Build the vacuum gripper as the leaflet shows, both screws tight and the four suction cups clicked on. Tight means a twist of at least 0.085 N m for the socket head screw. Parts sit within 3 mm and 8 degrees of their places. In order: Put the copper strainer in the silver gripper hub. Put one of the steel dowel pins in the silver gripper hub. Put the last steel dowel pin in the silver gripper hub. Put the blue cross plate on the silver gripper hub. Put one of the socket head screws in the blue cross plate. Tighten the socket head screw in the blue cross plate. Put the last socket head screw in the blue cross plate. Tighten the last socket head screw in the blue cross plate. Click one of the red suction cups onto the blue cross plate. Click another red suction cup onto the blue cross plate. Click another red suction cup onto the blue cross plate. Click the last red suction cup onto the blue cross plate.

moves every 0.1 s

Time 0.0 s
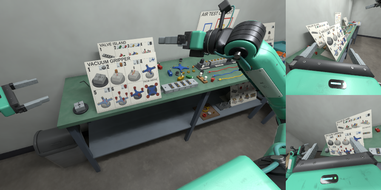C542 R524542371429524566570532564110e631589318 L399583352569511572570519431110e366623232 E478542

R500499499 L500499499
hold
L498500501502499502500
L495500505504497504500
L491501509506495507500
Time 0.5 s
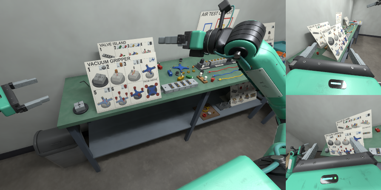C542 R524542371429524566570532564110e631589318 L398583353567511573570522433110e366623232 E478542

L488501513508493511500e497495503
L484501516510492514500e495493502
L479500518513490518500e496494503
L475500520515488522500e497495504
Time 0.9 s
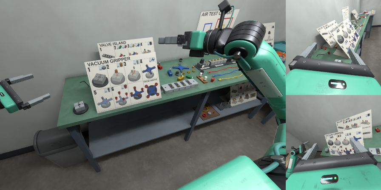C542 R524542371429524566570532564110e631589318 L391584361555512583570547446110e365621233 E478542

L472498521516487525500e496494504
L469496522517487529500e496492505
L465492521518486534500e495491505
L464489519519485538500e495491505
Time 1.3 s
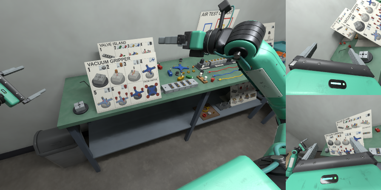C542 R524542371429524566570532564110e631589318 L378582370533508594548584476110e363618234 E478542

L464485517520484542500e495491505
L464481515520484547500e495490505
L467477511520484550500e494489505
L471472507520483554500
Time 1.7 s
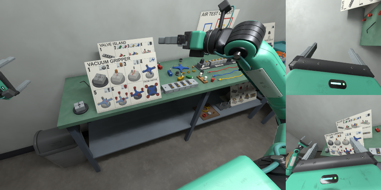C542 R524542371429524566570532564110e631589318 L362575377509493599483598509110e360613236 E478542

L477469504520483557500
L485468501519483559500
L494468497519483561500
L503470495520483563500
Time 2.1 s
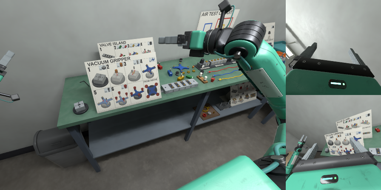C542 R524542371429524566570532564110e631589318 L356561379502467594410541516110e357607238 E478542

L510475493520484563500e495488505
L519481491521485563500e494486504
L525488489522486563500e494486503
L529497488522488563500e494485503
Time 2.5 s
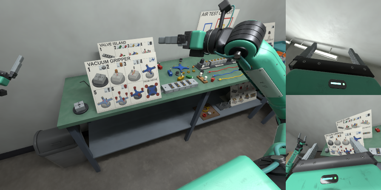C542 R524542371429524566570532564110e631589318 L363553375523449583415447492110e355602239 E478542

L532507487523491562500e495486503
L532517486523494559500e496488503
L529526485523497557500e495487503
L525533484523500554500e495486503
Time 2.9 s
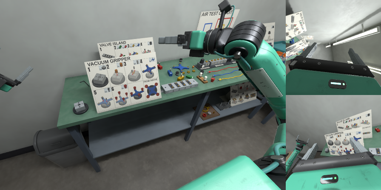C542 R524542371429524566570532564110e631589318 L376560370559461571490410458110e352596239 E478542

L520539482522504551500
L514542481520507548500
L508545479518509544500
L502544478516512540500
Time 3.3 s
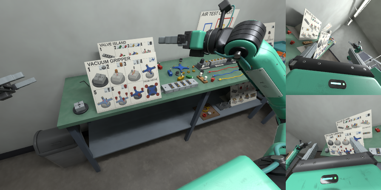C542 R524542371429524566570532564110e631589318 L383579362582494557543441432110e351592239 E478542

L497543478514514536500e498489503
L492540478512514532500e497488503
L489537477510514528500e497490502
R501499498 L488531478508514524500
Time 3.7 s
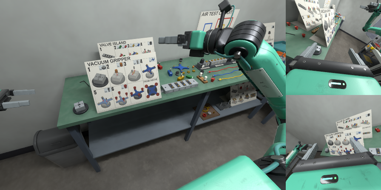C542 R524542371429524566570532564110e631589318 L380597353587527541547479414110e349587238 E478542

L487527480506513520500
L487522482504512517500
L488518484503511514500
L491513487502508510500
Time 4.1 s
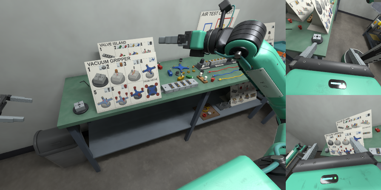C542 R524542371429524566570532564110e632589318 L374608345584547528533496406110e348585238 E478542

L494509490501506507500
L496505494501504504500
L498501497500501502500
hold
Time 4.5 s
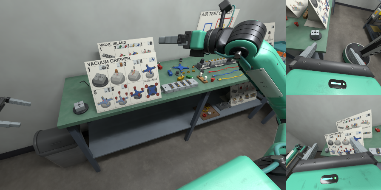C542 R524542371429524566570532564110e632589318 L372611342582553523528500404110e348584238 E478542

hold
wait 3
L501498499
hold
L501498498
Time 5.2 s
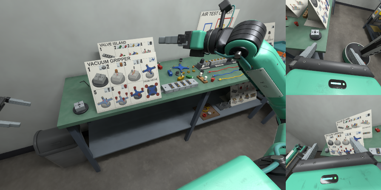C542 R524542371429524566570532564110e632589318 L372610342581553523528499404110e348584238 E478542

hold
hold
hold
B504499499
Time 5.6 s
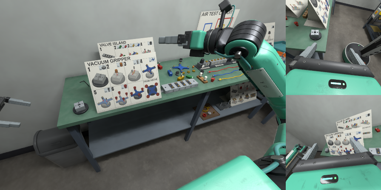C542 R524542371429524566570532564110e632589318 L372610342581553523528499404110e348584238 E478542

B512498497
B521497495
B531496494
B539495492
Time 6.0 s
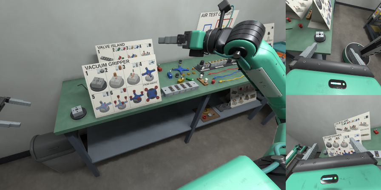C541 R524542371429524566570532564110e631589317 L372610343581553524528499404110e349584237 E478542

B546494490
B551492489
B555491488
B557491487
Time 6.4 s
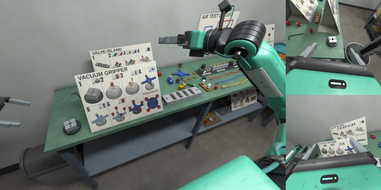C542 R524542371429524566570532564110e632589316 L372610342581553523528499404110e349584235 E478542

B558492487
B557492487
R500499498 B553492488
B547493490
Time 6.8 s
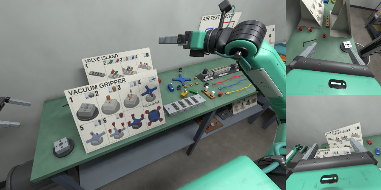C542 R524542371429524566570532564110e632589315 L372611342582553523528499404110e349584234 E478542

B542494491
B534495492
B525497494
B515498497
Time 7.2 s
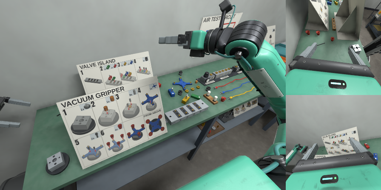C542 R524542370429524566570532564110e632589316 L372610341581553523528499404110e348584235 E478542

hold
hold
hold
hold
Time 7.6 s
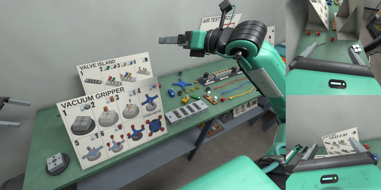C541 R524542371429524566570531564110e631589318 L372610342581553524528500404110e348584238 E478542

hold
hold
hold
hold
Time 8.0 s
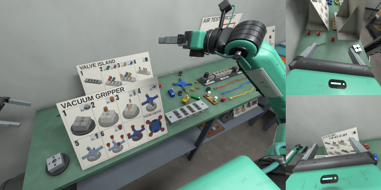C542 R524542371429524566570532564110e632589318 L372610342581553523528499404110e348584238 E478542

hold
hold
hold
R501500502
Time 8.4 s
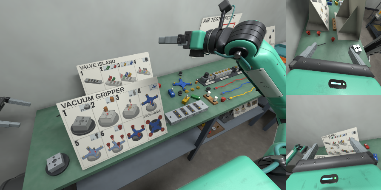C542 R524542371429524566570532564110e632589318 L372610342581553523528499404110e348584238 E478542

R503502509498501500500
R504506519497502499500
R506511530495503499500e496499505
R509516540494504498500e496498506
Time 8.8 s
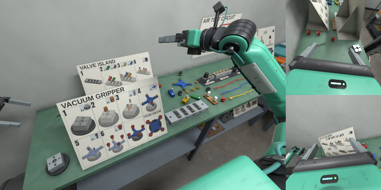C542 R526546382432529567573535559110e631589319 L372610342581553523528499404110e348584238 E478542

R512522547493505497500e494498508
R515529553491506497500e493498509
R519537558490507496500e492497510
R523545561490508494500e491497511
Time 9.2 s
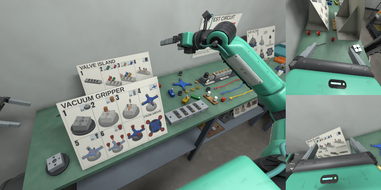C542 R533560406440542568580537547110e629587322 L372610342581553523528499404110e348584238 E478542

R528552562490509492500e491495512
R534557561489510491500e491495512
R541561556489510490500e490496512
R547563551490510489500e491495511
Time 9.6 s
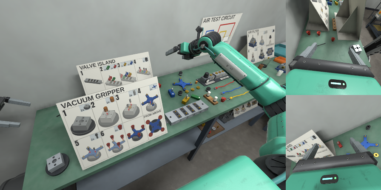C542 R548586433456561566590532530110e625585326 L372610342581553523528499404110e348584237 E478542

R552562544491510488500e491494511
R556560537491511488500e491494511
R558555530492510488500e491494511
R559548523493509488500e492494510
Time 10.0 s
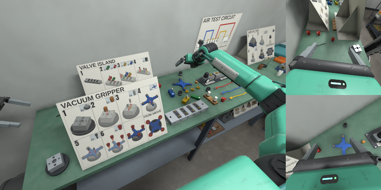C542 R572611449477575562597519513110e622582330 L372610342581553523528499404110e348584237 E478542

R557539516494508488500e492494510
R555532511494508489500e493493508
R548525507495507491500e493495507
R539517504497505492500e494497507
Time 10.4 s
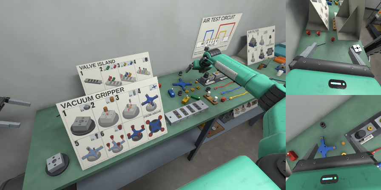C542 R594625454495582557600505501110e620579332 L372610342581553523528499404110e348584237 E478542

R529511502498504494500e495498505
R518506500499503496500
R508501499
hold
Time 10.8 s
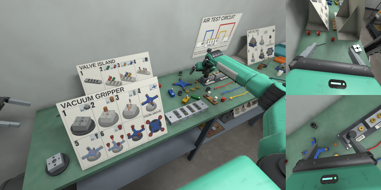C542 R601628455501583556600500498110e620579333 L372610342581553523528499404110e348584237 E478542

hold
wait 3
R499497498
hold
hold
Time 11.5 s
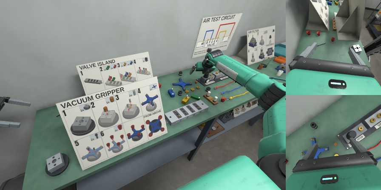C542 R601627455501583556600500498110e620578333 L372610342581553523528499404110e348584237 E478542

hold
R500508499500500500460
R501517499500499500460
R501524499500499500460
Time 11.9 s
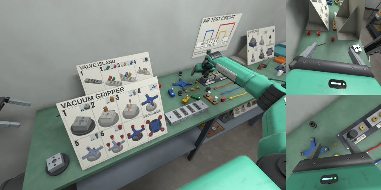C542 R601631455501583556600500499076e620580333 L372610342581553523528499404110e348584237 E478542

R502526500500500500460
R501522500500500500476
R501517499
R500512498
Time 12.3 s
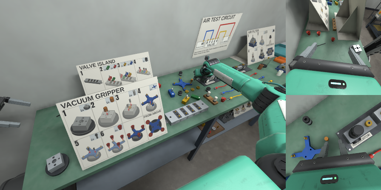C542 R602641455500583556600500499033e618583333 L372610342581553523528499404110e348584237 E478542

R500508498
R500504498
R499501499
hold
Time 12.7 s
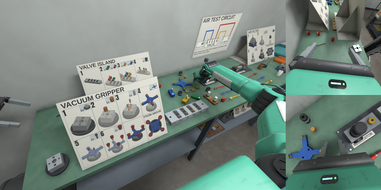C542 R602644455501583556600500499033e617585334 L372610342581553523528499404110e348584237 E478542

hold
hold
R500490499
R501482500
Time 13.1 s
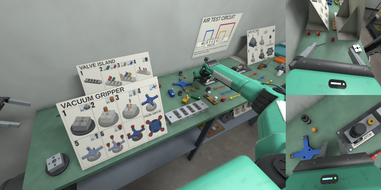C542 R602642455501583556600500499033e617584333 L372610342581553523528499404110e348584237 E478542

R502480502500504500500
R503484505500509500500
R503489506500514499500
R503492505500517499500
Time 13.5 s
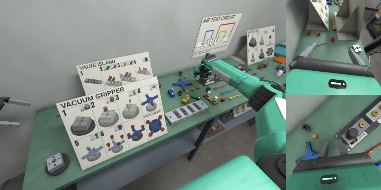C542 R603636458509583555599500483033e615582336 L372610342581553523528499404110e348584237 E478542

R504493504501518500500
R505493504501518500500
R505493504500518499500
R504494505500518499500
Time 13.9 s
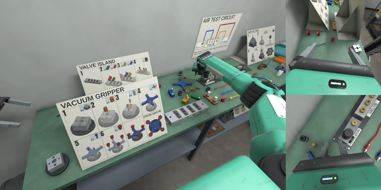C542 R605634460524583550590500457033e609581340 L372610342581553523528499404110e348584237 E478542

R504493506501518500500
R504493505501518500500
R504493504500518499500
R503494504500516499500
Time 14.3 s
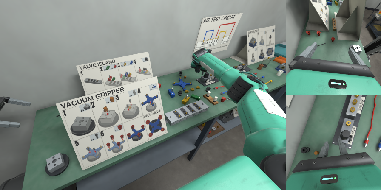C542 R607632463536583542576500435033e599580346 L372610342581553523528499404110e348584237 E478542

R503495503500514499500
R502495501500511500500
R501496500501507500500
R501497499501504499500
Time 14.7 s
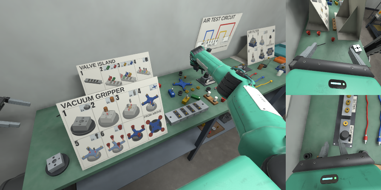C542 R608631464542583537566500425033e589578351 L372610342581553523528499404110e348584237 E478542

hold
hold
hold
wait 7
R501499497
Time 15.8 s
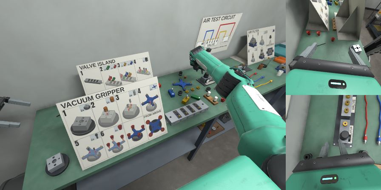C542 R608631464543583536565500424033e588578351 L372610342581553523528499404110e348584237 E478542

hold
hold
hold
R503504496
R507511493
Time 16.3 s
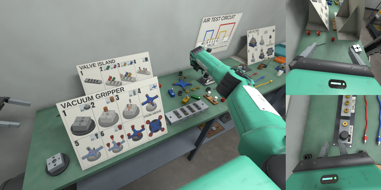C542 R609632464543583536565500424033e589578351 L372610342581553523528499404110e348584237 E478542

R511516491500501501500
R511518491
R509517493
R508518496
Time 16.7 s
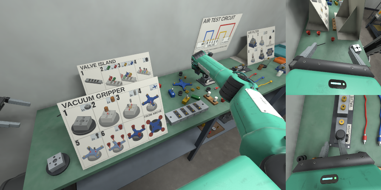C541 R612637462543582537565501424032e593581350 L373610342582553524528500404110e349584238 E478542

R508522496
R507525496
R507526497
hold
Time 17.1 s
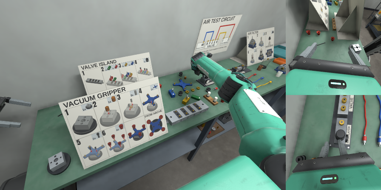C541 R613637464545581538565499424032e592582351 L373611343582553524528500404110e350584240 E478542

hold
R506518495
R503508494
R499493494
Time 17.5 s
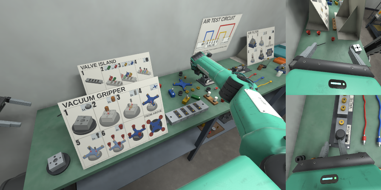C541 R612637462545581537565498424032e594582349 L373611343582553523528499404110e349584239 E478542

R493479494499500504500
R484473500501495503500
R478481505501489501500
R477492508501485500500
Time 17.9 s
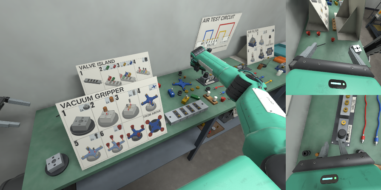C542 R605629462540582540571500429033e597579348 L372610342581553523528500404110e348584237 E478542

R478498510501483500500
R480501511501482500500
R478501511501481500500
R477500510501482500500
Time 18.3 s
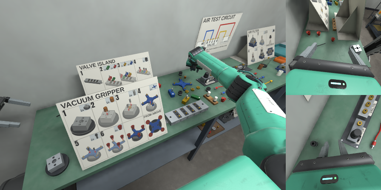C542 R596629467528582551587500451033e597580347 L372610342581553523528499404110e348584237 E478542

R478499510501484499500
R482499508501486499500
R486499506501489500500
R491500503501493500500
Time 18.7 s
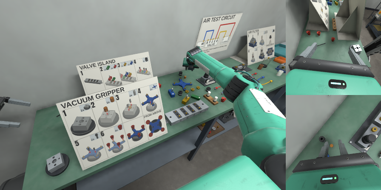C542 R588630471518581557595500470033e595580348 L372610342581553523528499404110e348584237 E478542

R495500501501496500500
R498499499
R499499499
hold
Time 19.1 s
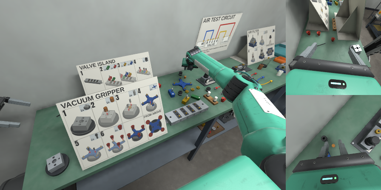C542 R586630472516580558596500474033e595580348 L372610342581553523528499404110e348584237 E478542

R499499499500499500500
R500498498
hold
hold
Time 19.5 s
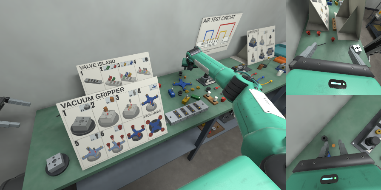C542 R586630472515580558597500475033e595580348 L372610342581553523528499404110e348584237 E478542

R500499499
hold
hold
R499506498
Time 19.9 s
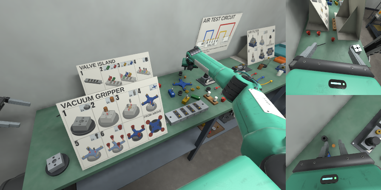C542 R586630472515580558597500475033e595580348 L372610342581553523528499404110e348584237 E478542

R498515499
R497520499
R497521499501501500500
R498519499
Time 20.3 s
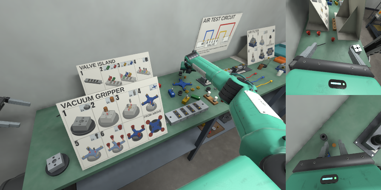C542 R585638472516580558597500474033e592584348 L372610342581553523528499404110e348584237 E478542

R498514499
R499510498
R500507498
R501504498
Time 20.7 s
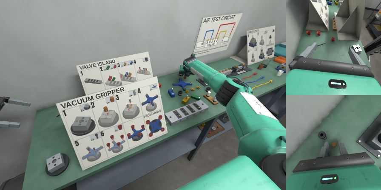C542 R585644472516580558596500474033e590586349 L372610342581553523528499404110e348584237 E478542

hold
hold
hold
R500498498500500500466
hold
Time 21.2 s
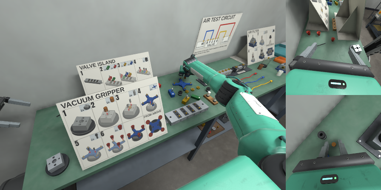C542 R585644472516580558596500474023e590586349 L372610342581553523528499404110e348584237 E478542

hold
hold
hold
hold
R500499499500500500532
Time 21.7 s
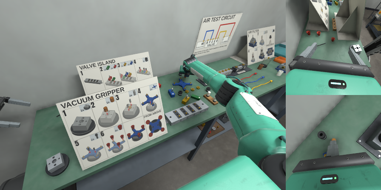C542 R585644472516580558596500474000e590586349 L372610342581553523528499404110e348584237 E478542

hold
hold
hold
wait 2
R500499498
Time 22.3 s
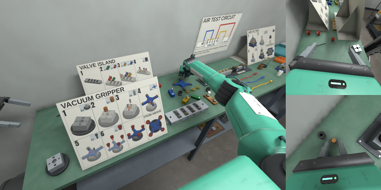C542 R585644472516580558596500474032e589586349 L372610342581553523528499404110e348584237 E478542

R500500497500499500500
R501502497
R502503498
R501502498
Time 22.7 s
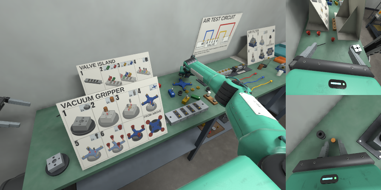C542 R585646472515580558597500474032e589587349 L372610342581553523528499404110e348584237 E478542

hold
R500499498
hold
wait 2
R502498502
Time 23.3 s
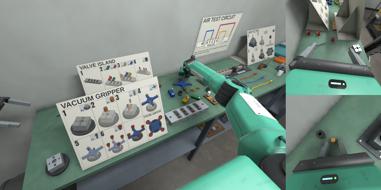C542 R585646472515580558597500474032e589587348 L372610342581553523528499404110e348584237 E478542

R503497506
R502496506
R502497504500500500500
hold
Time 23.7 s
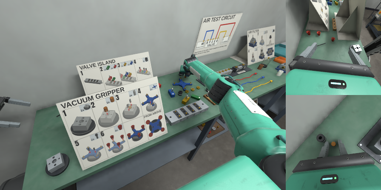C542 R587646475515580558597500474032e583586351 L372610342581553523528499404110e348584237 E478542

hold
R501498498
hold
hold
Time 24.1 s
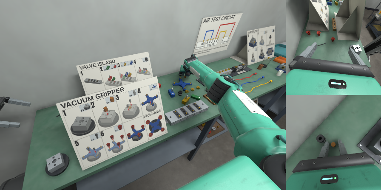C542 R587645475515580558597500474032e582585351 L372610342581553523528499404110e348584237 E478542

R500498497500500500468
hold
hold
hold
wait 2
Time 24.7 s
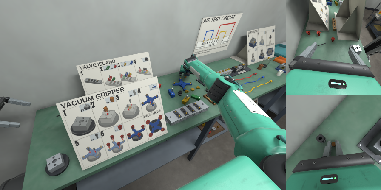C542 R587645475515580558597500474014e582585351 L372610342581553523528499404110e348584237 E478542

R500490497
R500479497
R499467496
R497460494
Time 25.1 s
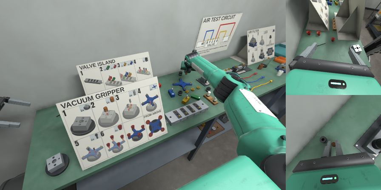C542 R586635475515580558597500474014e587583350 L372610342581553523528499404110e348584237 E478542

R488457485500497500500
R478459475499493500500
R472464468499490500500
R468467465498489500500
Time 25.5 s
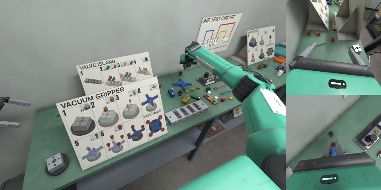C542 R576618464509580559599499485014e602578345 L372610342581553523528499404110e348584237 E478542

R467470464498489500500
R466471465498489501500
R466472464498489501500
R466471464498489500500
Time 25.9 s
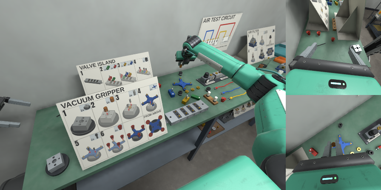C542 R562606448500581558600499502014e612574340 L372610342581553523528499404110e348584237 E478542

R466470464498489500500
R466470465498489500500
R467471464498489500500
R467470464498489500500
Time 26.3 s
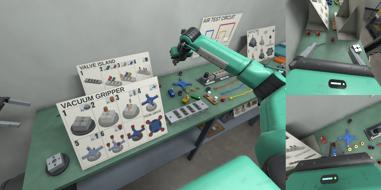C542 R548593433491583556598498518014e615571338 L372610342581553523528499404110e348584237 E478542

R466470464498489500500e496490504
R465470464498489500500e495488505
R465471464498489500500e493492506
R465472463498489500500e490493508
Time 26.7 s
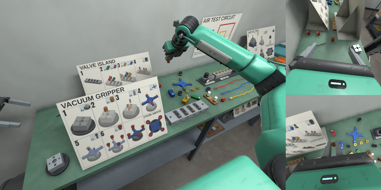C542 R533581417483584552594498534014e614567339 L372610342581553523528499404110e348584237 E478542

R464473462498489500500
R464475462498489500500
R463477461499488501500
R463480460499488500500
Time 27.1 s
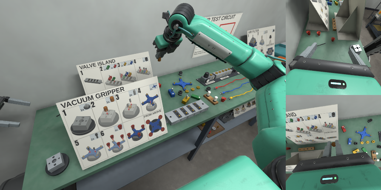C542 R517570401475585547587499549014e610563343 L372610342581553523528499404110e348584237 E478542

R463482459498489500500
R462485459498489500500
R462488459499492500500
R463490459499496500500
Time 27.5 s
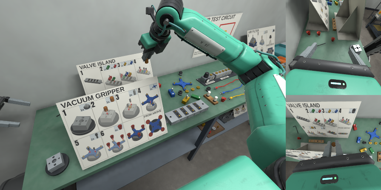C542 R501565383469586541580499560014e600561348 L372610342581553523528499404110e348584237 E478542

R463493459
R463495459500502501500
R463498459
R463500459500502500500e461489512
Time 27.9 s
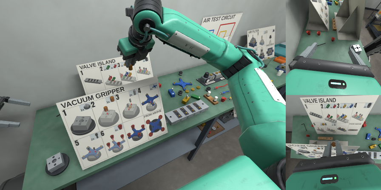C542 R484564365470586542581500559014e585558354 L372610342581553523528499404110e348584237 E478542

R463503459500502500500e463479509
R463505459500502500500e462477507
R464507460500502501500e462476504
R465509460500502501500e457480502
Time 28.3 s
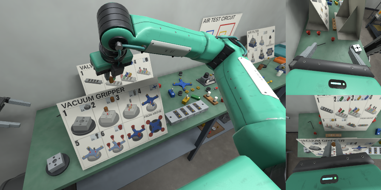C542 R468567348471586543583500556014e568548357 L372610342581553523528499404110e348584238 E478542

R465510460500502500500e452486501
R465511460500502500500e452480497
R465512461500502501500e452481494
R465512461500502501500
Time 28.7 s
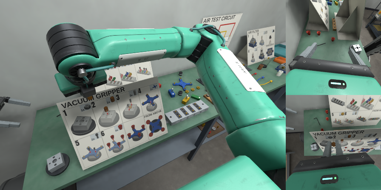C542 R452572331473586544585500553014e547539356 L373610342581553523528499404110e349584238 E478542

R465515461500502500500e447496491
R465517462500502501500e449487485
R465519464500502501500e452488483
R466521465500503501500
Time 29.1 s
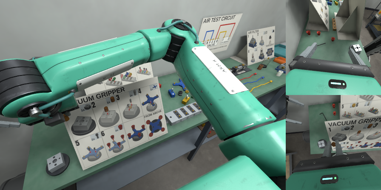C542 R436581315475586545587500550014e524535349 L373610342581553523528499404110e349584238 E478542

R467525467501502501500
R468529469502502501500
R470534474502502502500
R473539478502502502500
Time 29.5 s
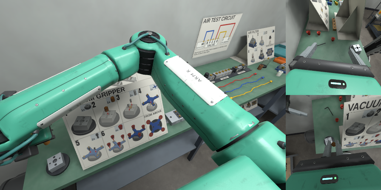C542 R422595303476584548589499546014e504540341 L373610342581553523528499404110e349584238 E478542

R479544486503502502500
R484548493503502502500
R487549498502502502500
R489547500502502502500e486534492
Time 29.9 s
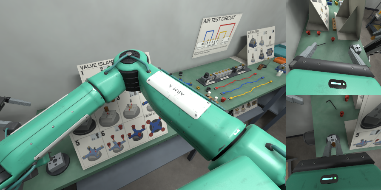C542 R414616300476582552591499542014e493551335 L373610342581553523528499404110e349584238 E478542

R491541500502501502500e489532493
R494532500502501502500
R497521500
R498511499
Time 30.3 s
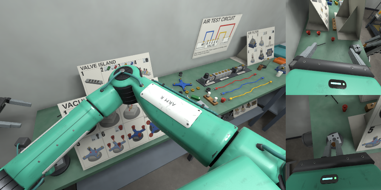C542 R411630300475580555591500541014e489562332 L373611342581553523528499404110e349584238 E478542

R500504500501500500500
R501501500
hold
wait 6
R502499501
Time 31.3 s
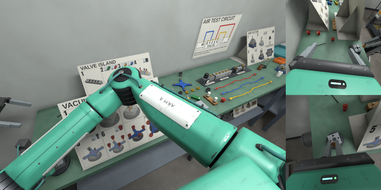C542 R411631300476580555591500541014e489563331 L373611342581553523528499404110e349584238 E478542

R503499501
hold
hold
hold
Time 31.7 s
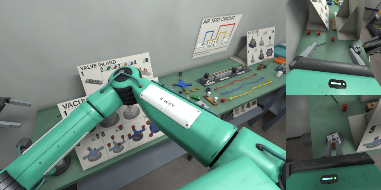C542 R411631301476580555591500541014e489563332 L373611342581553523528499404110e349584238 E478542

R498501506
R496503513
R496506514
R497508510
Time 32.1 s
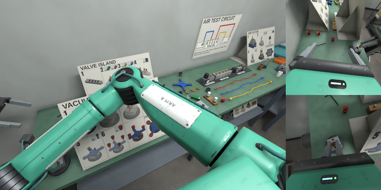C542 R409633305476580555591500541014e490563332 L373611342581553523528499404110e349584238 E478542

R499508504
R501507501
R501504499
R501501499
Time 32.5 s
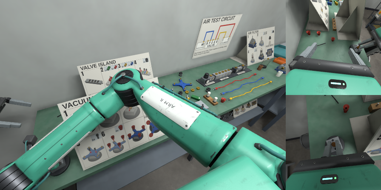C542 R409636306476580555591500541014e490565332 L373611342581553523528499404110e349584238 E478542

hold
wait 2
R501500500
R501501500
R501502500
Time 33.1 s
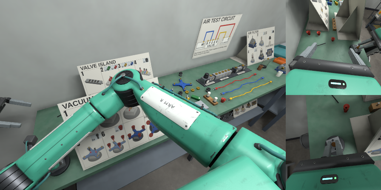C542 R409637306476580555591500541014e490566332 L373611342581553523528499404110e349584238 E478542

R501503499
R501503499
R501505499499500500500
R501504499
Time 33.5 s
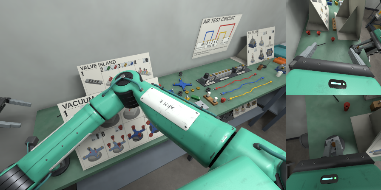C542 R408639306476580555591500541014e490567332 L373611342581553523528499404110e349584238 E478542

R502503500
R502502500
R501502499
R501501499
hold
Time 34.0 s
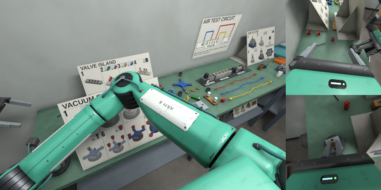C542 R408640306475580555591500541014e490568332 L373611342581553523528499404110e349584238 E478542

hold
R501501499500500500514
R501500499
hold
hold
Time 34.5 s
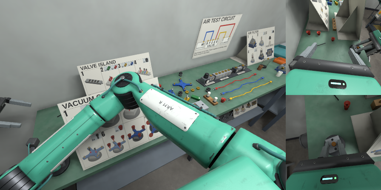C542 R409640306476580555591500541028e490568332 L373611342582553523528499404110e349584238 E478542

hold
hold
hold
R502490500 L505500500500500502460
R502481500 L510502501499500503460
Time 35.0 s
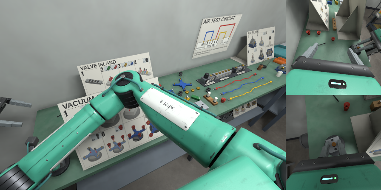C542 R409637306476580555591500541028e490567332 L374612342581555523528500404091e349584238 E478542

R504471500 L516503502499501505460
R506463501500499500511 L519505503499501507460
R512457504499495499500 L523506505498501508464
R519455507497491498500 L527508506497502509500
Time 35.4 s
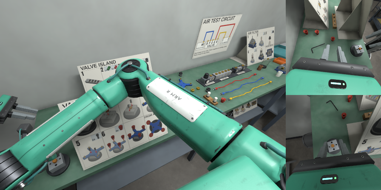C541 R412621308473581553589500546039e494558336 L382615344575563520526500404026e350584240 E478542

R523455509497489498500 L531508507497502511500
R525455509497489499500 L533509507498501512500
R527457510497489498500 L533509506498501512500
R530461513498489498500 L532509506498502511500
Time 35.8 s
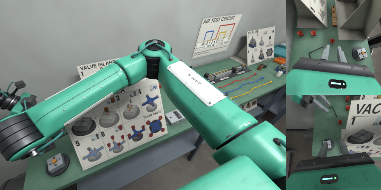C542 R423602312467583544580500560039e509547345 L396619347563576516524500403026e351582245 E478542

R533465517498490498500 L532509507498502510500
R536468521498492498500 L534510508498502508500
R538473524 L535509508499503505500
R539476525e551490511 L534508508499503502500
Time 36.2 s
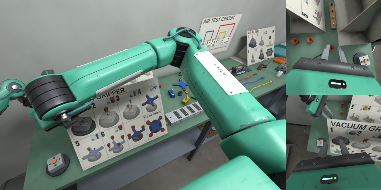C542 R438589322464585539574500568039e530541353 L410624351556582511520500402026e354582253 E478542

R540480527e553492508 L534508507500503500500
R541482528 L535507507500503500500e513505521
R542484529 L535508508500504500500e514502521
R543486530499501500500 L535508509501504500500
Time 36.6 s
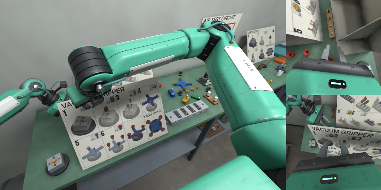C542 R456581334464585539574500568039e554537356 L424627355556582508515500401026e359583262 E478542

R543487530499502499500 L534508508501503500500
R541487529 L531507507500502500500
R539488528 L526506506500502500500
R537489527 L522505505500502500500
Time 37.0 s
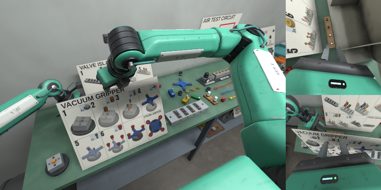C542 R473575347465585539575501567039e577539354 L437630358557582506511500401026e365586269 E478542

R532490522500501500500 L518504504500502500500
R525492516e528501491 L514503502
R515495510 L509502501
R508497505 L504501500
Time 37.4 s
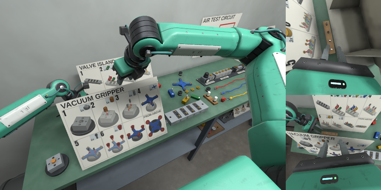C542 R482573354465585539575501566039e590540350 L442632360557582505510500400026e368587273 E478542

R503498502 L501500499500501500500
L501499499
hold
R501499499
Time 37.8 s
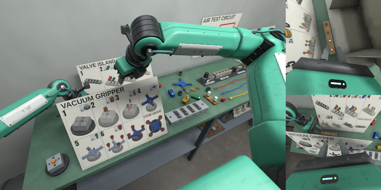C542 R483573355465585539575501566039e592540350 L443632360557582505509500400026e369587274 E478542

hold
R500499499
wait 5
R499500498
hold
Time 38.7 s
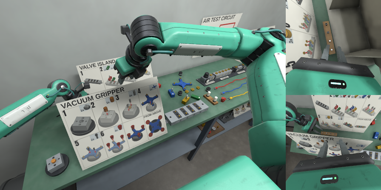C542 R483573355465585539575501566039e591540350 L443632360557582505509500400026e369587274 E478542

R499499498
hold
hold
L500505499
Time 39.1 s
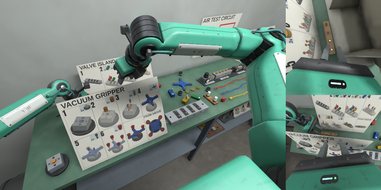C542 R482573355465585539575501566039e591540350 L443632360557582505509500400026e369587274 E478542

L500512500
L501516500501500499500
L501516500
L500514499
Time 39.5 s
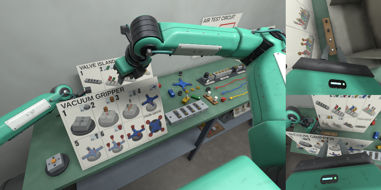C542 R482573355465585539575501566039e591540350 L443639360558582505509500400026e370590273 E478542

L500511499
L500509499
L500507499
L500503499
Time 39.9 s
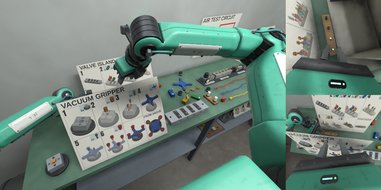C542 R482573355465585539575501566039e591540350 L443643360557582505509500400026e371592273 E478542

hold
L500499499
hold
hold
L500499499500500500474
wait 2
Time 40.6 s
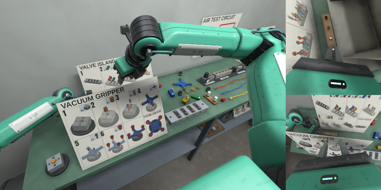C542 R482573355465585539575501566039e591540350 L443643360557582505509500400006e371593273 E478542

hold
hold
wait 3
L500493499
L500486499
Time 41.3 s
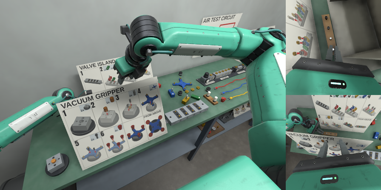C542 R482573355465585539575501566039e591540350 L443642360557582505509500400006e371592273 E478542

L500479499
L499475497500499500500
L491474491500497500500
L482477484500495500500
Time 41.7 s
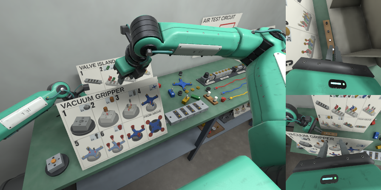C542 R482573355465585539575501566039e591540350 L441632359557582507511501401006e367588271 E478542

L474485479500490499500
L469492476500485499500
L465498471500482499500
L465500468500482498500
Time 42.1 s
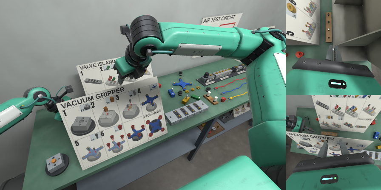C542 R483573355465585539575501566039e591540350 L428628349555581519531501405006e356586255 E478542

L469501466500482498500
L476501467500482499500
L485500475500482500500e486491465
L492500485499482500500
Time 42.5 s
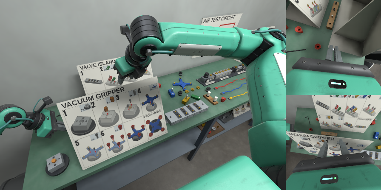C542 R483572355465585539575501566039e592540350 L418629336549580534556500417006e347583235 E478542

L496500489499482500500
L497500489499482500500
L497500488500482500500
L498500487500482500500
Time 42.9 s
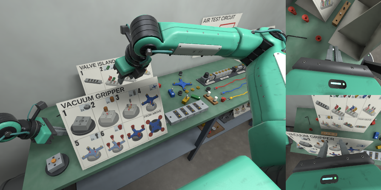C542 R482572355465585539575501566039e591540350 L415629331538581545577499436006e345581227 E478542

L499500487500481500500
L500500488499481501500
L501500488499482501500
L502500487500482500500
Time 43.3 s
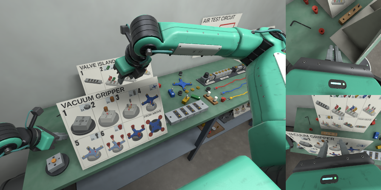C542 R482572355465585539575501566039e591540350 L415630326524581553591500460006e345582223 E478542

L502500486500481500500
L502500486500481500500
L503500487499482500500
L503500486499482500500e503505508
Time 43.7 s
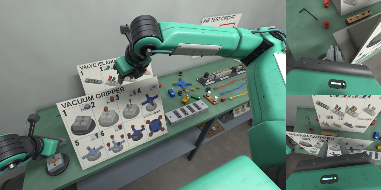C542 R482572355465585539575501566039e591540350 L416630321508581558599499487006e345586223 E478542

L502500486499482501500
L502500486500482501500
L502500486500482500500
L502500487500483500500
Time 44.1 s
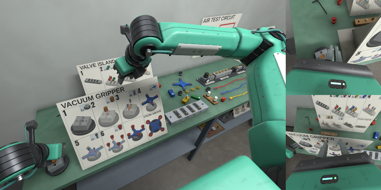C542 R482573355465585539575501566039e591540350 L416630315492582557599499514006e347589226 E478542

L502500489499486500500
L502500491499489501500
L502499493500493501500
L501500495500496500500
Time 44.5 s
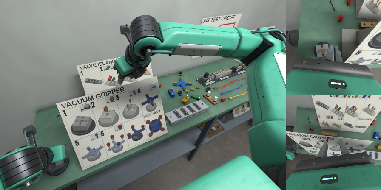C542 R482573355465585539575501566039e591540350 L417630311482582555595500531006e349593230 E478542

hold
L501499499500499500500
hold
hold
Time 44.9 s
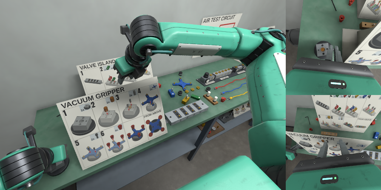C542 R482573355465585539575501566039e591540350 L417630310481582554594500533006e349594231 E478542

hold
hold
hold
L496500494
L492501489
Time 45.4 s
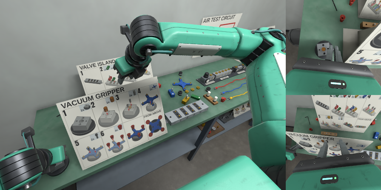C542 R482573355465585539575501566039e591540350 L416631309481582554594500533006e349593230 E478542

L488503485
L488504483
L491505486
L494506491
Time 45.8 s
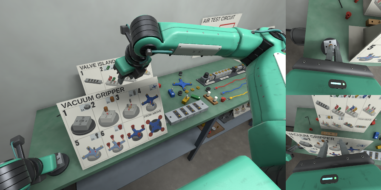C542 R482572355465585539575501566039e591540350 L411633303481582554594500533006e346591220 E478542

L497507496
L499507498
L501504499
hold
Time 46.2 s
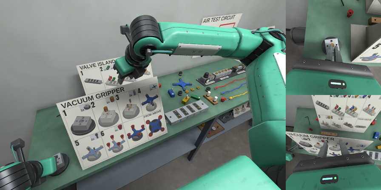C542 R482573355465585539575501566039e591540350 L411636303481582554594500533006e346591217 E478542

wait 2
L500500499
L500501499
L501502499
L501503499
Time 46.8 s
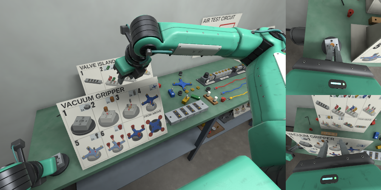C542 R482573355465585539575501566039e591540350 L411636303481582554594500533006e346591217 E478542

L501504499
L500504499
L500503499
L500503499
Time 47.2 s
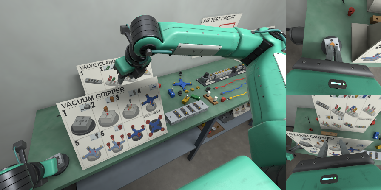C542 R482573355465585539575501566039e591540350 L411638303481582554594500533006e347592217 E478542

L500503499
L501503499
L501502499
hold
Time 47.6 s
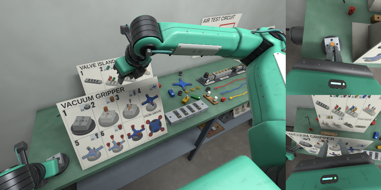C542 R482573355465585539575501566039e591540350 L411639303481582554594500533006e347593217 E478542

hold
L501499499
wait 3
L500499499500500500514
hold
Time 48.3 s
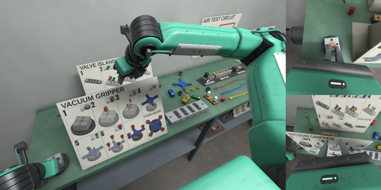C542 R482573355465585539575501566039e591540350 L411639302481582554594500533020e347593217 E478542

hold
L501500500
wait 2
L500490500
L500481502500501500506
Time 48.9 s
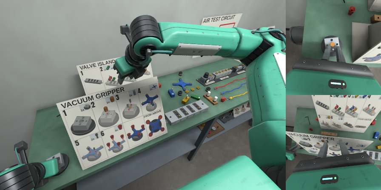C542 R482573355465585539575501566039e591540350 L411638303481582554594500533020e347592217 E478542

L499482510500504500500
L497488518500508500500
L497492520500513500500
L498495519501517500500
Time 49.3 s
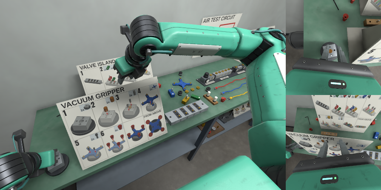C542 R482573355465585539575501566039e591540350 L410632309488582556598500521026e346589218 E478542

L498496520501519500500
L498497521501520500500
L498497523501520500500
L497497524501519500500e498490506
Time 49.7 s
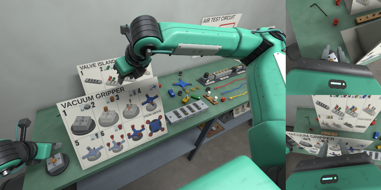C542 R482572355465585539575501566039e591540350 L408632319505582557600500492026e345585217 E478542

L497497525501519500500
L497498524501519500500
L498498523500519499500
L498497523500519499500
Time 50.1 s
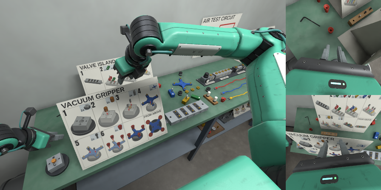C542 R482573355465585539575501566039e591540350 L407631330522581554593499464026e344582222 E478542

L499497522501519500500
L501498521501520500500
L502498520501520500500
L503498519501519500500
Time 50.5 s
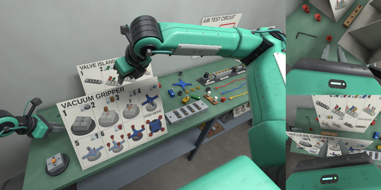C542 R482573355465585539575501566039e591540350 L407630340537581546579499438026e346582230 E478542

L505499517501519500500
L506499515501519500500
L508499515500519500500
L512499516500519501500
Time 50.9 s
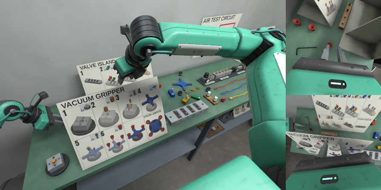C542 R482573355465585539575501566039e591540350 L409630347549580534557499418026e349585241 E478542

L524499523501518500500
L537500529501517499500
L547501526500515500500
L552502518500513500500e527503542
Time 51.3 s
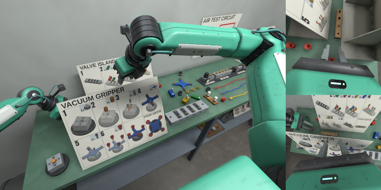C542 R482573355465585539575501566039e591540350 L423631358557580520535499406026e359588259 E478542

L554502512501512500500
L551501510501511500500
L543501508501510499500
L534501506500508499500
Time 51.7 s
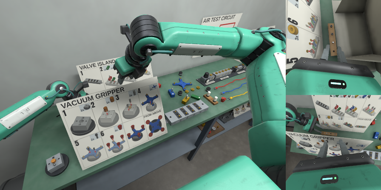C542 R482572355465585539575501566039e591540350 L445632363560579511518500402026e370589274 E478542

L522500503500505500500
L513499502
R500499498 L505499500501501500500
L502499499
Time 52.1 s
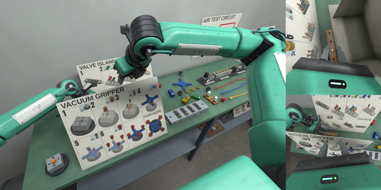C542 R483572355465585539575501566039e591540350 L451632365561579508513500401026e374589278 E478542

L501499499
hold
hold
hold
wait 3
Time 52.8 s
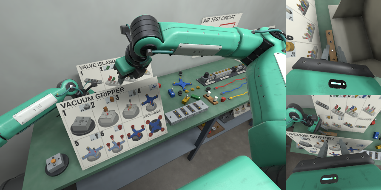C542 R483573355465585539575501566039e591540350 L452632365561579508512500401026e374589278 E478542

L499499498
hold
hold
hold
L500508499
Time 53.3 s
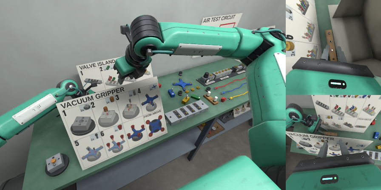C542 R483573355465585539575501566039e591540350 L451632365561579508512500401026e374589278 E478542

L500517499
L500520499
L499517499
L499513499
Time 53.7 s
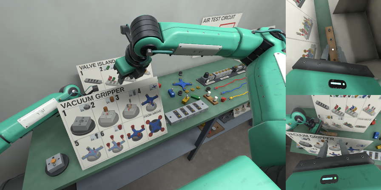C542 R483573355465585539575501566039e591540350 L451640365561579508512500401026e375593277 E478542

L500509498
L500505499
hold
L500500499
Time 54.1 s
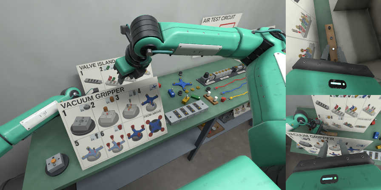C542 R483572355465585539575501566039e591540350 L451643365561579508512500401026e376594277 E478542

hold
hold
hold
L500498499500500499474
hold
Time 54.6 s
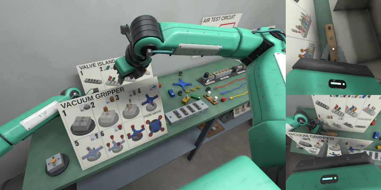C542 R483573355465585539575501566039e591540350 L451643365561579508512500401016e376595277 E478542

hold
hold
hold
hold
L500493499
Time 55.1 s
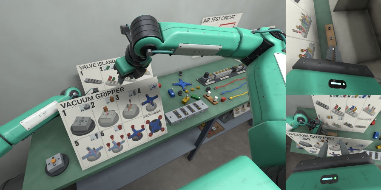C542 R483573355465585539575501566039e591540350 L451643365561579508512500401006e376595277 E478542

L500486499
L499478498
L497473497
L487475491500497500500
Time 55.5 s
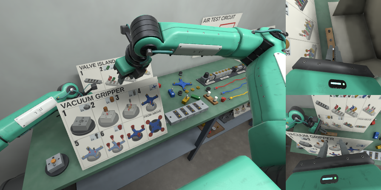C542 R483573355465585539575501566039e591540350 L451635364561579508513500401006e374591277 E478542

L475480484500493500500
L464487478500488499500
L458494474500484499500
L456499471500482499500
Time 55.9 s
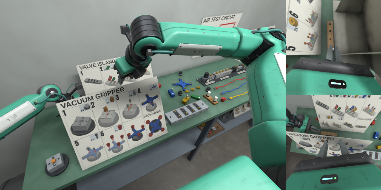C542 R483572355465585539575501566039e591540350 L437629356559578519530500404006e361588263 E478542

L456500469500482499500e469494449
L463501468500483499500e474492451
L472501469500482499500
L481500475500481500500
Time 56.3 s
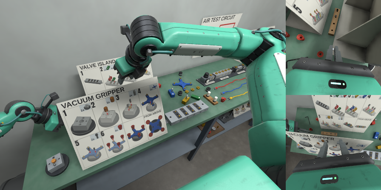C542 R483573355465585539575501566039e592540350 L420630343553578535555500416006e349585240 E478542

L488500481499481500500
L493500485499481500500
L494500485500481500500
L494500485500482500500
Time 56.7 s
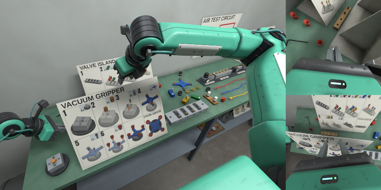C542 R483573355465585539575501566039e591540350 L416630336541578548576500436006e346583229 E478542

L495500483500481500500
L496500483499481500500
L497500482499481500500
L498500482500481501500
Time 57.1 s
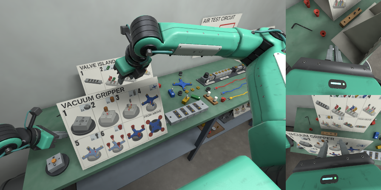C542 R483573355465585539575501566039e591540350 L414630328526578557592499460006e345584222 E478542

L499500482500481501500
L498500481499481500500
L498500480499480500500
L499500480500480500500e502506500
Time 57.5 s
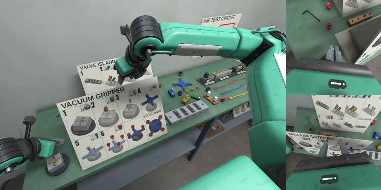C542 R483573355465585539575501566039e591540350 L413631320508579561599499488006e345586218 E478542

L499500481500481500500
L499501481499482500500
L499501481499483500500
L499500484500485501500
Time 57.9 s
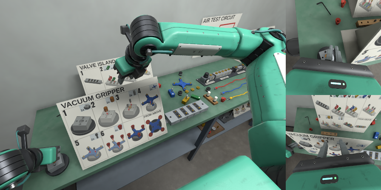C542 R482573355465585539575501566039e591540350 L412631312491579561599499516006e346589219 E478542

L499499488500488501500
L500500491499492500500
L501500495499496500500
L501499497500498500500
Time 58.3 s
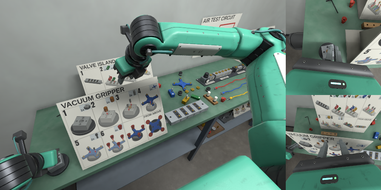C542 R482573355465585539575501566039e591540350 L412631309483579559596500528006e347592220 E478542

hold
hold
hold
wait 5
L501500499
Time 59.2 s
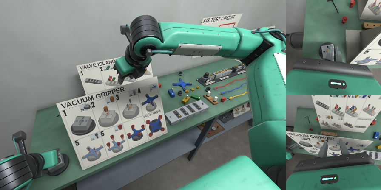C542 R482573355465585539575501566039e591540350 L412631308483579559596500529006e347592220 E478542

hold
hold
hold
L494501501
L488503502
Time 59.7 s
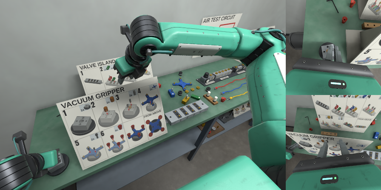C542 R482573355465585539575501566039e591540350 L411632309483579558596500529006e347592220 E478542

L486505501
L488507501500499501500
L494508500
L499507499
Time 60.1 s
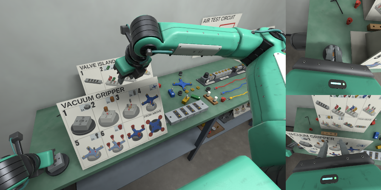C542 R483573355465585539575501566039e591540350 L406635309482579558596500530006e346591216 E478542

L501504499
hold
hold
hold
L500500500
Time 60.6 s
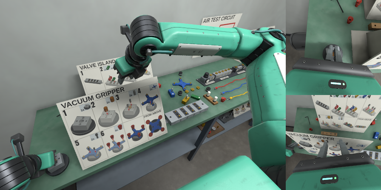C542 R482573355465585539575501566039e591540350 L406636309482579558595500530006e346591216 E478542

L500501500501500500500
L501502499
L501503499
L501504499
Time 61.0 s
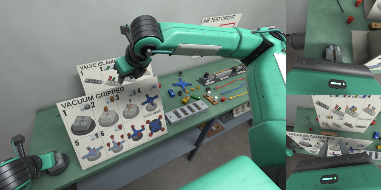C542 R482573355465585539575501566039e591540350 L406637309482579559595500530006e346592215 E478542

L501503499
L501503499
L501503499
L501503499
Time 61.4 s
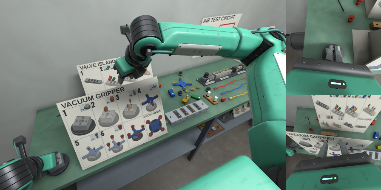C542 R482573355465585539575501566039e591540350 L406639310481579559595500530006e347593215 E478542

L501503499
L501503499
hold
hold
L500502499499501499514
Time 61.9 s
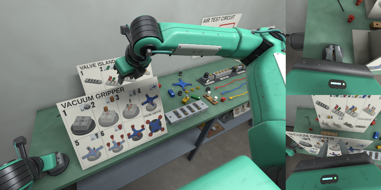C542 R482573355465585539575501566039e591541350 L406639310481578559596500530006e347593215 E478542

L500501498
hold
hold
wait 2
R505498505500499500532 L501496499
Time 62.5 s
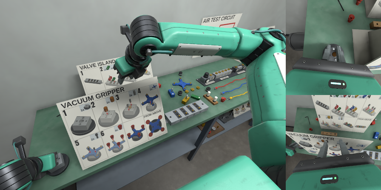C542 R482573355465585539575501566039e591540350 L405639309482579559596500529020e347592214 E478542

R511498513500498500500 L501491499
R518497522500497500500 L501485500
R522496529501496500500 L501483499500500500508
R527496535501495501500 L495483497
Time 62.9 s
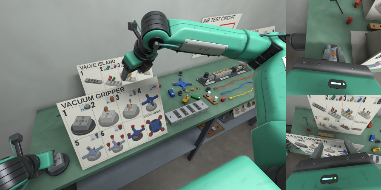C542 R489571364463585538572500569071e599544347 L406634309483579559596500529022e346591215 E478542

R530496539500494501500 L489484495500501500500
R532501540500494500500 L487488494499505500500
R533507539501495500500e524510486 L486493493498509501500
R533513537501495500500 L484496493497510501500
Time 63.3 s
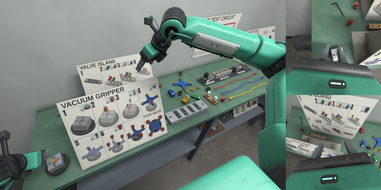C542 R502572382459584535566501575071e612549341 L400629307486580559598501522028e344583207 E478542

R534516535500496500500 L483497492497510500500
R534520534 L481498491497510500500
R534522533 L479498490497511500500
R533524532501501500500 L478498489497511500500
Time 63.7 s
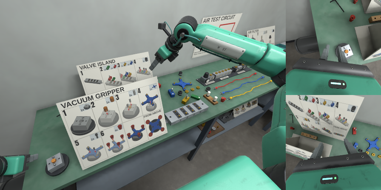C542 R517581398458584534563501578071e619554336 L392629303495583556600502506028e343575195 E478542

R534525531501502500500 L478498489497511501500
R533527530500502500500e508507493 L478498490497510501500
R533528530500502500500 L478498490497510500500
R533529529 L478499489497511500500
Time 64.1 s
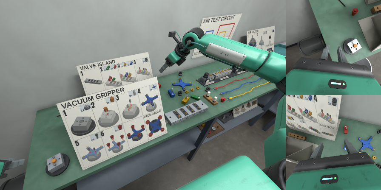C542 R531593412458584535565501576071e623559333 L382629299503585553599502490028e344568185 E478542

R534530529 L478499489497511500500
R533530528500502500500 L478498489498511500500
R532530528 L478498490498511501500
R532530528 L478498489497510501500
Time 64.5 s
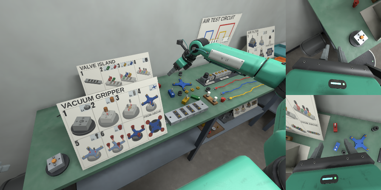C542 R546607425459584536567501575071e624563332 L372628295511587548596502474028e346563179 E478542

R533530528501501500500 L479498489497510500500
R533529528501502500500 L481498490497510500500
R532529528 L482498491498509501500
R531529527500501500500e486510511 L484499492498507501500
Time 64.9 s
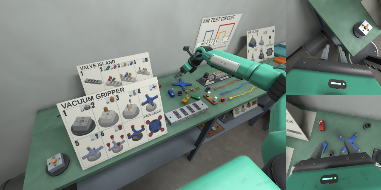C542 R560620438460584537568500573071e621568334 L363627291518589543592501460028e347561176 E478542

R529527525500501500500e484508513 L487499494498506500500
R525521521e485508511 L490499495498505500500
R519516516e486510509 L493499495499504500500
R512510510500501499500 L495499496
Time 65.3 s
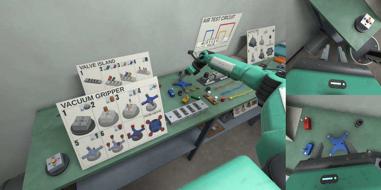C542 R571630448460584537568501573071e615571338 L359627289521590539588500453028e347561175 E478542

R508506505 L497499497500501500500
R504502502501501500500
hold
hold
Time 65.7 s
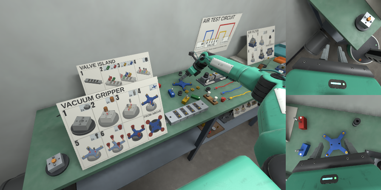C542 R573632450460584538569500572071e614572339 L358627288521590538588500452028e347560175 E478542

R500499499
hold
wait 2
R501506500
R501514500
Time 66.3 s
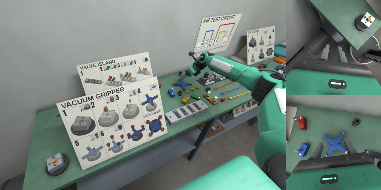C542 R573633450461584538570500572071e614573340 L358627288521590539588500452028e347560175 E478542

R500518501
R500517501
R500516500
R501513499
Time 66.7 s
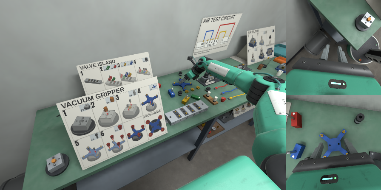C542 R573641451461584538570500572071e611577340 L358627288521590538588500452028e347560175 E478542

R501512498 L500499499
R500511499
R499509499
R499507499
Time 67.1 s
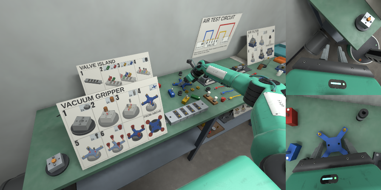C542 R573647451461584538570500572071e610579341 L358627288521590538588500452028e347560175 E478542

R501504499
hold
hold
hold
hold
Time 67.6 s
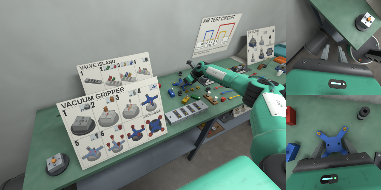C542 R573648451461584538570500572071e609580341 L358627288521590539588500452028e347560175 E478542

R500499499500500500460
R500499499500500500460
R500499499500500500460
R500499499500500500460
R500499499500500500490
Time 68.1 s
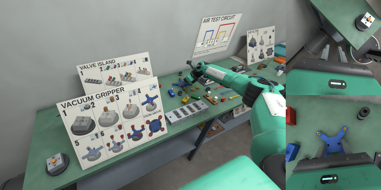C542 R573648451461584538570500572051e609580341 L358627288521590539588500452028e347560175 E478542

R500499499500500500490
R500499499500500500490
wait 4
R500490499
R500479499
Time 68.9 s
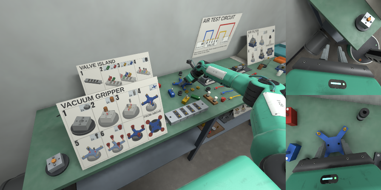C542 R573646451461584538570500572051e610579341 L358627288521590538588500452028e347560175 E478542

R499466498
R496458495
R487455488500501500500
R476456480
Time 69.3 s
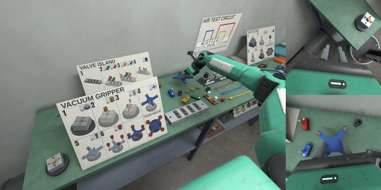C542 R569629447461584538570500571051e615572338 L358627288521590539588500452028e347560175 E478542

R470460476500501500500
R467463474501502500500
R465465473e508484495
R465465472500501501500
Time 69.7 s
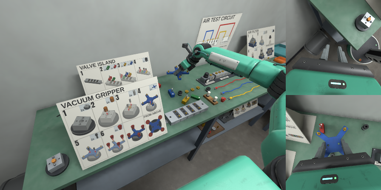C542 R554613436462584540572499570051e621565334 L358627288521590538588500452028e347560175 E478542

R466466472500501501500
R465466472500501500500
R464465472500501500500
R465465473500501501500
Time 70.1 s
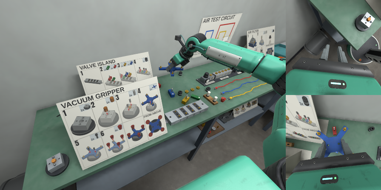C542 R539599424463584540573500568051e622560334 L358627288521590538588500452028e347560175 E478542

R465466473500501501500
R465466473500501500500
R465465473501501500500e487486510
R465465472501501501500e486484510
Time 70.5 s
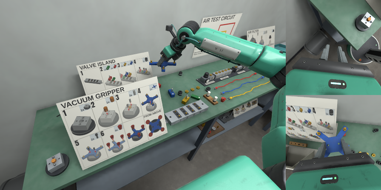C542 R523584412463583542574500567051e619555336 L358627288521590538588500452028e347560175 E478542

R466466472500502501500
R466466472
R465467471500501500500
R465470470501501500500
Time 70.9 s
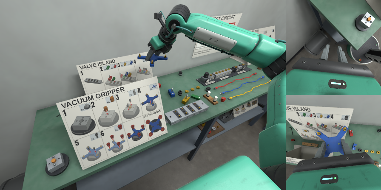C542 R508570400464583542576500565051e612549341 L358627288521590538588500452028e347560175 E478542

R464472469501501500500
R464474467500501500500e475481512
R464477465500502501500e473479511
R464480463
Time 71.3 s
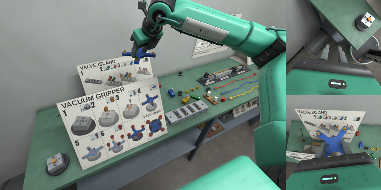C542 R492560385464583543577500563051e601541346 L358627288521590539588500452028e347560175 E478542

R464484462
R464487461
R464490459501497500500
R464494457501493500500
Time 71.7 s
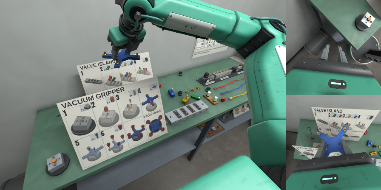C542 R476555368463583543575499566051e587534350 L358627288521590538588500452028e348560175 E478542

R465498457500492501500e468489506
R466501456500492501500e467490505
R467504456500492500500e465492505
R467508455500493500500e463493504
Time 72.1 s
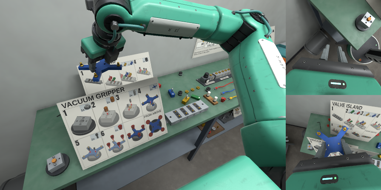C542 R460557349459583538567499574051e572530353 L358627288521590539588500452028e348561175 E478542

R469511455500493501500
R470513456500493501500
R471514456499493500500
R472516456500493500500
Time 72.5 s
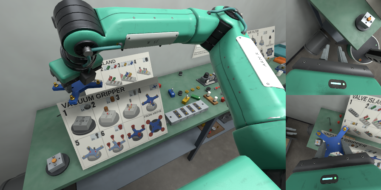C542 R447563330455583533559500581051e555528353 L358627288521590539588500452028e348560175 E478542

R472518455500492501500
R472518456500492501500e459501496
R472520457500492501500e458502494
R472522458500491500500
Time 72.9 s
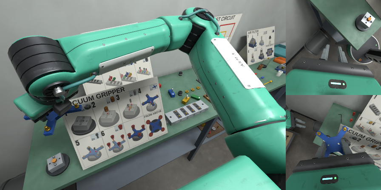C541 R434572311451582528549499587051e537528351 L358627289521590539588500452028e348560175 E478542

R473526460500491500500
R474528462500492501500
R476532465500497501500
R478536469499505500500
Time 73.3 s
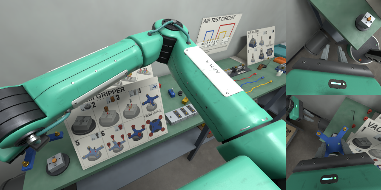C541 R422586295449583525543500590051e518534347 L358627289521590538588500452028e348561175 E478542

R482542477499511500500
R486547485500515500500e460520482
R493550495500517500500e468522485
R499551503500517500500e477527490
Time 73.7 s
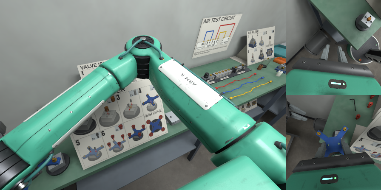C541 R416608291457583535563500578051e501543340 L359627289521590539588500452028e348561176 E478542

R501552508500517500500e482530492
R502548509500515500500
R502541506499513500500
R502532505499510500500
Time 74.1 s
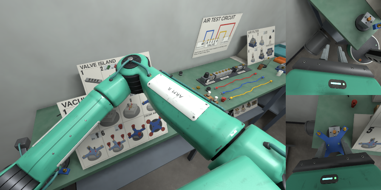C541 R416628294466584542578500562051e495555337 L359626289521590539588500452028e348560175 E478542

R502520503500507500500
R502510502501504500500
R501504500
R501501499
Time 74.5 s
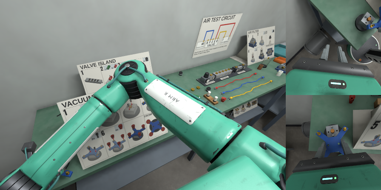C541 R416633295469584545581499558051e493559336 L359626289521590539588500452028e348560176 E478542

hold
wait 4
R501499500500501500500
R501499501
R497499505
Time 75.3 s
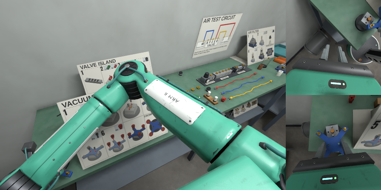C541 R416633295469584545582499558051e493560335 L359626289521590539588500452028e348560176 E478542

R493499512500500501500
R490500518
R488501521
R489501519
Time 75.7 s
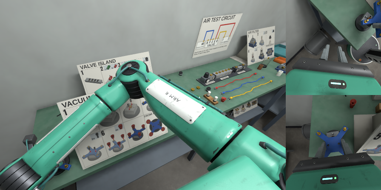C541 R411634302469584545582500558051e494560337 L359626289521590539588500452028e348560175 E478542

R491502514
R495504508e500501500
R499504503e499502499
R501502500e500502500
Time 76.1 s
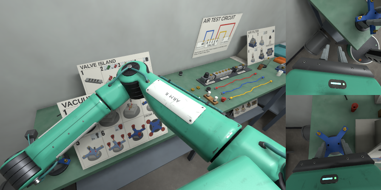C541 R408636307469584545582500558051e495562337 L359627289521590539588500452028e348560175 E478542

R502501500500501500500e500501500
Re500501500
hold
hold
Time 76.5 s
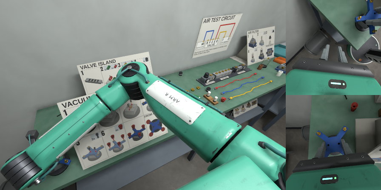C541 R409636307469584545582500557051e495562337 L359627289521590539588500452028e348560175 E478542

hold
hold
hold
R502498500
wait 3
R501499499
R501500498500499501500
R501502498
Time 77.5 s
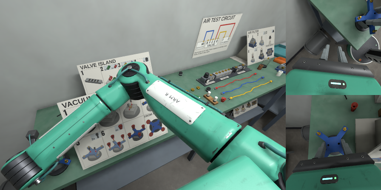C541 R409637307469584544582500557051e495562337 L359627289521590539588500452028e348560176 E478542

R501502499
R501502500
R501503500
R501503500
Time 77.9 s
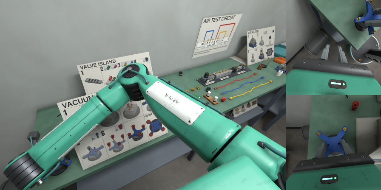C541 R408638307468584544582501558051e495563337 L359627289521590539588500452028e348560176 E478542

R501502499
R502503499
hold
hold
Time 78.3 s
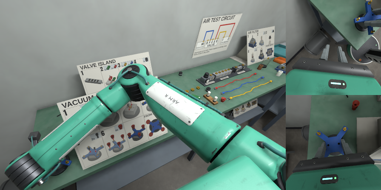C541 R408639307468584544582501557051e495563337 L358627289521590539588500452028e348561176 E478542

R501499499500500500500
hold
hold
hold
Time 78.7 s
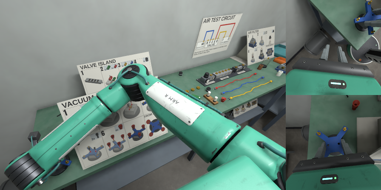C541 R408639307468584544582501557051e495563337 L359627289521590539588500452028e348560176 E478542

hold
R501499500500500500514
hold
hold
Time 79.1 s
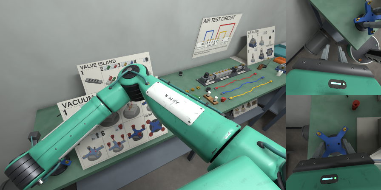C541 R408639307468584544582501557065e495563337 L359627289521590539588500452028e348560176 E478542

hold
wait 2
R502489499
R502479499
R506468497
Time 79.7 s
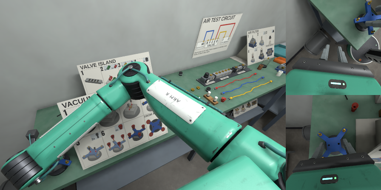C541 R408634307468584544582501557065e495561337 L359627289521590539588500452028e348560176 E478542

R512461493
R521457489500501500500
R529457487500501499500e511474506
R535458494500501498500e519472510
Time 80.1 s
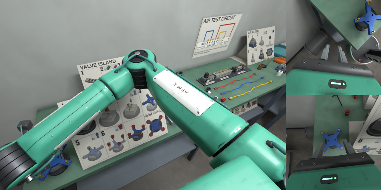C541 R416617303468584544582501557065e500551340 L359627289521590539588500452028e348561176 E478542

R539461505e528475514
R541466516499501499500e538479518
R542469523
R542472528500501499500
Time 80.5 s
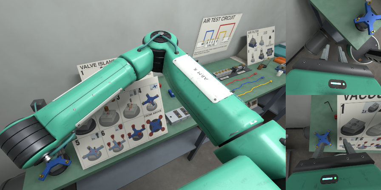C541 R433601308469585544582501557065e516541348 L359627289521590539588500452028e348560176 E478542

R541474530
R540475532500501500500
R540477534
R540478534500501499500e556491507
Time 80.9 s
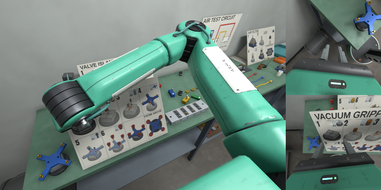C541 R450591322470584544583501556065e540536354 L358627289521590539588500452028e348560175 E478542

R540478534500501499500e558492504
R539477535e560495501
R539478534
R538479534
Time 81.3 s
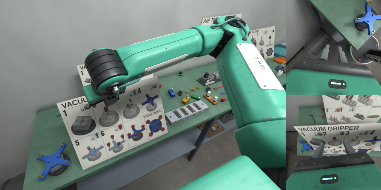C541 R467581338470585544583500555065e565534355 L358627288521590539588500452028e348560175 E478542

R536480532500501500500
R531483527
R524486521
R517490514
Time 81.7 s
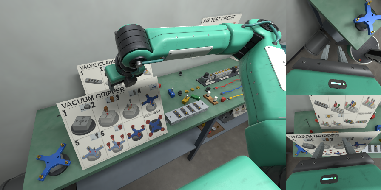C542 R479574350470584544583501555065e584535352 L358627288521590539588500452028e347560175 E478542

R510494508500501499500
R505497504
hold
hold
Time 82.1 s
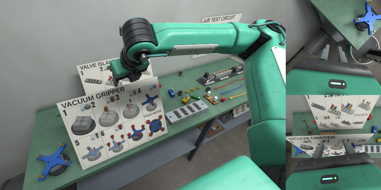C542 R482573352471585545584500554065e587535351 L358627288521590539588500452028e347560175 E478542

hold
R502499499
hold
B499503495
B497510485
B495517475
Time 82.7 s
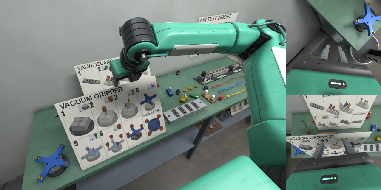C542 R482573352471585545584500554065e585535352 L358627288521590538588500452028e348560174 E478542

B493523465
B491529456
B489535448
B488541439
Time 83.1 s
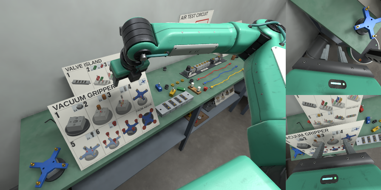C542 R482572352471585545584500554065e585535354 L358627288521590539588500452028e350560173 E478542

B488544434
B487548428
B487551424
B486553421
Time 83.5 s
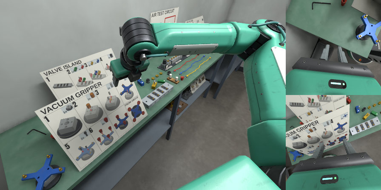C541 R482572352471585545584500554065e585535355 L358627289521590539588500452028e351561173 E478542

B486553421
B486553421
B487552423
B487550425
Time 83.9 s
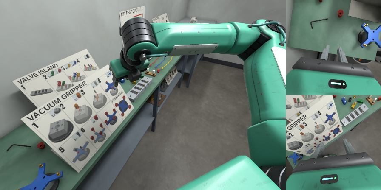C541 R482572352471585545584500554065e585535355 L358627289521590539588500452028e351561173 E478542

B487546430
B488542436
B489538444
B490533451
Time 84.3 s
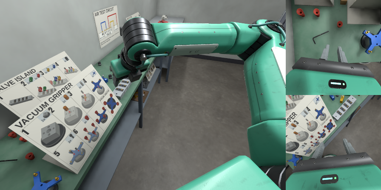C541 R482572352471585545584500554065e586535354 L358627289521590538588500452028e350561174 E478542

B492526460
B494520470
B496513480
B498506490
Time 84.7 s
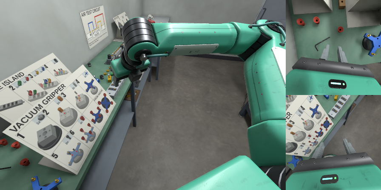C541 R482572353471585545584500554065e587536352 L358627289521590539588500452028e348561176 E478542

hold
hold
hold
hold
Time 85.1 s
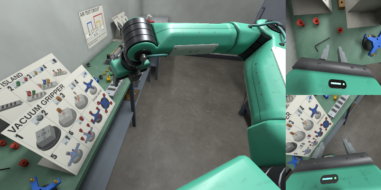C542 R482572352471585545584500554065e587535351 L358627288521590539588500452028e347561175 E478542

hold
E511502
E535506
E568512
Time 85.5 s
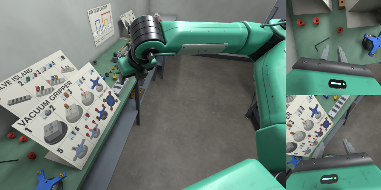C542 R492572353475585547588500547065e596535344 L363627300524590537584500445028e343560188 E482542

E600518
E624523
E636525
E632524
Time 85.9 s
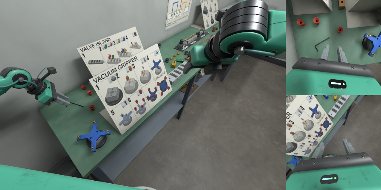C548 R555570342502585553600500497065e640533281 L416625360539590520545500411028e343558273 E512548

E616521
E587516
E551509
hold
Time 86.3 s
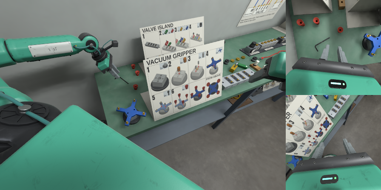C552 R590569316521585549592500462065e648532229 L467624383544590504510500401028e368557327 E533552

hold
hold
hold
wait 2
L508499500500499502500
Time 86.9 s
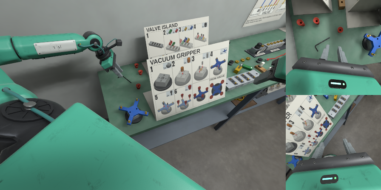C552 R591569315521585549592500460065e648532227 L470624383544590504509500400028e370557329 E534552

L517500501499497505500
L526501502498495509500
L534502503498494512500
L541503504498493513500
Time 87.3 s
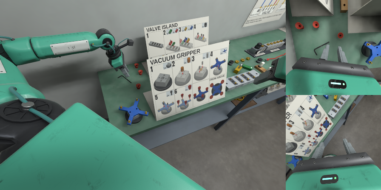C552 R592569315521585549592500460065e648532227 L480625385532595504515499401028e380565340 E534552

L546503504498493514500
L549503504498493515500
L549503504498493514500
L550503504499495510500e564512529
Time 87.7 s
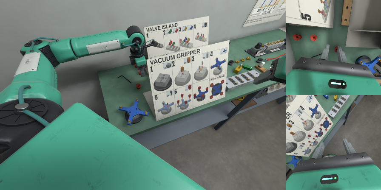C552 R591569315521585549592500460065e648532227 L501626387511599502526499403028e406576357 E534552

L551503504499497506500
L551502504500498503500
L551503504500499503500
L549503504500499503500
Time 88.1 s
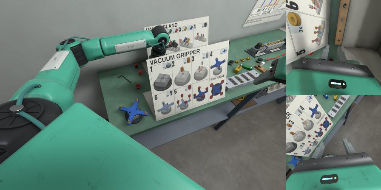C552 R591569315521585549592500460065e648532227 L523628390504600501529500404028e431580366 E534552

L547503504500498502500
L539503503500498502500
L529501502500499501500
L519500502500500500500
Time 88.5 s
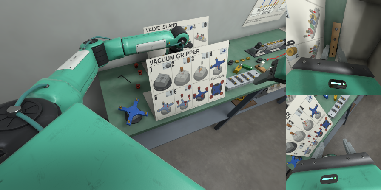C552 R591569315521585549592500460065e647532227 L540630392500600500531500405028e450580367 E534552

L510500501500500500500
L504499500
L501499499
L500499499
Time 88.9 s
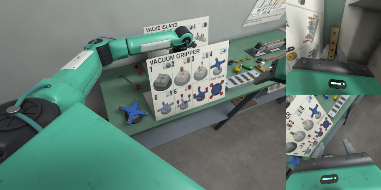C552 R591569315521585549592500460065e648532227 L543630392500600500531500405028e453580367 E534552

hold
hold
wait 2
L499508500
L499516500
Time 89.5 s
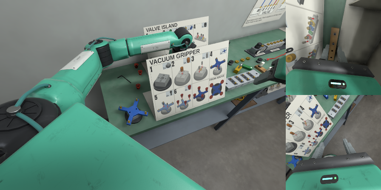C552 R591569315521585549592500460065e648532227 L543633392500600500532500405028e453581367 E534552

L499519499
L500517499
L500513499
L499510499
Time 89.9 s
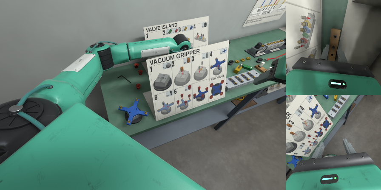C552 R591569315521585549592500460065e648532227 L543639392500600500531500405028e453584366 E534552

L499505499
hold
L500499500
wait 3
L499499499500499500472
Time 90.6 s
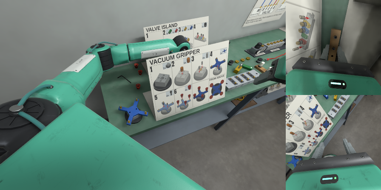C552 R591569315521585549592500460065e648532227 L543641392500600500531500405028e453585366 E534552

hold
hold
hold
hold
hold
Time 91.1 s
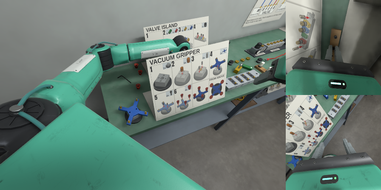C552 R591569315521585549592500460065e648532227 L543641392500600500532500405009e453585366 E534552

L500493499
L500485499
L499478499
L497475498
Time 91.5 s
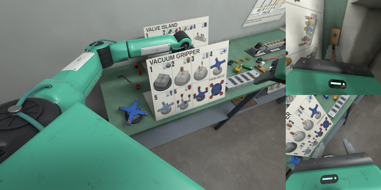C552 R591569315521585549592500460065e648532227 L543634392500600500532500405009e453583367 E534552

L489470497500501500500
L477468496500502499500
L464474494501505496500
L453483492501507494500
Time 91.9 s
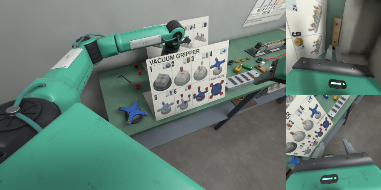C552 R591569315521585549592500460065e647532227 L532623390504600501527500404009e442578368 E534552

L448489491501508494500
L449492491500507494500
L449493490500507495500
L450493488501508495500
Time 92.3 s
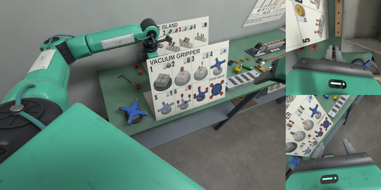C552 R591569315521585549592500460065e648532227 L510619386513599502516500401009e416576362 E534552

L451491484501508493500
L454488479501509493500
L459485471501509498500
L467484463500508504500
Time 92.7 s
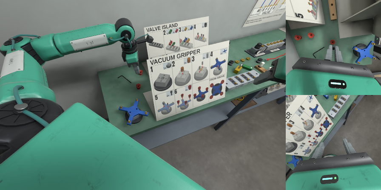C552 R591569315521585549592500460065e649532227 L491614376519598502503501400009e393570351 E534552

L481483456499507508500
L494483451499507510500
L503487448500507511500e520499514
L506494448500507511500
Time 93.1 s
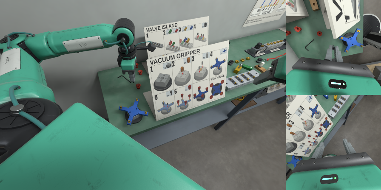C552 R591569315521585549592500460065e648532227 L488608355505600501493501400009e392567351 E534552

L506510455500506508500
L504526464
L502531475500502501500
L500528485500502500500
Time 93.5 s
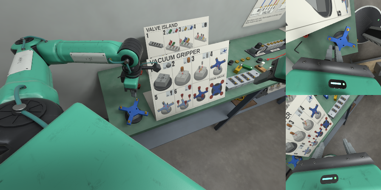C552 R591569315521585549592500460065e648532227 L489619342500600501487501401009e398572354 E534552

L500520491
L500510495
L500504497
hold
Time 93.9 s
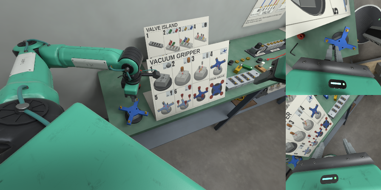C552 R591569315521585549592500460065e648532227 L489623340500600501487501401009e398574353 E534552

L500500499
hold
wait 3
L503501491
L506504485
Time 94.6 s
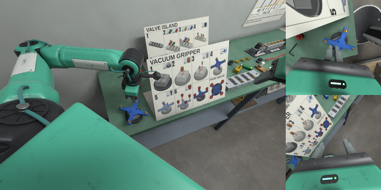C552 R591569315521585549592500460065e648532227 L490624338500600501487501401009e398575354 E534552

L506507485
L504509489
L502510493
L500508498
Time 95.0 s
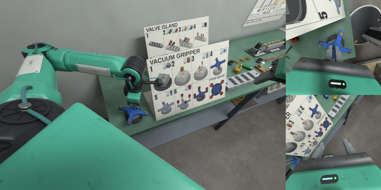C552 R591569315521585549592500460065e648532227 L492628335500600501487501401009e401578355 E534552

L499505499
hold
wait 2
L500500499
L500501500
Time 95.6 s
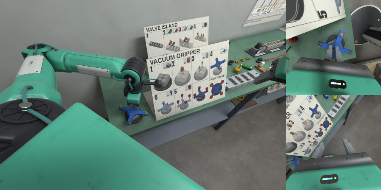C552 R591569315521585549592500460065e648532227 L492629335500600501487501401009e401579355 E534552

L500502500
L500503499
L500503499
L500503499
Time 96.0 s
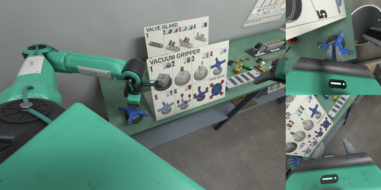C552 R591569315521585549592500460065e648532227 L492631335500600501487501401009e401579354 E534552

L499504498
L499504498
L500503499
L500503499
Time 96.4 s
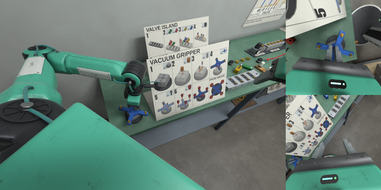C552 R591569315521585549592500460065e648532227 L492633335500600501487501401009e401580354 E534552

hold
L500499499
hold
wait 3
L500499499500521500500
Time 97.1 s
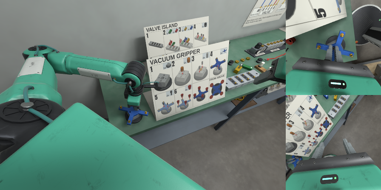C552 R591569315521585549592500460065e648532227 L492633335500600501483501401009e401580354 E534552

L500499499500542500500
L500499499500550500500
L500499499500550500500
L500499499500550500500
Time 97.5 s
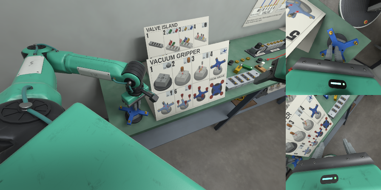C552 R591569315521585549592500460065e648532227 L492633335501600500421501439009e401579354 E534552

L500499499500550500500
L500499499500550500500e501494502
L500499499500550500500
L500499499500550500500
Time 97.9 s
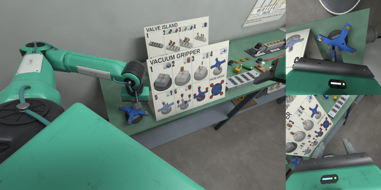C552 R591569315521585549592500460065e648532227 L492633335501600500401501511009e400577355 E534552

L500499499500550500500
L500499499500550500500
L500499499500550500500e503496502
L500499499501550500500
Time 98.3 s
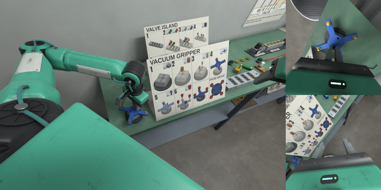C552 R591569315521585549592500460065e648532227 L492633335501600499435501576009e401575355 E534552

L500499499501550500500
L500499499500551500500
L500499499500547500500e504496502
L500499499500529500500
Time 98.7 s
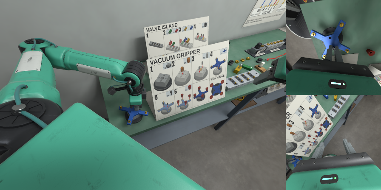C552 R591569315521585549592500460065e648532227 L492633335500600499499501600009e401574356 E534552

L500499499500511500500
hold
hold
L500499499501500500514
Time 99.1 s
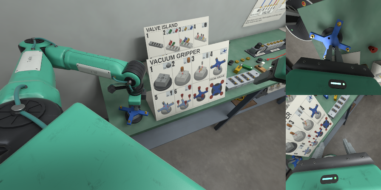C552 R591569315521585549592500460065e648532227 L492633335500600499504501600009e401573356 E534552

L500499499501500500508
hold
hold
L500499498500496500500
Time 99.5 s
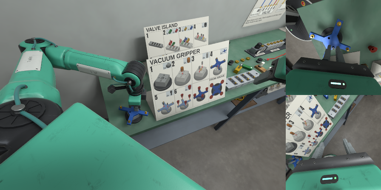C552 R591569315521585549592500460065e648532227 L492633335500600499503501600017e401573356 E534552

L500499498500477500500
L500499499500457500500
L500498499500449500500
L500498499500447500500e500502500
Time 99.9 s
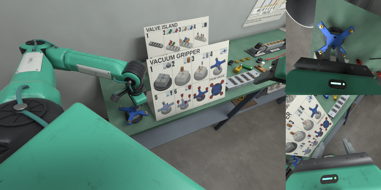C552 R591569315521585549592500460065e648532227 L492633334500600499444501583017e401575355 E534552

L500499499500446500500
L500499499500446500500
L500499499500447499500
L500499499500447500500
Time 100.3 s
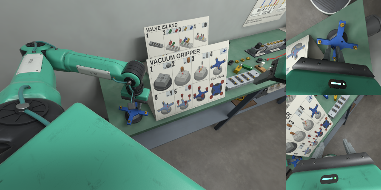C552 R591569315521585549592500460065e648532227 L492633334501600500401501516017e401576355 E534552

L500499499500447500500e501503500
L500499499500447500500
L500499499500447500500
L500499499500446500500
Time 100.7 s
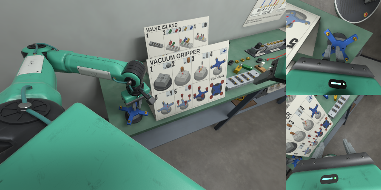C552 R591569315521585549592500460065e648532227 L492633334500600500420500440017e401578355 E534552

L499500499501446500500e501502500
L499499500501447500500
L500499500500446500500
L500499499500450500500
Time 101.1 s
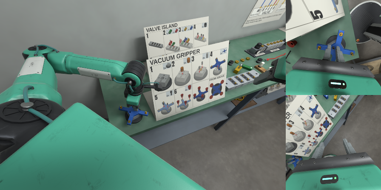C552 R591569315521585549592500460065e648532227 L492633335500600500488500401017e401580354 E534552

L500500498500469500500
hold
L500499499
L500499499501500500483
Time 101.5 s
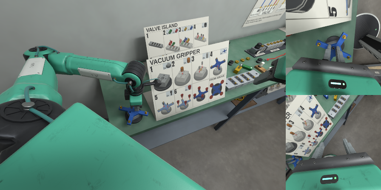C552 R591569315521585549592500460065e648532227 L492633335500600500507500400015e401581354 E534552

hold
hold
hold
L499499499500504500500
L500500499500523500500
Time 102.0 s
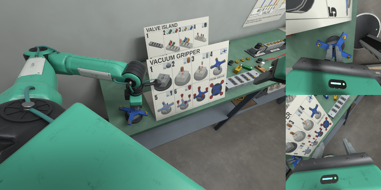C552 R591569315521585549592500460065e648532227 L492633335500600501504501400008e401581354 E534552

L500500499500543500500
L500500499500552500500
L500500499500553500500e500494502
L500501499500553500500
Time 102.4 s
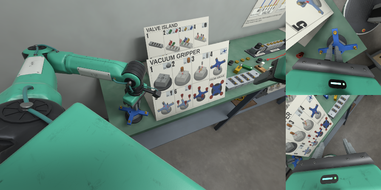C552 R591569315521585549592500460065e648532227 L492633335501600501437501422008e401579354 E534552

L500501499500553500500
L500501499500554500500
L500501499500554500500
L500501499500554500500
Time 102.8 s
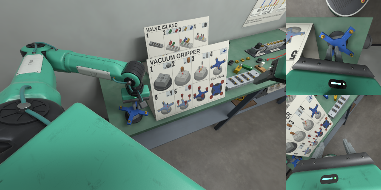C552 R591569315521585549592500460065e648532227 L492633335501600500400501491008e401577355 E534552

L500501499500554500500e502495502
L500501499500553500500
L500501499500553500500
L501501499500554500500
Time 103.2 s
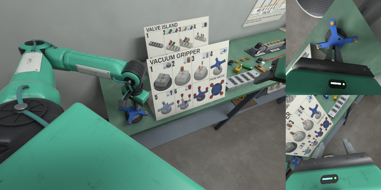C552 R591569315521585549592500460065e648532227 L492633335501600499425501566008e401575355 E534552

L501501499500554500500
L501501499500554500500e503495503
L501501499500550500500
L501501499500531500500
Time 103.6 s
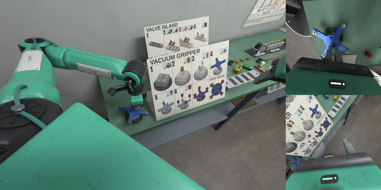C552 R591569315521585549592500460065e648532227 L492633335500600499495501600008e401573356 E534552

L501501498500511500500
hold
hold
L500500499500499499515
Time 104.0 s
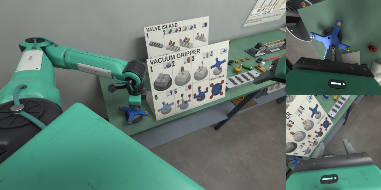C552 R591569315521585549592500460065e648532227 L492633335499600499505501600008e402573356 E534552

L500499499500496499508
L501499499500477500500
L500498498500457500500
L500499498500448500500
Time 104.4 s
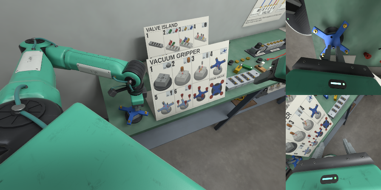C552 R591569315521585549592500460065e648532227 L492633334500600499472501596016e401574356 E534552

L500499499500446500500
L500499499500446500500e501502500
L500499500500447500500
L500499499500447500500
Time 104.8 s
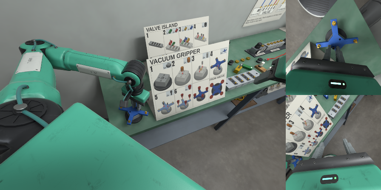C552 R591569315521585549592500460065e648532227 L492632335500600499411501546016e401575355 E534552

L500499499500446500500
L500500499500446500500
L500500499501447500500
L499499499501447500500e501502500
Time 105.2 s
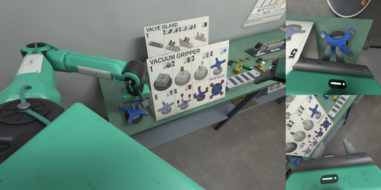C552 R591569315521585549592500460065e648532227 L492633335500600500406500466016e401578355 E534552

L500499499500447500500
L500499499500447500500
L500499499500446500500
L499499499500446500500
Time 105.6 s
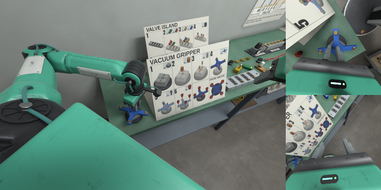C552 R591569315521585549592500460065e648532227 L492632335500600500459500409016e401579354 E534552

L500500499501450500500
L500500499501469500500e501500501
hold
hold
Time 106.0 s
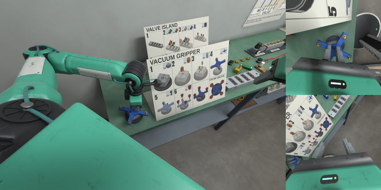C552 R591569315521585549592500460065e648532227 L492633335500600501506501400016e401580354 E534552

L500499499500500500483
hold
hold
hold
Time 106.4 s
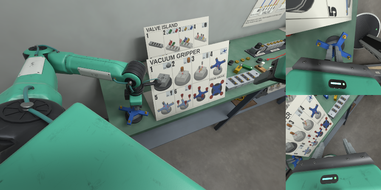C552 R591569315521585549592500460065e648532227 L492633335500600501506501400008e401580354 E534552

L500499499500504500500
L500499499500522500500
L500500499500542500500
L500500499500552500500
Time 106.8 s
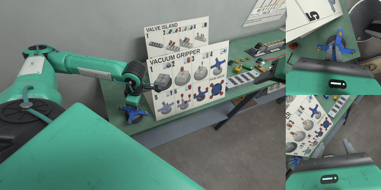C552 R591569315521585549592500460065e648532227 L492633335500600501464501407008e401579354 E534552

L500500499500553500500
L500500499500554500500
L500501499500553500500
L500501499500553500500
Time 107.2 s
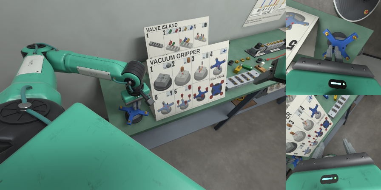C552 R591569315521585549592500460065e648532227 L492633335501600500407501462008e401578355 E534552

L500501498500554500500e501494502
L500501498500554500500
L500501498500553500500
L500501498500553500500
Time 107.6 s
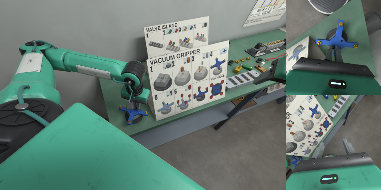C552 R591569315521585549592500460065e648532227 L492633335501600500409501541008e401576355 E534552

L500501498500554501500
L500501498500553501500
L500501498499553500500
L500501498499554500500e502495502
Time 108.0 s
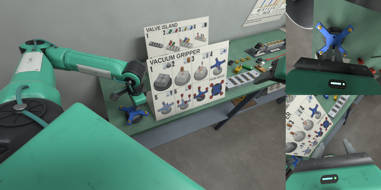C552 R591569315521585549592500460065e648532227 L492633335500600499467501594008e401575355 E534552

L500501499500550500500
L500501499500531500500
hold
L500501499500501500500
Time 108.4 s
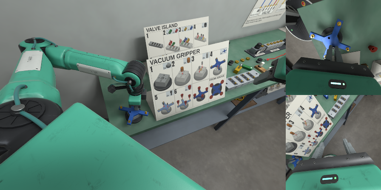C552 R591569315521585549592500460065e648532227 L492633335500600499505501600008e401573356 E534552

L500501499500500500500
hold
L500501499500500500514
L500500499500500500509
L500499498500496500500
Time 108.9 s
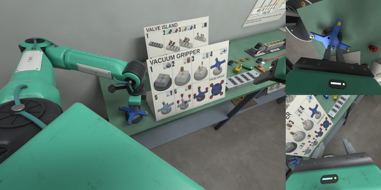C552 R591569315521585549592500460065e648532227 L492633335500600499504501600017e401573356 E534552

L500498498500477500500
L499499499500457500500
L499499499500448500500
L500499499500446500500e501502500
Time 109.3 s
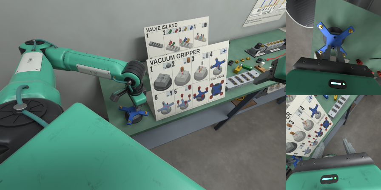C552 R591569315521585549592500460065e648532227 L492633334500600499445501583017e401575355 E534552

L500499499500446500500
L500499499500446500500
L500500499500447500500
L500500499500446500500
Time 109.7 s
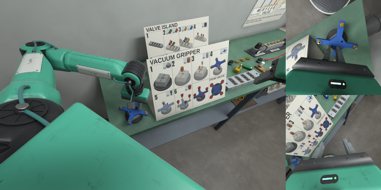C552 R591569315521585549592500460065e648532227 L492633335501600499401501517017e401576355 E534552

L500499499500446500500e501502500
L500499499500447500500
L500499499500446500500
L500499499501446500500
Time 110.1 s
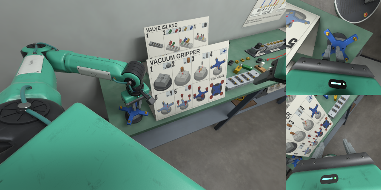C552 R591569315521585549592500460065e648532227 L492633335500600500420500440017e401578355 E534552

L500499499501447500500
L499500499500447500500
L499499499500447500500e501502500
L500499499500450500500
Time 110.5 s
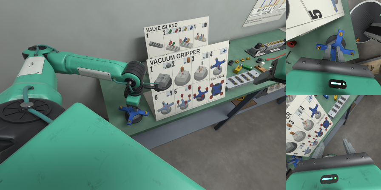C552 R591569315521585549592500460065e648532227 L492633335500600500488500401017e401580354 E534552

L500499499500469500500
L500500499
hold
L500499499501500500483
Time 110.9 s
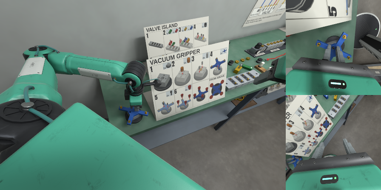C552 R591569315521585549592500460065e648532227 L492633335500600500506500400017e401580354 E534552

hold
hold
hold
L500499499500504500500
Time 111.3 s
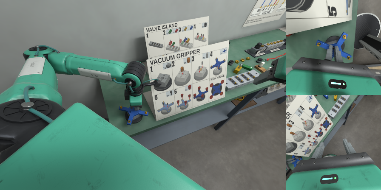C552 R591569315521585549592500460065e648532227 L492633335500600501505501400008e401580354 E534552

L500499499500523500500
L500500499500543500500
L500500499500551500500
L500500499500553500500
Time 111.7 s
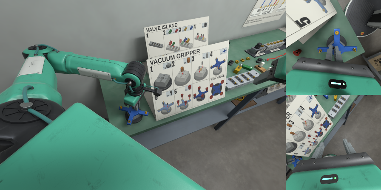C552 R591569315521585549592500460065e648532227 L492633335500600501446501416008e401579354 E534552

L500501499500554500500
L500501499500553500500e500494502
L500501499500553500500
L500501499500553500500
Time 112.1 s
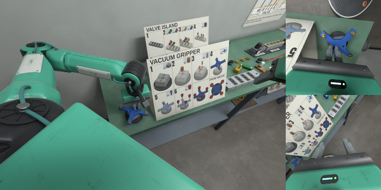C552 R591569315521585549592500460065e648532227 L492633335501600500402501481008e401577355 E534552

L500501499500554500500
L500501499500554500500
L500501499500554500500
L500501499500554501500e503496503
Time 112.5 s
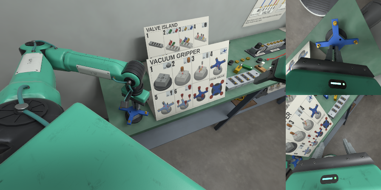C552 R591569315521585549592500460065e648532227 L492633335501600500419501559008e401576355 E534552

L500501499500553501500
L500501499500553500500
L500501498500553500500
L500501498500549500500
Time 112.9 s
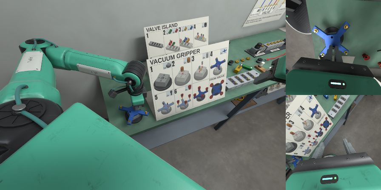C552 R591569315521585549592500460065e648532227 L492633335500600499486501599008e401574356 E534552

L500501499500531500500e502496502
L500501499500511500500
hold
hold
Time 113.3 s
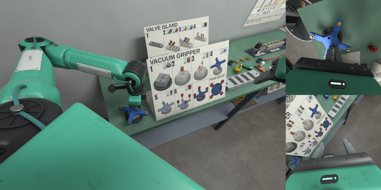C552 R591569315521585549592500460065e648532227 L492633335500600499505501600008e401573356 E534552

L500500499500500500514
L500500499500496500509
L500499499500477500500
L500498498500457500500
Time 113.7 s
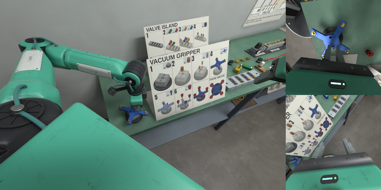C552 R591569315521585549592500460065e648532227 L492633335500600499482501598017e401573356 E534552

L500499498500448500500
L500500499500446500500
L500499499500447500500
L499499499500447500500e500502499
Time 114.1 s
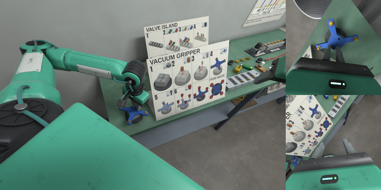C552 R591569315521585549592500460065e648532227 L492633334500600499416501554017e401575355 E534552

L500499499501446500500
L500499499501447500500
L500499499500447499500
L500499499500446499500
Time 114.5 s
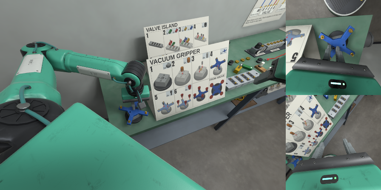C552 R591569315521585549592500460065e648532227 L492633335501600500403501477017e401577355 E534552

L499500499500446500500e501502500
L500500499500447500500
L500499500500447500500
L500499499500447500500
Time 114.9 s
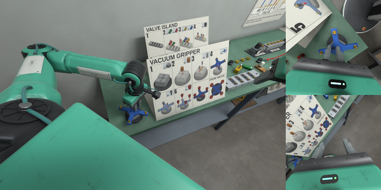C552 R591569315521585549592500460065e648532227 L492633335500600500450500414017e401578354 E534552

L499499499500447500500
L500499499501450500500
L500500499501468500500
hold
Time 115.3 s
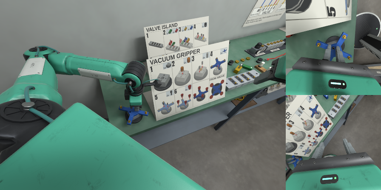C552 R591569315521585549592500460065e648532227 L492633335500600501506501400017e401581354 E534552

hold
L499499498500500500483
hold
L500499499
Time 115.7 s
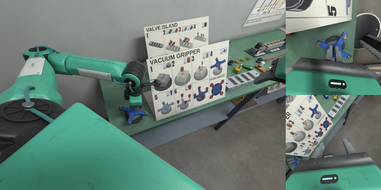C552 R591569315521585549592500460065e648532227 L492633335500600501506501400008e401581354 E534552

hold
L500499499500504500500
L500499499500523500500e501495502
L500500499500543500500
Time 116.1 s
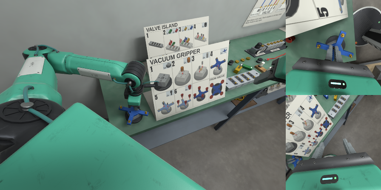C552 R591569315521585549592500460065e648532227 L492633335500600501482501402008e401580354 E534552

L500500499500552500500
L500500499500553500500
L500501499500553500500
L500501499500553500500
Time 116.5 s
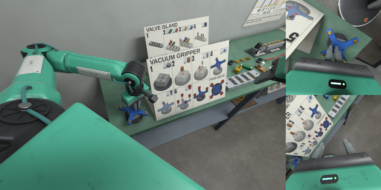C552 R591569315521585549592500460065e648532227 L492633335501600500417501444008e401578355 E534552

L500501499500554500500e502493502
L500501499500554500500
L500501499500553500500
L500501499500554500500
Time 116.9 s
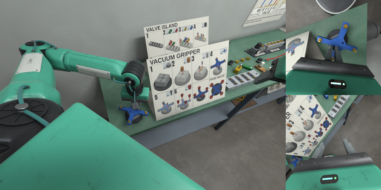C552 R591569315521585549592500460065e648532227 L492633335501600500403501522008e400576355 E534552

L500501499500554500500
L500501498500553500500
L500501498500553500500
L500501499500554500500e503496502
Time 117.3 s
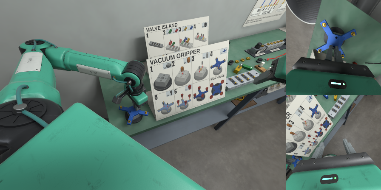C552 R591569315521585549592500460065e648532227 L492633335501600499449501586007e401575355 E534552

L500501499500554500500
L500501499501550500500
L500501499501531500500
L500501499500511500500
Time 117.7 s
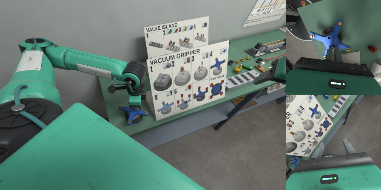C552 R591569315521585549592500460065e648532227 L492633335500600499505501600007e401573356 E534552

hold
hold
L500500499500499500514
L500500499500495500509
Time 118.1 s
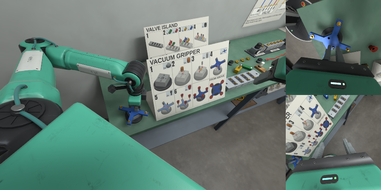C552 R591569315521585549592500460065e648532227 L492634335500600499504501600022e401573356 E534552

L500499499500477500500
L500498498500457500500e501499501
L499498498500448500500
L500499499500446500500
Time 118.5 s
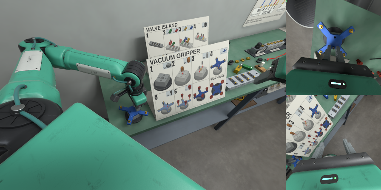C552 R591569315521585549592500460065e648532227 L492633334500600499444501583016e401573356 E534552

L500500499500447500500
L500499499500447500500
L500499499500447500500
L500499499500446500500
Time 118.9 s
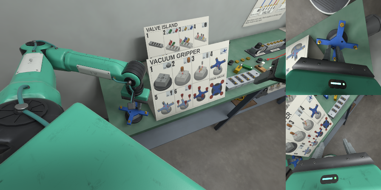C552 R591569315521585549592500460065e648532227 L492633334501600500401501517016e401576355 E534552

L500499499500446500500
L500499499501447500500e501501501
L499500499501447500500
L500500499500446500500
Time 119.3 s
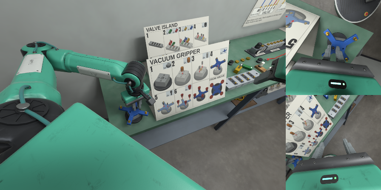C552 R591569315521585549592500460065e648532227 L492633334500600501420501440016e401577355 E534552

L500499499500446499500
L500499500500446500500
L499499499500447500500
L500499499500450500500
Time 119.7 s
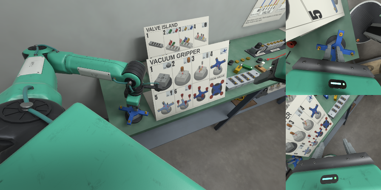C552 R591569315521585549592500460065e648532227 L492633335500600500488500401016e401580354 E534552

L500499499501469500500
L500500499501489500500
hold
L500499499500500500483
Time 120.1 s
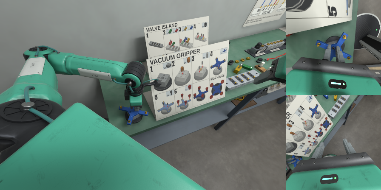C552 R591569315521585549592500460065e648532227 L492633335500600501506501400016e401581354 E534552

hold
hold
hold
L500499499500504500500
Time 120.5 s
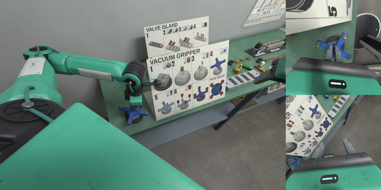C552 R591569315521585549592500460065e648532227 L492633335500600501506501400008e401581354 E534552

L500499499500523500500
L500500499500543500500e500493502
L500500499500551500500
L500500499500553500500
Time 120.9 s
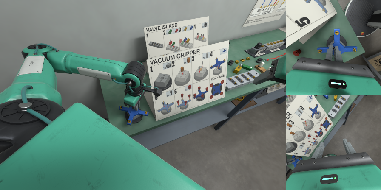C552 R591569315521585549592500460065e648532227 L492633335500600501446501416007e401579355 E534552

L500501499500554500500
L500501499500554500500
L500501499500553500500
L500501499500553500500
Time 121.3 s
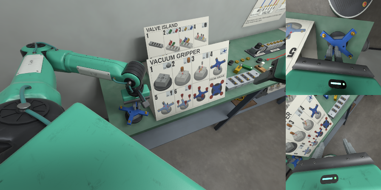C552 R591569315521585549592500460065e648532227 L492633335501600500402501481007e401577355 E534552

L500501499500553500500e502494502
L500501499500554500500
L500501499500554500500
L500501499500554500500
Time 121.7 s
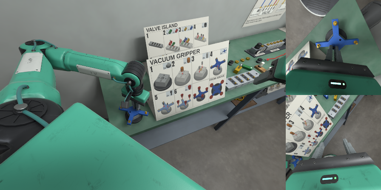C552 R591569315521585549592500460065e648532227 L492634335501600499419501559007e401575355 E534552

L500501499500553500500
L500501499500553500500
L500501499500554500500
L500501499500550500500e503495503
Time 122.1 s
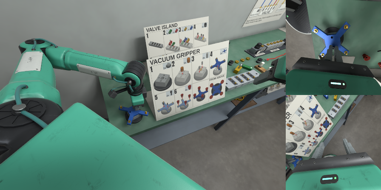C552 R591569315521585549592500460065e648532227 L492633335500600499486501599007e401574356 E534552

L500501499501531500500
L500501499501511500500
L500501499500502500500
hold
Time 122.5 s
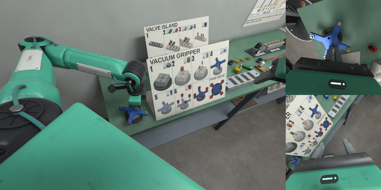C552 R591569315521585549592500460065e648532227 L492633335500600499505501600007e401572356 E534552

hold
L500500499500499500514
L500500499500496500509
L500499499500477500500
L500499498500457500500
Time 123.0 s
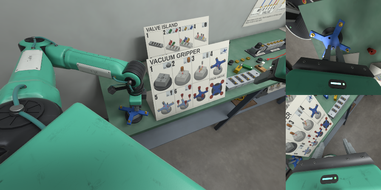C552 R591569315521585549592500460065e648532227 L492633335500600499490501599016e401573356 E534552

L500499498500448500500
L500499499500447500500
L500499499500447500500
L500499499500447500500e500501500
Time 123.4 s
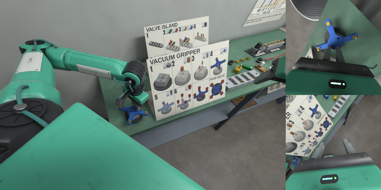C552 R591569315521585549592500460065e648532227 L492633335500600499422501562016e401575355 E534552

L500499499500447500500
L500499499501447500500
L500500499501446500500
L500500499500446500500
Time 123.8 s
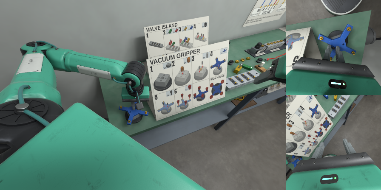C552 R591569315521585549592500460065e648532227 L492633334500600500401500486016e401577355 E534552

L499499499500447500500
L499499499500447500500e500501500
L500499499500447499500
L500499500501446499500
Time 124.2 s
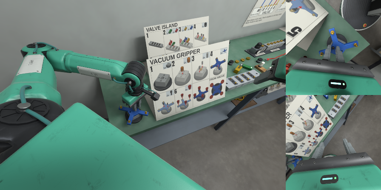C552 R591569315521585549592500460065e648532227 L492633335501600500441500419016e401578355 E534552

L500499499501446500500
L500500498500450500500
L500499499500469500500
L499499499500490500500
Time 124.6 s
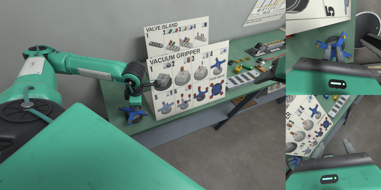C552 R591569315521585549592500460065e648532227 L492633335500600501505501400016e401580354 E534552

L500499499
L500499499500500500483
hold
hold
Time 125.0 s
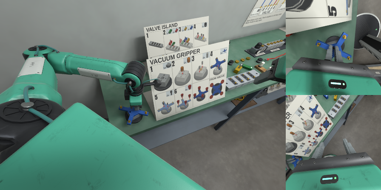C552 R591569315521585549592500460065e648532227 L492633335500600501506501400008e401580354 E534552

hold
L500500499500504500500
L500500499500522500500
L500500499500542500500
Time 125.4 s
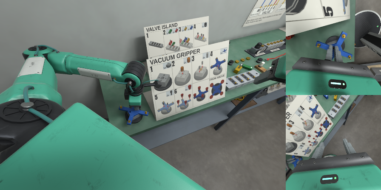C552 R591569315521585549592500460065e648532227 L492633335500600500492500400008e401580354 E534552

L500501499500552500500e501494502
L500501499500554500500
L500501499500553500500
L500501499500553500500
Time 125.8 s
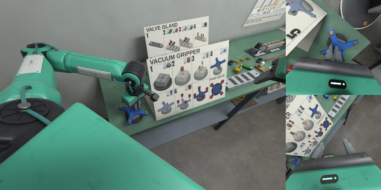C552 R591569315521585549592500460065e648532227 L492633335501600500423501436008e401577355 E534552

L500501499500553500500
L500501499500554500500
L500501499500554500500e502494502
L500501499500554500500
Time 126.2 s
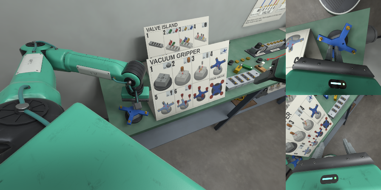C552 R591569315521585549592500460065e648532227 L492633335501600500401501512008e401576355 E534552

L500501499500554500500
L500501499500553500500
L500501498500554500500
L500501498500554500500
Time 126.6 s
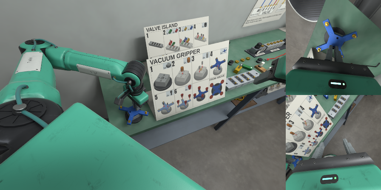C552 R591569315521585549592500460065e648532227 L492633335500600499441501580007e401574356 E534552

L500501498500553500500e503494503
L500501499500550500500
L500501499500531500500
L500501499500511500500
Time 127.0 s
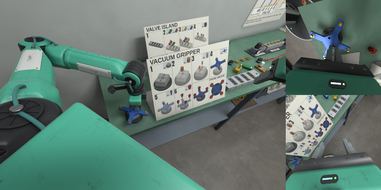C552 R591569315521585549592500460065e648532227 L492633335500600499503501600007e401572356 E534552

hold
hold
L500501499500499500514
L500500499500496500509
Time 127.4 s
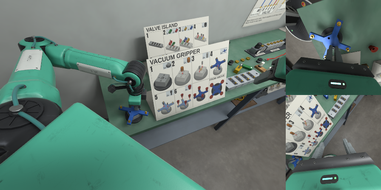C552 R591569315521585549592500460065e648532227 L492633335500600499505501600013e401572356 E534552

L500500499500477500500
L500499498501457500500
L500499498501448500500
L500499499500446500500
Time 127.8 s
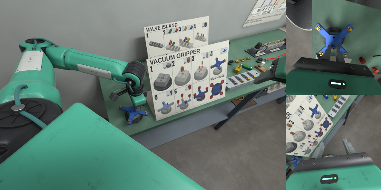C552 R591569315521585549592500460065e648532227 L492633334500600500453500588016e401574356 E534552

L500499499500446500500
L499499499500446500500
L500499499500447499500e499501499
L500499499500446499500
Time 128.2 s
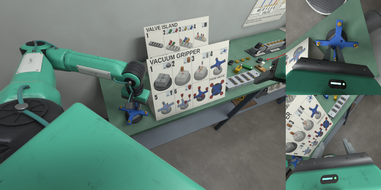C552 R591569315521585549592500460065e648532227 L492633335501600500404501526016e401576355 E534552

L500499499500447500500
L500500499500446500500
L500500499500446500500
L499499499500447500500
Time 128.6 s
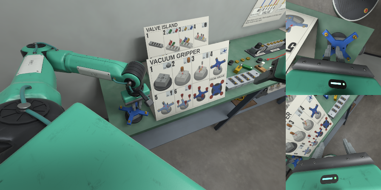C552 R591569315521585549592500460065e648532227 L492634334501600500415501448016e401578355 E534552

L500499499500447500500e501503500
L500499499500447500500
L500499499501447500500
L499500499501450500500
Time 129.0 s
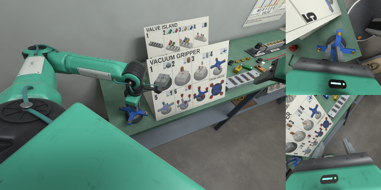C552 R591569315521585549592500460065e648532227 L492634335500600501479501402016e401580354 E534552

L499500499500469500500
L500499499500489500500
hold
L500499499500500500483
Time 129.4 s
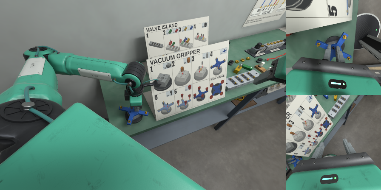C552 R591569315521585549592500460065e648532227 L492634335500600501507501400016e401581354 E534552

hold
hold
L500499499
L500499499500504500500
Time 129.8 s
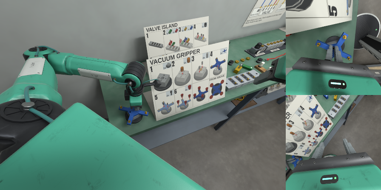C552 R591569315521585549592500460065e648532227 L492634335500600500507500400008e401581354 E534552

L500499499500523500500e501495502
L500500499500543500500
L500500499500551500500
L500500499500553500500
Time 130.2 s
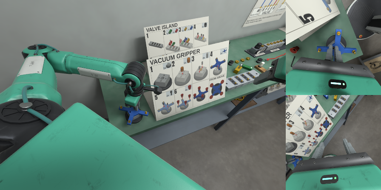C552 R591569315521585549592500460065e648532227 L492634335500600500455500411008e401579354 E534552

L500501499500554500500
L500501499500554500500
L500501499500553500500e501494502
L500501499500554500500
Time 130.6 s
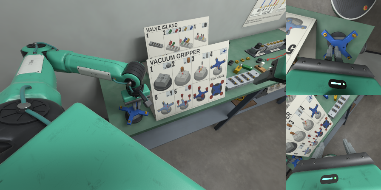C552 R591569315521585549592500460065e648532227 L492634335501600500404501472008e401577355 E534552

L500501498500553500500
L500501498500554500500
L500501498500553500500
L500501498500554500500
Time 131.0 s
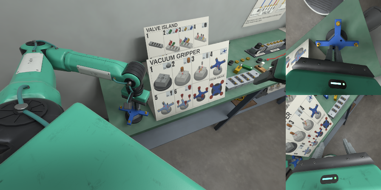C552 R591569315521585549592500460065e648532227 L492634335501600500413501550007e401575355 E534552

L500501498500554500500
L500501498500554500500e502494503
L500501499500553500500
L500501499500549501500
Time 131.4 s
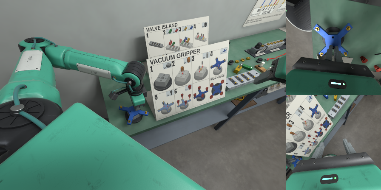C552 R591569315521585549592500460065e648532227 L492633335500600499477501597007e401573356 E534552

L500501499500531500500
L500501499500511500500
hold
hold
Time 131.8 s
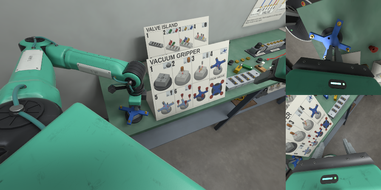C552 R591569315521585549592500460065e648532227 L492634335500600499504501600007e402573356 E534552

L500500499500500500514
L500499499500496500509
L500499499500477500500
L500498498500457500500
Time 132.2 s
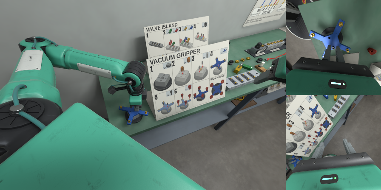C552 R591569315521585549592500460065e648532227 L492633335500600499490501600016e401573356 E534552

L499498498500448500500
L499499499500446500500
L500500499500446500500e500501500
L500499499500447500500
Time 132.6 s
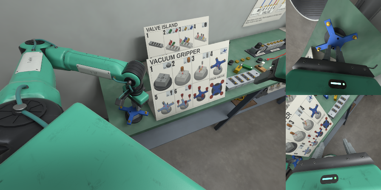C552 R591569315521585549592500460065e648532227 L492633334500600499422501563016e401574356 E534552

L500499499501446500500
L500499499500446500500
L500499499500447500500
L500499499500447500500
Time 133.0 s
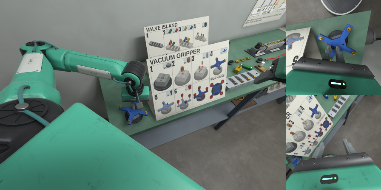C552 R591569315521585549592500460065e648532227 L492633335500600500401500487016e401576355 E534552

L500500499500447500500
L500500499501446500500e501501501
L500499499501447500500
L500499499500447500500
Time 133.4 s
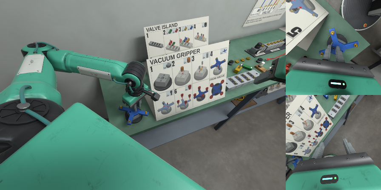C552 R591569315521585549592500460065e648532227 L492633335500600501441501419016e401578355 E534552

L499500499500447500500
L499499500501450500500
L500499499500469500500
L500499499500489499500
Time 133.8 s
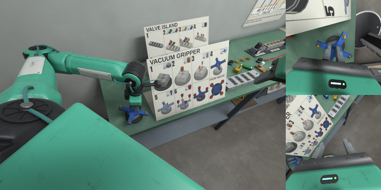C552 R591569315521585549592500460065e648532227 L492633335500600500504500400016e401580354 E534552

hold
L500499499500500500483
hold
hold
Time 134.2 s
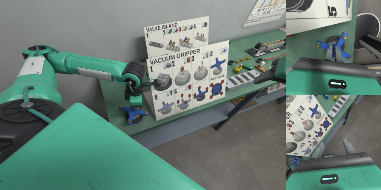C552 R591569315521585549592500460065e648532227 L492633335500600500506500400008e401580354 E534552

hold
L499500499501504500500
L500500499501522500500
L500500499500542500500
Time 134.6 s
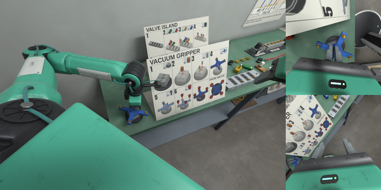C552 R591569315521585549592500460065e648532227 L492633335500600501491501400008e401580354 E534552

L500500499500552500500
L500501499500554500500e501493502
L500501499500553500500
L500501499500553500500
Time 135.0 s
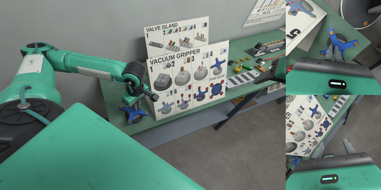C552 R591569315521585549592500460065e648532227 L492634335501600500423501437007e401577355 E534552

L500501499500554500500
L500501499500553500500
L500501499500553500500
L500501499500554500500
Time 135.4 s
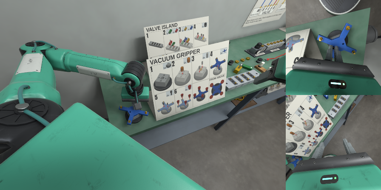C552 R591569315521585549592500460065e648532227 L492633335501600500401501512007e400576355 E534552

L500501499500554500500e503496502
L500501499500554500500
L500501498501554500500
L500501498501553500500
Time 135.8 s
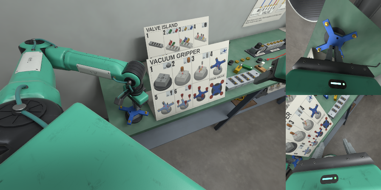C552 R591569315521585549592500460065e648532227 L492634335501600499440501580007e401574356 E534552

L500501498500554500500e503496502
L500501498500550501500
L500501498500531501500
L500501498500511500500
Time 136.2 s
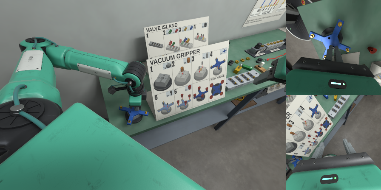C552 R591569315521585549592500460065e648532227 L492634335500600500503500600007e402573356 E534552

hold
hold
L500500498499500500514
L500500498499497500509
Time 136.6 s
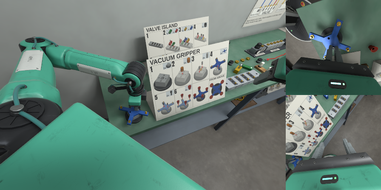C552 R591569315521585549592500460065e648532227 L492634335500600499505501600018e402573356 E534552

L500500499500481500500
L500499499500465500500
L500499499500458500500
L500499499500457500500e500501500
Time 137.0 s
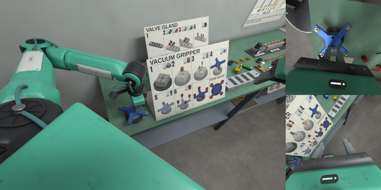C552 R591569315521585549592500460065e648532227 L492634335500600499463501593016e401574356 E534552

L500499499500457500500
L500499499500457500500
L500499499501457500500
L499499499501460500500
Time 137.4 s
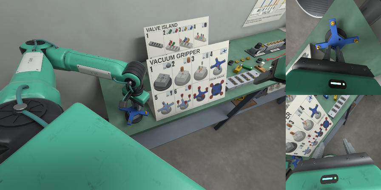C552 R591569315521585549592500460065e648532227 L492634335500600500414500551016e401575355 E534552

L500499499500475500500
hold
hold
L500500499500500500483
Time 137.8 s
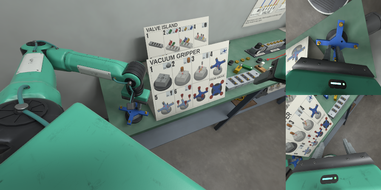C552 R591569315521585549592500460065e648532227 L492634335500600499405500531016e401576355 E534552

hold
hold
hold
L499499499500503499500
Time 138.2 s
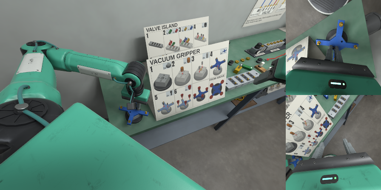C552 R591569315521585549592500460065e648532227 L492634335500600499405500531008e401576355 E534552

L499500499500518499500
L500500499500534500500e502494503
L500500498500542501500
L500500498500544500500
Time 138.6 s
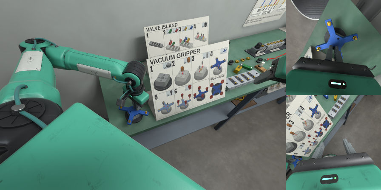C552 R591569315521585549592500460065e648532227 L492634335500600499432501574008e401574356 E534552

L500501498500543500500
L500501499500543500500
L500501499500543500500
L500501498500540500500
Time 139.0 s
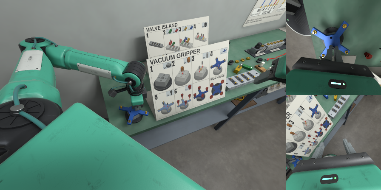C552 R591569315521585549592500460065e648532227 L492634335500600499490501600008e401573356 E534552

L500501498500525500500
L500501498500509500500
hold
hold
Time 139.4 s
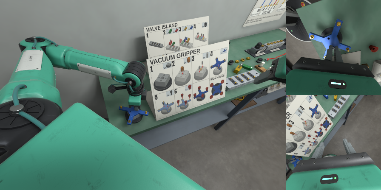C552 R591569315521585549592500460065e648532227 L492634335500600500506500600008e402573356 E534552

L500500498500499500514
L500500498500496500509
L500499499500477500500
L500498499500457500500
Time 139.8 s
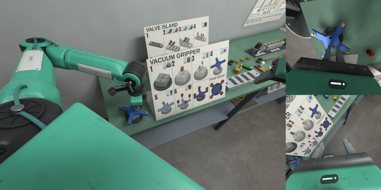C552 R591569315521585549592500460065e648532227 L492634335500600499482501598017e402573356 E534552

L499499499500447500500e499502499
L499499499500447499500
L500499499500446499500
L500499499500446500500
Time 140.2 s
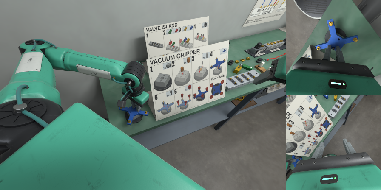C552 R591569315521585549592500460065e648532227 L492634334501600499416501555017e401575355 E534552

L500499499500447500500e502502500
L500500499500447500500
L500499499500446500500
L500499499500446500500
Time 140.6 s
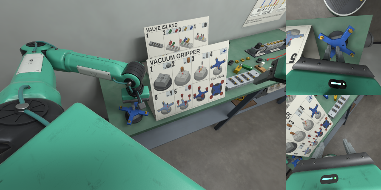C552 R591569315521585549592500460065e648532227 L492634334501600500403500477017e401576355 E534552

L500499499500447500500
L500500499500447500500
L500500500501447500500e501501501
L500499499501446500500
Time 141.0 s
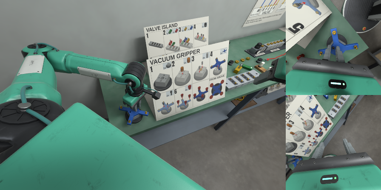C552 R591569315521585549592500460065e648532227 L492634335500600501450501414017e401578355 E534552

L500498499500446500500
L499499499500450500500
L499500499500469500500
hold
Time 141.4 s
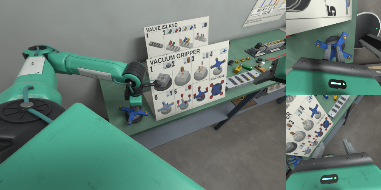C552 R591569315521585549592500460065e648532227 L492634335500600500506500400017e401580354 E534552

hold
L500499499501500500483
hold
hold
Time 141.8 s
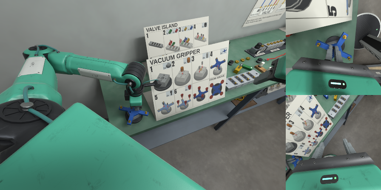C552 R591569315521585549592500460065e648532227 L492634335500600501506501400008e401580354 E534552

hold
L500499499500504500500
L500500499500521500500
L500500499500539500500
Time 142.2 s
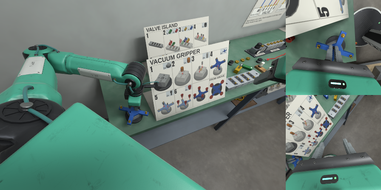C552 R591569315521585549592500460065e648532227 L492634335500600501484501401008e401580354 E534552

L500501499500547500500
L500501499500548500500
L500502498500549500500
L500502498500546500500e501495502
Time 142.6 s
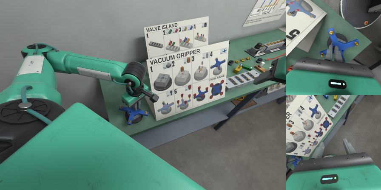C552 R591569315521585549592500460065e648532227 L492634335501600501423501437008e401578355 E534552

L500502498499528500500
L500502498499510500500
hold
L500502498500500500500
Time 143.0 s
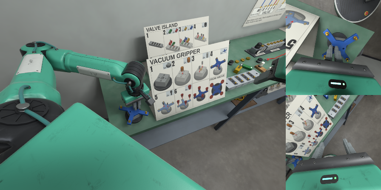C552 R591569315521585549592500460065e648532227 L492634335501600500413501450008e401577355 E534552

L500502498500501500500
L500503498500507500500
L500503498500515500500
L500503498500524500500
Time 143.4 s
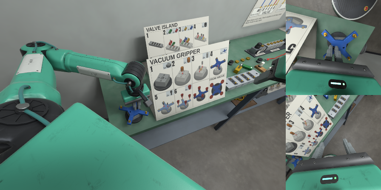C552 R591569315521585549592500460065e648532227 L492634335501600501406501465008e401577355 E534552

L500503498500531500500
L500502498500538500500
L500503498500544501500
L500503498500547501500
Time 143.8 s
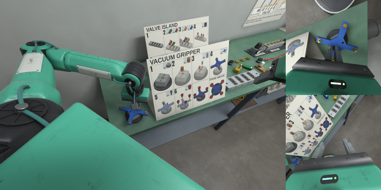C552 R591569315521585549592500460065e648532227 L492634335500600501403500524008e401576355 E534552

L499503498499547500500
L499503498499546500500
L500499499500500500500
hold
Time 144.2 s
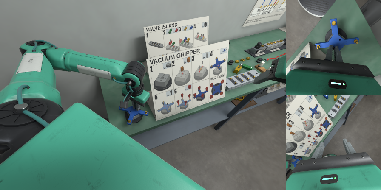C552 R591569315521585549592500460065e648532227 L492634335501600500413501549008e401575355 E534552

hold
hold
hold
L500499499500500500516
hold
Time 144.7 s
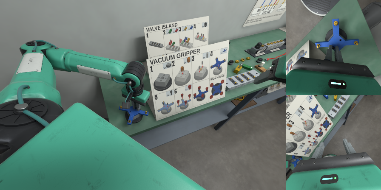C552 R591569315521585549592500460065e648532227 L492634335501600500412501548020e401576355 E534552

hold
L500498499500487500500
L500499499500466500500
L499499499500454500500
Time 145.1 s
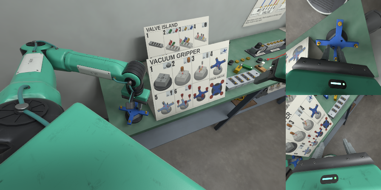C552 R591569315521585549592500460065e648532227 L492634335501600500403501526024e401576355 E534552

L499499499501450500500
L500499499501449500500e501502501
L500500499500450500500
L500499499500450500500
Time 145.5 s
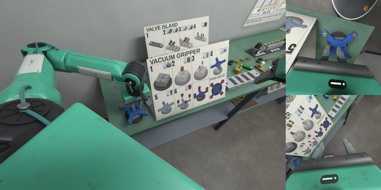C552 R591569315521585549592500460065e648532227 L492633335500600501412500452024e401578355 E534552

L500499499500450500500
L500499499500463499500
L499500499500483500500
hold
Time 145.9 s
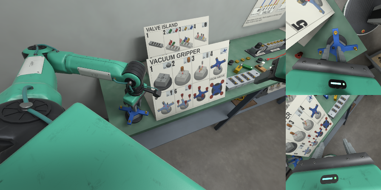C552 R591569315521585549592500460065e648532227 L492633335500600500449500414024e401579354 E534552

hold
L500490499
L498481501501500499504
L491482507500497498500
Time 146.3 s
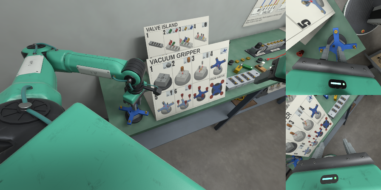C552 R591569315521585549592500460065e648532227 L491629335500600501449501414028e400578354 E534552

L483488512499493497500
L478493516498488495500
L476496519498484494500
L476498521498483493500
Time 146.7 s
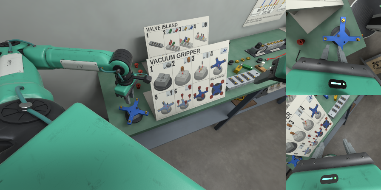C552 R591569315521585549592500460065e648532227 L483626342507600499464502407028e386570346 E534552

L477498523498483493500
L484498525498483493500
L494497528498483494500
L509495533499485498500
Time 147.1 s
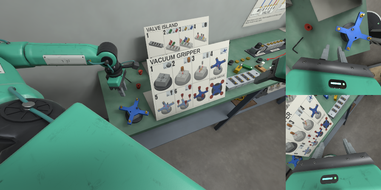C552 R591569315521585549592500460065e648532227 L476625354518598499490501401028e376563337 E534552

L522494537500488502500e527513526
L534494536500491504500e540519535
L542493533501493504500
L545495528501494504500
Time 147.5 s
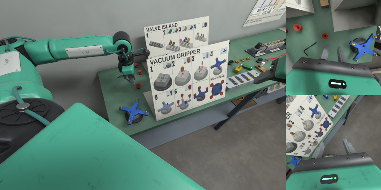C552 R591569315521585549592500460065e648532227 L489624370514599500505500400028e391570349 E534552

L547496525501494504500
L548498523500494503500
L550501521500494503500
L550504520500494503500
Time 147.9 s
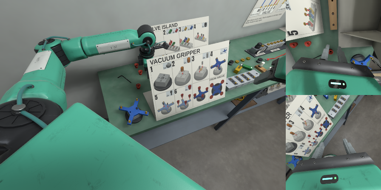C552 R591569315521585549592500460065e648532227 L510623381508600501514500401028e415577361 E534552

L550505518501494503500
L551507516501494503500e560503513
L551507515500494502500
L550508515500494502500
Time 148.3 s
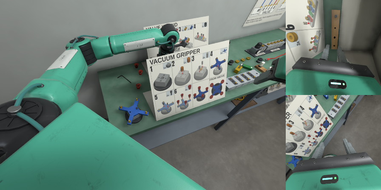C552 R591569315521585549592500460065e648532227 L532626389504600500523500403028e439579367 E534552

L547508514501494502500
L540507511501496502500
L531504508500497501500
L519503505500498501500
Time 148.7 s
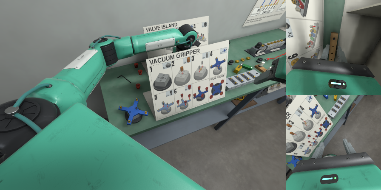C552 R591569315521585549592500460065e647532227 L549629395500600500530500405028e460579367 E534552

L510502503501499500500
L505500501
hold
hold
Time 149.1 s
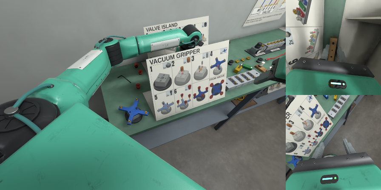C552 R591569315521585549592500460065e648532227 L553630396500600501531501405028e464579367 E534552

hold
L500500500
L500500500500499500500
L499499499
L499499498500500500500
L499499499
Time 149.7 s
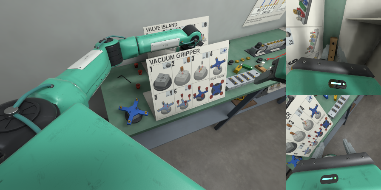C552 R591569315521585549592500460065e648532227 L553630396500600500532501405028e464579367 E534552

hold
hold
hold
L499507499
L499515499
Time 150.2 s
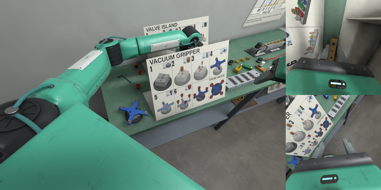C552 R591569315521585549592500460065e648532227 L553632396500600500532500405028e464580367 E534552

L499518500
L500516500
L500512499
L499509499
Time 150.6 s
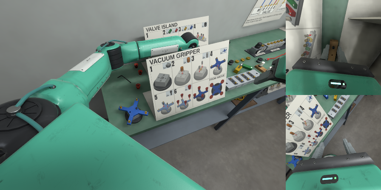C552 R591569315521585549592500460065e648532227 L553639396500600500531500405028e464583366 E534552

L499505499
hold
hold
L499499499500500500472
hold
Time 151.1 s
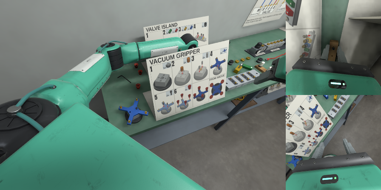C552 R591569315521585549592500460065e648532227 L553640396500600500532500405017e464583366 E534552

hold
hold
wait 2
L499493499
L499486499
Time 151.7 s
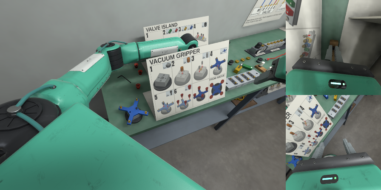C552 R591569315521585549592500460065e648532227 L553639396500600500532500405009e464583366 E534552

L500479499
L498474499
L489469496
L478468492500500499500
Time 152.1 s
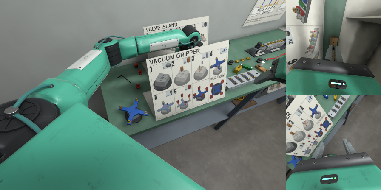C552 R591569315521585549592500460065e647532227 L551629395500600501532501405009e461579367 E534552

L464474488500501497500
L455482485501501496500
L450489483501501496500
L450491483500502496500
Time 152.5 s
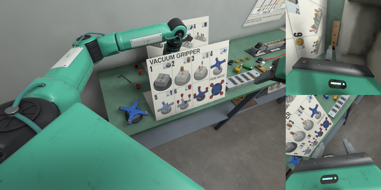C552 R591569315521585549592500460065e648532227 L534620389505600503530501405009e440577368 E534552

L450492483500502496500
L450492482500501497500
L450493481500501497500
L451493481501501496500
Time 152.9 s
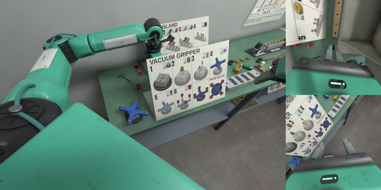C552 R591569315521585549592500460065e648532227 L512617382511599504528500404009e415575362 E534552

L452494479501501496500
L452495477501502496500
L453497473500503497500
L455499470500504498500
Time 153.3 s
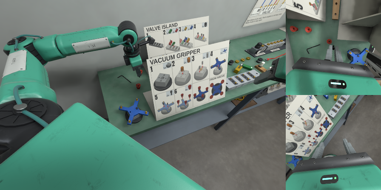C552 R591569315521585549592500460065e648532227 L492615372517598505525501403009e391570350 E534552

L459502465499505501500
L464506461499506504500
L472511456499508506500
L481514453499509506500
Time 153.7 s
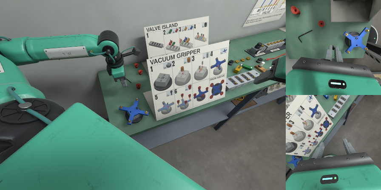C552 R591569315521585549592500460065e648532227 L476618356513599503516501401009e377563338 E534552

L494514453498510507500
L506511456498510508500
L518507468499509507500
L524502481500507505500e536519530
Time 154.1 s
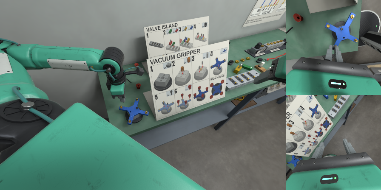C552 R591569315521585549592500460065e648532227 L478623338504600500502500400009e383568343 E534552

L519500490500504503500e530512522
L511499494500502502500e518508513
L504499496e509507505
Le505502502
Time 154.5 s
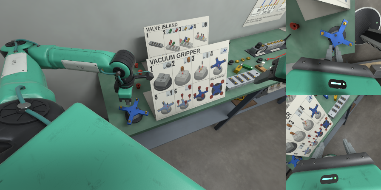C552 R591569315521585549592500460065e648532227 L483623335500600500498500400009e391572350 E534552

L500500499
hold
hold
hold
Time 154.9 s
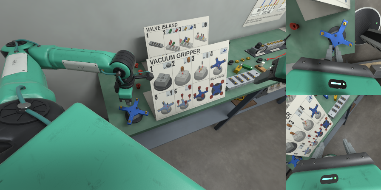C552 R591569315521585549592500460065e648532227 L483624336500600500498500400009e392572350 E534552

hold
L502501492
L503503486
L503507486
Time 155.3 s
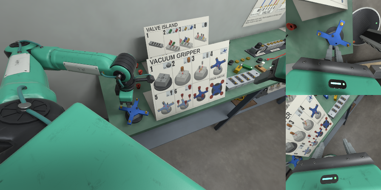C552 R591569315521585549592500460065e648532227 L484625332500600500498500400009e393573351 E534552

L501509489
L500509494
L500507498
L500504499
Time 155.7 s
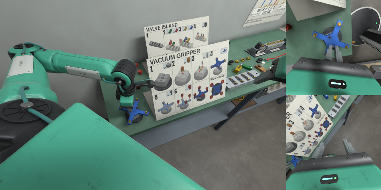C552 R591569315521585549592500460065e648532227 L485629330500600500498500400009e394576351 E534552

hold
L500500499
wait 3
L500500499
L500501499
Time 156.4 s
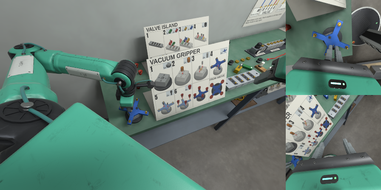C552 R591569315521585549592500460065e648532227 L485629330500600500498500400009e394576351 E534552

L500502499500501500500
L500503499
L500503499
L500503499
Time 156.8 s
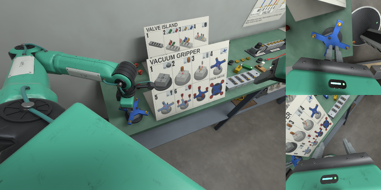C552 R591569315521585549592500460065e648532227 L485631330500600500497500400009e394576351 E534552

L500504499
L500504498
L500503498
L499503498
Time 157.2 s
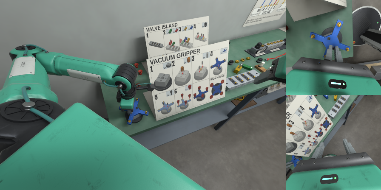C552 R591569315521585549592500460065e648532227 L485633330500600500497500400009e394577350 E534552

L499502499
hold
hold
hold
L500501499500521500500
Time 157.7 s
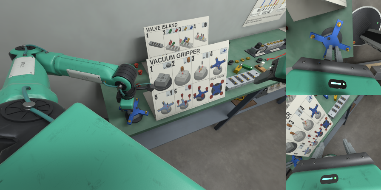C552 R591569315521585549592500460065e648532227 L484633330500600500497500400009e394577350 E534552

L500501499500543500500
L500501499500552500500
L500501499500552500500
L500501499500552500500
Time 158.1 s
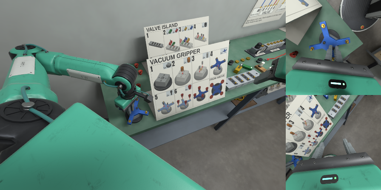C552 R591569315521585549592500460065e648532227 L485633330500600500433500426009e394577351 E534552

L500501500500553500500e502495502
L500501500500553500500
L500501500501552500500
L500501500501553500500
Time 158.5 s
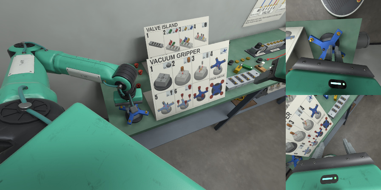C552 R591569315521585549592500460065e648532227 L484633330500600500400500495009e394575351 E534552

L500501500500553500500
L501501500500553500500
L501501500500553500500
L501501499500553500500e502494503
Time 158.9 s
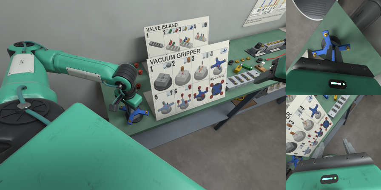C552 R591569315521585549592500460065e648532227 L485633330500600500426500568009e394574351 E534552

L500501499500552500500
L501501499500552500500
L501501499500549500500
L500501499500531500500
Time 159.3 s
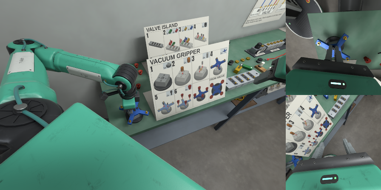C552 R591569315521585549592500460065e648532227 L485633330500600499493500600009e395572352 E534552

L500501499500511499500
hold
hold
L500500499500500500514
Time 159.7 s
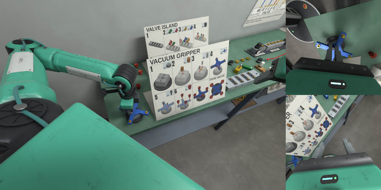C552 R591569315521585549592500460065e648532227 L484633330500600499503500600009e394572352 E534552

L500500499500497500508
L500499499501479500500
L500497499501460500500
L500497498500452500500
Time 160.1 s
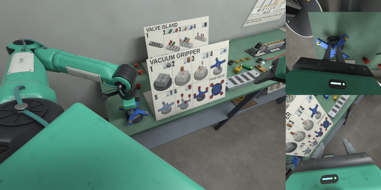C552 R591569315521585549592500460065e648532227 L484633330500600500472500596017e394573351 E534552

L500498498500450500500
L500499499500450500500e501500501
L500499499500449500500
L500499499500450500500
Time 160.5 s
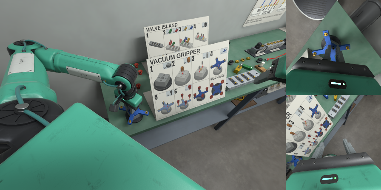C552 R591569315521585549592500460065e648532227 L484632330500600500414500551017e394573352 E534552

L500499499500450499500
L500500499500450499500
L500499499500450500500
L500499499500449500500
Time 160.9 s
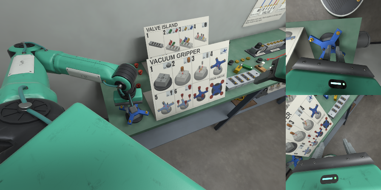C552 R591569315521585549592500460065e648532227 L485632330500600500403500478017e394575351 E534552

L500499499500449500500
L499500499500450500500e501501500
L500500499500450500500
L500499499500451500500
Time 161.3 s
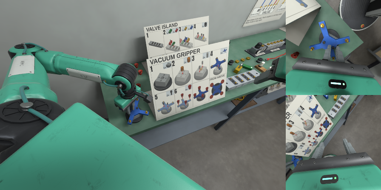C552 R591569315521585549592500460065e648532227 L485632330500600500445500416017e394576351 E534552

L500499499500450500500
L500499499501450500500
L500499499501453500500
L500499498500471500500
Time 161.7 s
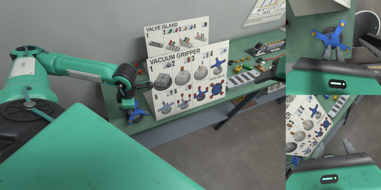C552 R591569315521585549592500460065e648532227 L485632330500600500516500401017e394578350 E534552

L500499499500489500500
L500500499
L500500499500500500483
L500499499500501500500
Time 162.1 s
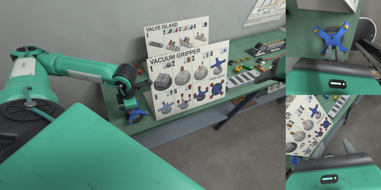C552 R591569315521585549592500460065e648532227 L485632330500600500526500403009e394578350 E534552

hold
hold
L500499499500503500500
L500499499500521500500e501495502
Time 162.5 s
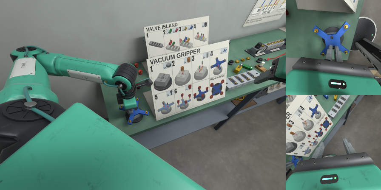C552 R591569315521585549592500460065e648532227 L485632330500600500523500403008e394578350 E534552

L500499499500541500500
L500500499500549500500
L500500499500550500500
L500500499500550500500
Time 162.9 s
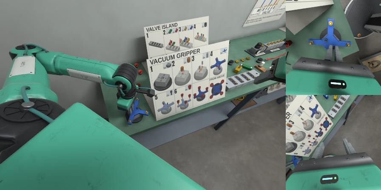C552 R591569315521585549592500460065e648532227 L485633330500600500457500410008e394577351 E534552

L500501499500550500500
L500501498500551500500
L499501498500551500500e501496501
L499501498500550500500
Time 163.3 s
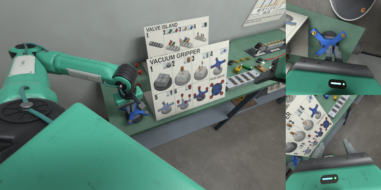C552 R591569315521585549592500460065e648532227 L485633330500600500406500465008e394575351 E534552

L499501498500550500500
L499501498500550500500
L499501498500550501500
L499501499500551501500
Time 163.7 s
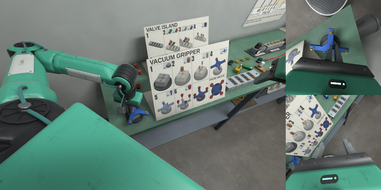C552 R591569315521585549592500460065e648532227 L485633330500600501408500539008e394574351 E534552

L499501499499551501500e502496502
L500500499500550500500
L500500499500550500500
L500500499500550500500
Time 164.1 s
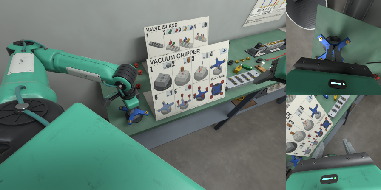C552 R591569315521585549592500460065e648532227 L485633330500600500461500592008e394573351 E534552

L500500499500547500500
L500500499500529500500
hold
L500500499500502500500
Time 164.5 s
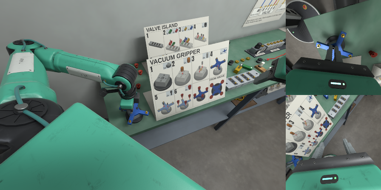C552 R591569315521585549592500460065e648532227 L485633330500600500505500600008e394573352 E534552

hold
hold
L500500499500499500514
L500500499500499500509
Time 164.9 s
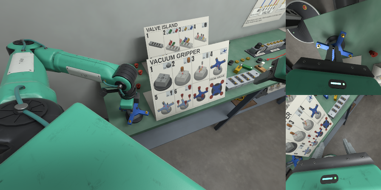C552 R591569315521585549592500460065e648532227 L485633330500600500506500600011e394573352 E534552

hold
hold
L499499498501497500500
L499499499501479500500e502498501
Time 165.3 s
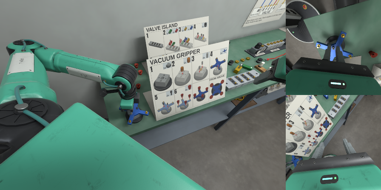C552 R591569315521585549592500460065e648532227 L484633330500600500504500600017e394573351 E534552

L500499499500459500500
L500499499500451500500
L500499499500449500500
L500499499500449500500
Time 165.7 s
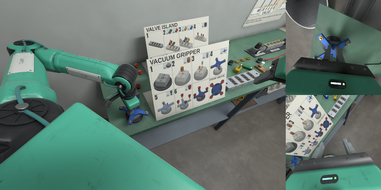C552 R591569315521585549592500460065e648532227 L484633330500600500440500580017e394573351 E534552

L500499499500449500500
L500499499500450500500
L500499499500449499500e500499500
L500499499500449499500
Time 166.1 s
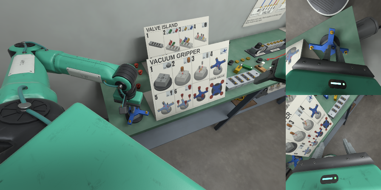C552 R591569315521585549592500460065e648532227 L484633330500600500401500516017e394574351 E534552

L500499499500450500500
L500500498500450500500
L500499499500449500500
L500499499500449500500
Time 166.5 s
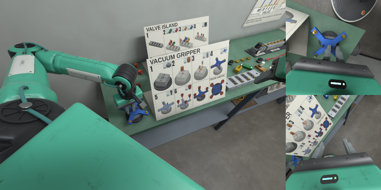C552 R591569315521585549592500460065e648532227 L484633330500600500418500443017e394575351 E534552

L500499499501449500500
L500500498500449500500
L500499499500450500500e500502500
L500499499500449500500
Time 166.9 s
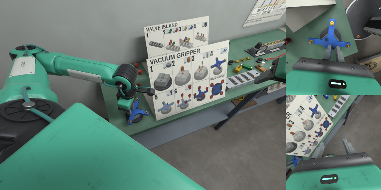C552 R591569315521585549592500460065e648532227 L484633330500600500480500402017e394577350 E534552

L500499499501452500500
L500500499500471500500
L500499499500490500500
hold
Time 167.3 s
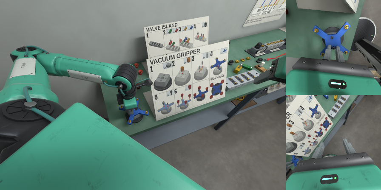C552 R591569315521585549592500460065e648532227 L485633330500600500526500403017e394578350 E534552

L500499499500500500483
hold
hold
hold
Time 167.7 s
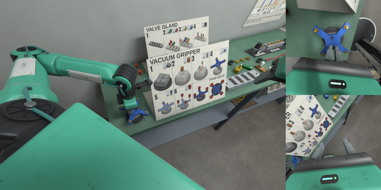C552 R591569315521585549592500460065e648532227 L485633330500600500526500404008e394578350 E534552

L499500499500504500500
L499500499500522500500
L499500499500540500500
L500500499500549500500e501494503
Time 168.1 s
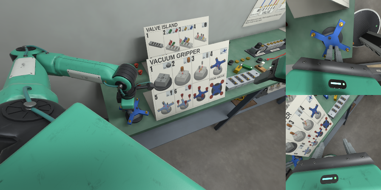C552 R591569315521585549592500460065e648532227 L484633330500600500495500400008e394578350 E534552

L500501499500550500500
L500501498500550500500
L500501498500551500500
L500501498500551500500
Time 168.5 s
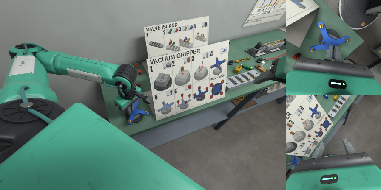C552 R591569315521585549592500460065e648532227 L485633330500600500427500432008e394576351 E534552

L500501498500550500500
L500501498500550500500
L500501498500550500500
L499501498500551500500e501495501
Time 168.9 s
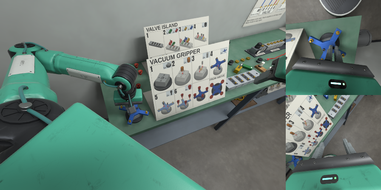C552 R591569315521585549592500460065e648532227 L485633330500600501400500501007e394575351 E534552

L499501498500551501500
L499501498500551501500
L499501498499550501500
L499501498499550500500
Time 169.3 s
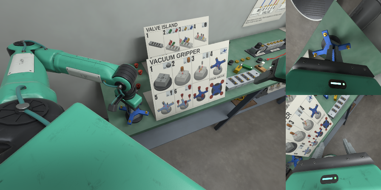C552 R591569315521585549592500460065e648532227 L485633330500600500429500570007e394573351 E534552

L499501498500551500500
L499501498500550501500
L499501499500547501500e503496503
L499501499500530500500
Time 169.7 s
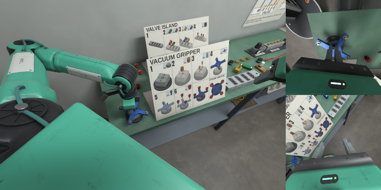C552 R591569315521585549592500460065e648532227 L485633330500600500495500600007e394572352 E534552

hold
hold
hold
L499500499500500500514
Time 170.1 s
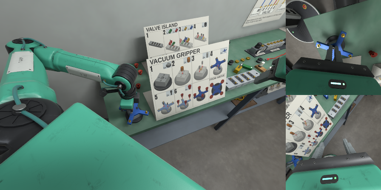C552 R591569315521585549592500460065e648532227 L485633330500600500505500600007e394571352 E534552

L499500499500496500509
L499500499500478500500
L500499499500459500500
L500499499500451500500
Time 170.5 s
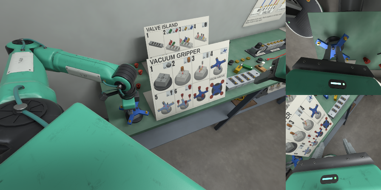C552 R591569315521585549592500460065e648532227 L484633330500600500474500596016e394572351 E534552

L500499499500450500500
L500499499500450500500
L500499499500449500500e502502500
L500499499500449500500
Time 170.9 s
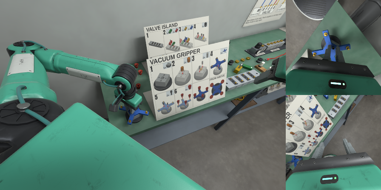C552 R591569315521585549592500460065e648532227 L484633330500600500414500551016e394574351 E534552

L500499498500450500500
L500499498500450500500
L500499499500449500500
L500500499500449500500e501501501
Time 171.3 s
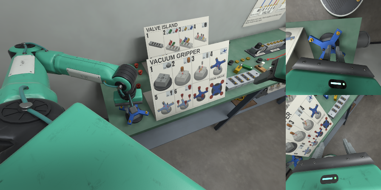C552 R591569315521585549592500460065e648532227 L484633330500600500403500477016e394576351 E534552

L500499499500450500500
L500499499500450500500
L500499499500449500500
L500499499501449500500
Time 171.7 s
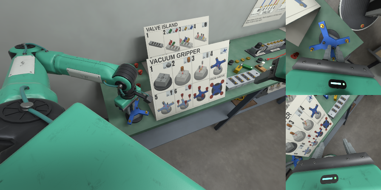C552 R591569315521585549592500460065e648532227 L485633330500600500445500416016e394576351 E534552

L500500499501450500500
L500500499500450500500e501501500
L500499499500453500500
L500499499500471500500
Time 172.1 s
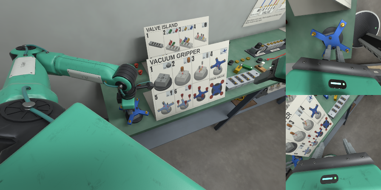C552 R591569315521585549592500460065e648532227 L485633330500600500517500401016e394577350 E534552

L500499498500490500500
L500499499
L500499499501500500483
hold
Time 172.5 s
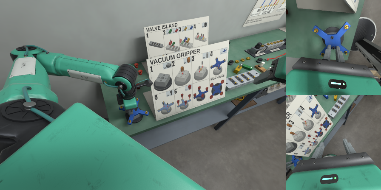C552 R591569315521585549592500460065e648532227 L485633330500600500526500403013e394578350 E534552

L500499499500501500500
hold
L500499499500504500500
L500500499500521500500
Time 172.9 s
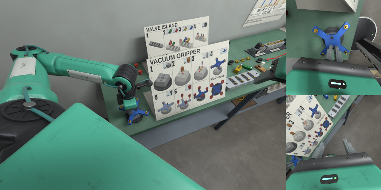C552 R591569315521585549592500460065e648532227 L485633330500600500523500403008e394578350 E534552

L500500499500540500500
L500500499500549500500
L500500499500550500500
L499501499500550500500
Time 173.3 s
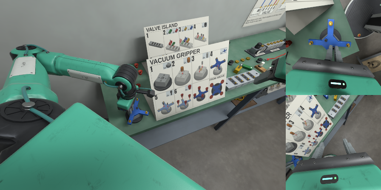C552 R591569315521585549592500460065e648532227 L485633330500600500457500410008e394577351 E534552

L499501499500551500500e500496501
L499501499500550500500
L499501499500550500500
L500501499500551500500
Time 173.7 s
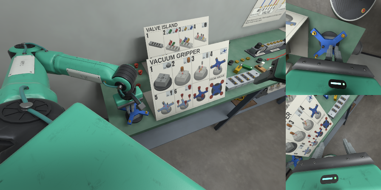C552 R591569315521585549592500460065e648532227 L485633330501600500407501465008e394575351 E534552

L500501499500551501500
L500501499500551501500e502497503
L500501499500550500500
L500501499500550500500
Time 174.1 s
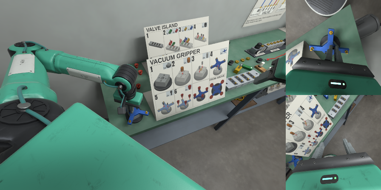C552 R591569315521585549592500460065e648532227 L485633330500600500408500540008e394574351 E534552

L500501499500550500500
L500501499500551500500
L500501499500551500500e502495502
L500501499500550500500
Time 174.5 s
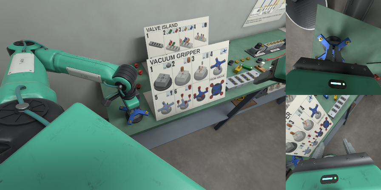C552 R591569315521585549592500460065e648532227 L485633330500600500461500592008e394573352 E534552

L500501499500546500500
L500501499500529500500
L500501499500510500500
hold
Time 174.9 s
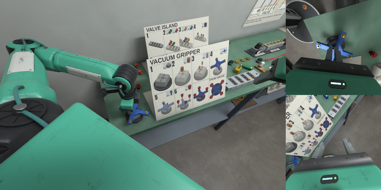C552 R591569315521585549592500460065e648532227 L485633330500600500505500600008e394572352 E534552

hold
L500500499500500500515
L500500499500496500509
L500499499500478500500
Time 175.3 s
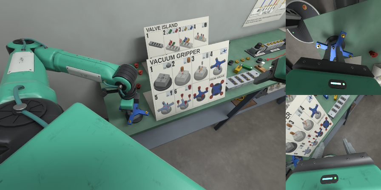C552 R591569315521585549592500460065e648532227 L485633330500600500504500600017e394572352 E534552

L500498499500459500500
L499499498500451500500
L499499498500450500500
L500499499500449500500e501500501
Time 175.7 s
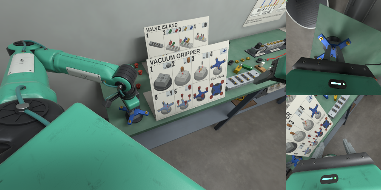C552 R591569315521585549592500460065e648532227 L484633330500600500440500580017e394574351 E534552

L500499499500449500500
L500499499500450500500
L500500499500450500500
L500500499501449500500
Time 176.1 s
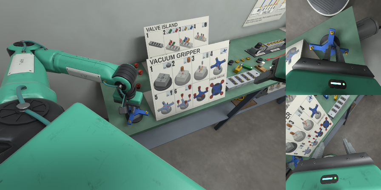C552 R591569315521585549592500460065e648532227 L485633330500600500401500516017e394574351 E534552

L500499499500450500500
L500499499500450500500
L500500499500449500500
L500499499500449500500e501502500
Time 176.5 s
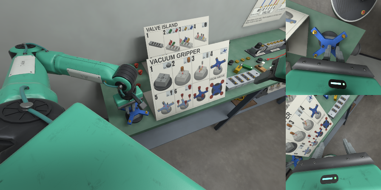C552 R591569315521585549592500460065e648532227 L485633330500600500418500443017e394576351 E534552

L499499499500450500500
L500499499501450500500
L500499499501450500500
L500499499500449500500e501502500
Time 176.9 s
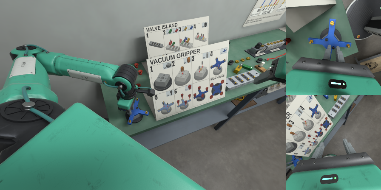C552 R591569315521585549592500460065e648532227 L484633330500600500480500402017e394577350 E534552

L500500499500453499500
L500499499500471499500
L500499498500490500500
hold
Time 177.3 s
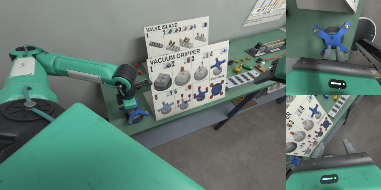C552 R591569315521585549592500460065e648532227 L484633330500600500525500403017e394578350 E534552

L500500499500500500483
hold
hold
hold
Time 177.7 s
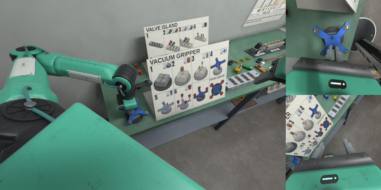C552 R591569315521585549592500460065e648532227 L484633330500600500525500403008e394578350 E534552

L500499499501504500500
L500499499501522500500
L500500499500540500500
L500500499500548500500
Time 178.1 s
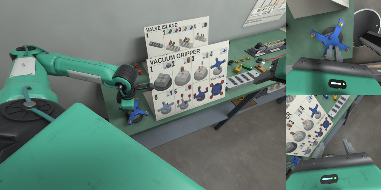C552 R591569315521585549592500460065e648532227 L485633330500600500494500400008e394578350 E534552

L500500499500551500500e502496502
L500500499500551500500
L499501499500550501500
L499501499500550501500
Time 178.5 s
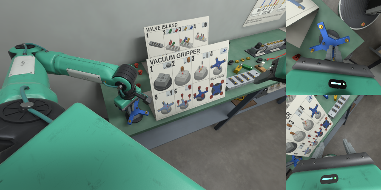C552 R591569315521585549592500460065e648532227 L485633330500600500427500432008e394576351 E534552

L499501499500551500500
L499501499500550500500e501496501
L500501499500550500500
L500501499500551500500
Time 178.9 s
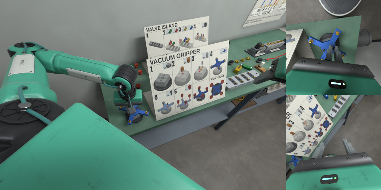C552 R591569315521585549592500460065e648532227 L485633330500600500400500502008e394575351 E534552

L500501499500550500500
L500501499500550501500
L500501499500551501500e502497503
L500501499500551500500
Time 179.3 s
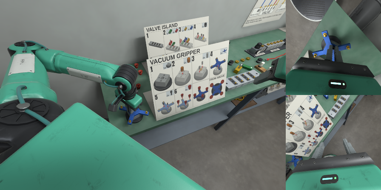C552 R591569315521585549592500460065e648532227 L485633330500600500430500571008e394574352 E534552

L500501499500550500500
L500501499500550500500
L500501499500547500500
L500501499500530500500
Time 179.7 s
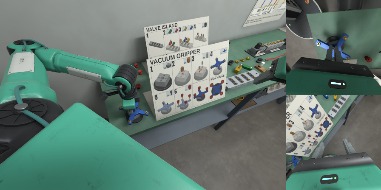C552 R591569315521585549592500460065e648532227 L485633330500600500496500600008e394573352 E534552

hold
hold
hold
L500500499500499500514
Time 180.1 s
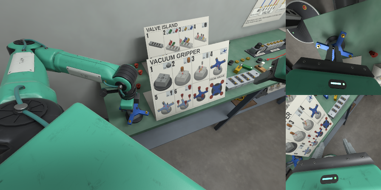C552 R591569315521585549592500460065e648532227 L485633330500600500506500600008e394573352 E534552

L500500499500496500509
L500499499500478500500e500499501
L500498499500459500500
L500498499500451500500
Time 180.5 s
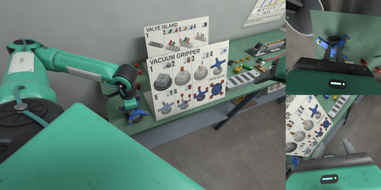C552 R591569315521585549592500460065e648532227 L485633330500600500465500594017e394572352 E534552

L500499498500450500500
L499500499501449500500
L499500499501449500500e500501500
L500499499500449500500
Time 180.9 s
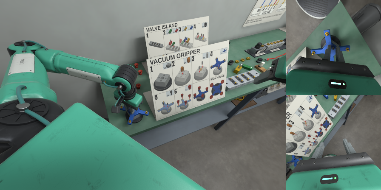C552 R591569315521585549592500460065e648532227 L484633330500600500410500543017e394574351 E534552

L500499499500450500500
L500499499500450500500
L500499499500450499500
L500499499500450499500
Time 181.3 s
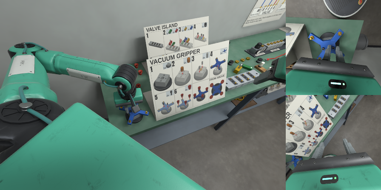C552 R591569315521585549592500460065e648532227 L484633330500600500405500469017e394575351 E534552

L500500498500450500500e501501501
L500500499500449500500
L500499499500449500500
L500499499500449500500
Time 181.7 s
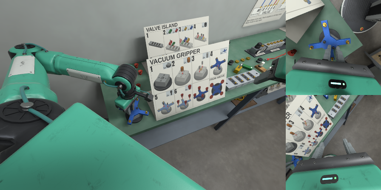C552 R591569315521585549592500460065e648532227 L484633330500600500453500412017e394576351 E534552

L500499498501450500500
L500499499501449500500
L500499499500453500500
L500499499500471500500
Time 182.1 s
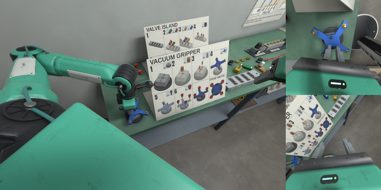C552 R591569315521585549592500460065e648532227 L485633330500600500522500402017e394578350 E534552

L500500499500490500500
hold
L500499499500500500483
hold
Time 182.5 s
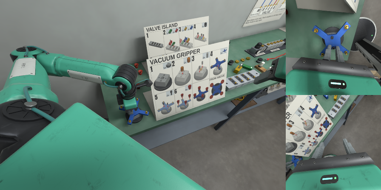C552 R591569315521585549592500460065e648532227 L485633330500600500526500403009e394578350 E534552

hold
hold
L500499499500504500500
L500500499500521500500e501496502
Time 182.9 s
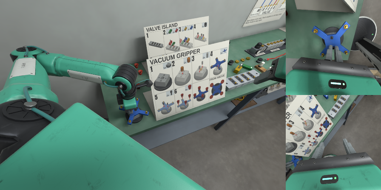C552 R591569315521585549592500460065e648532227 L485633330500600500519500402008e394578350 E534552

L500500499500540500500
L500500499500549500500
L499500499500550500500
L499501499500550500500
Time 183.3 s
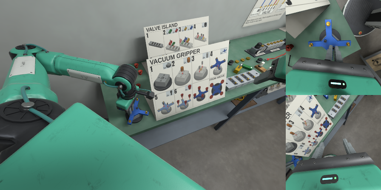C552 R591569315521585549592500460065e648532227 L485633330500600500449500414008e394577351 E534552

L499501499500551500500
L499501499500551500500e502494502
L500501499500550500500
L500501499500551500500
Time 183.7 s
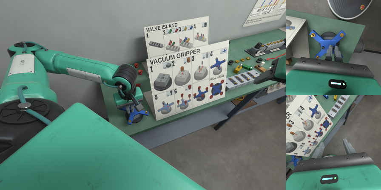C552 R591569315521585549592500460065e648532227 L485633330500600500404500473008e394575351 E534552

L500501499500551500500
L499501499500550500500
L499501499500550500500
L500501499500550500500
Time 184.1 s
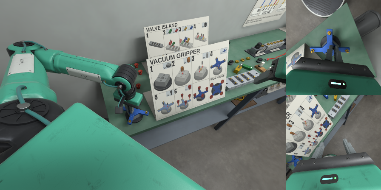C552 R591569315521585549592500460065e648532227 L485633330501600500412501548008e394574351 E534552

L500501499500550500500
L500501499501551500500e503497502
L500501499501550500500
L500501499500550500500
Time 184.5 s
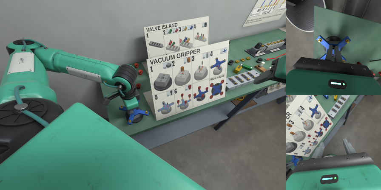C552 R591569315521585549592500460065e648532227 L485633330500600500469500595007e394572352 E534552

L500501499500547501500
L500501499500529500500
L500501499500510500500
hold
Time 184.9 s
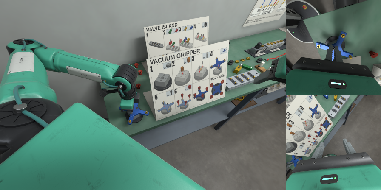C552 R591569315521585549592500460065e648532227 L485633330500600500505500600007e394572352 E534552

L500501499500500500500
hold
hold
L500500499500499500514
L500499499500496500509
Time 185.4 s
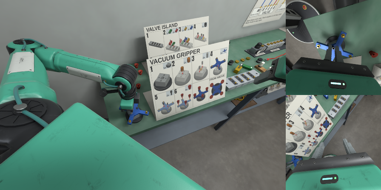C552 R591569315521585549592500460065e648532227 L485633330500600500505500600021e394572352 E534552

L500499499500478500500
L500498499500459500500e501499501
L499498499500451500500
L499499499500450500500
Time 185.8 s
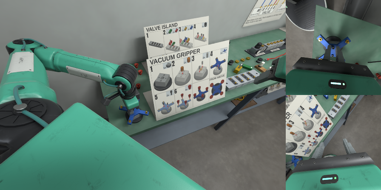C552 R591569315521585549592500460065e648532227 L484633330500600500448500585016e394572352 E534552

L500500498500449500500
L500499499501449500500
L500499499500450500500
L500499499500449500500
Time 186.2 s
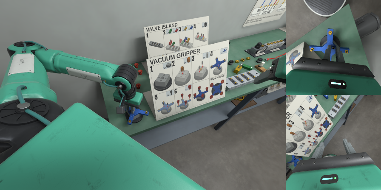C552 R591569315521585549592500460065e648532227 L484633330500600500403500525016e394574351 E534552

L500500499500450500500e501500501
L500499499500450500500
L500499499500450500500
L500500498500450500500
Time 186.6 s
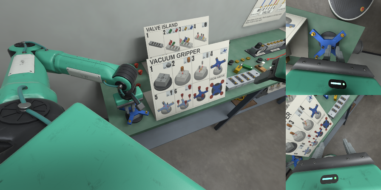C552 R591569315521585549592500460065e648532227 L484633330500600500413500451016e394575351 E534552

L500499499501449500500
L500499499501449500500
L500499499500450500500
L500500499500450500500
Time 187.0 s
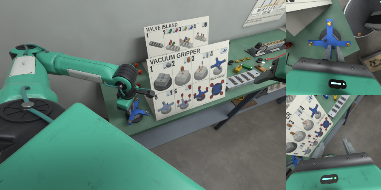C552 R591569315521585549592500460065e648532227 L484633330500600500471499404016e394577351 E534552

L500499499501449500500e500500501
L500499498500453500500
L500499499500471500500
L500500499500490500500
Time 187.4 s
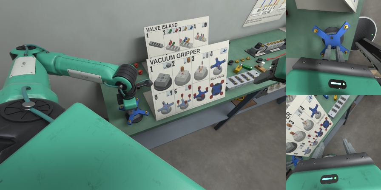C552 R591569315521585549592500460065e648532227 L485633330500600500525500403016e394577350 E534552

hold
L500499499501500500483
hold
hold
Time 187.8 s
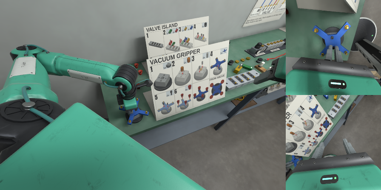C552 R591569315521585549592500460065e648532227 L485633330500600500526500403008e394577351 E534552

hold
L500499499500504500500
L500500499500522500500
L500500499500540500500
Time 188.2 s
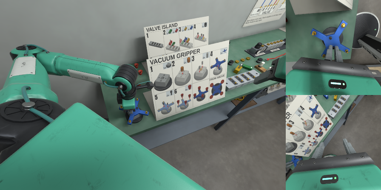C552 R591569315521585549592500460065e648532227 L485633330500600500504500400008e394577351 E534552

L500500499500549500500
L500500499500551500500
L499501499500550500500
L499501499500550500500
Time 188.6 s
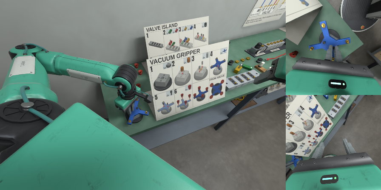C552 R591569315521585549592500460065e648532227 L485633330500600500434500425008e394576351 E534552

L499501499500550500500
L500501499500550501500e502494504
L500501499500551501500
L500501499500550500500
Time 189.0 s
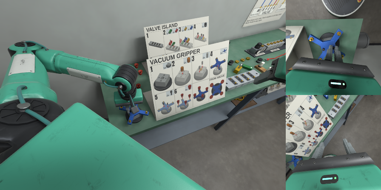C552 R591569315521585549592500460065e648532227 L485633330500600500400500492008e394574352 E534552

L500501499500550500500
L499501499500550500500
L500501499500550500500
L500501499500551501500
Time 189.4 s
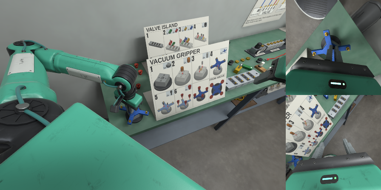C552 R591569315521585549592500460065e648532227 L485633330500600500423500564007e394573351 E534552

L500501499500550501500
L500501499500550500500
L500501499500551500500
L500501499500547500500e501495502
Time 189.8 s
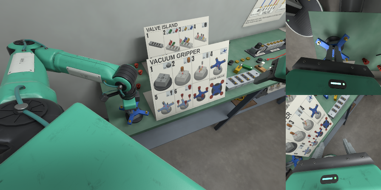C552 R591569315521585549592500460065e648532227 L485633330500600500488500599007e394573352 E534552

L500501499500529500500
L500501499500510500500
hold
hold
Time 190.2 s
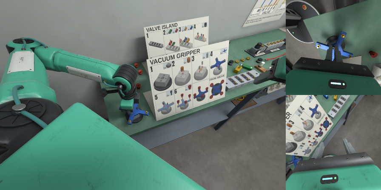C552 R591569315521585549592500460065e648532227 L485633330500600500505500600007e395571352 E534552

L500500499500499500514
L500499499500496500509
L500499499500478500500
L499499498500460500500
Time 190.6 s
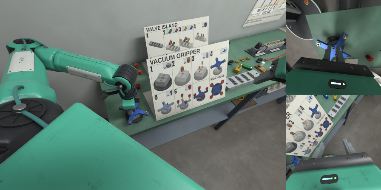C552 R591569315521585549592500460065e648532227 L485633330500600500483500599016e394572352 E534552

L499499498500451500500
L500499499500450500500
L500499499500449500500
L500499499501449500500
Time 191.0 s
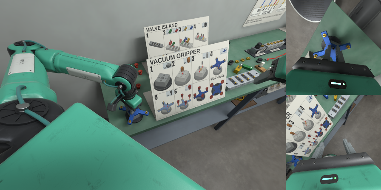C552 R591569315521585549592500460065e648532227 L484633330500600500420500560016e394574351 E534552

L500499499501450500500e501501501
L500500499500449500500
L500499499500450500500
L500499499500450500500
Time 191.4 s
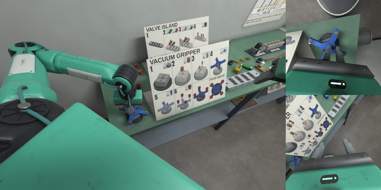C552 R591569315521585549592500460065e648532227 L484633330500600500401500487016e394574351 E534552

L500499499500449499500
L500500499500450499500
L500500499500450500500e501500501
L500499499500450500500
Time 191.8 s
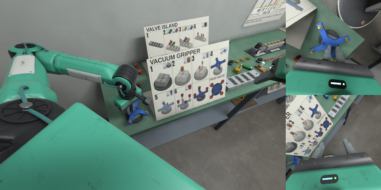C552 R591569315521585549592500460065e648532227 L485633330500600500437500422016e394575351 E534552

L500499499501450500500
L500499499500449500500
L500499499500449500500
L499499499500453500500
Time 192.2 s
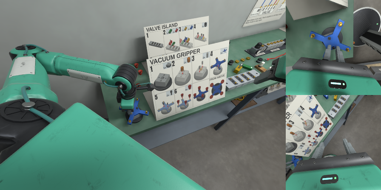C552 R591569315521585549592500460065e648532227 L485633330500600500508500400016e394577350 E534552

L500500498500471500500
hold
L500499499
L500499499501500500483
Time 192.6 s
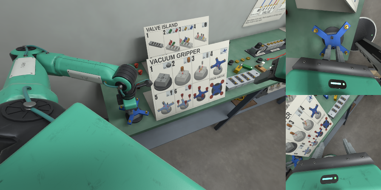C552 R591569315521585549592500460065e648532227 L484633330500600500525500403016e394578350 E534552

L500499499
hold
hold
L500499499500504500500
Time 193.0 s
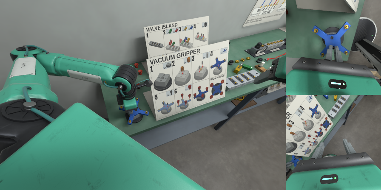C552 R591569315521585549592500460065e648532227 L485633330500600500525500403008e394578350 E534552

L500499499500522500500
L500500499500540500500
L500500499500548500500e501495502
L500500499500550500500
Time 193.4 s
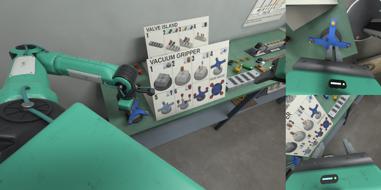C552 R591569315521585549592500460065e648532227 L485633330500600500466500406008e394577351 E534552

L499500499500550500500
L499500499500550500500
L499501499500551500500
L500501499500551500500
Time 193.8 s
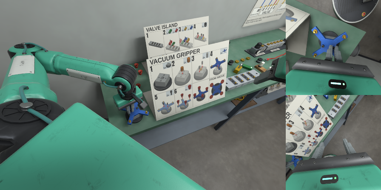C552 R591569315521585549592500460065e648532227 L484633330501600500410500456008e394575351 E534552

L500501499500550501500e503495504
L500501499500551501500
L499501499500551500500
L499501499500550500500
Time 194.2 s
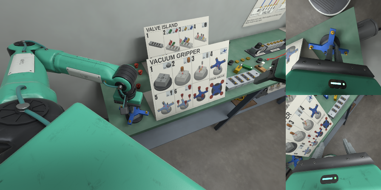C552 R591569315521585549592500460065e648532227 L485634330500600500405500531008e394574351 E534552

L499501499500550500500
L499501499500550500500
L499501499500550500500
L499501499500551500500
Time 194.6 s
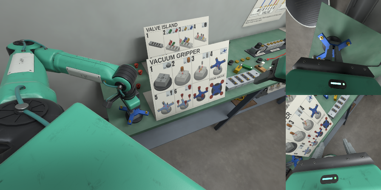C552 R591569315521585549592500460065e648532227 L485634330501600500452501588007e394573351 E534552

L499501499500551500500e503495502
L499500499501546500500
L499500499501529500500
L499500499500510501500
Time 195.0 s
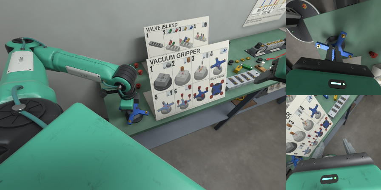C552 R591569315521585549592500460065e648532227 L485633330501600500505500600007e394571352 E534552

hold
hold
L499500499500500500514
L499500499500500500509
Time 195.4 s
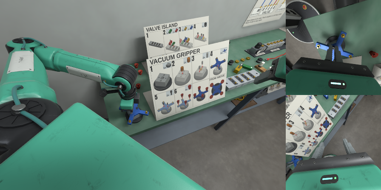C552 R591569315521585549592500460065e648532227 L484634330500600500506500600017e394571352 E534552

hold
hold
L500499499500496500500
L501499499500479500500
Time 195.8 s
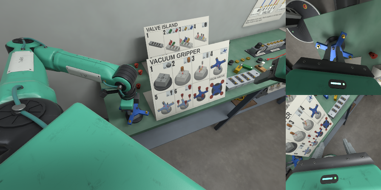C552 R591569315521585549592500460065e648532227 L484634330500600499499501600016e394571352 E534552

L500499499501460500500
L500499499501451500500
L500499499500450500500
L500499499500450500500
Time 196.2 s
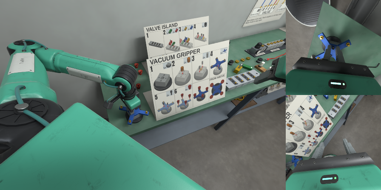C552 R591569315521585549592500460065e648532227 L484634330500600500433500574016e394573352 E534552

L500499499500449500500
L500499499500450500500e500499501
L500499499500450499500
L500499499500450499500
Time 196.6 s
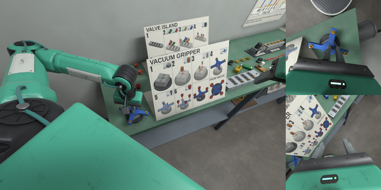C552 R591569315521585549592500460065e648532227 L485634330500600500400500507016e394574351 E534552

L500499498500449500500
L500499499500449500500
L500500499500449500500
L500500499500450500500
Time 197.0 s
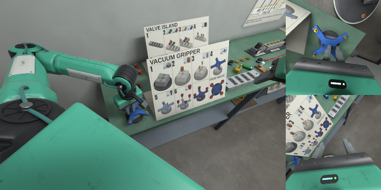C552 R591569315521585549592500460065e648532227 L484634330500600500424500436016e394576351 E534552

L500499499500450500500
L500499499500450500500e501502500
L500499499501449500500
L500499499501449500500
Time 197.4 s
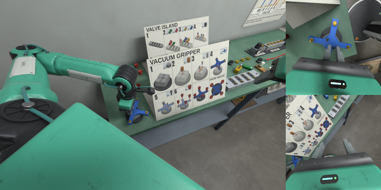C552 R591569315521585549592500460065e648532227 L485634330500600500490500401016e394577350 E534552

L500499499500453500500
L500500499500471500500
hold
L500499498500499500500
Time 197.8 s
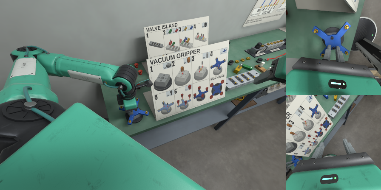C552 R591569315521585549592500460065e648532227 L485634330500600500525500403016e394578350 E534552

L500499498500500500483
hold
hold
L499499499
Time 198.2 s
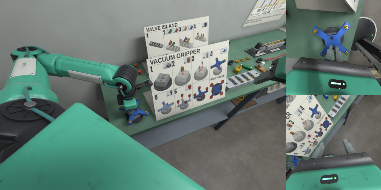C552 R591569315521585549592500460065e648532227 L485634330500600500525500403008e394578350 E534552

L499499499500504500500
L500499499500521500500e501496502
L500500499500540500500
L500500499500549500500
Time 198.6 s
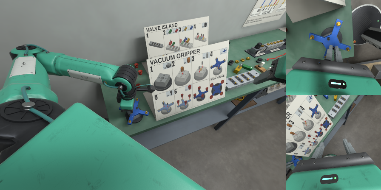C552 R591569315521585549592500460065e648532227 L485634330500600500484500401008e394577351 E534552

L500500499500550500500
L500501499500550500500
L500501499500551500500
L500501499500551500500e501496502
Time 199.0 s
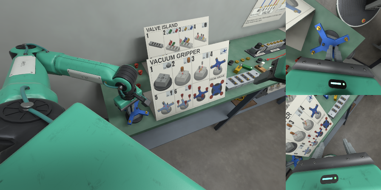C552 R591569315521585549592500460065e648532227 L485634330500600500420500440008e394576351 E534552

L500501499500551500500
L500501499500551500500
L500501499500550500500
L500501499500550500500
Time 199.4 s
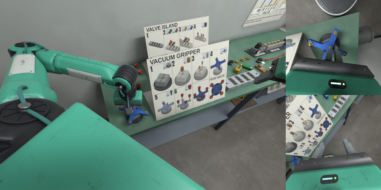C552 R591569315521585549592500460065e648532227 L485634330500600500401500512008e394575351 E534552

L500501499500550500500
L500501499500551500500e501495502
L500501499500551500500
L500501499500550500500
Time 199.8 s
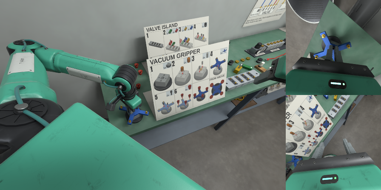C552 R591569315521585549592500460065e648532227 L485634330500600500437500578008e394573352 E534552

L500501499500550500500
L500501499500551500500
L500501499500547500500
L500501499500529500500
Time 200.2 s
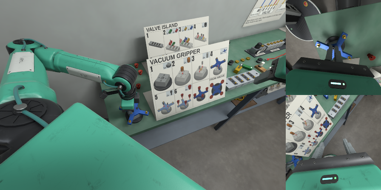C552 R591569315521585549592500460065e648532227 L485634330500600500502500600008e394572352 E534552

L500501499500510500500
hold
hold
L500500499500499500514
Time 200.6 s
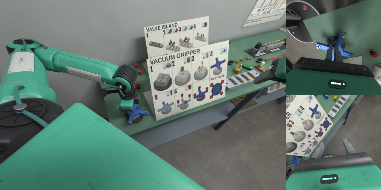C552 R591569315521585549592500460065e648532227 L485634330500600500506500600011e394572352 E534552

L500499499500496500509
L500499499500481500500
L500498499500465500500e501499501
L500498499500457500500
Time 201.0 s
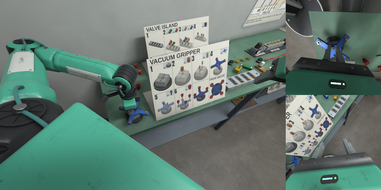C552 R591569315521585549592500460065e648532227 L485633330500600500471501596017e394572352 E534552

L500499499501456500500
L499500499500456500500
L500499499500459500500
L500499499500475500500
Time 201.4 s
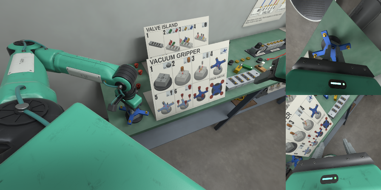C552 R591569315521585549592500460065e648532227 L485633330500600500421500561017e394573351 E534552

L500499499500491500500
hold
L500499499500500500483
hold
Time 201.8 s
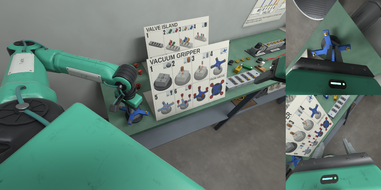C552 R591569315521585549592500460065e648532227 L485633330500600500419500558008e394573351 E534552

hold
hold
L500499499500504500500
L500500499500519500500
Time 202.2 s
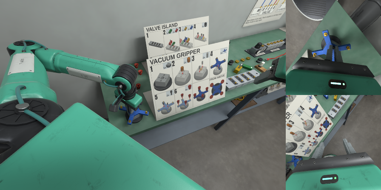C552 R591569315521585549592500460065e648532227 L485633330500600500422500563007e394573351 E534552

L500500499501534500500
L500500499500541500500e501496502
L500500499500543500500
L500501499500543500500
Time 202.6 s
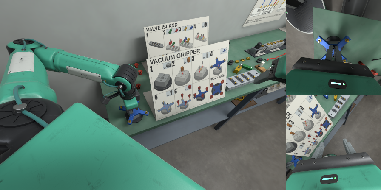C552 R591569315521585549592500460065e648532227 L485633330500600500474500596007e394572352 E534552

L499501499500540500500
L499501499500524500500
hold
L500501499500501500500
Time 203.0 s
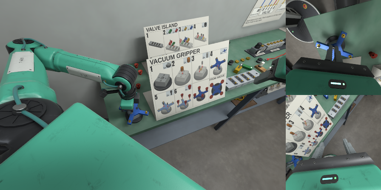C552 R591569315521585549592500460065e648532227 L485633330500600500503500600007e394572352 E534552

hold
L500501499500500500515
L499500499500500500509
L500499499500496500500
L500498499501478500500
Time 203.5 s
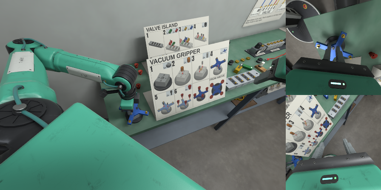C552 R591569315521585549592500460065e648532227 L485634330500600499502501600016e394572352 E534552

L500499499501459500500
L500499499500451500500e501499501
L500499499500450500500
L500499499500450500500
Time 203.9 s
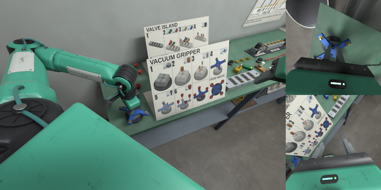C552 R591569315521585549592500460065e648532227 L485633330500600500438500579016e395572352 E534552

L500500498500450500500
L499500499500450500500
L500499499500450499500
L500499499500450499500
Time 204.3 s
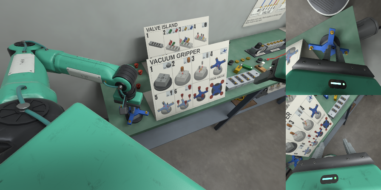C552 R591569315521585549592500460065e648532227 L485634330500600500401500515016e394574351 E534552

L500499499500450500500
L500499499500450500500e502500501
L500499499500449500500
L500499499500449500500
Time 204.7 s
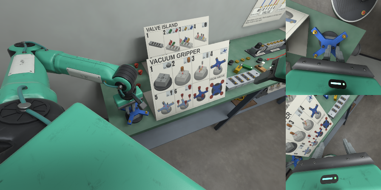C552 R591569315521585549592500460065e648532227 L485633330500600500418500443016e394575351 E534552

L500500498500450500500
L500500498500450500500
L500499499501450500500
L499499499501450500500
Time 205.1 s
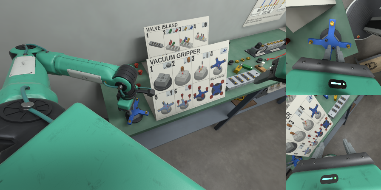C552 R591569315521585549592500460065e648532227 L485634330500600500480500402016e394577351 E534552

L500499499500454500500
L500499499500471500500
hold
hold
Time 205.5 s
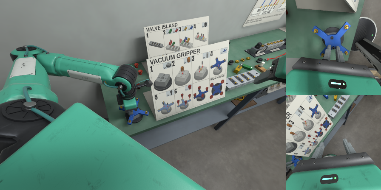C552 R591569315521585549592500460065e648532227 L484633330500600500525500403016e394578350 E534552

L500500499500500500483
hold
hold
L500499499
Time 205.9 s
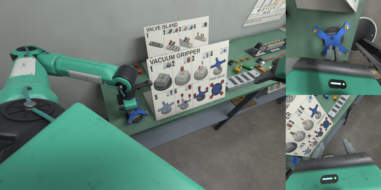C552 R591569315521585549592500460065e648532227 L485634330500600500525500403008e394578350 E534552

L500499499500504500500
L500500499500522500500e501495502
L500500499500542500500
L500501499500551500500
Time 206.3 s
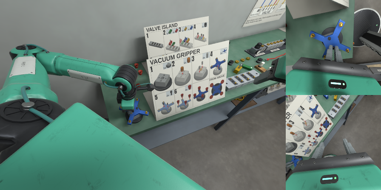C552 R591569315521585549592500460065e648532227 L485634330500600500492500400008e394577351 E534552

L500501499500549500500
L500501499500531500500
hold
hold
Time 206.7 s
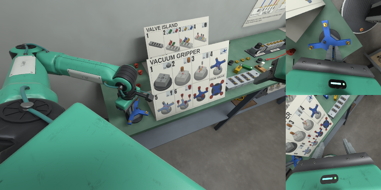C552 R591569315521585549592500460065e648532227 L485634330500600500447500415008e394576351 E534552

hold
L500501499500504500500
L500502499500510500500
L500502499500519500500
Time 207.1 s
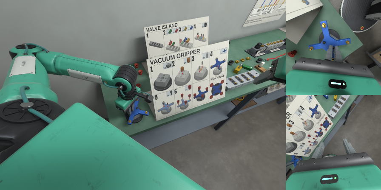C552 R591569315521585549592500460065e648532227 L485634330500600500441500419008e394576351 E534552

L500503499500527500500
L500503499500535500500
L500502499500542500500
L500502499500546500500
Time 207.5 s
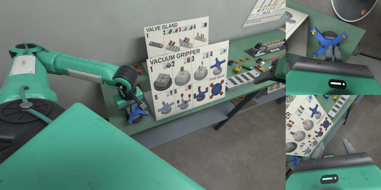C552 R591569315521585549592500460065e648532227 L485634330500600500409500459008e394576351 E534552

L500503499500546500500
L500503499500546500500
L500503499500546500500
L500502499500543500500
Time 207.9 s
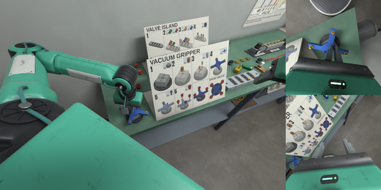C552 R591569315521585549592500460065e648532227 L485634330500600500404500527008e394575351 E534552

L500502499500532500500
L500499499500484500500
L499499499500473500500
hold
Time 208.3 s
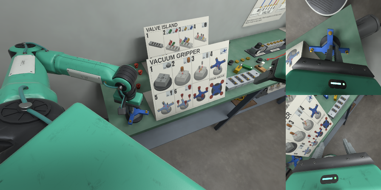C552 R591569315521585549592500460065e648532227 L485634330500600500404500529008e394575351 E534552

hold
hold
L500499499500500500516
hold
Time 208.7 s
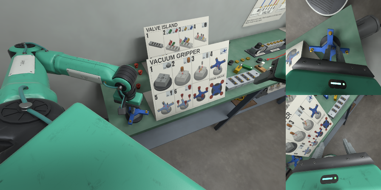C552 R591569315521585549592500460065e648532227 L485634330500600500404500529024e394575351 E534552

hold
hold
L500499499500489500500
L500499499500470500500
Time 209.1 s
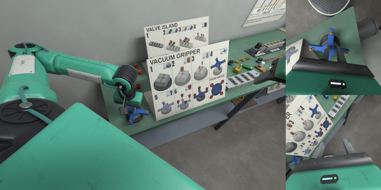C552 R591569315521585549592500460065e648532227 L485634330500600500401500517024e394575351 E534552

L499499499500457500500
L500499499500454500500
L500499499500453500500e502500501
L500499499501453500500
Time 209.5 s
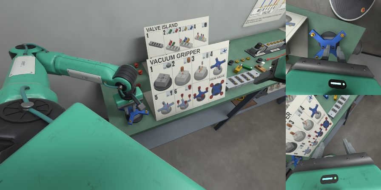C552 R591569315521585549592500460065e648532227 L485634330500600500414500449024e394576351 E534552

L500499499501453500500
L500500498500453500500
L500500499500464500500
L499499499500482500500
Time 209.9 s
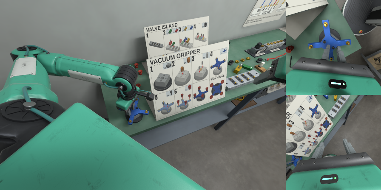C552 R591569315521585549592500460065e648532227 L484634330499600500456500410024e394578350 E534552

L500499499
hold
hold
L499490499
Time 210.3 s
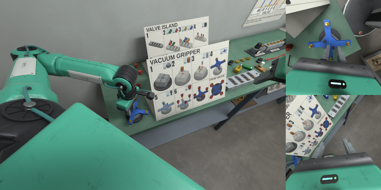C552 R591569315521585549592500460065e648532227 L484633330499600500458500409024e394578350 E534552

L499481501500500499522
L498482509499498496500
L496489517498496493500
L495496523496493489500
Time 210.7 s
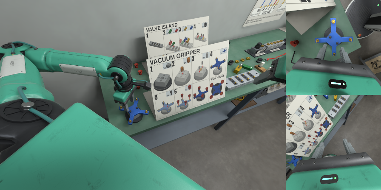C552 R591569315521585549592500460065e648532227 L483627335507600498462501408046e388573347 E534552

L495501526495491486500
L496502530495490485500
L499502533496489485500
L504502539497489486500
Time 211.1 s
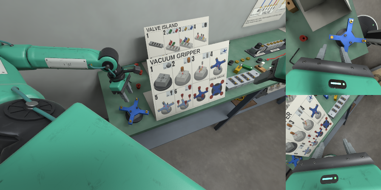C552 R591569315521585549592500460065e648532227 L483629350530595494477501403046e376564337 E534552

L509501544497489487500
L515500547498489489500
L520499547499490490500
L520499539500492492500
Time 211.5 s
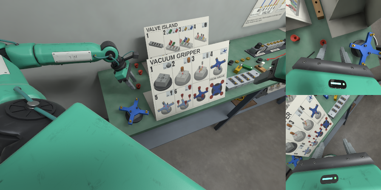C552 R591569315521585549592500460065e648532227 L489629370545589497492500400046e377566338 E534552

L516498530500493494500
L511498519501495496500
L506498510
L503499504500499499500
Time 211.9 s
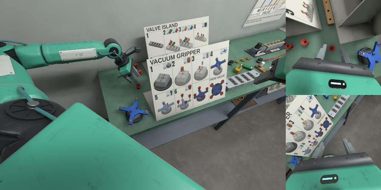C552 R591569315521585549592500460065e648532227 L493629378550587500498501400046e381569341 E534552

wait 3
L500499499
hold
hold
L500507499e504501503
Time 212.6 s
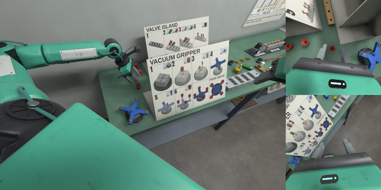C552 R591569315521585549592500460065e648532227 L493629379550586499499500400046e381569341 E534552

L501516499e503502503
L501519499
L500519499
L500517498
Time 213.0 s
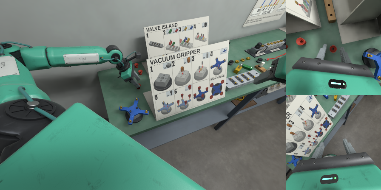C552 R591569315521585549592500460065e648532227 L493638379550587499499500400046e382571342 E534552

L500514498
L500511499
L500508499
L500504499
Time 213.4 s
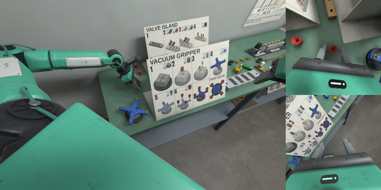C552 R591569315521585549592500460065e648532227 L494643379550587499498500400046e383572342 E534552

hold
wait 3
L500499499500500500460
L500499499500500500460
L500499498501500500462
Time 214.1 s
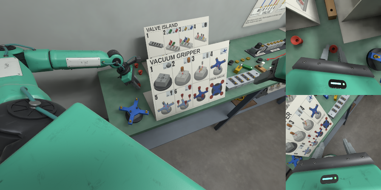C552 R591569315521585549592500460065e648532227 L493643379550586499499500400027e383573342 E534552

hold
hold
hold
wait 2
L500492499
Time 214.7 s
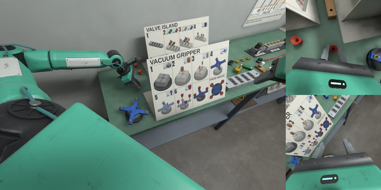C552 R591569315521585549592500460065e648532227 L493643378550586500499501400027e383572342 E534552

L500483499
L500473499
L500467497
L499465487
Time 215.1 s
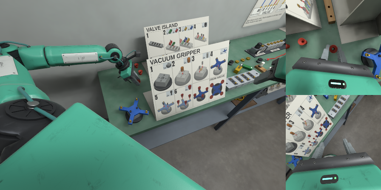C552 R591569315521585549592500460065e648532227 L493633378550587500499501400027e381570341 E534552

L496467475499500500500
L493479462499501500500
L492491455499502500500
L492498453499503500500
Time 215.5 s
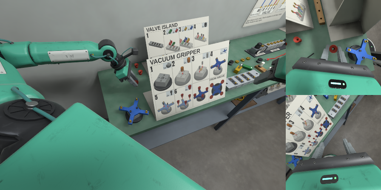C552 R591569315521585549592500460065e648532227 L491624364550587499498500400027e375563336 E534552

L492499456
L493499464
L495499472500501500500
L497499481
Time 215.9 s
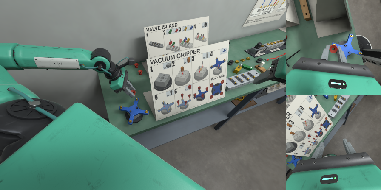C552 R591569315521585549592500460065e648532227 L488624348550587498495500400027e371559331 E534552

L498500489500501501500
L499500494
hold
L500499498
hold
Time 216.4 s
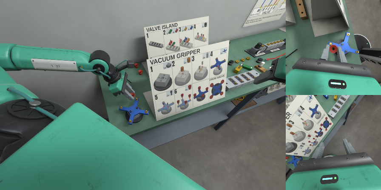C552 R591569315521585549592500460065e648532227 L487624345549587497494500400027e370558330 E534552

hold
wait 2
L505499494
L512499488
L519499482
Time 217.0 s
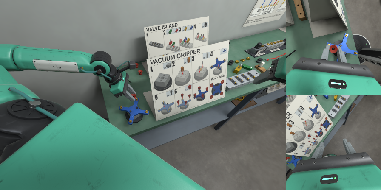C552 R591569315521585549592500460065e648532227 L490624343549587497495500400027e372560332 E534552

L524499477
L526499476500500499500
L525499476e523521521
L520500481e521517518
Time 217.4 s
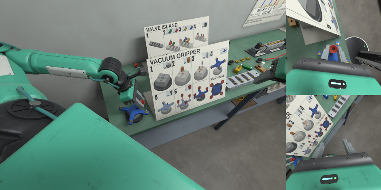C552 R591569315521585549592500460065e648532227 L500624334550587497495500400027e380569340 E534552

L515502486e518514514
L508504491
L503505495
L501503497
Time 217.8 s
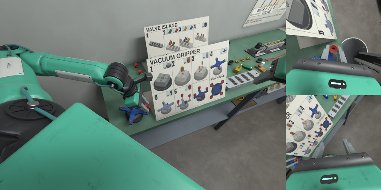C552 R591569315521585549592500460065e648532227 L504626330550587497495500400027e385573344 E534552

L500501498
hold
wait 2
L500500499
L500502499
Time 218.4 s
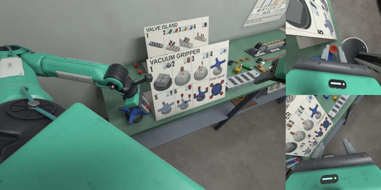C552 R591569315521585549592500460065e648532227 L504626330550587497495500400027e385574344 E534552

L500503499500501500500
L500503499
L500504499
L500504499
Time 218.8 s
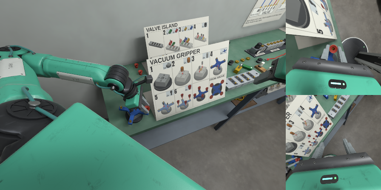C552 R591569315521585549592500460065e648532227 L505628330550587496494499400027e385574344 E534552

L500504499
L500504499
L500506499
L499507499
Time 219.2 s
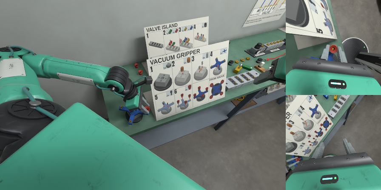C552 R591569315521585549592500460065e648532228 L505629330551586497494500400027e385575344 E534552

L499507499
hold
L500500500500500500500
hold
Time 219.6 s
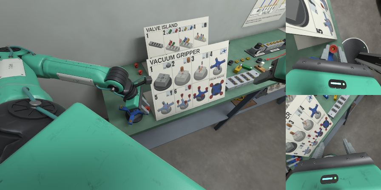C552 R591569315521585549592500460065e648532228 L505629330551586497494500400027e384574344 E534552

L500500499
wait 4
L500499499
hold
hold
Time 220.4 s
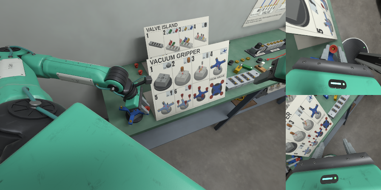C552 R591569315521585549592500460065e648532227 L505629330551586496494500400027e385574344 E534552

L500499499500500500514
hold
hold
hold
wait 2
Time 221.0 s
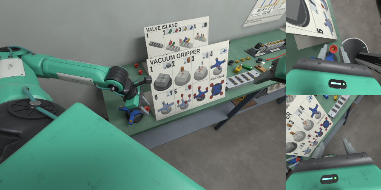C552 R591569315521585549592500460065e648532227 L505629330551586496494500400041e385574344 E534552

L500491499
L499483501500500500505
L493481510501499500500
L485485521501498499500
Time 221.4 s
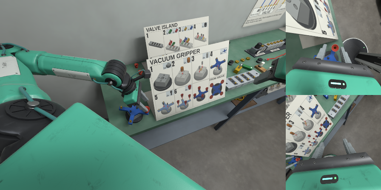C552 R591569315521585549592500460065e648532227 L502623333551586497494500400046e383571343 E534552

L478492533500496499500
L475499540500495498500
L478504544500496498500
L482504548500495499500
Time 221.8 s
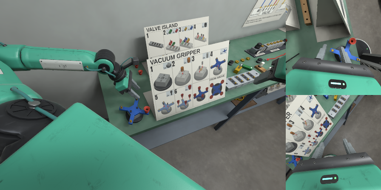C552 R591569315521585549592500460065e648532227 L493623352553585500501500400046e374562334 E534552

L489503550501493499500
L496501550501492499500
L500500551500491500500
L503500551500490500500
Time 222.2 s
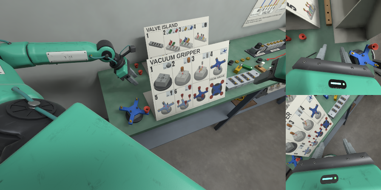C552 R591569315521585549592500460065e648532227 L491624374554584507514500401046e375563335 E534552

L506500551501491500500
L508499550501491500500e521513519
L509499548501491500500
L508499544501492500500
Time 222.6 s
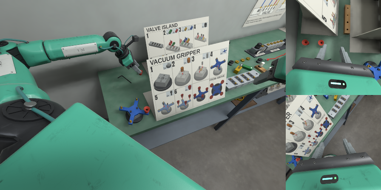C552 R591569315521585549592500460065e648532227 L494624396553584514526500403046e383569343 E534552

L506499537501493500500
L505498529501494500500
L503498519
L502498510500498500500
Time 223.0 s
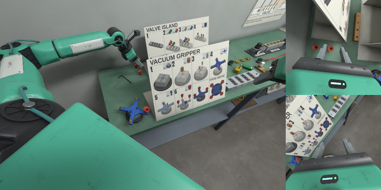C552 R591569315521585549592500460065e648532227 L496624408552584518532500405046e389573347 E534552

L501499504
hold
hold
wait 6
L501498499
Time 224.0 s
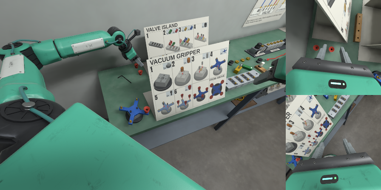C552 R591569315521585549592500460065e648532227 L496624409551584518533500406046e389573348 E534552

hold
hold
hold
L500506498
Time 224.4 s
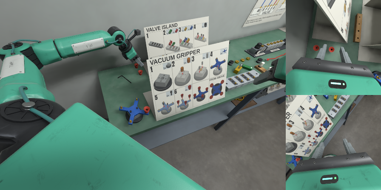C552 R591569315521585549592500460065e648532227 L496624409552584518533500406046e390573348 E534552

L500515499
L500522500
L500524500
L500521499
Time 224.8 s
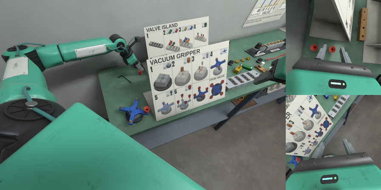C552 R591569315521585549592500460065e648532227 L496634409551584518533500406046e390576348 E534552

L500517499501500501500
L500514499
L500513499
L500510499
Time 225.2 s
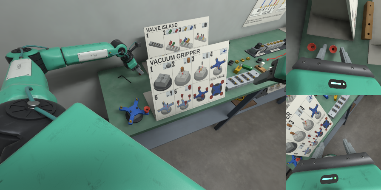C552 R591569315521585549592500460065e648532227 L496641409551584518533500406046e391578348 E534552

L500507498
L500503499
L500501499
hold
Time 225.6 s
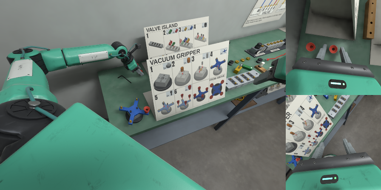C552 R591569315521585549592500460065e648532227 L496643409551584518533500406046e392579348 E534552

hold
hold
L500498499500500500460
L500498499500500500460
L500498499500500500464
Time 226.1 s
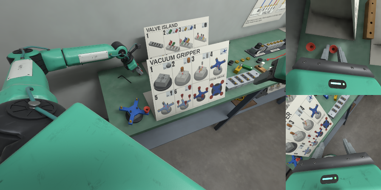C552 R591569315521585549592500460065e648532227 L496643409551584518533500406027e392579348 E534552

hold
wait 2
L500490499
L500479499
L500467498
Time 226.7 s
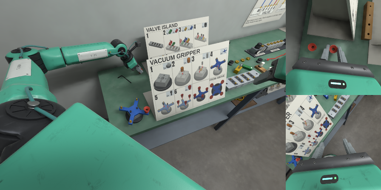C552 R591569315521585549592500460065e648532227 L496639409551584518533500406027e391578348 E534552

L500460495e495486500
L495458484500501499500
L489462471500503499500
L483475458500505500500
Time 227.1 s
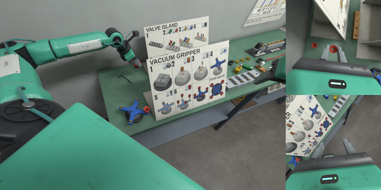C552 R591569315521585549592500460065e648532227 L493622403552584518532501405027e385570345 E534552

L480488450500507500500
L479497447500508500500
L479499446499508500500
L479500446499511500500
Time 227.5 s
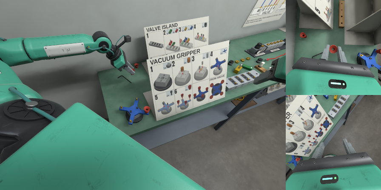C552 R591569315521585549592500460065e648532227 L485619381553584513522501402027e373560333 E534552

L479500447499514500500
L482500453499516500500
L485500461499518500500
L488500469500516500500
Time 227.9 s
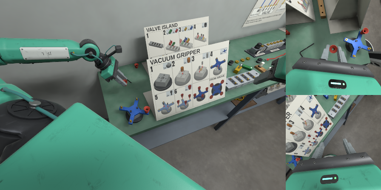C552 R591569315521585549592500460065e648532227 L477619362555584500499500400027e365551322 E534552

L491500477500513500500
L495500485499509500500
L497499491499505500500
L498499495500502500500
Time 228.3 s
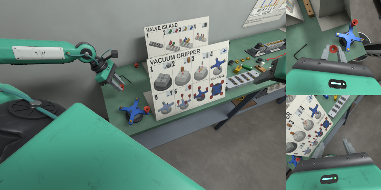C552 R591569315521585549592500460065e648532227 L474619355554584492485500401027e364548319 E534552

hold
L500499498
hold
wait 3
L501500490
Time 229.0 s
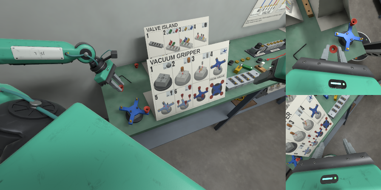C552 R591569315521585549592500460065e648532227 L474619354554584491484500401027e364548319 E534552

L501500481
L501501472e497497493
L501502467
L501502468500501500500
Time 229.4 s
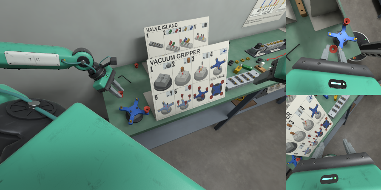C552 R591569315521585549592500460065e648532227 L474620344554584492484500401027e362546316 E534552

L500504473
L501507482
L501509489
L500509494
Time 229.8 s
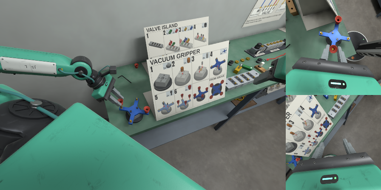C552 R592569315521585549592500460065e648532227 L475623336554584491484500401027e362544315 E534552

L500508498
L500505499
hold
hold
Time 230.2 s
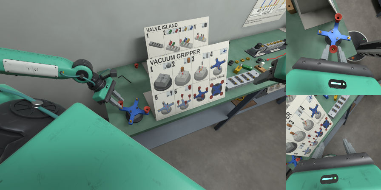C552 R591569315521585549592500460065e648532227 L475626335554584491484500401027e362545316 E534552

L500499499
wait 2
L500500499
L500501499
L500503499
L500504499
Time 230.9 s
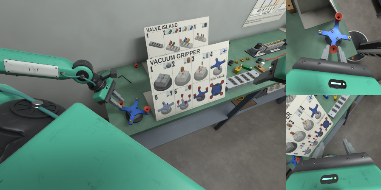C552 R591569315521585549592500460065e648532227 L475627336554584491484500401027e362545316 E534552

L500504498
L500503498
L500503499
L500504499
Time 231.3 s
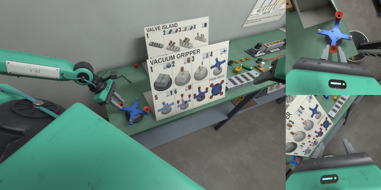C552 R592569315521585549592500460065e648532227 L475629335554584491484500401027e363546317 E534552

L500505499
L500507499
hold
L500499499500500500500
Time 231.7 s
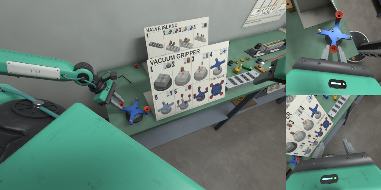C552 R592570315521585549592500460065e648532228 L475629336555583491484501401027e363546317 E534552

hold
hold
hold
hold
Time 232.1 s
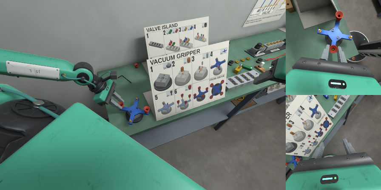C552 R592569315521585549592500460065e648532227 L475629336555583491484500401027e363545317 E534552

hold
hold
L500499499
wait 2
L500499499500500500515
L500499499500500500514
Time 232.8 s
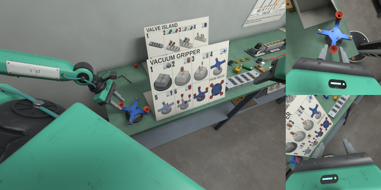C552 R591569315521585549592500460065e648532227 L474629336555583491484500401042e363545317 E534552

hold
hold
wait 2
L500489499
L501480501500499500505
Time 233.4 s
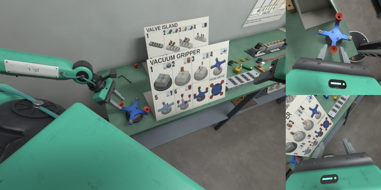C552 R592569315521585549592500460065e648532227 L474626336555583491484500401041e362545316 E534552

L503481512500496500500
L506486526500493500500
L508494539500488500500
L509500548500483499500
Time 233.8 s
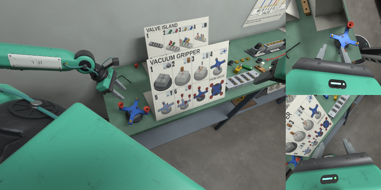C552 R592569315521585549592500460065e648532227 L477622350555583499498500400046e363547318 E534552

L510503553500483499500
L510504553500484500500
L509502550501483500500
L508501547501482500500
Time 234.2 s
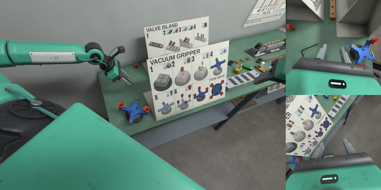C552 R591569315521585549592500460065e648532227 L481623372554583512523499403046e368555327 E534552

L507500544501482500500
L507500544500481500500
L508500545500480501500
L508500546501480501500
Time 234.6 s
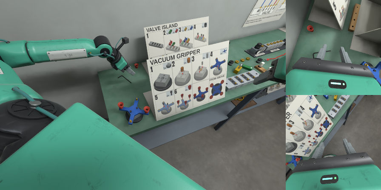C552 R591569315521585549592500460065e648532227 L484624392548584526550499413046e374563335 E534552

L508499547501480500500e523518522
L507498548501480500500e526516523
L507498546500481501500
L507499544500482501500
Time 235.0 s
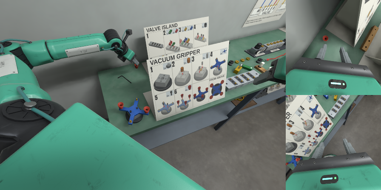C552 R591570315521585549592500460065e648532227 L487624413538584539573499431046e384570344 E534552

L506499538501484501500
L504499529501488501500
L503498519501492500500
L501498510501495500500
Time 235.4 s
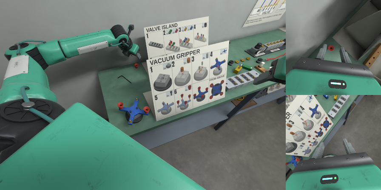C552 R591570315521585549592500460065e648532227 L489624425531584544583499444046e393575350 E534552

L501498504
L500499501
hold
L500499499
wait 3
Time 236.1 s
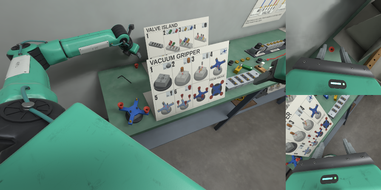C552 R591570315521585549592500460065e648532227 L489624426530584545583500445046e394575350 E534552

L500506499
L500515499
L500523499
L500525499500499500500
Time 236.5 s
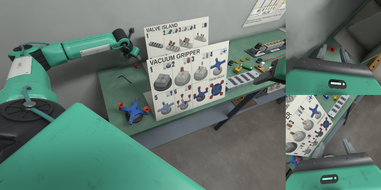C552 R591570315521585549592500460065e648532227 L489630426530584545583500444046e394577350 E534552

L500522499
L499517499
L499514499
L500512498
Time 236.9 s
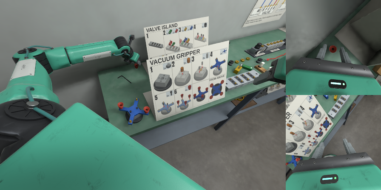C552 R591570315521585549592500460065e648532227 L488639426530584545584500445046e395580350 E534552

L500510499
L500507499
L501504498
hold
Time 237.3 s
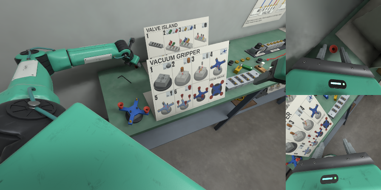C552 R591570315521585549592500460065e648532227 L489643426530584545584500445046e395582350 E534552

L500499499
hold
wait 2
L500498498500500500460
L500498498500500500460
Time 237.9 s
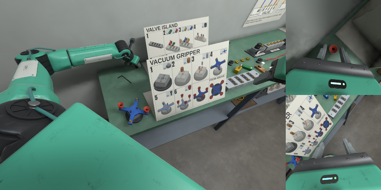C552 R591570315521585549592500460065e648532227 L488643426530584545584500445033e395582350 E534552

L500499499500500500467
hold
hold
hold
L501490499e501495502
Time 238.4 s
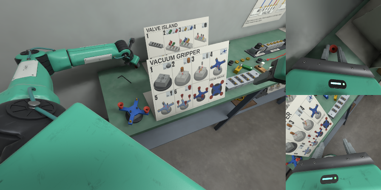C552 R591570315521585549592500460065e648532227 L488643427530584545584499445026e395582350 E534552

L501479499
L500467498
L499459496
L499457485500503500500
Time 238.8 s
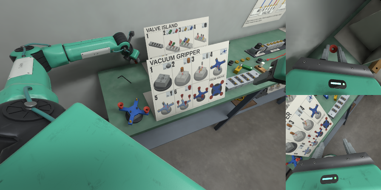C552 R591570315521585549592500460065e648532227 L488631426530584545584500445026e394577350 E534552

L498461471500506500500
L496474457500510500500
L495487447500513501500
L495495443500515500500
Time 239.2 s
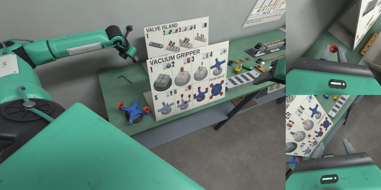C552 R591570315521585549592500460065e648532227 L487619409535584541575501434026e384570344 E534552

L495499442499515500500
L495501441499515500500
L495500441500516500500
L495500442500517500500
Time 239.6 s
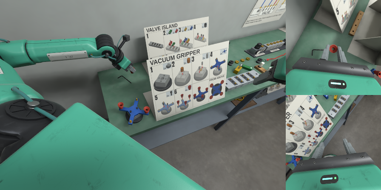C552 R591570315521585549592500460065e648532227 L485619385544584533559501419026e374562334 E534552

L496500444499518500500
L497500449499519500500
L497500456499518500500
L499500471500515500500
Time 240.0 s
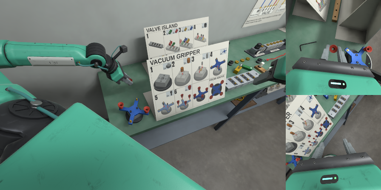C552 R591570315521585549592500460065e648532227 L483619363551584519535500406026e368555327 E534552

L500499483500512500500
L500500491500509500500
L500500494500505500500
L500499496500502500500
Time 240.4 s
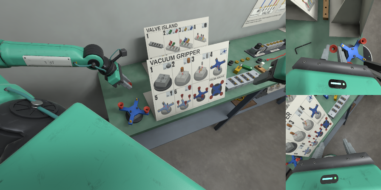C552 R591570315521585549592500460065e648532227 L483619359553584513522501402026e367553325 E534552

hold
hold
hold
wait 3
L505500493
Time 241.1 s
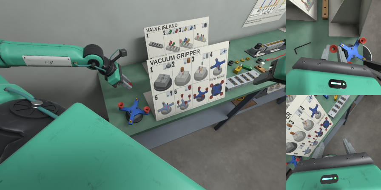C552 R591570315521585549592500460065e648532227 L483619358553584512522501402026e367553325 E534552

L510501488
L515502483
L517502481
L515503482
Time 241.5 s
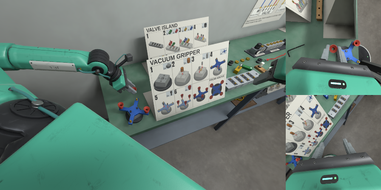C552 R591570315521585549592500460065e648532227 L490621351553584512522501402026e370558329 E534552

L511505486500501499500
L506509491
L503510495
L502509497
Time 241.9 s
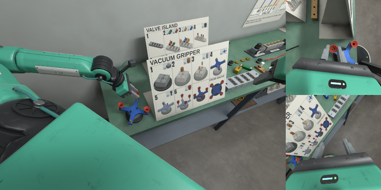C552 R591570315521585549592500460065e648532227 L492625348554584512521500402026e372561332 E534552

L501507499
hold
L500501499
hold
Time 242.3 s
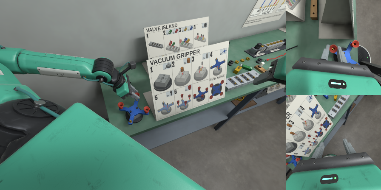C552 R591570315521585549592500460065e648532227 L493626348554584512521500402026e372562333 E534552

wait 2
L499500499
L499501499
L500503499500499501500
L500504499
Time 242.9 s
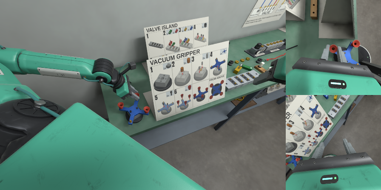C552 R591570315521585549592500460065e648532227 L492627348553584512521500402026e372562333 E534552

L500504499
L500505499
L500504499
L500503499
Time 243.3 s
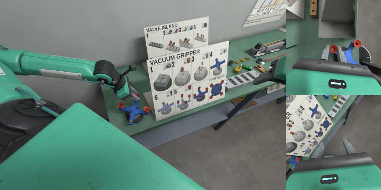C552 R591570315521585549592500460065e648532227 L492629348553584512522500402026e373563333 E534552

L500505499500500500500
L500506499
L500507499
hold
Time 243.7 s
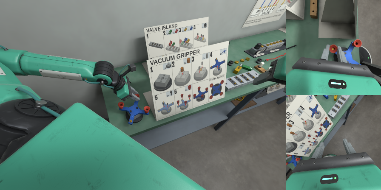C552 R592570315521585549592500460065e648532228 L493630349554583513522501402026e373563333 E534552

L500499499500500500500
L500499499
hold
hold
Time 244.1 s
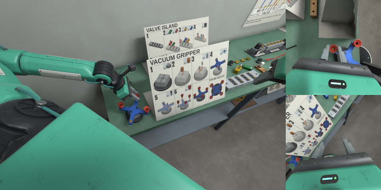C552 R592570315521585549592500460065e648532227 L492629349554583512522501402026e372563333 E534552

hold
hold
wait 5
L500499499500500500514
hold
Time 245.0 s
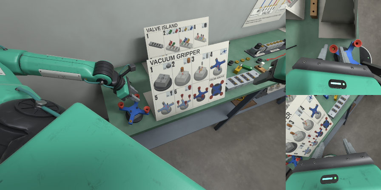C552 R591570315521585549592500460065e648532227 L492629349554583512521501402040e372563333 E534552

hold
hold
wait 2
L497491498
L492483498
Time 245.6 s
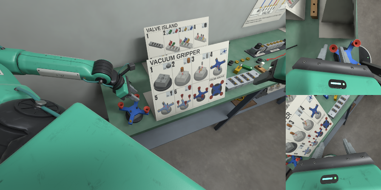C552 R591570315521585549592500460065e648532227 L491627348554583512522500402040e372562332 E534552

L483477502
L474475507500502501520
L465476513500504502500
L460477517499504502500
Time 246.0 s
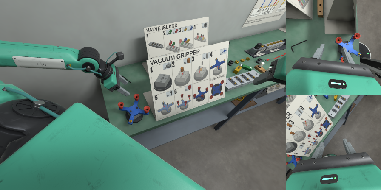C552 R591570315521585549592500460065e648532227 L479617353553584510518501402060e365549322 E534552

L459478518499504501500
L461480517499504501500
L468484513500503502500
L475487510500503502500e494493484
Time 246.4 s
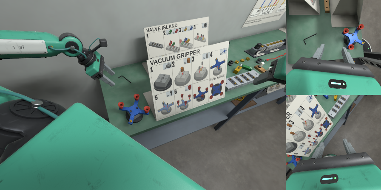C552 R592570315521585549592500460065e648532227 L463609360552585507513500401060e360537308 E534552

L483491506e497499491
L491494503
L496497501
hold
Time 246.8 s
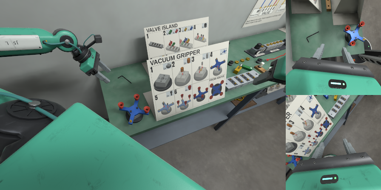C552 R592570315521585549592500460065e648532227 L459608362551586506512500401060e359536305 E534552

L500499499
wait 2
B501498503
B503493511
B505486524
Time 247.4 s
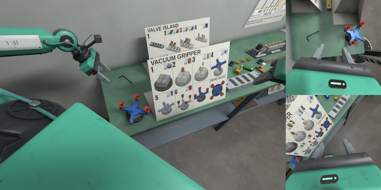C552 R592570315521585549592500460065e649532227 L460608362551586506512500401060e360536305 E534552

B508478536
B512471547
B515465556
B517461564
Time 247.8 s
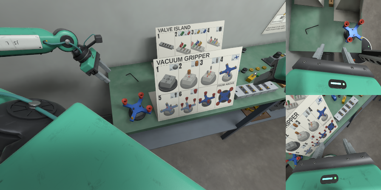C552 R592570315521585549592500460065e649533227 L460607362551586506512500401060e359536305 E534552

B519458570
B520455575
B520454576
B520455575
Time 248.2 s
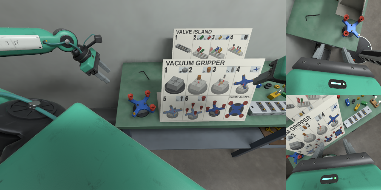C552 R592570315521585549592500460065e648532227 L459608362551586506512500401060e359536305 E534552

B520456574
B518459569
B515463561
B513468552
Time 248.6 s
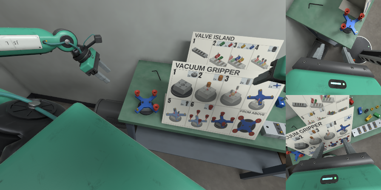C552 R591570315521585549592500460065e648532227 L459607362551586506512500401060e358536305 E534552

B511474542
B508482530
B504489518
hold
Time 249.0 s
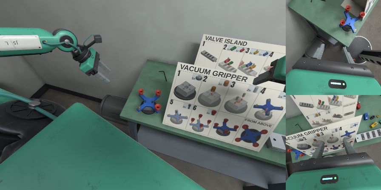C552 R591570315521585549592500460065e648532227 L459607362551586506512500401060e358536304 E534552

hold
hold
hold
hold
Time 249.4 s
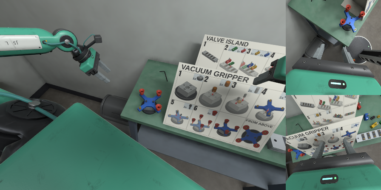C552 R592570315521585549592500460065e649532227 L459608362551586506512500401060e359536305 E534552

hold
hold
hold
E496500
E477499
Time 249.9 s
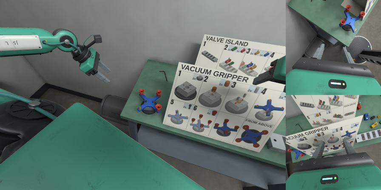C552 R591570316521585549592500460065e649532228 L459608362551586506512500401060e359536304 E534552

E447498
E413496
E387495
E376495
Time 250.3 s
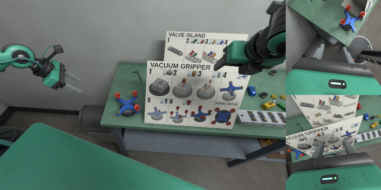C551 R562570339505585553600500490065e643533273 L422608343547586521542500409060e344536258 E516551

E382495
E405496
E440497
hold
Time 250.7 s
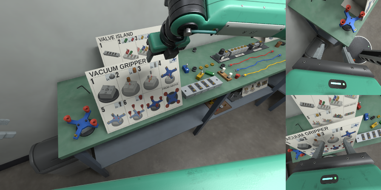C550 R510570355482585550594500534065e612533330 L382608298533586539577500436060e348537188 E491550

hold
hold
hold
hold
hold
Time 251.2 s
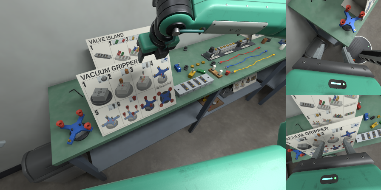C550 R505570355480585549593500537065e608533334 L379608294532586541579500439060e350537182 E489550

R506501501
R512504504
R520507508
R528510512
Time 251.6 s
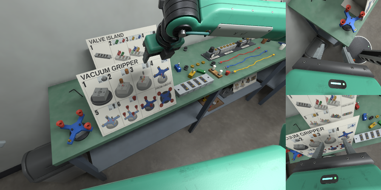C550 R511573358480585549593500538065e613535332 L380608294532586541579500439060e350537182 E489550

R537513516
R543516519500501500500
R546517522e536517473
R547518522e535515470
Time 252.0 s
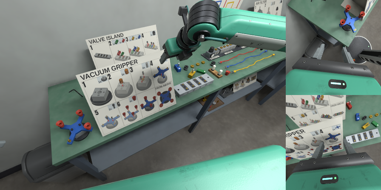C550 R529580367481585550593500537065e628543322 L379608294532586541579500439060e350537182 E489550

R547517521
R547518521500501500481
R547518522
R548518522
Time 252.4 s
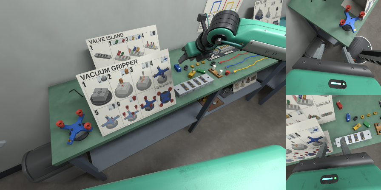C550 R549588378481585550593500536046e640550309 L379608294532586541579500439060e349537182 E489550

R547518522
R547518521499501500500
R547518521
R547518522e510502481
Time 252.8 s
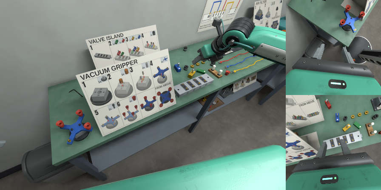C550 R570597388481585549594500535046e647555299 L379608294531586541579500439060e349537182 E489550

R547518522
R546517522
R546518521
R546517521
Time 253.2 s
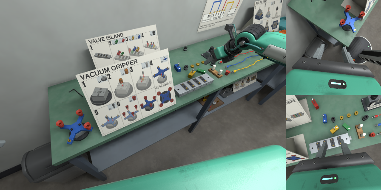C550 R590604398481585549594500535046e650556293 L379608294531586541579500439060e349537182 E489550

R546517521500501500500
R545517521
R546518521
R546518522
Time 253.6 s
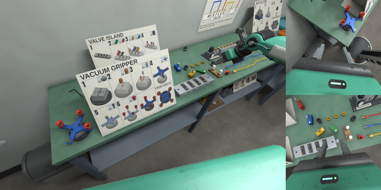C550 R610613408481585549594501534046e650558293 L379608294531586541579500439060e349537182 E489550

R546518522500501499500
R546517521e493503514
R544516521e492501514
R542516519501501500500
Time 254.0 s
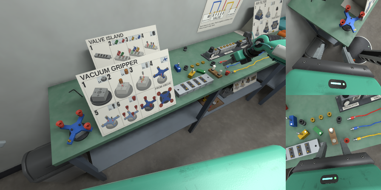C550 R630621418482585550594500533046e648559298 L379608294531586541579500439060e349537182 E489550

R535512517
R527509512500501500500
R517506508
R510503504
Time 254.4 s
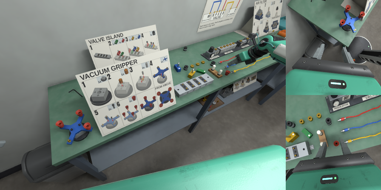C550 R641625423482585550595500533046e644562304 L379608294531586541579500439060e349537182 E489550

R505501501
R502499500
R500499500
hold
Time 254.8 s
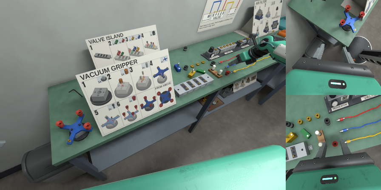C550 R642625424483585550595500532046e643563305 L379608294531586541579500439060e349537182 E489550

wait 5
R499498499
R498498499
hold
hold
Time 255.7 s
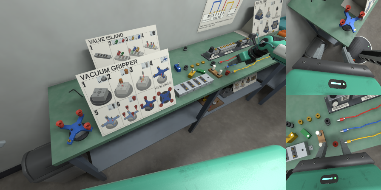C550 R641625424483585550595500532046e643562305 L379608294531586541579500439060e349537182 E489550

hold
R501506499
R501514499
R500521500
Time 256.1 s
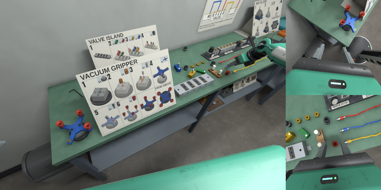C550 R642630424483585550595500532046e643564306 L379608294531586541579500439060e349537182 E489550

R501524500
R501521500
R501516500
R500513499
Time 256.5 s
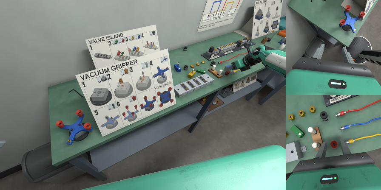C550 R642639424483585550595500532046e641567308 L379608294531586541579500439060e349537182 E489550

R499512499
R500510499
R500507499
hold
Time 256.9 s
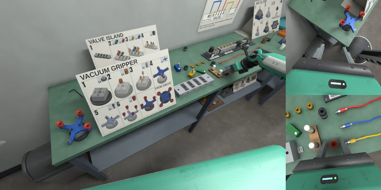C550 R642643424483585550595500532046e640569308 L379608294531586541579500439060e349537182 E489550

R499501498
hold
R500499499
hold
hold
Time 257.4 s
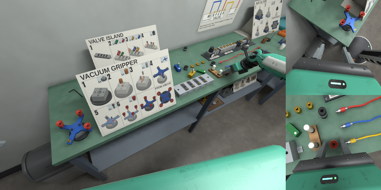C550 R642643424483585550595500532046e640570309 L379608294531586541579500439060e349537182 E489550

R500499499500500500460
R500499499500500500460
R500499499500500500468
R499499499
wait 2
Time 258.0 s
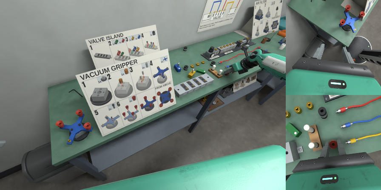C550 R642643424483585550595500532026e640570309 L379608294531586541579500439060e349537182 E489550

hold
R500490499
R500480499
R500469499
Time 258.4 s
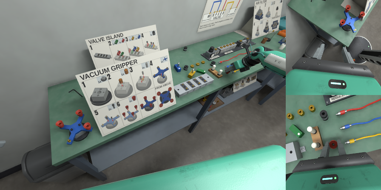C550 R642638424483585550595500532026e641568308 L379608294531586541579500439060e349537182 E489550

R499461498
R490458492500499500500
R479461484
R468472476500498500500
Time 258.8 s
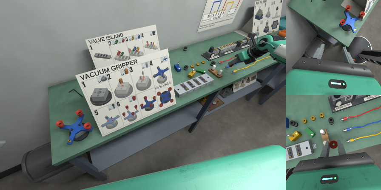C550 R636621420483585550594500533026e645562302 L379608294531586541579500439060e349537182 E489550

R460485471500497500500
R456493469500497501500
R456496469500498501500e510495482
R456498469500498501500e508495484
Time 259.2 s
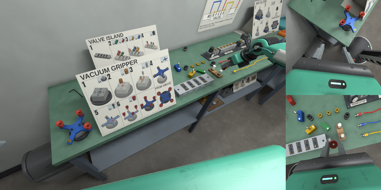C550 R617619406481585550593500536026e651559292 L379608294531586541579500439060e349537182 E489550

R455498468500497501500
R455498468500497500500
R455497468500497500500
R455497469500497501500
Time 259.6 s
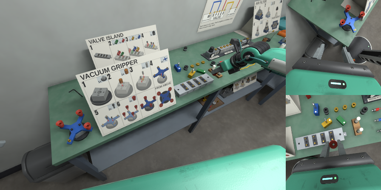C550 R597618393479585549592499540026e653558286 L379608294531586541579500439060e349537182 E489550

R455498469
R455498470500498500500
R455498470500497500500
R455498470500497501500
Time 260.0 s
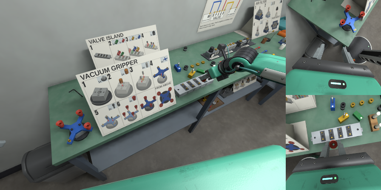C550 R578617380477584548590500543026e654559286 L379608294531586541579500439060e349537182 E489550

R455498470500497501500e496498513
R455498470500497500500
R454498471500497500500
R455500471499496500500
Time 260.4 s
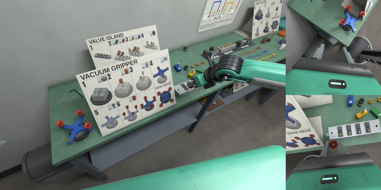C550 R558617367475585547588500547026e651559293 L379608294531586541579500439060e349537182 E489550

R455499471499496500500
R455498472499497500500
R454498471500497500500e477501536
R454499471500496500500e473500538
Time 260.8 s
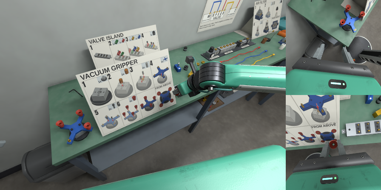C550 R538617354473585545586500552026e643560306 L379608294531586541579500439060e349537182 E489550

R454499472500496500500e469501540
R453499472499496500500
R454499472499497500500
R454499471500497500500
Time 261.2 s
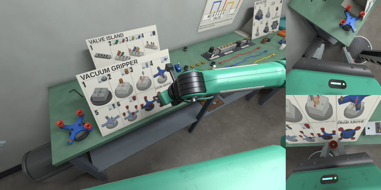C550 R517617342471586543583500556026e628562324 L379608294531586541579500439060e349537182 E489550

R454499472500497500500e449505540
R454499472500496501500e443502536
R454499472500496500500e440505533
R454499472499496500500e436506528
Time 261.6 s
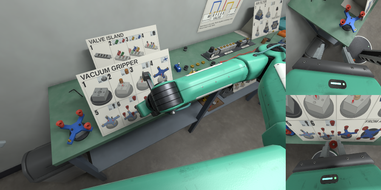C550 R497617330469586541580500560026e603564340 L379608294531586541579500439060e350537182 E489550

R454499473499496500500e436505523
R454500474500496500500e435506518
R454500474500495500500e437506513
R453500475500495501500e439505508
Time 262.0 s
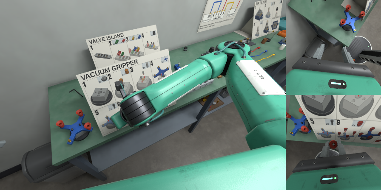C550 R476617319467587538575500566026e575566348 L380608294531586541579500439060e350537182 E489550

R452501476500495501500e440503504
R452501478500495501500
R451501480500495501500
R451502484501493502500
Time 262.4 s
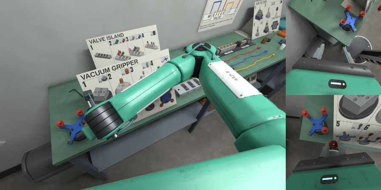C550 R455618310464586535570500571026e549568348 L380608294531586541579500439060e350537182 E489550

R453503489502492502500
R460503493501493502500e468500493
R469502495501494502500
R480501497501496501500
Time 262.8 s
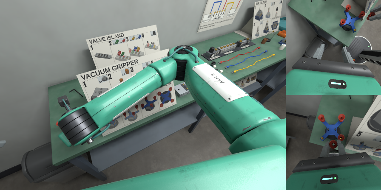C550 R438620307459585533563500578026e534569345 L380608294531586541579500439060e350537182 E489550

R490500498
R496500499500499501500
hold
R501499500
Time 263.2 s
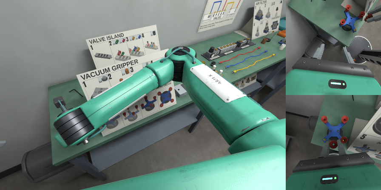C550 R436620307458585533562500578026e532569344 L380608294532586541579500439060e350537182 E489550

hold
R501499499
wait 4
R502499500
hold
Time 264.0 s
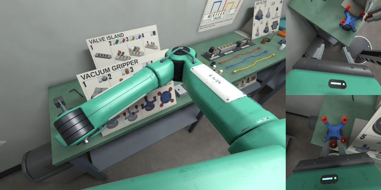C550 R436620307458585533562500578026e532569344 L380608294532586541579500439060e350537182 E489550

R502500499
hold
hold
hold
R495499497
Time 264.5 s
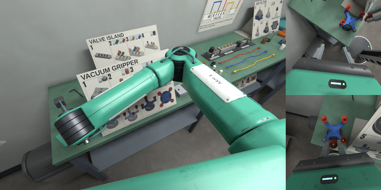C550 R436620307458585533562500578026e532569344 L380608294532586541579500439060e350537182 E489550

R487500495
R480502493
R477503491
R480504492
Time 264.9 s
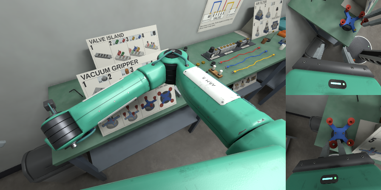C550 R428621304458585533562500578026e524571341 L380608294531586541579500439060e350537182 E489550

R486506494
R493508496
R497510498
R499509499
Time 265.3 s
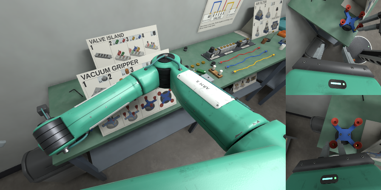C550 R423625303458585533562500578026e520573339 L380608294531586541579500439060e350537182 E489550

R501507499
R501504499
hold
hold
hold
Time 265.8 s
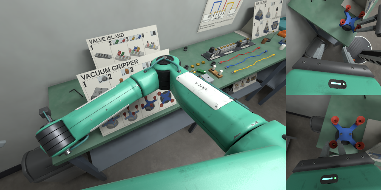C550 R423628302458585533562500578026e520574339 L380608294532586541579500439060e350537182 E489550

R501500500
R501501500
R502503499
R502503499
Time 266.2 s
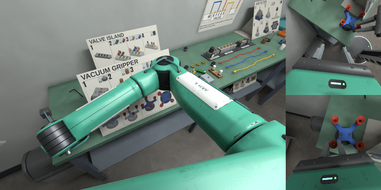C550 R423628303458585533562500578026e520575339 L380608294532586541579500439060e350537182 E489550

R501504499
R500506499
R500507499500500499500
R500507499
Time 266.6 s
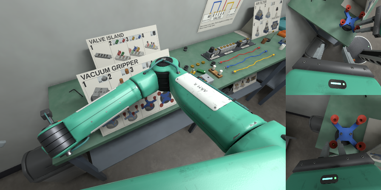C550 R423630303459585533562500578026e520576338 L380608294532586541579500439060e350537182 E489550

R501505498
R501507498
R501507498
R501507499
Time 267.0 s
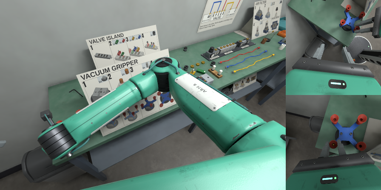C550 R422631303458584534562499578026e519576339 L380608294531586541579500439060e350537182 E489550

hold
hold
R501503500
R501500500
R501499500
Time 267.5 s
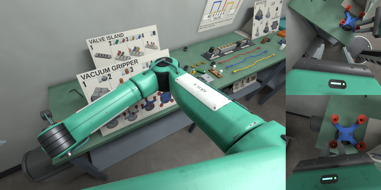C550 R423630303459585534562499578026e519576338 L380608294532586541579500439060e350537182 E489550

R501499499
hold
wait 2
R501499499500500500515
R501499499500500500514
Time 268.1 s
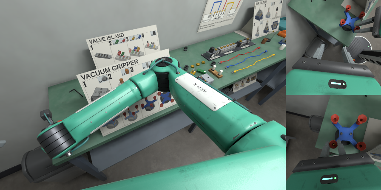C550 R423630302459585534562499578035e519576338 L380608294532586541579500439060e350537182 E489550

hold
hold
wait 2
R501491499
R502481499
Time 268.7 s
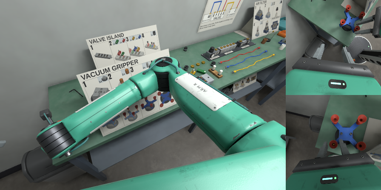C550 R423629302459585533562499578040e519575338 L380608294532586541579500439060e350537182 E489550

R507473499
R515469499500500501529
R528470498
R540472498500500500500
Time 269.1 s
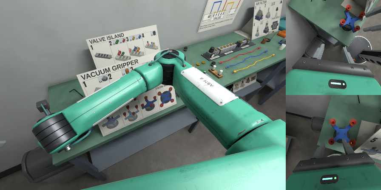C550 R429617302458585533562500578069e525569342 L380608294532586541579500439060e350537182 E489550

R546475498e529484511
R547477498
R546479497
R542481497
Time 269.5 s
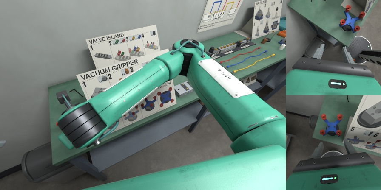C550 R449606301458584533562500579069e538563347 L380608294532586541579500439060e350537182 E489550

R536484498
R528487498
R519492499
R511495499
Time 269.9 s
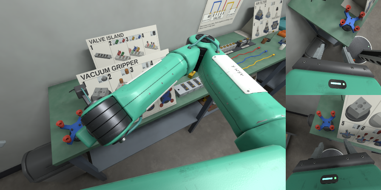C550 R461601301458584533562500578069e548561348 L380608294532586541579500439060e350537182 E489550

R506498499
R503499499
hold
hold
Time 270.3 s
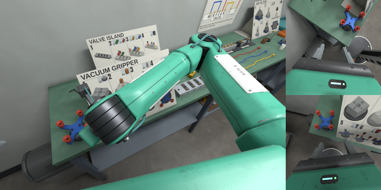C550 R462601301458585533562500578069e549560349 L380608294532586541579500439060e350537182 E489550

hold
hold
hold
hold
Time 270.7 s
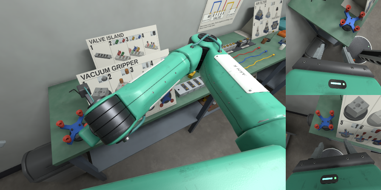C550 R462601301458585533562500578069e549560349 L380608294532586541579500439060e350537182 E489550

hold
hold
hold
hold
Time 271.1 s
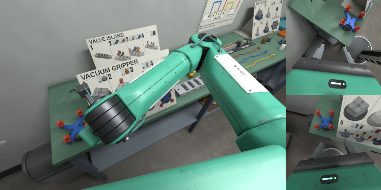C550 R462601301458585533562500578069e549560349 L380608294532586541579500439060e350537182 E489550

done
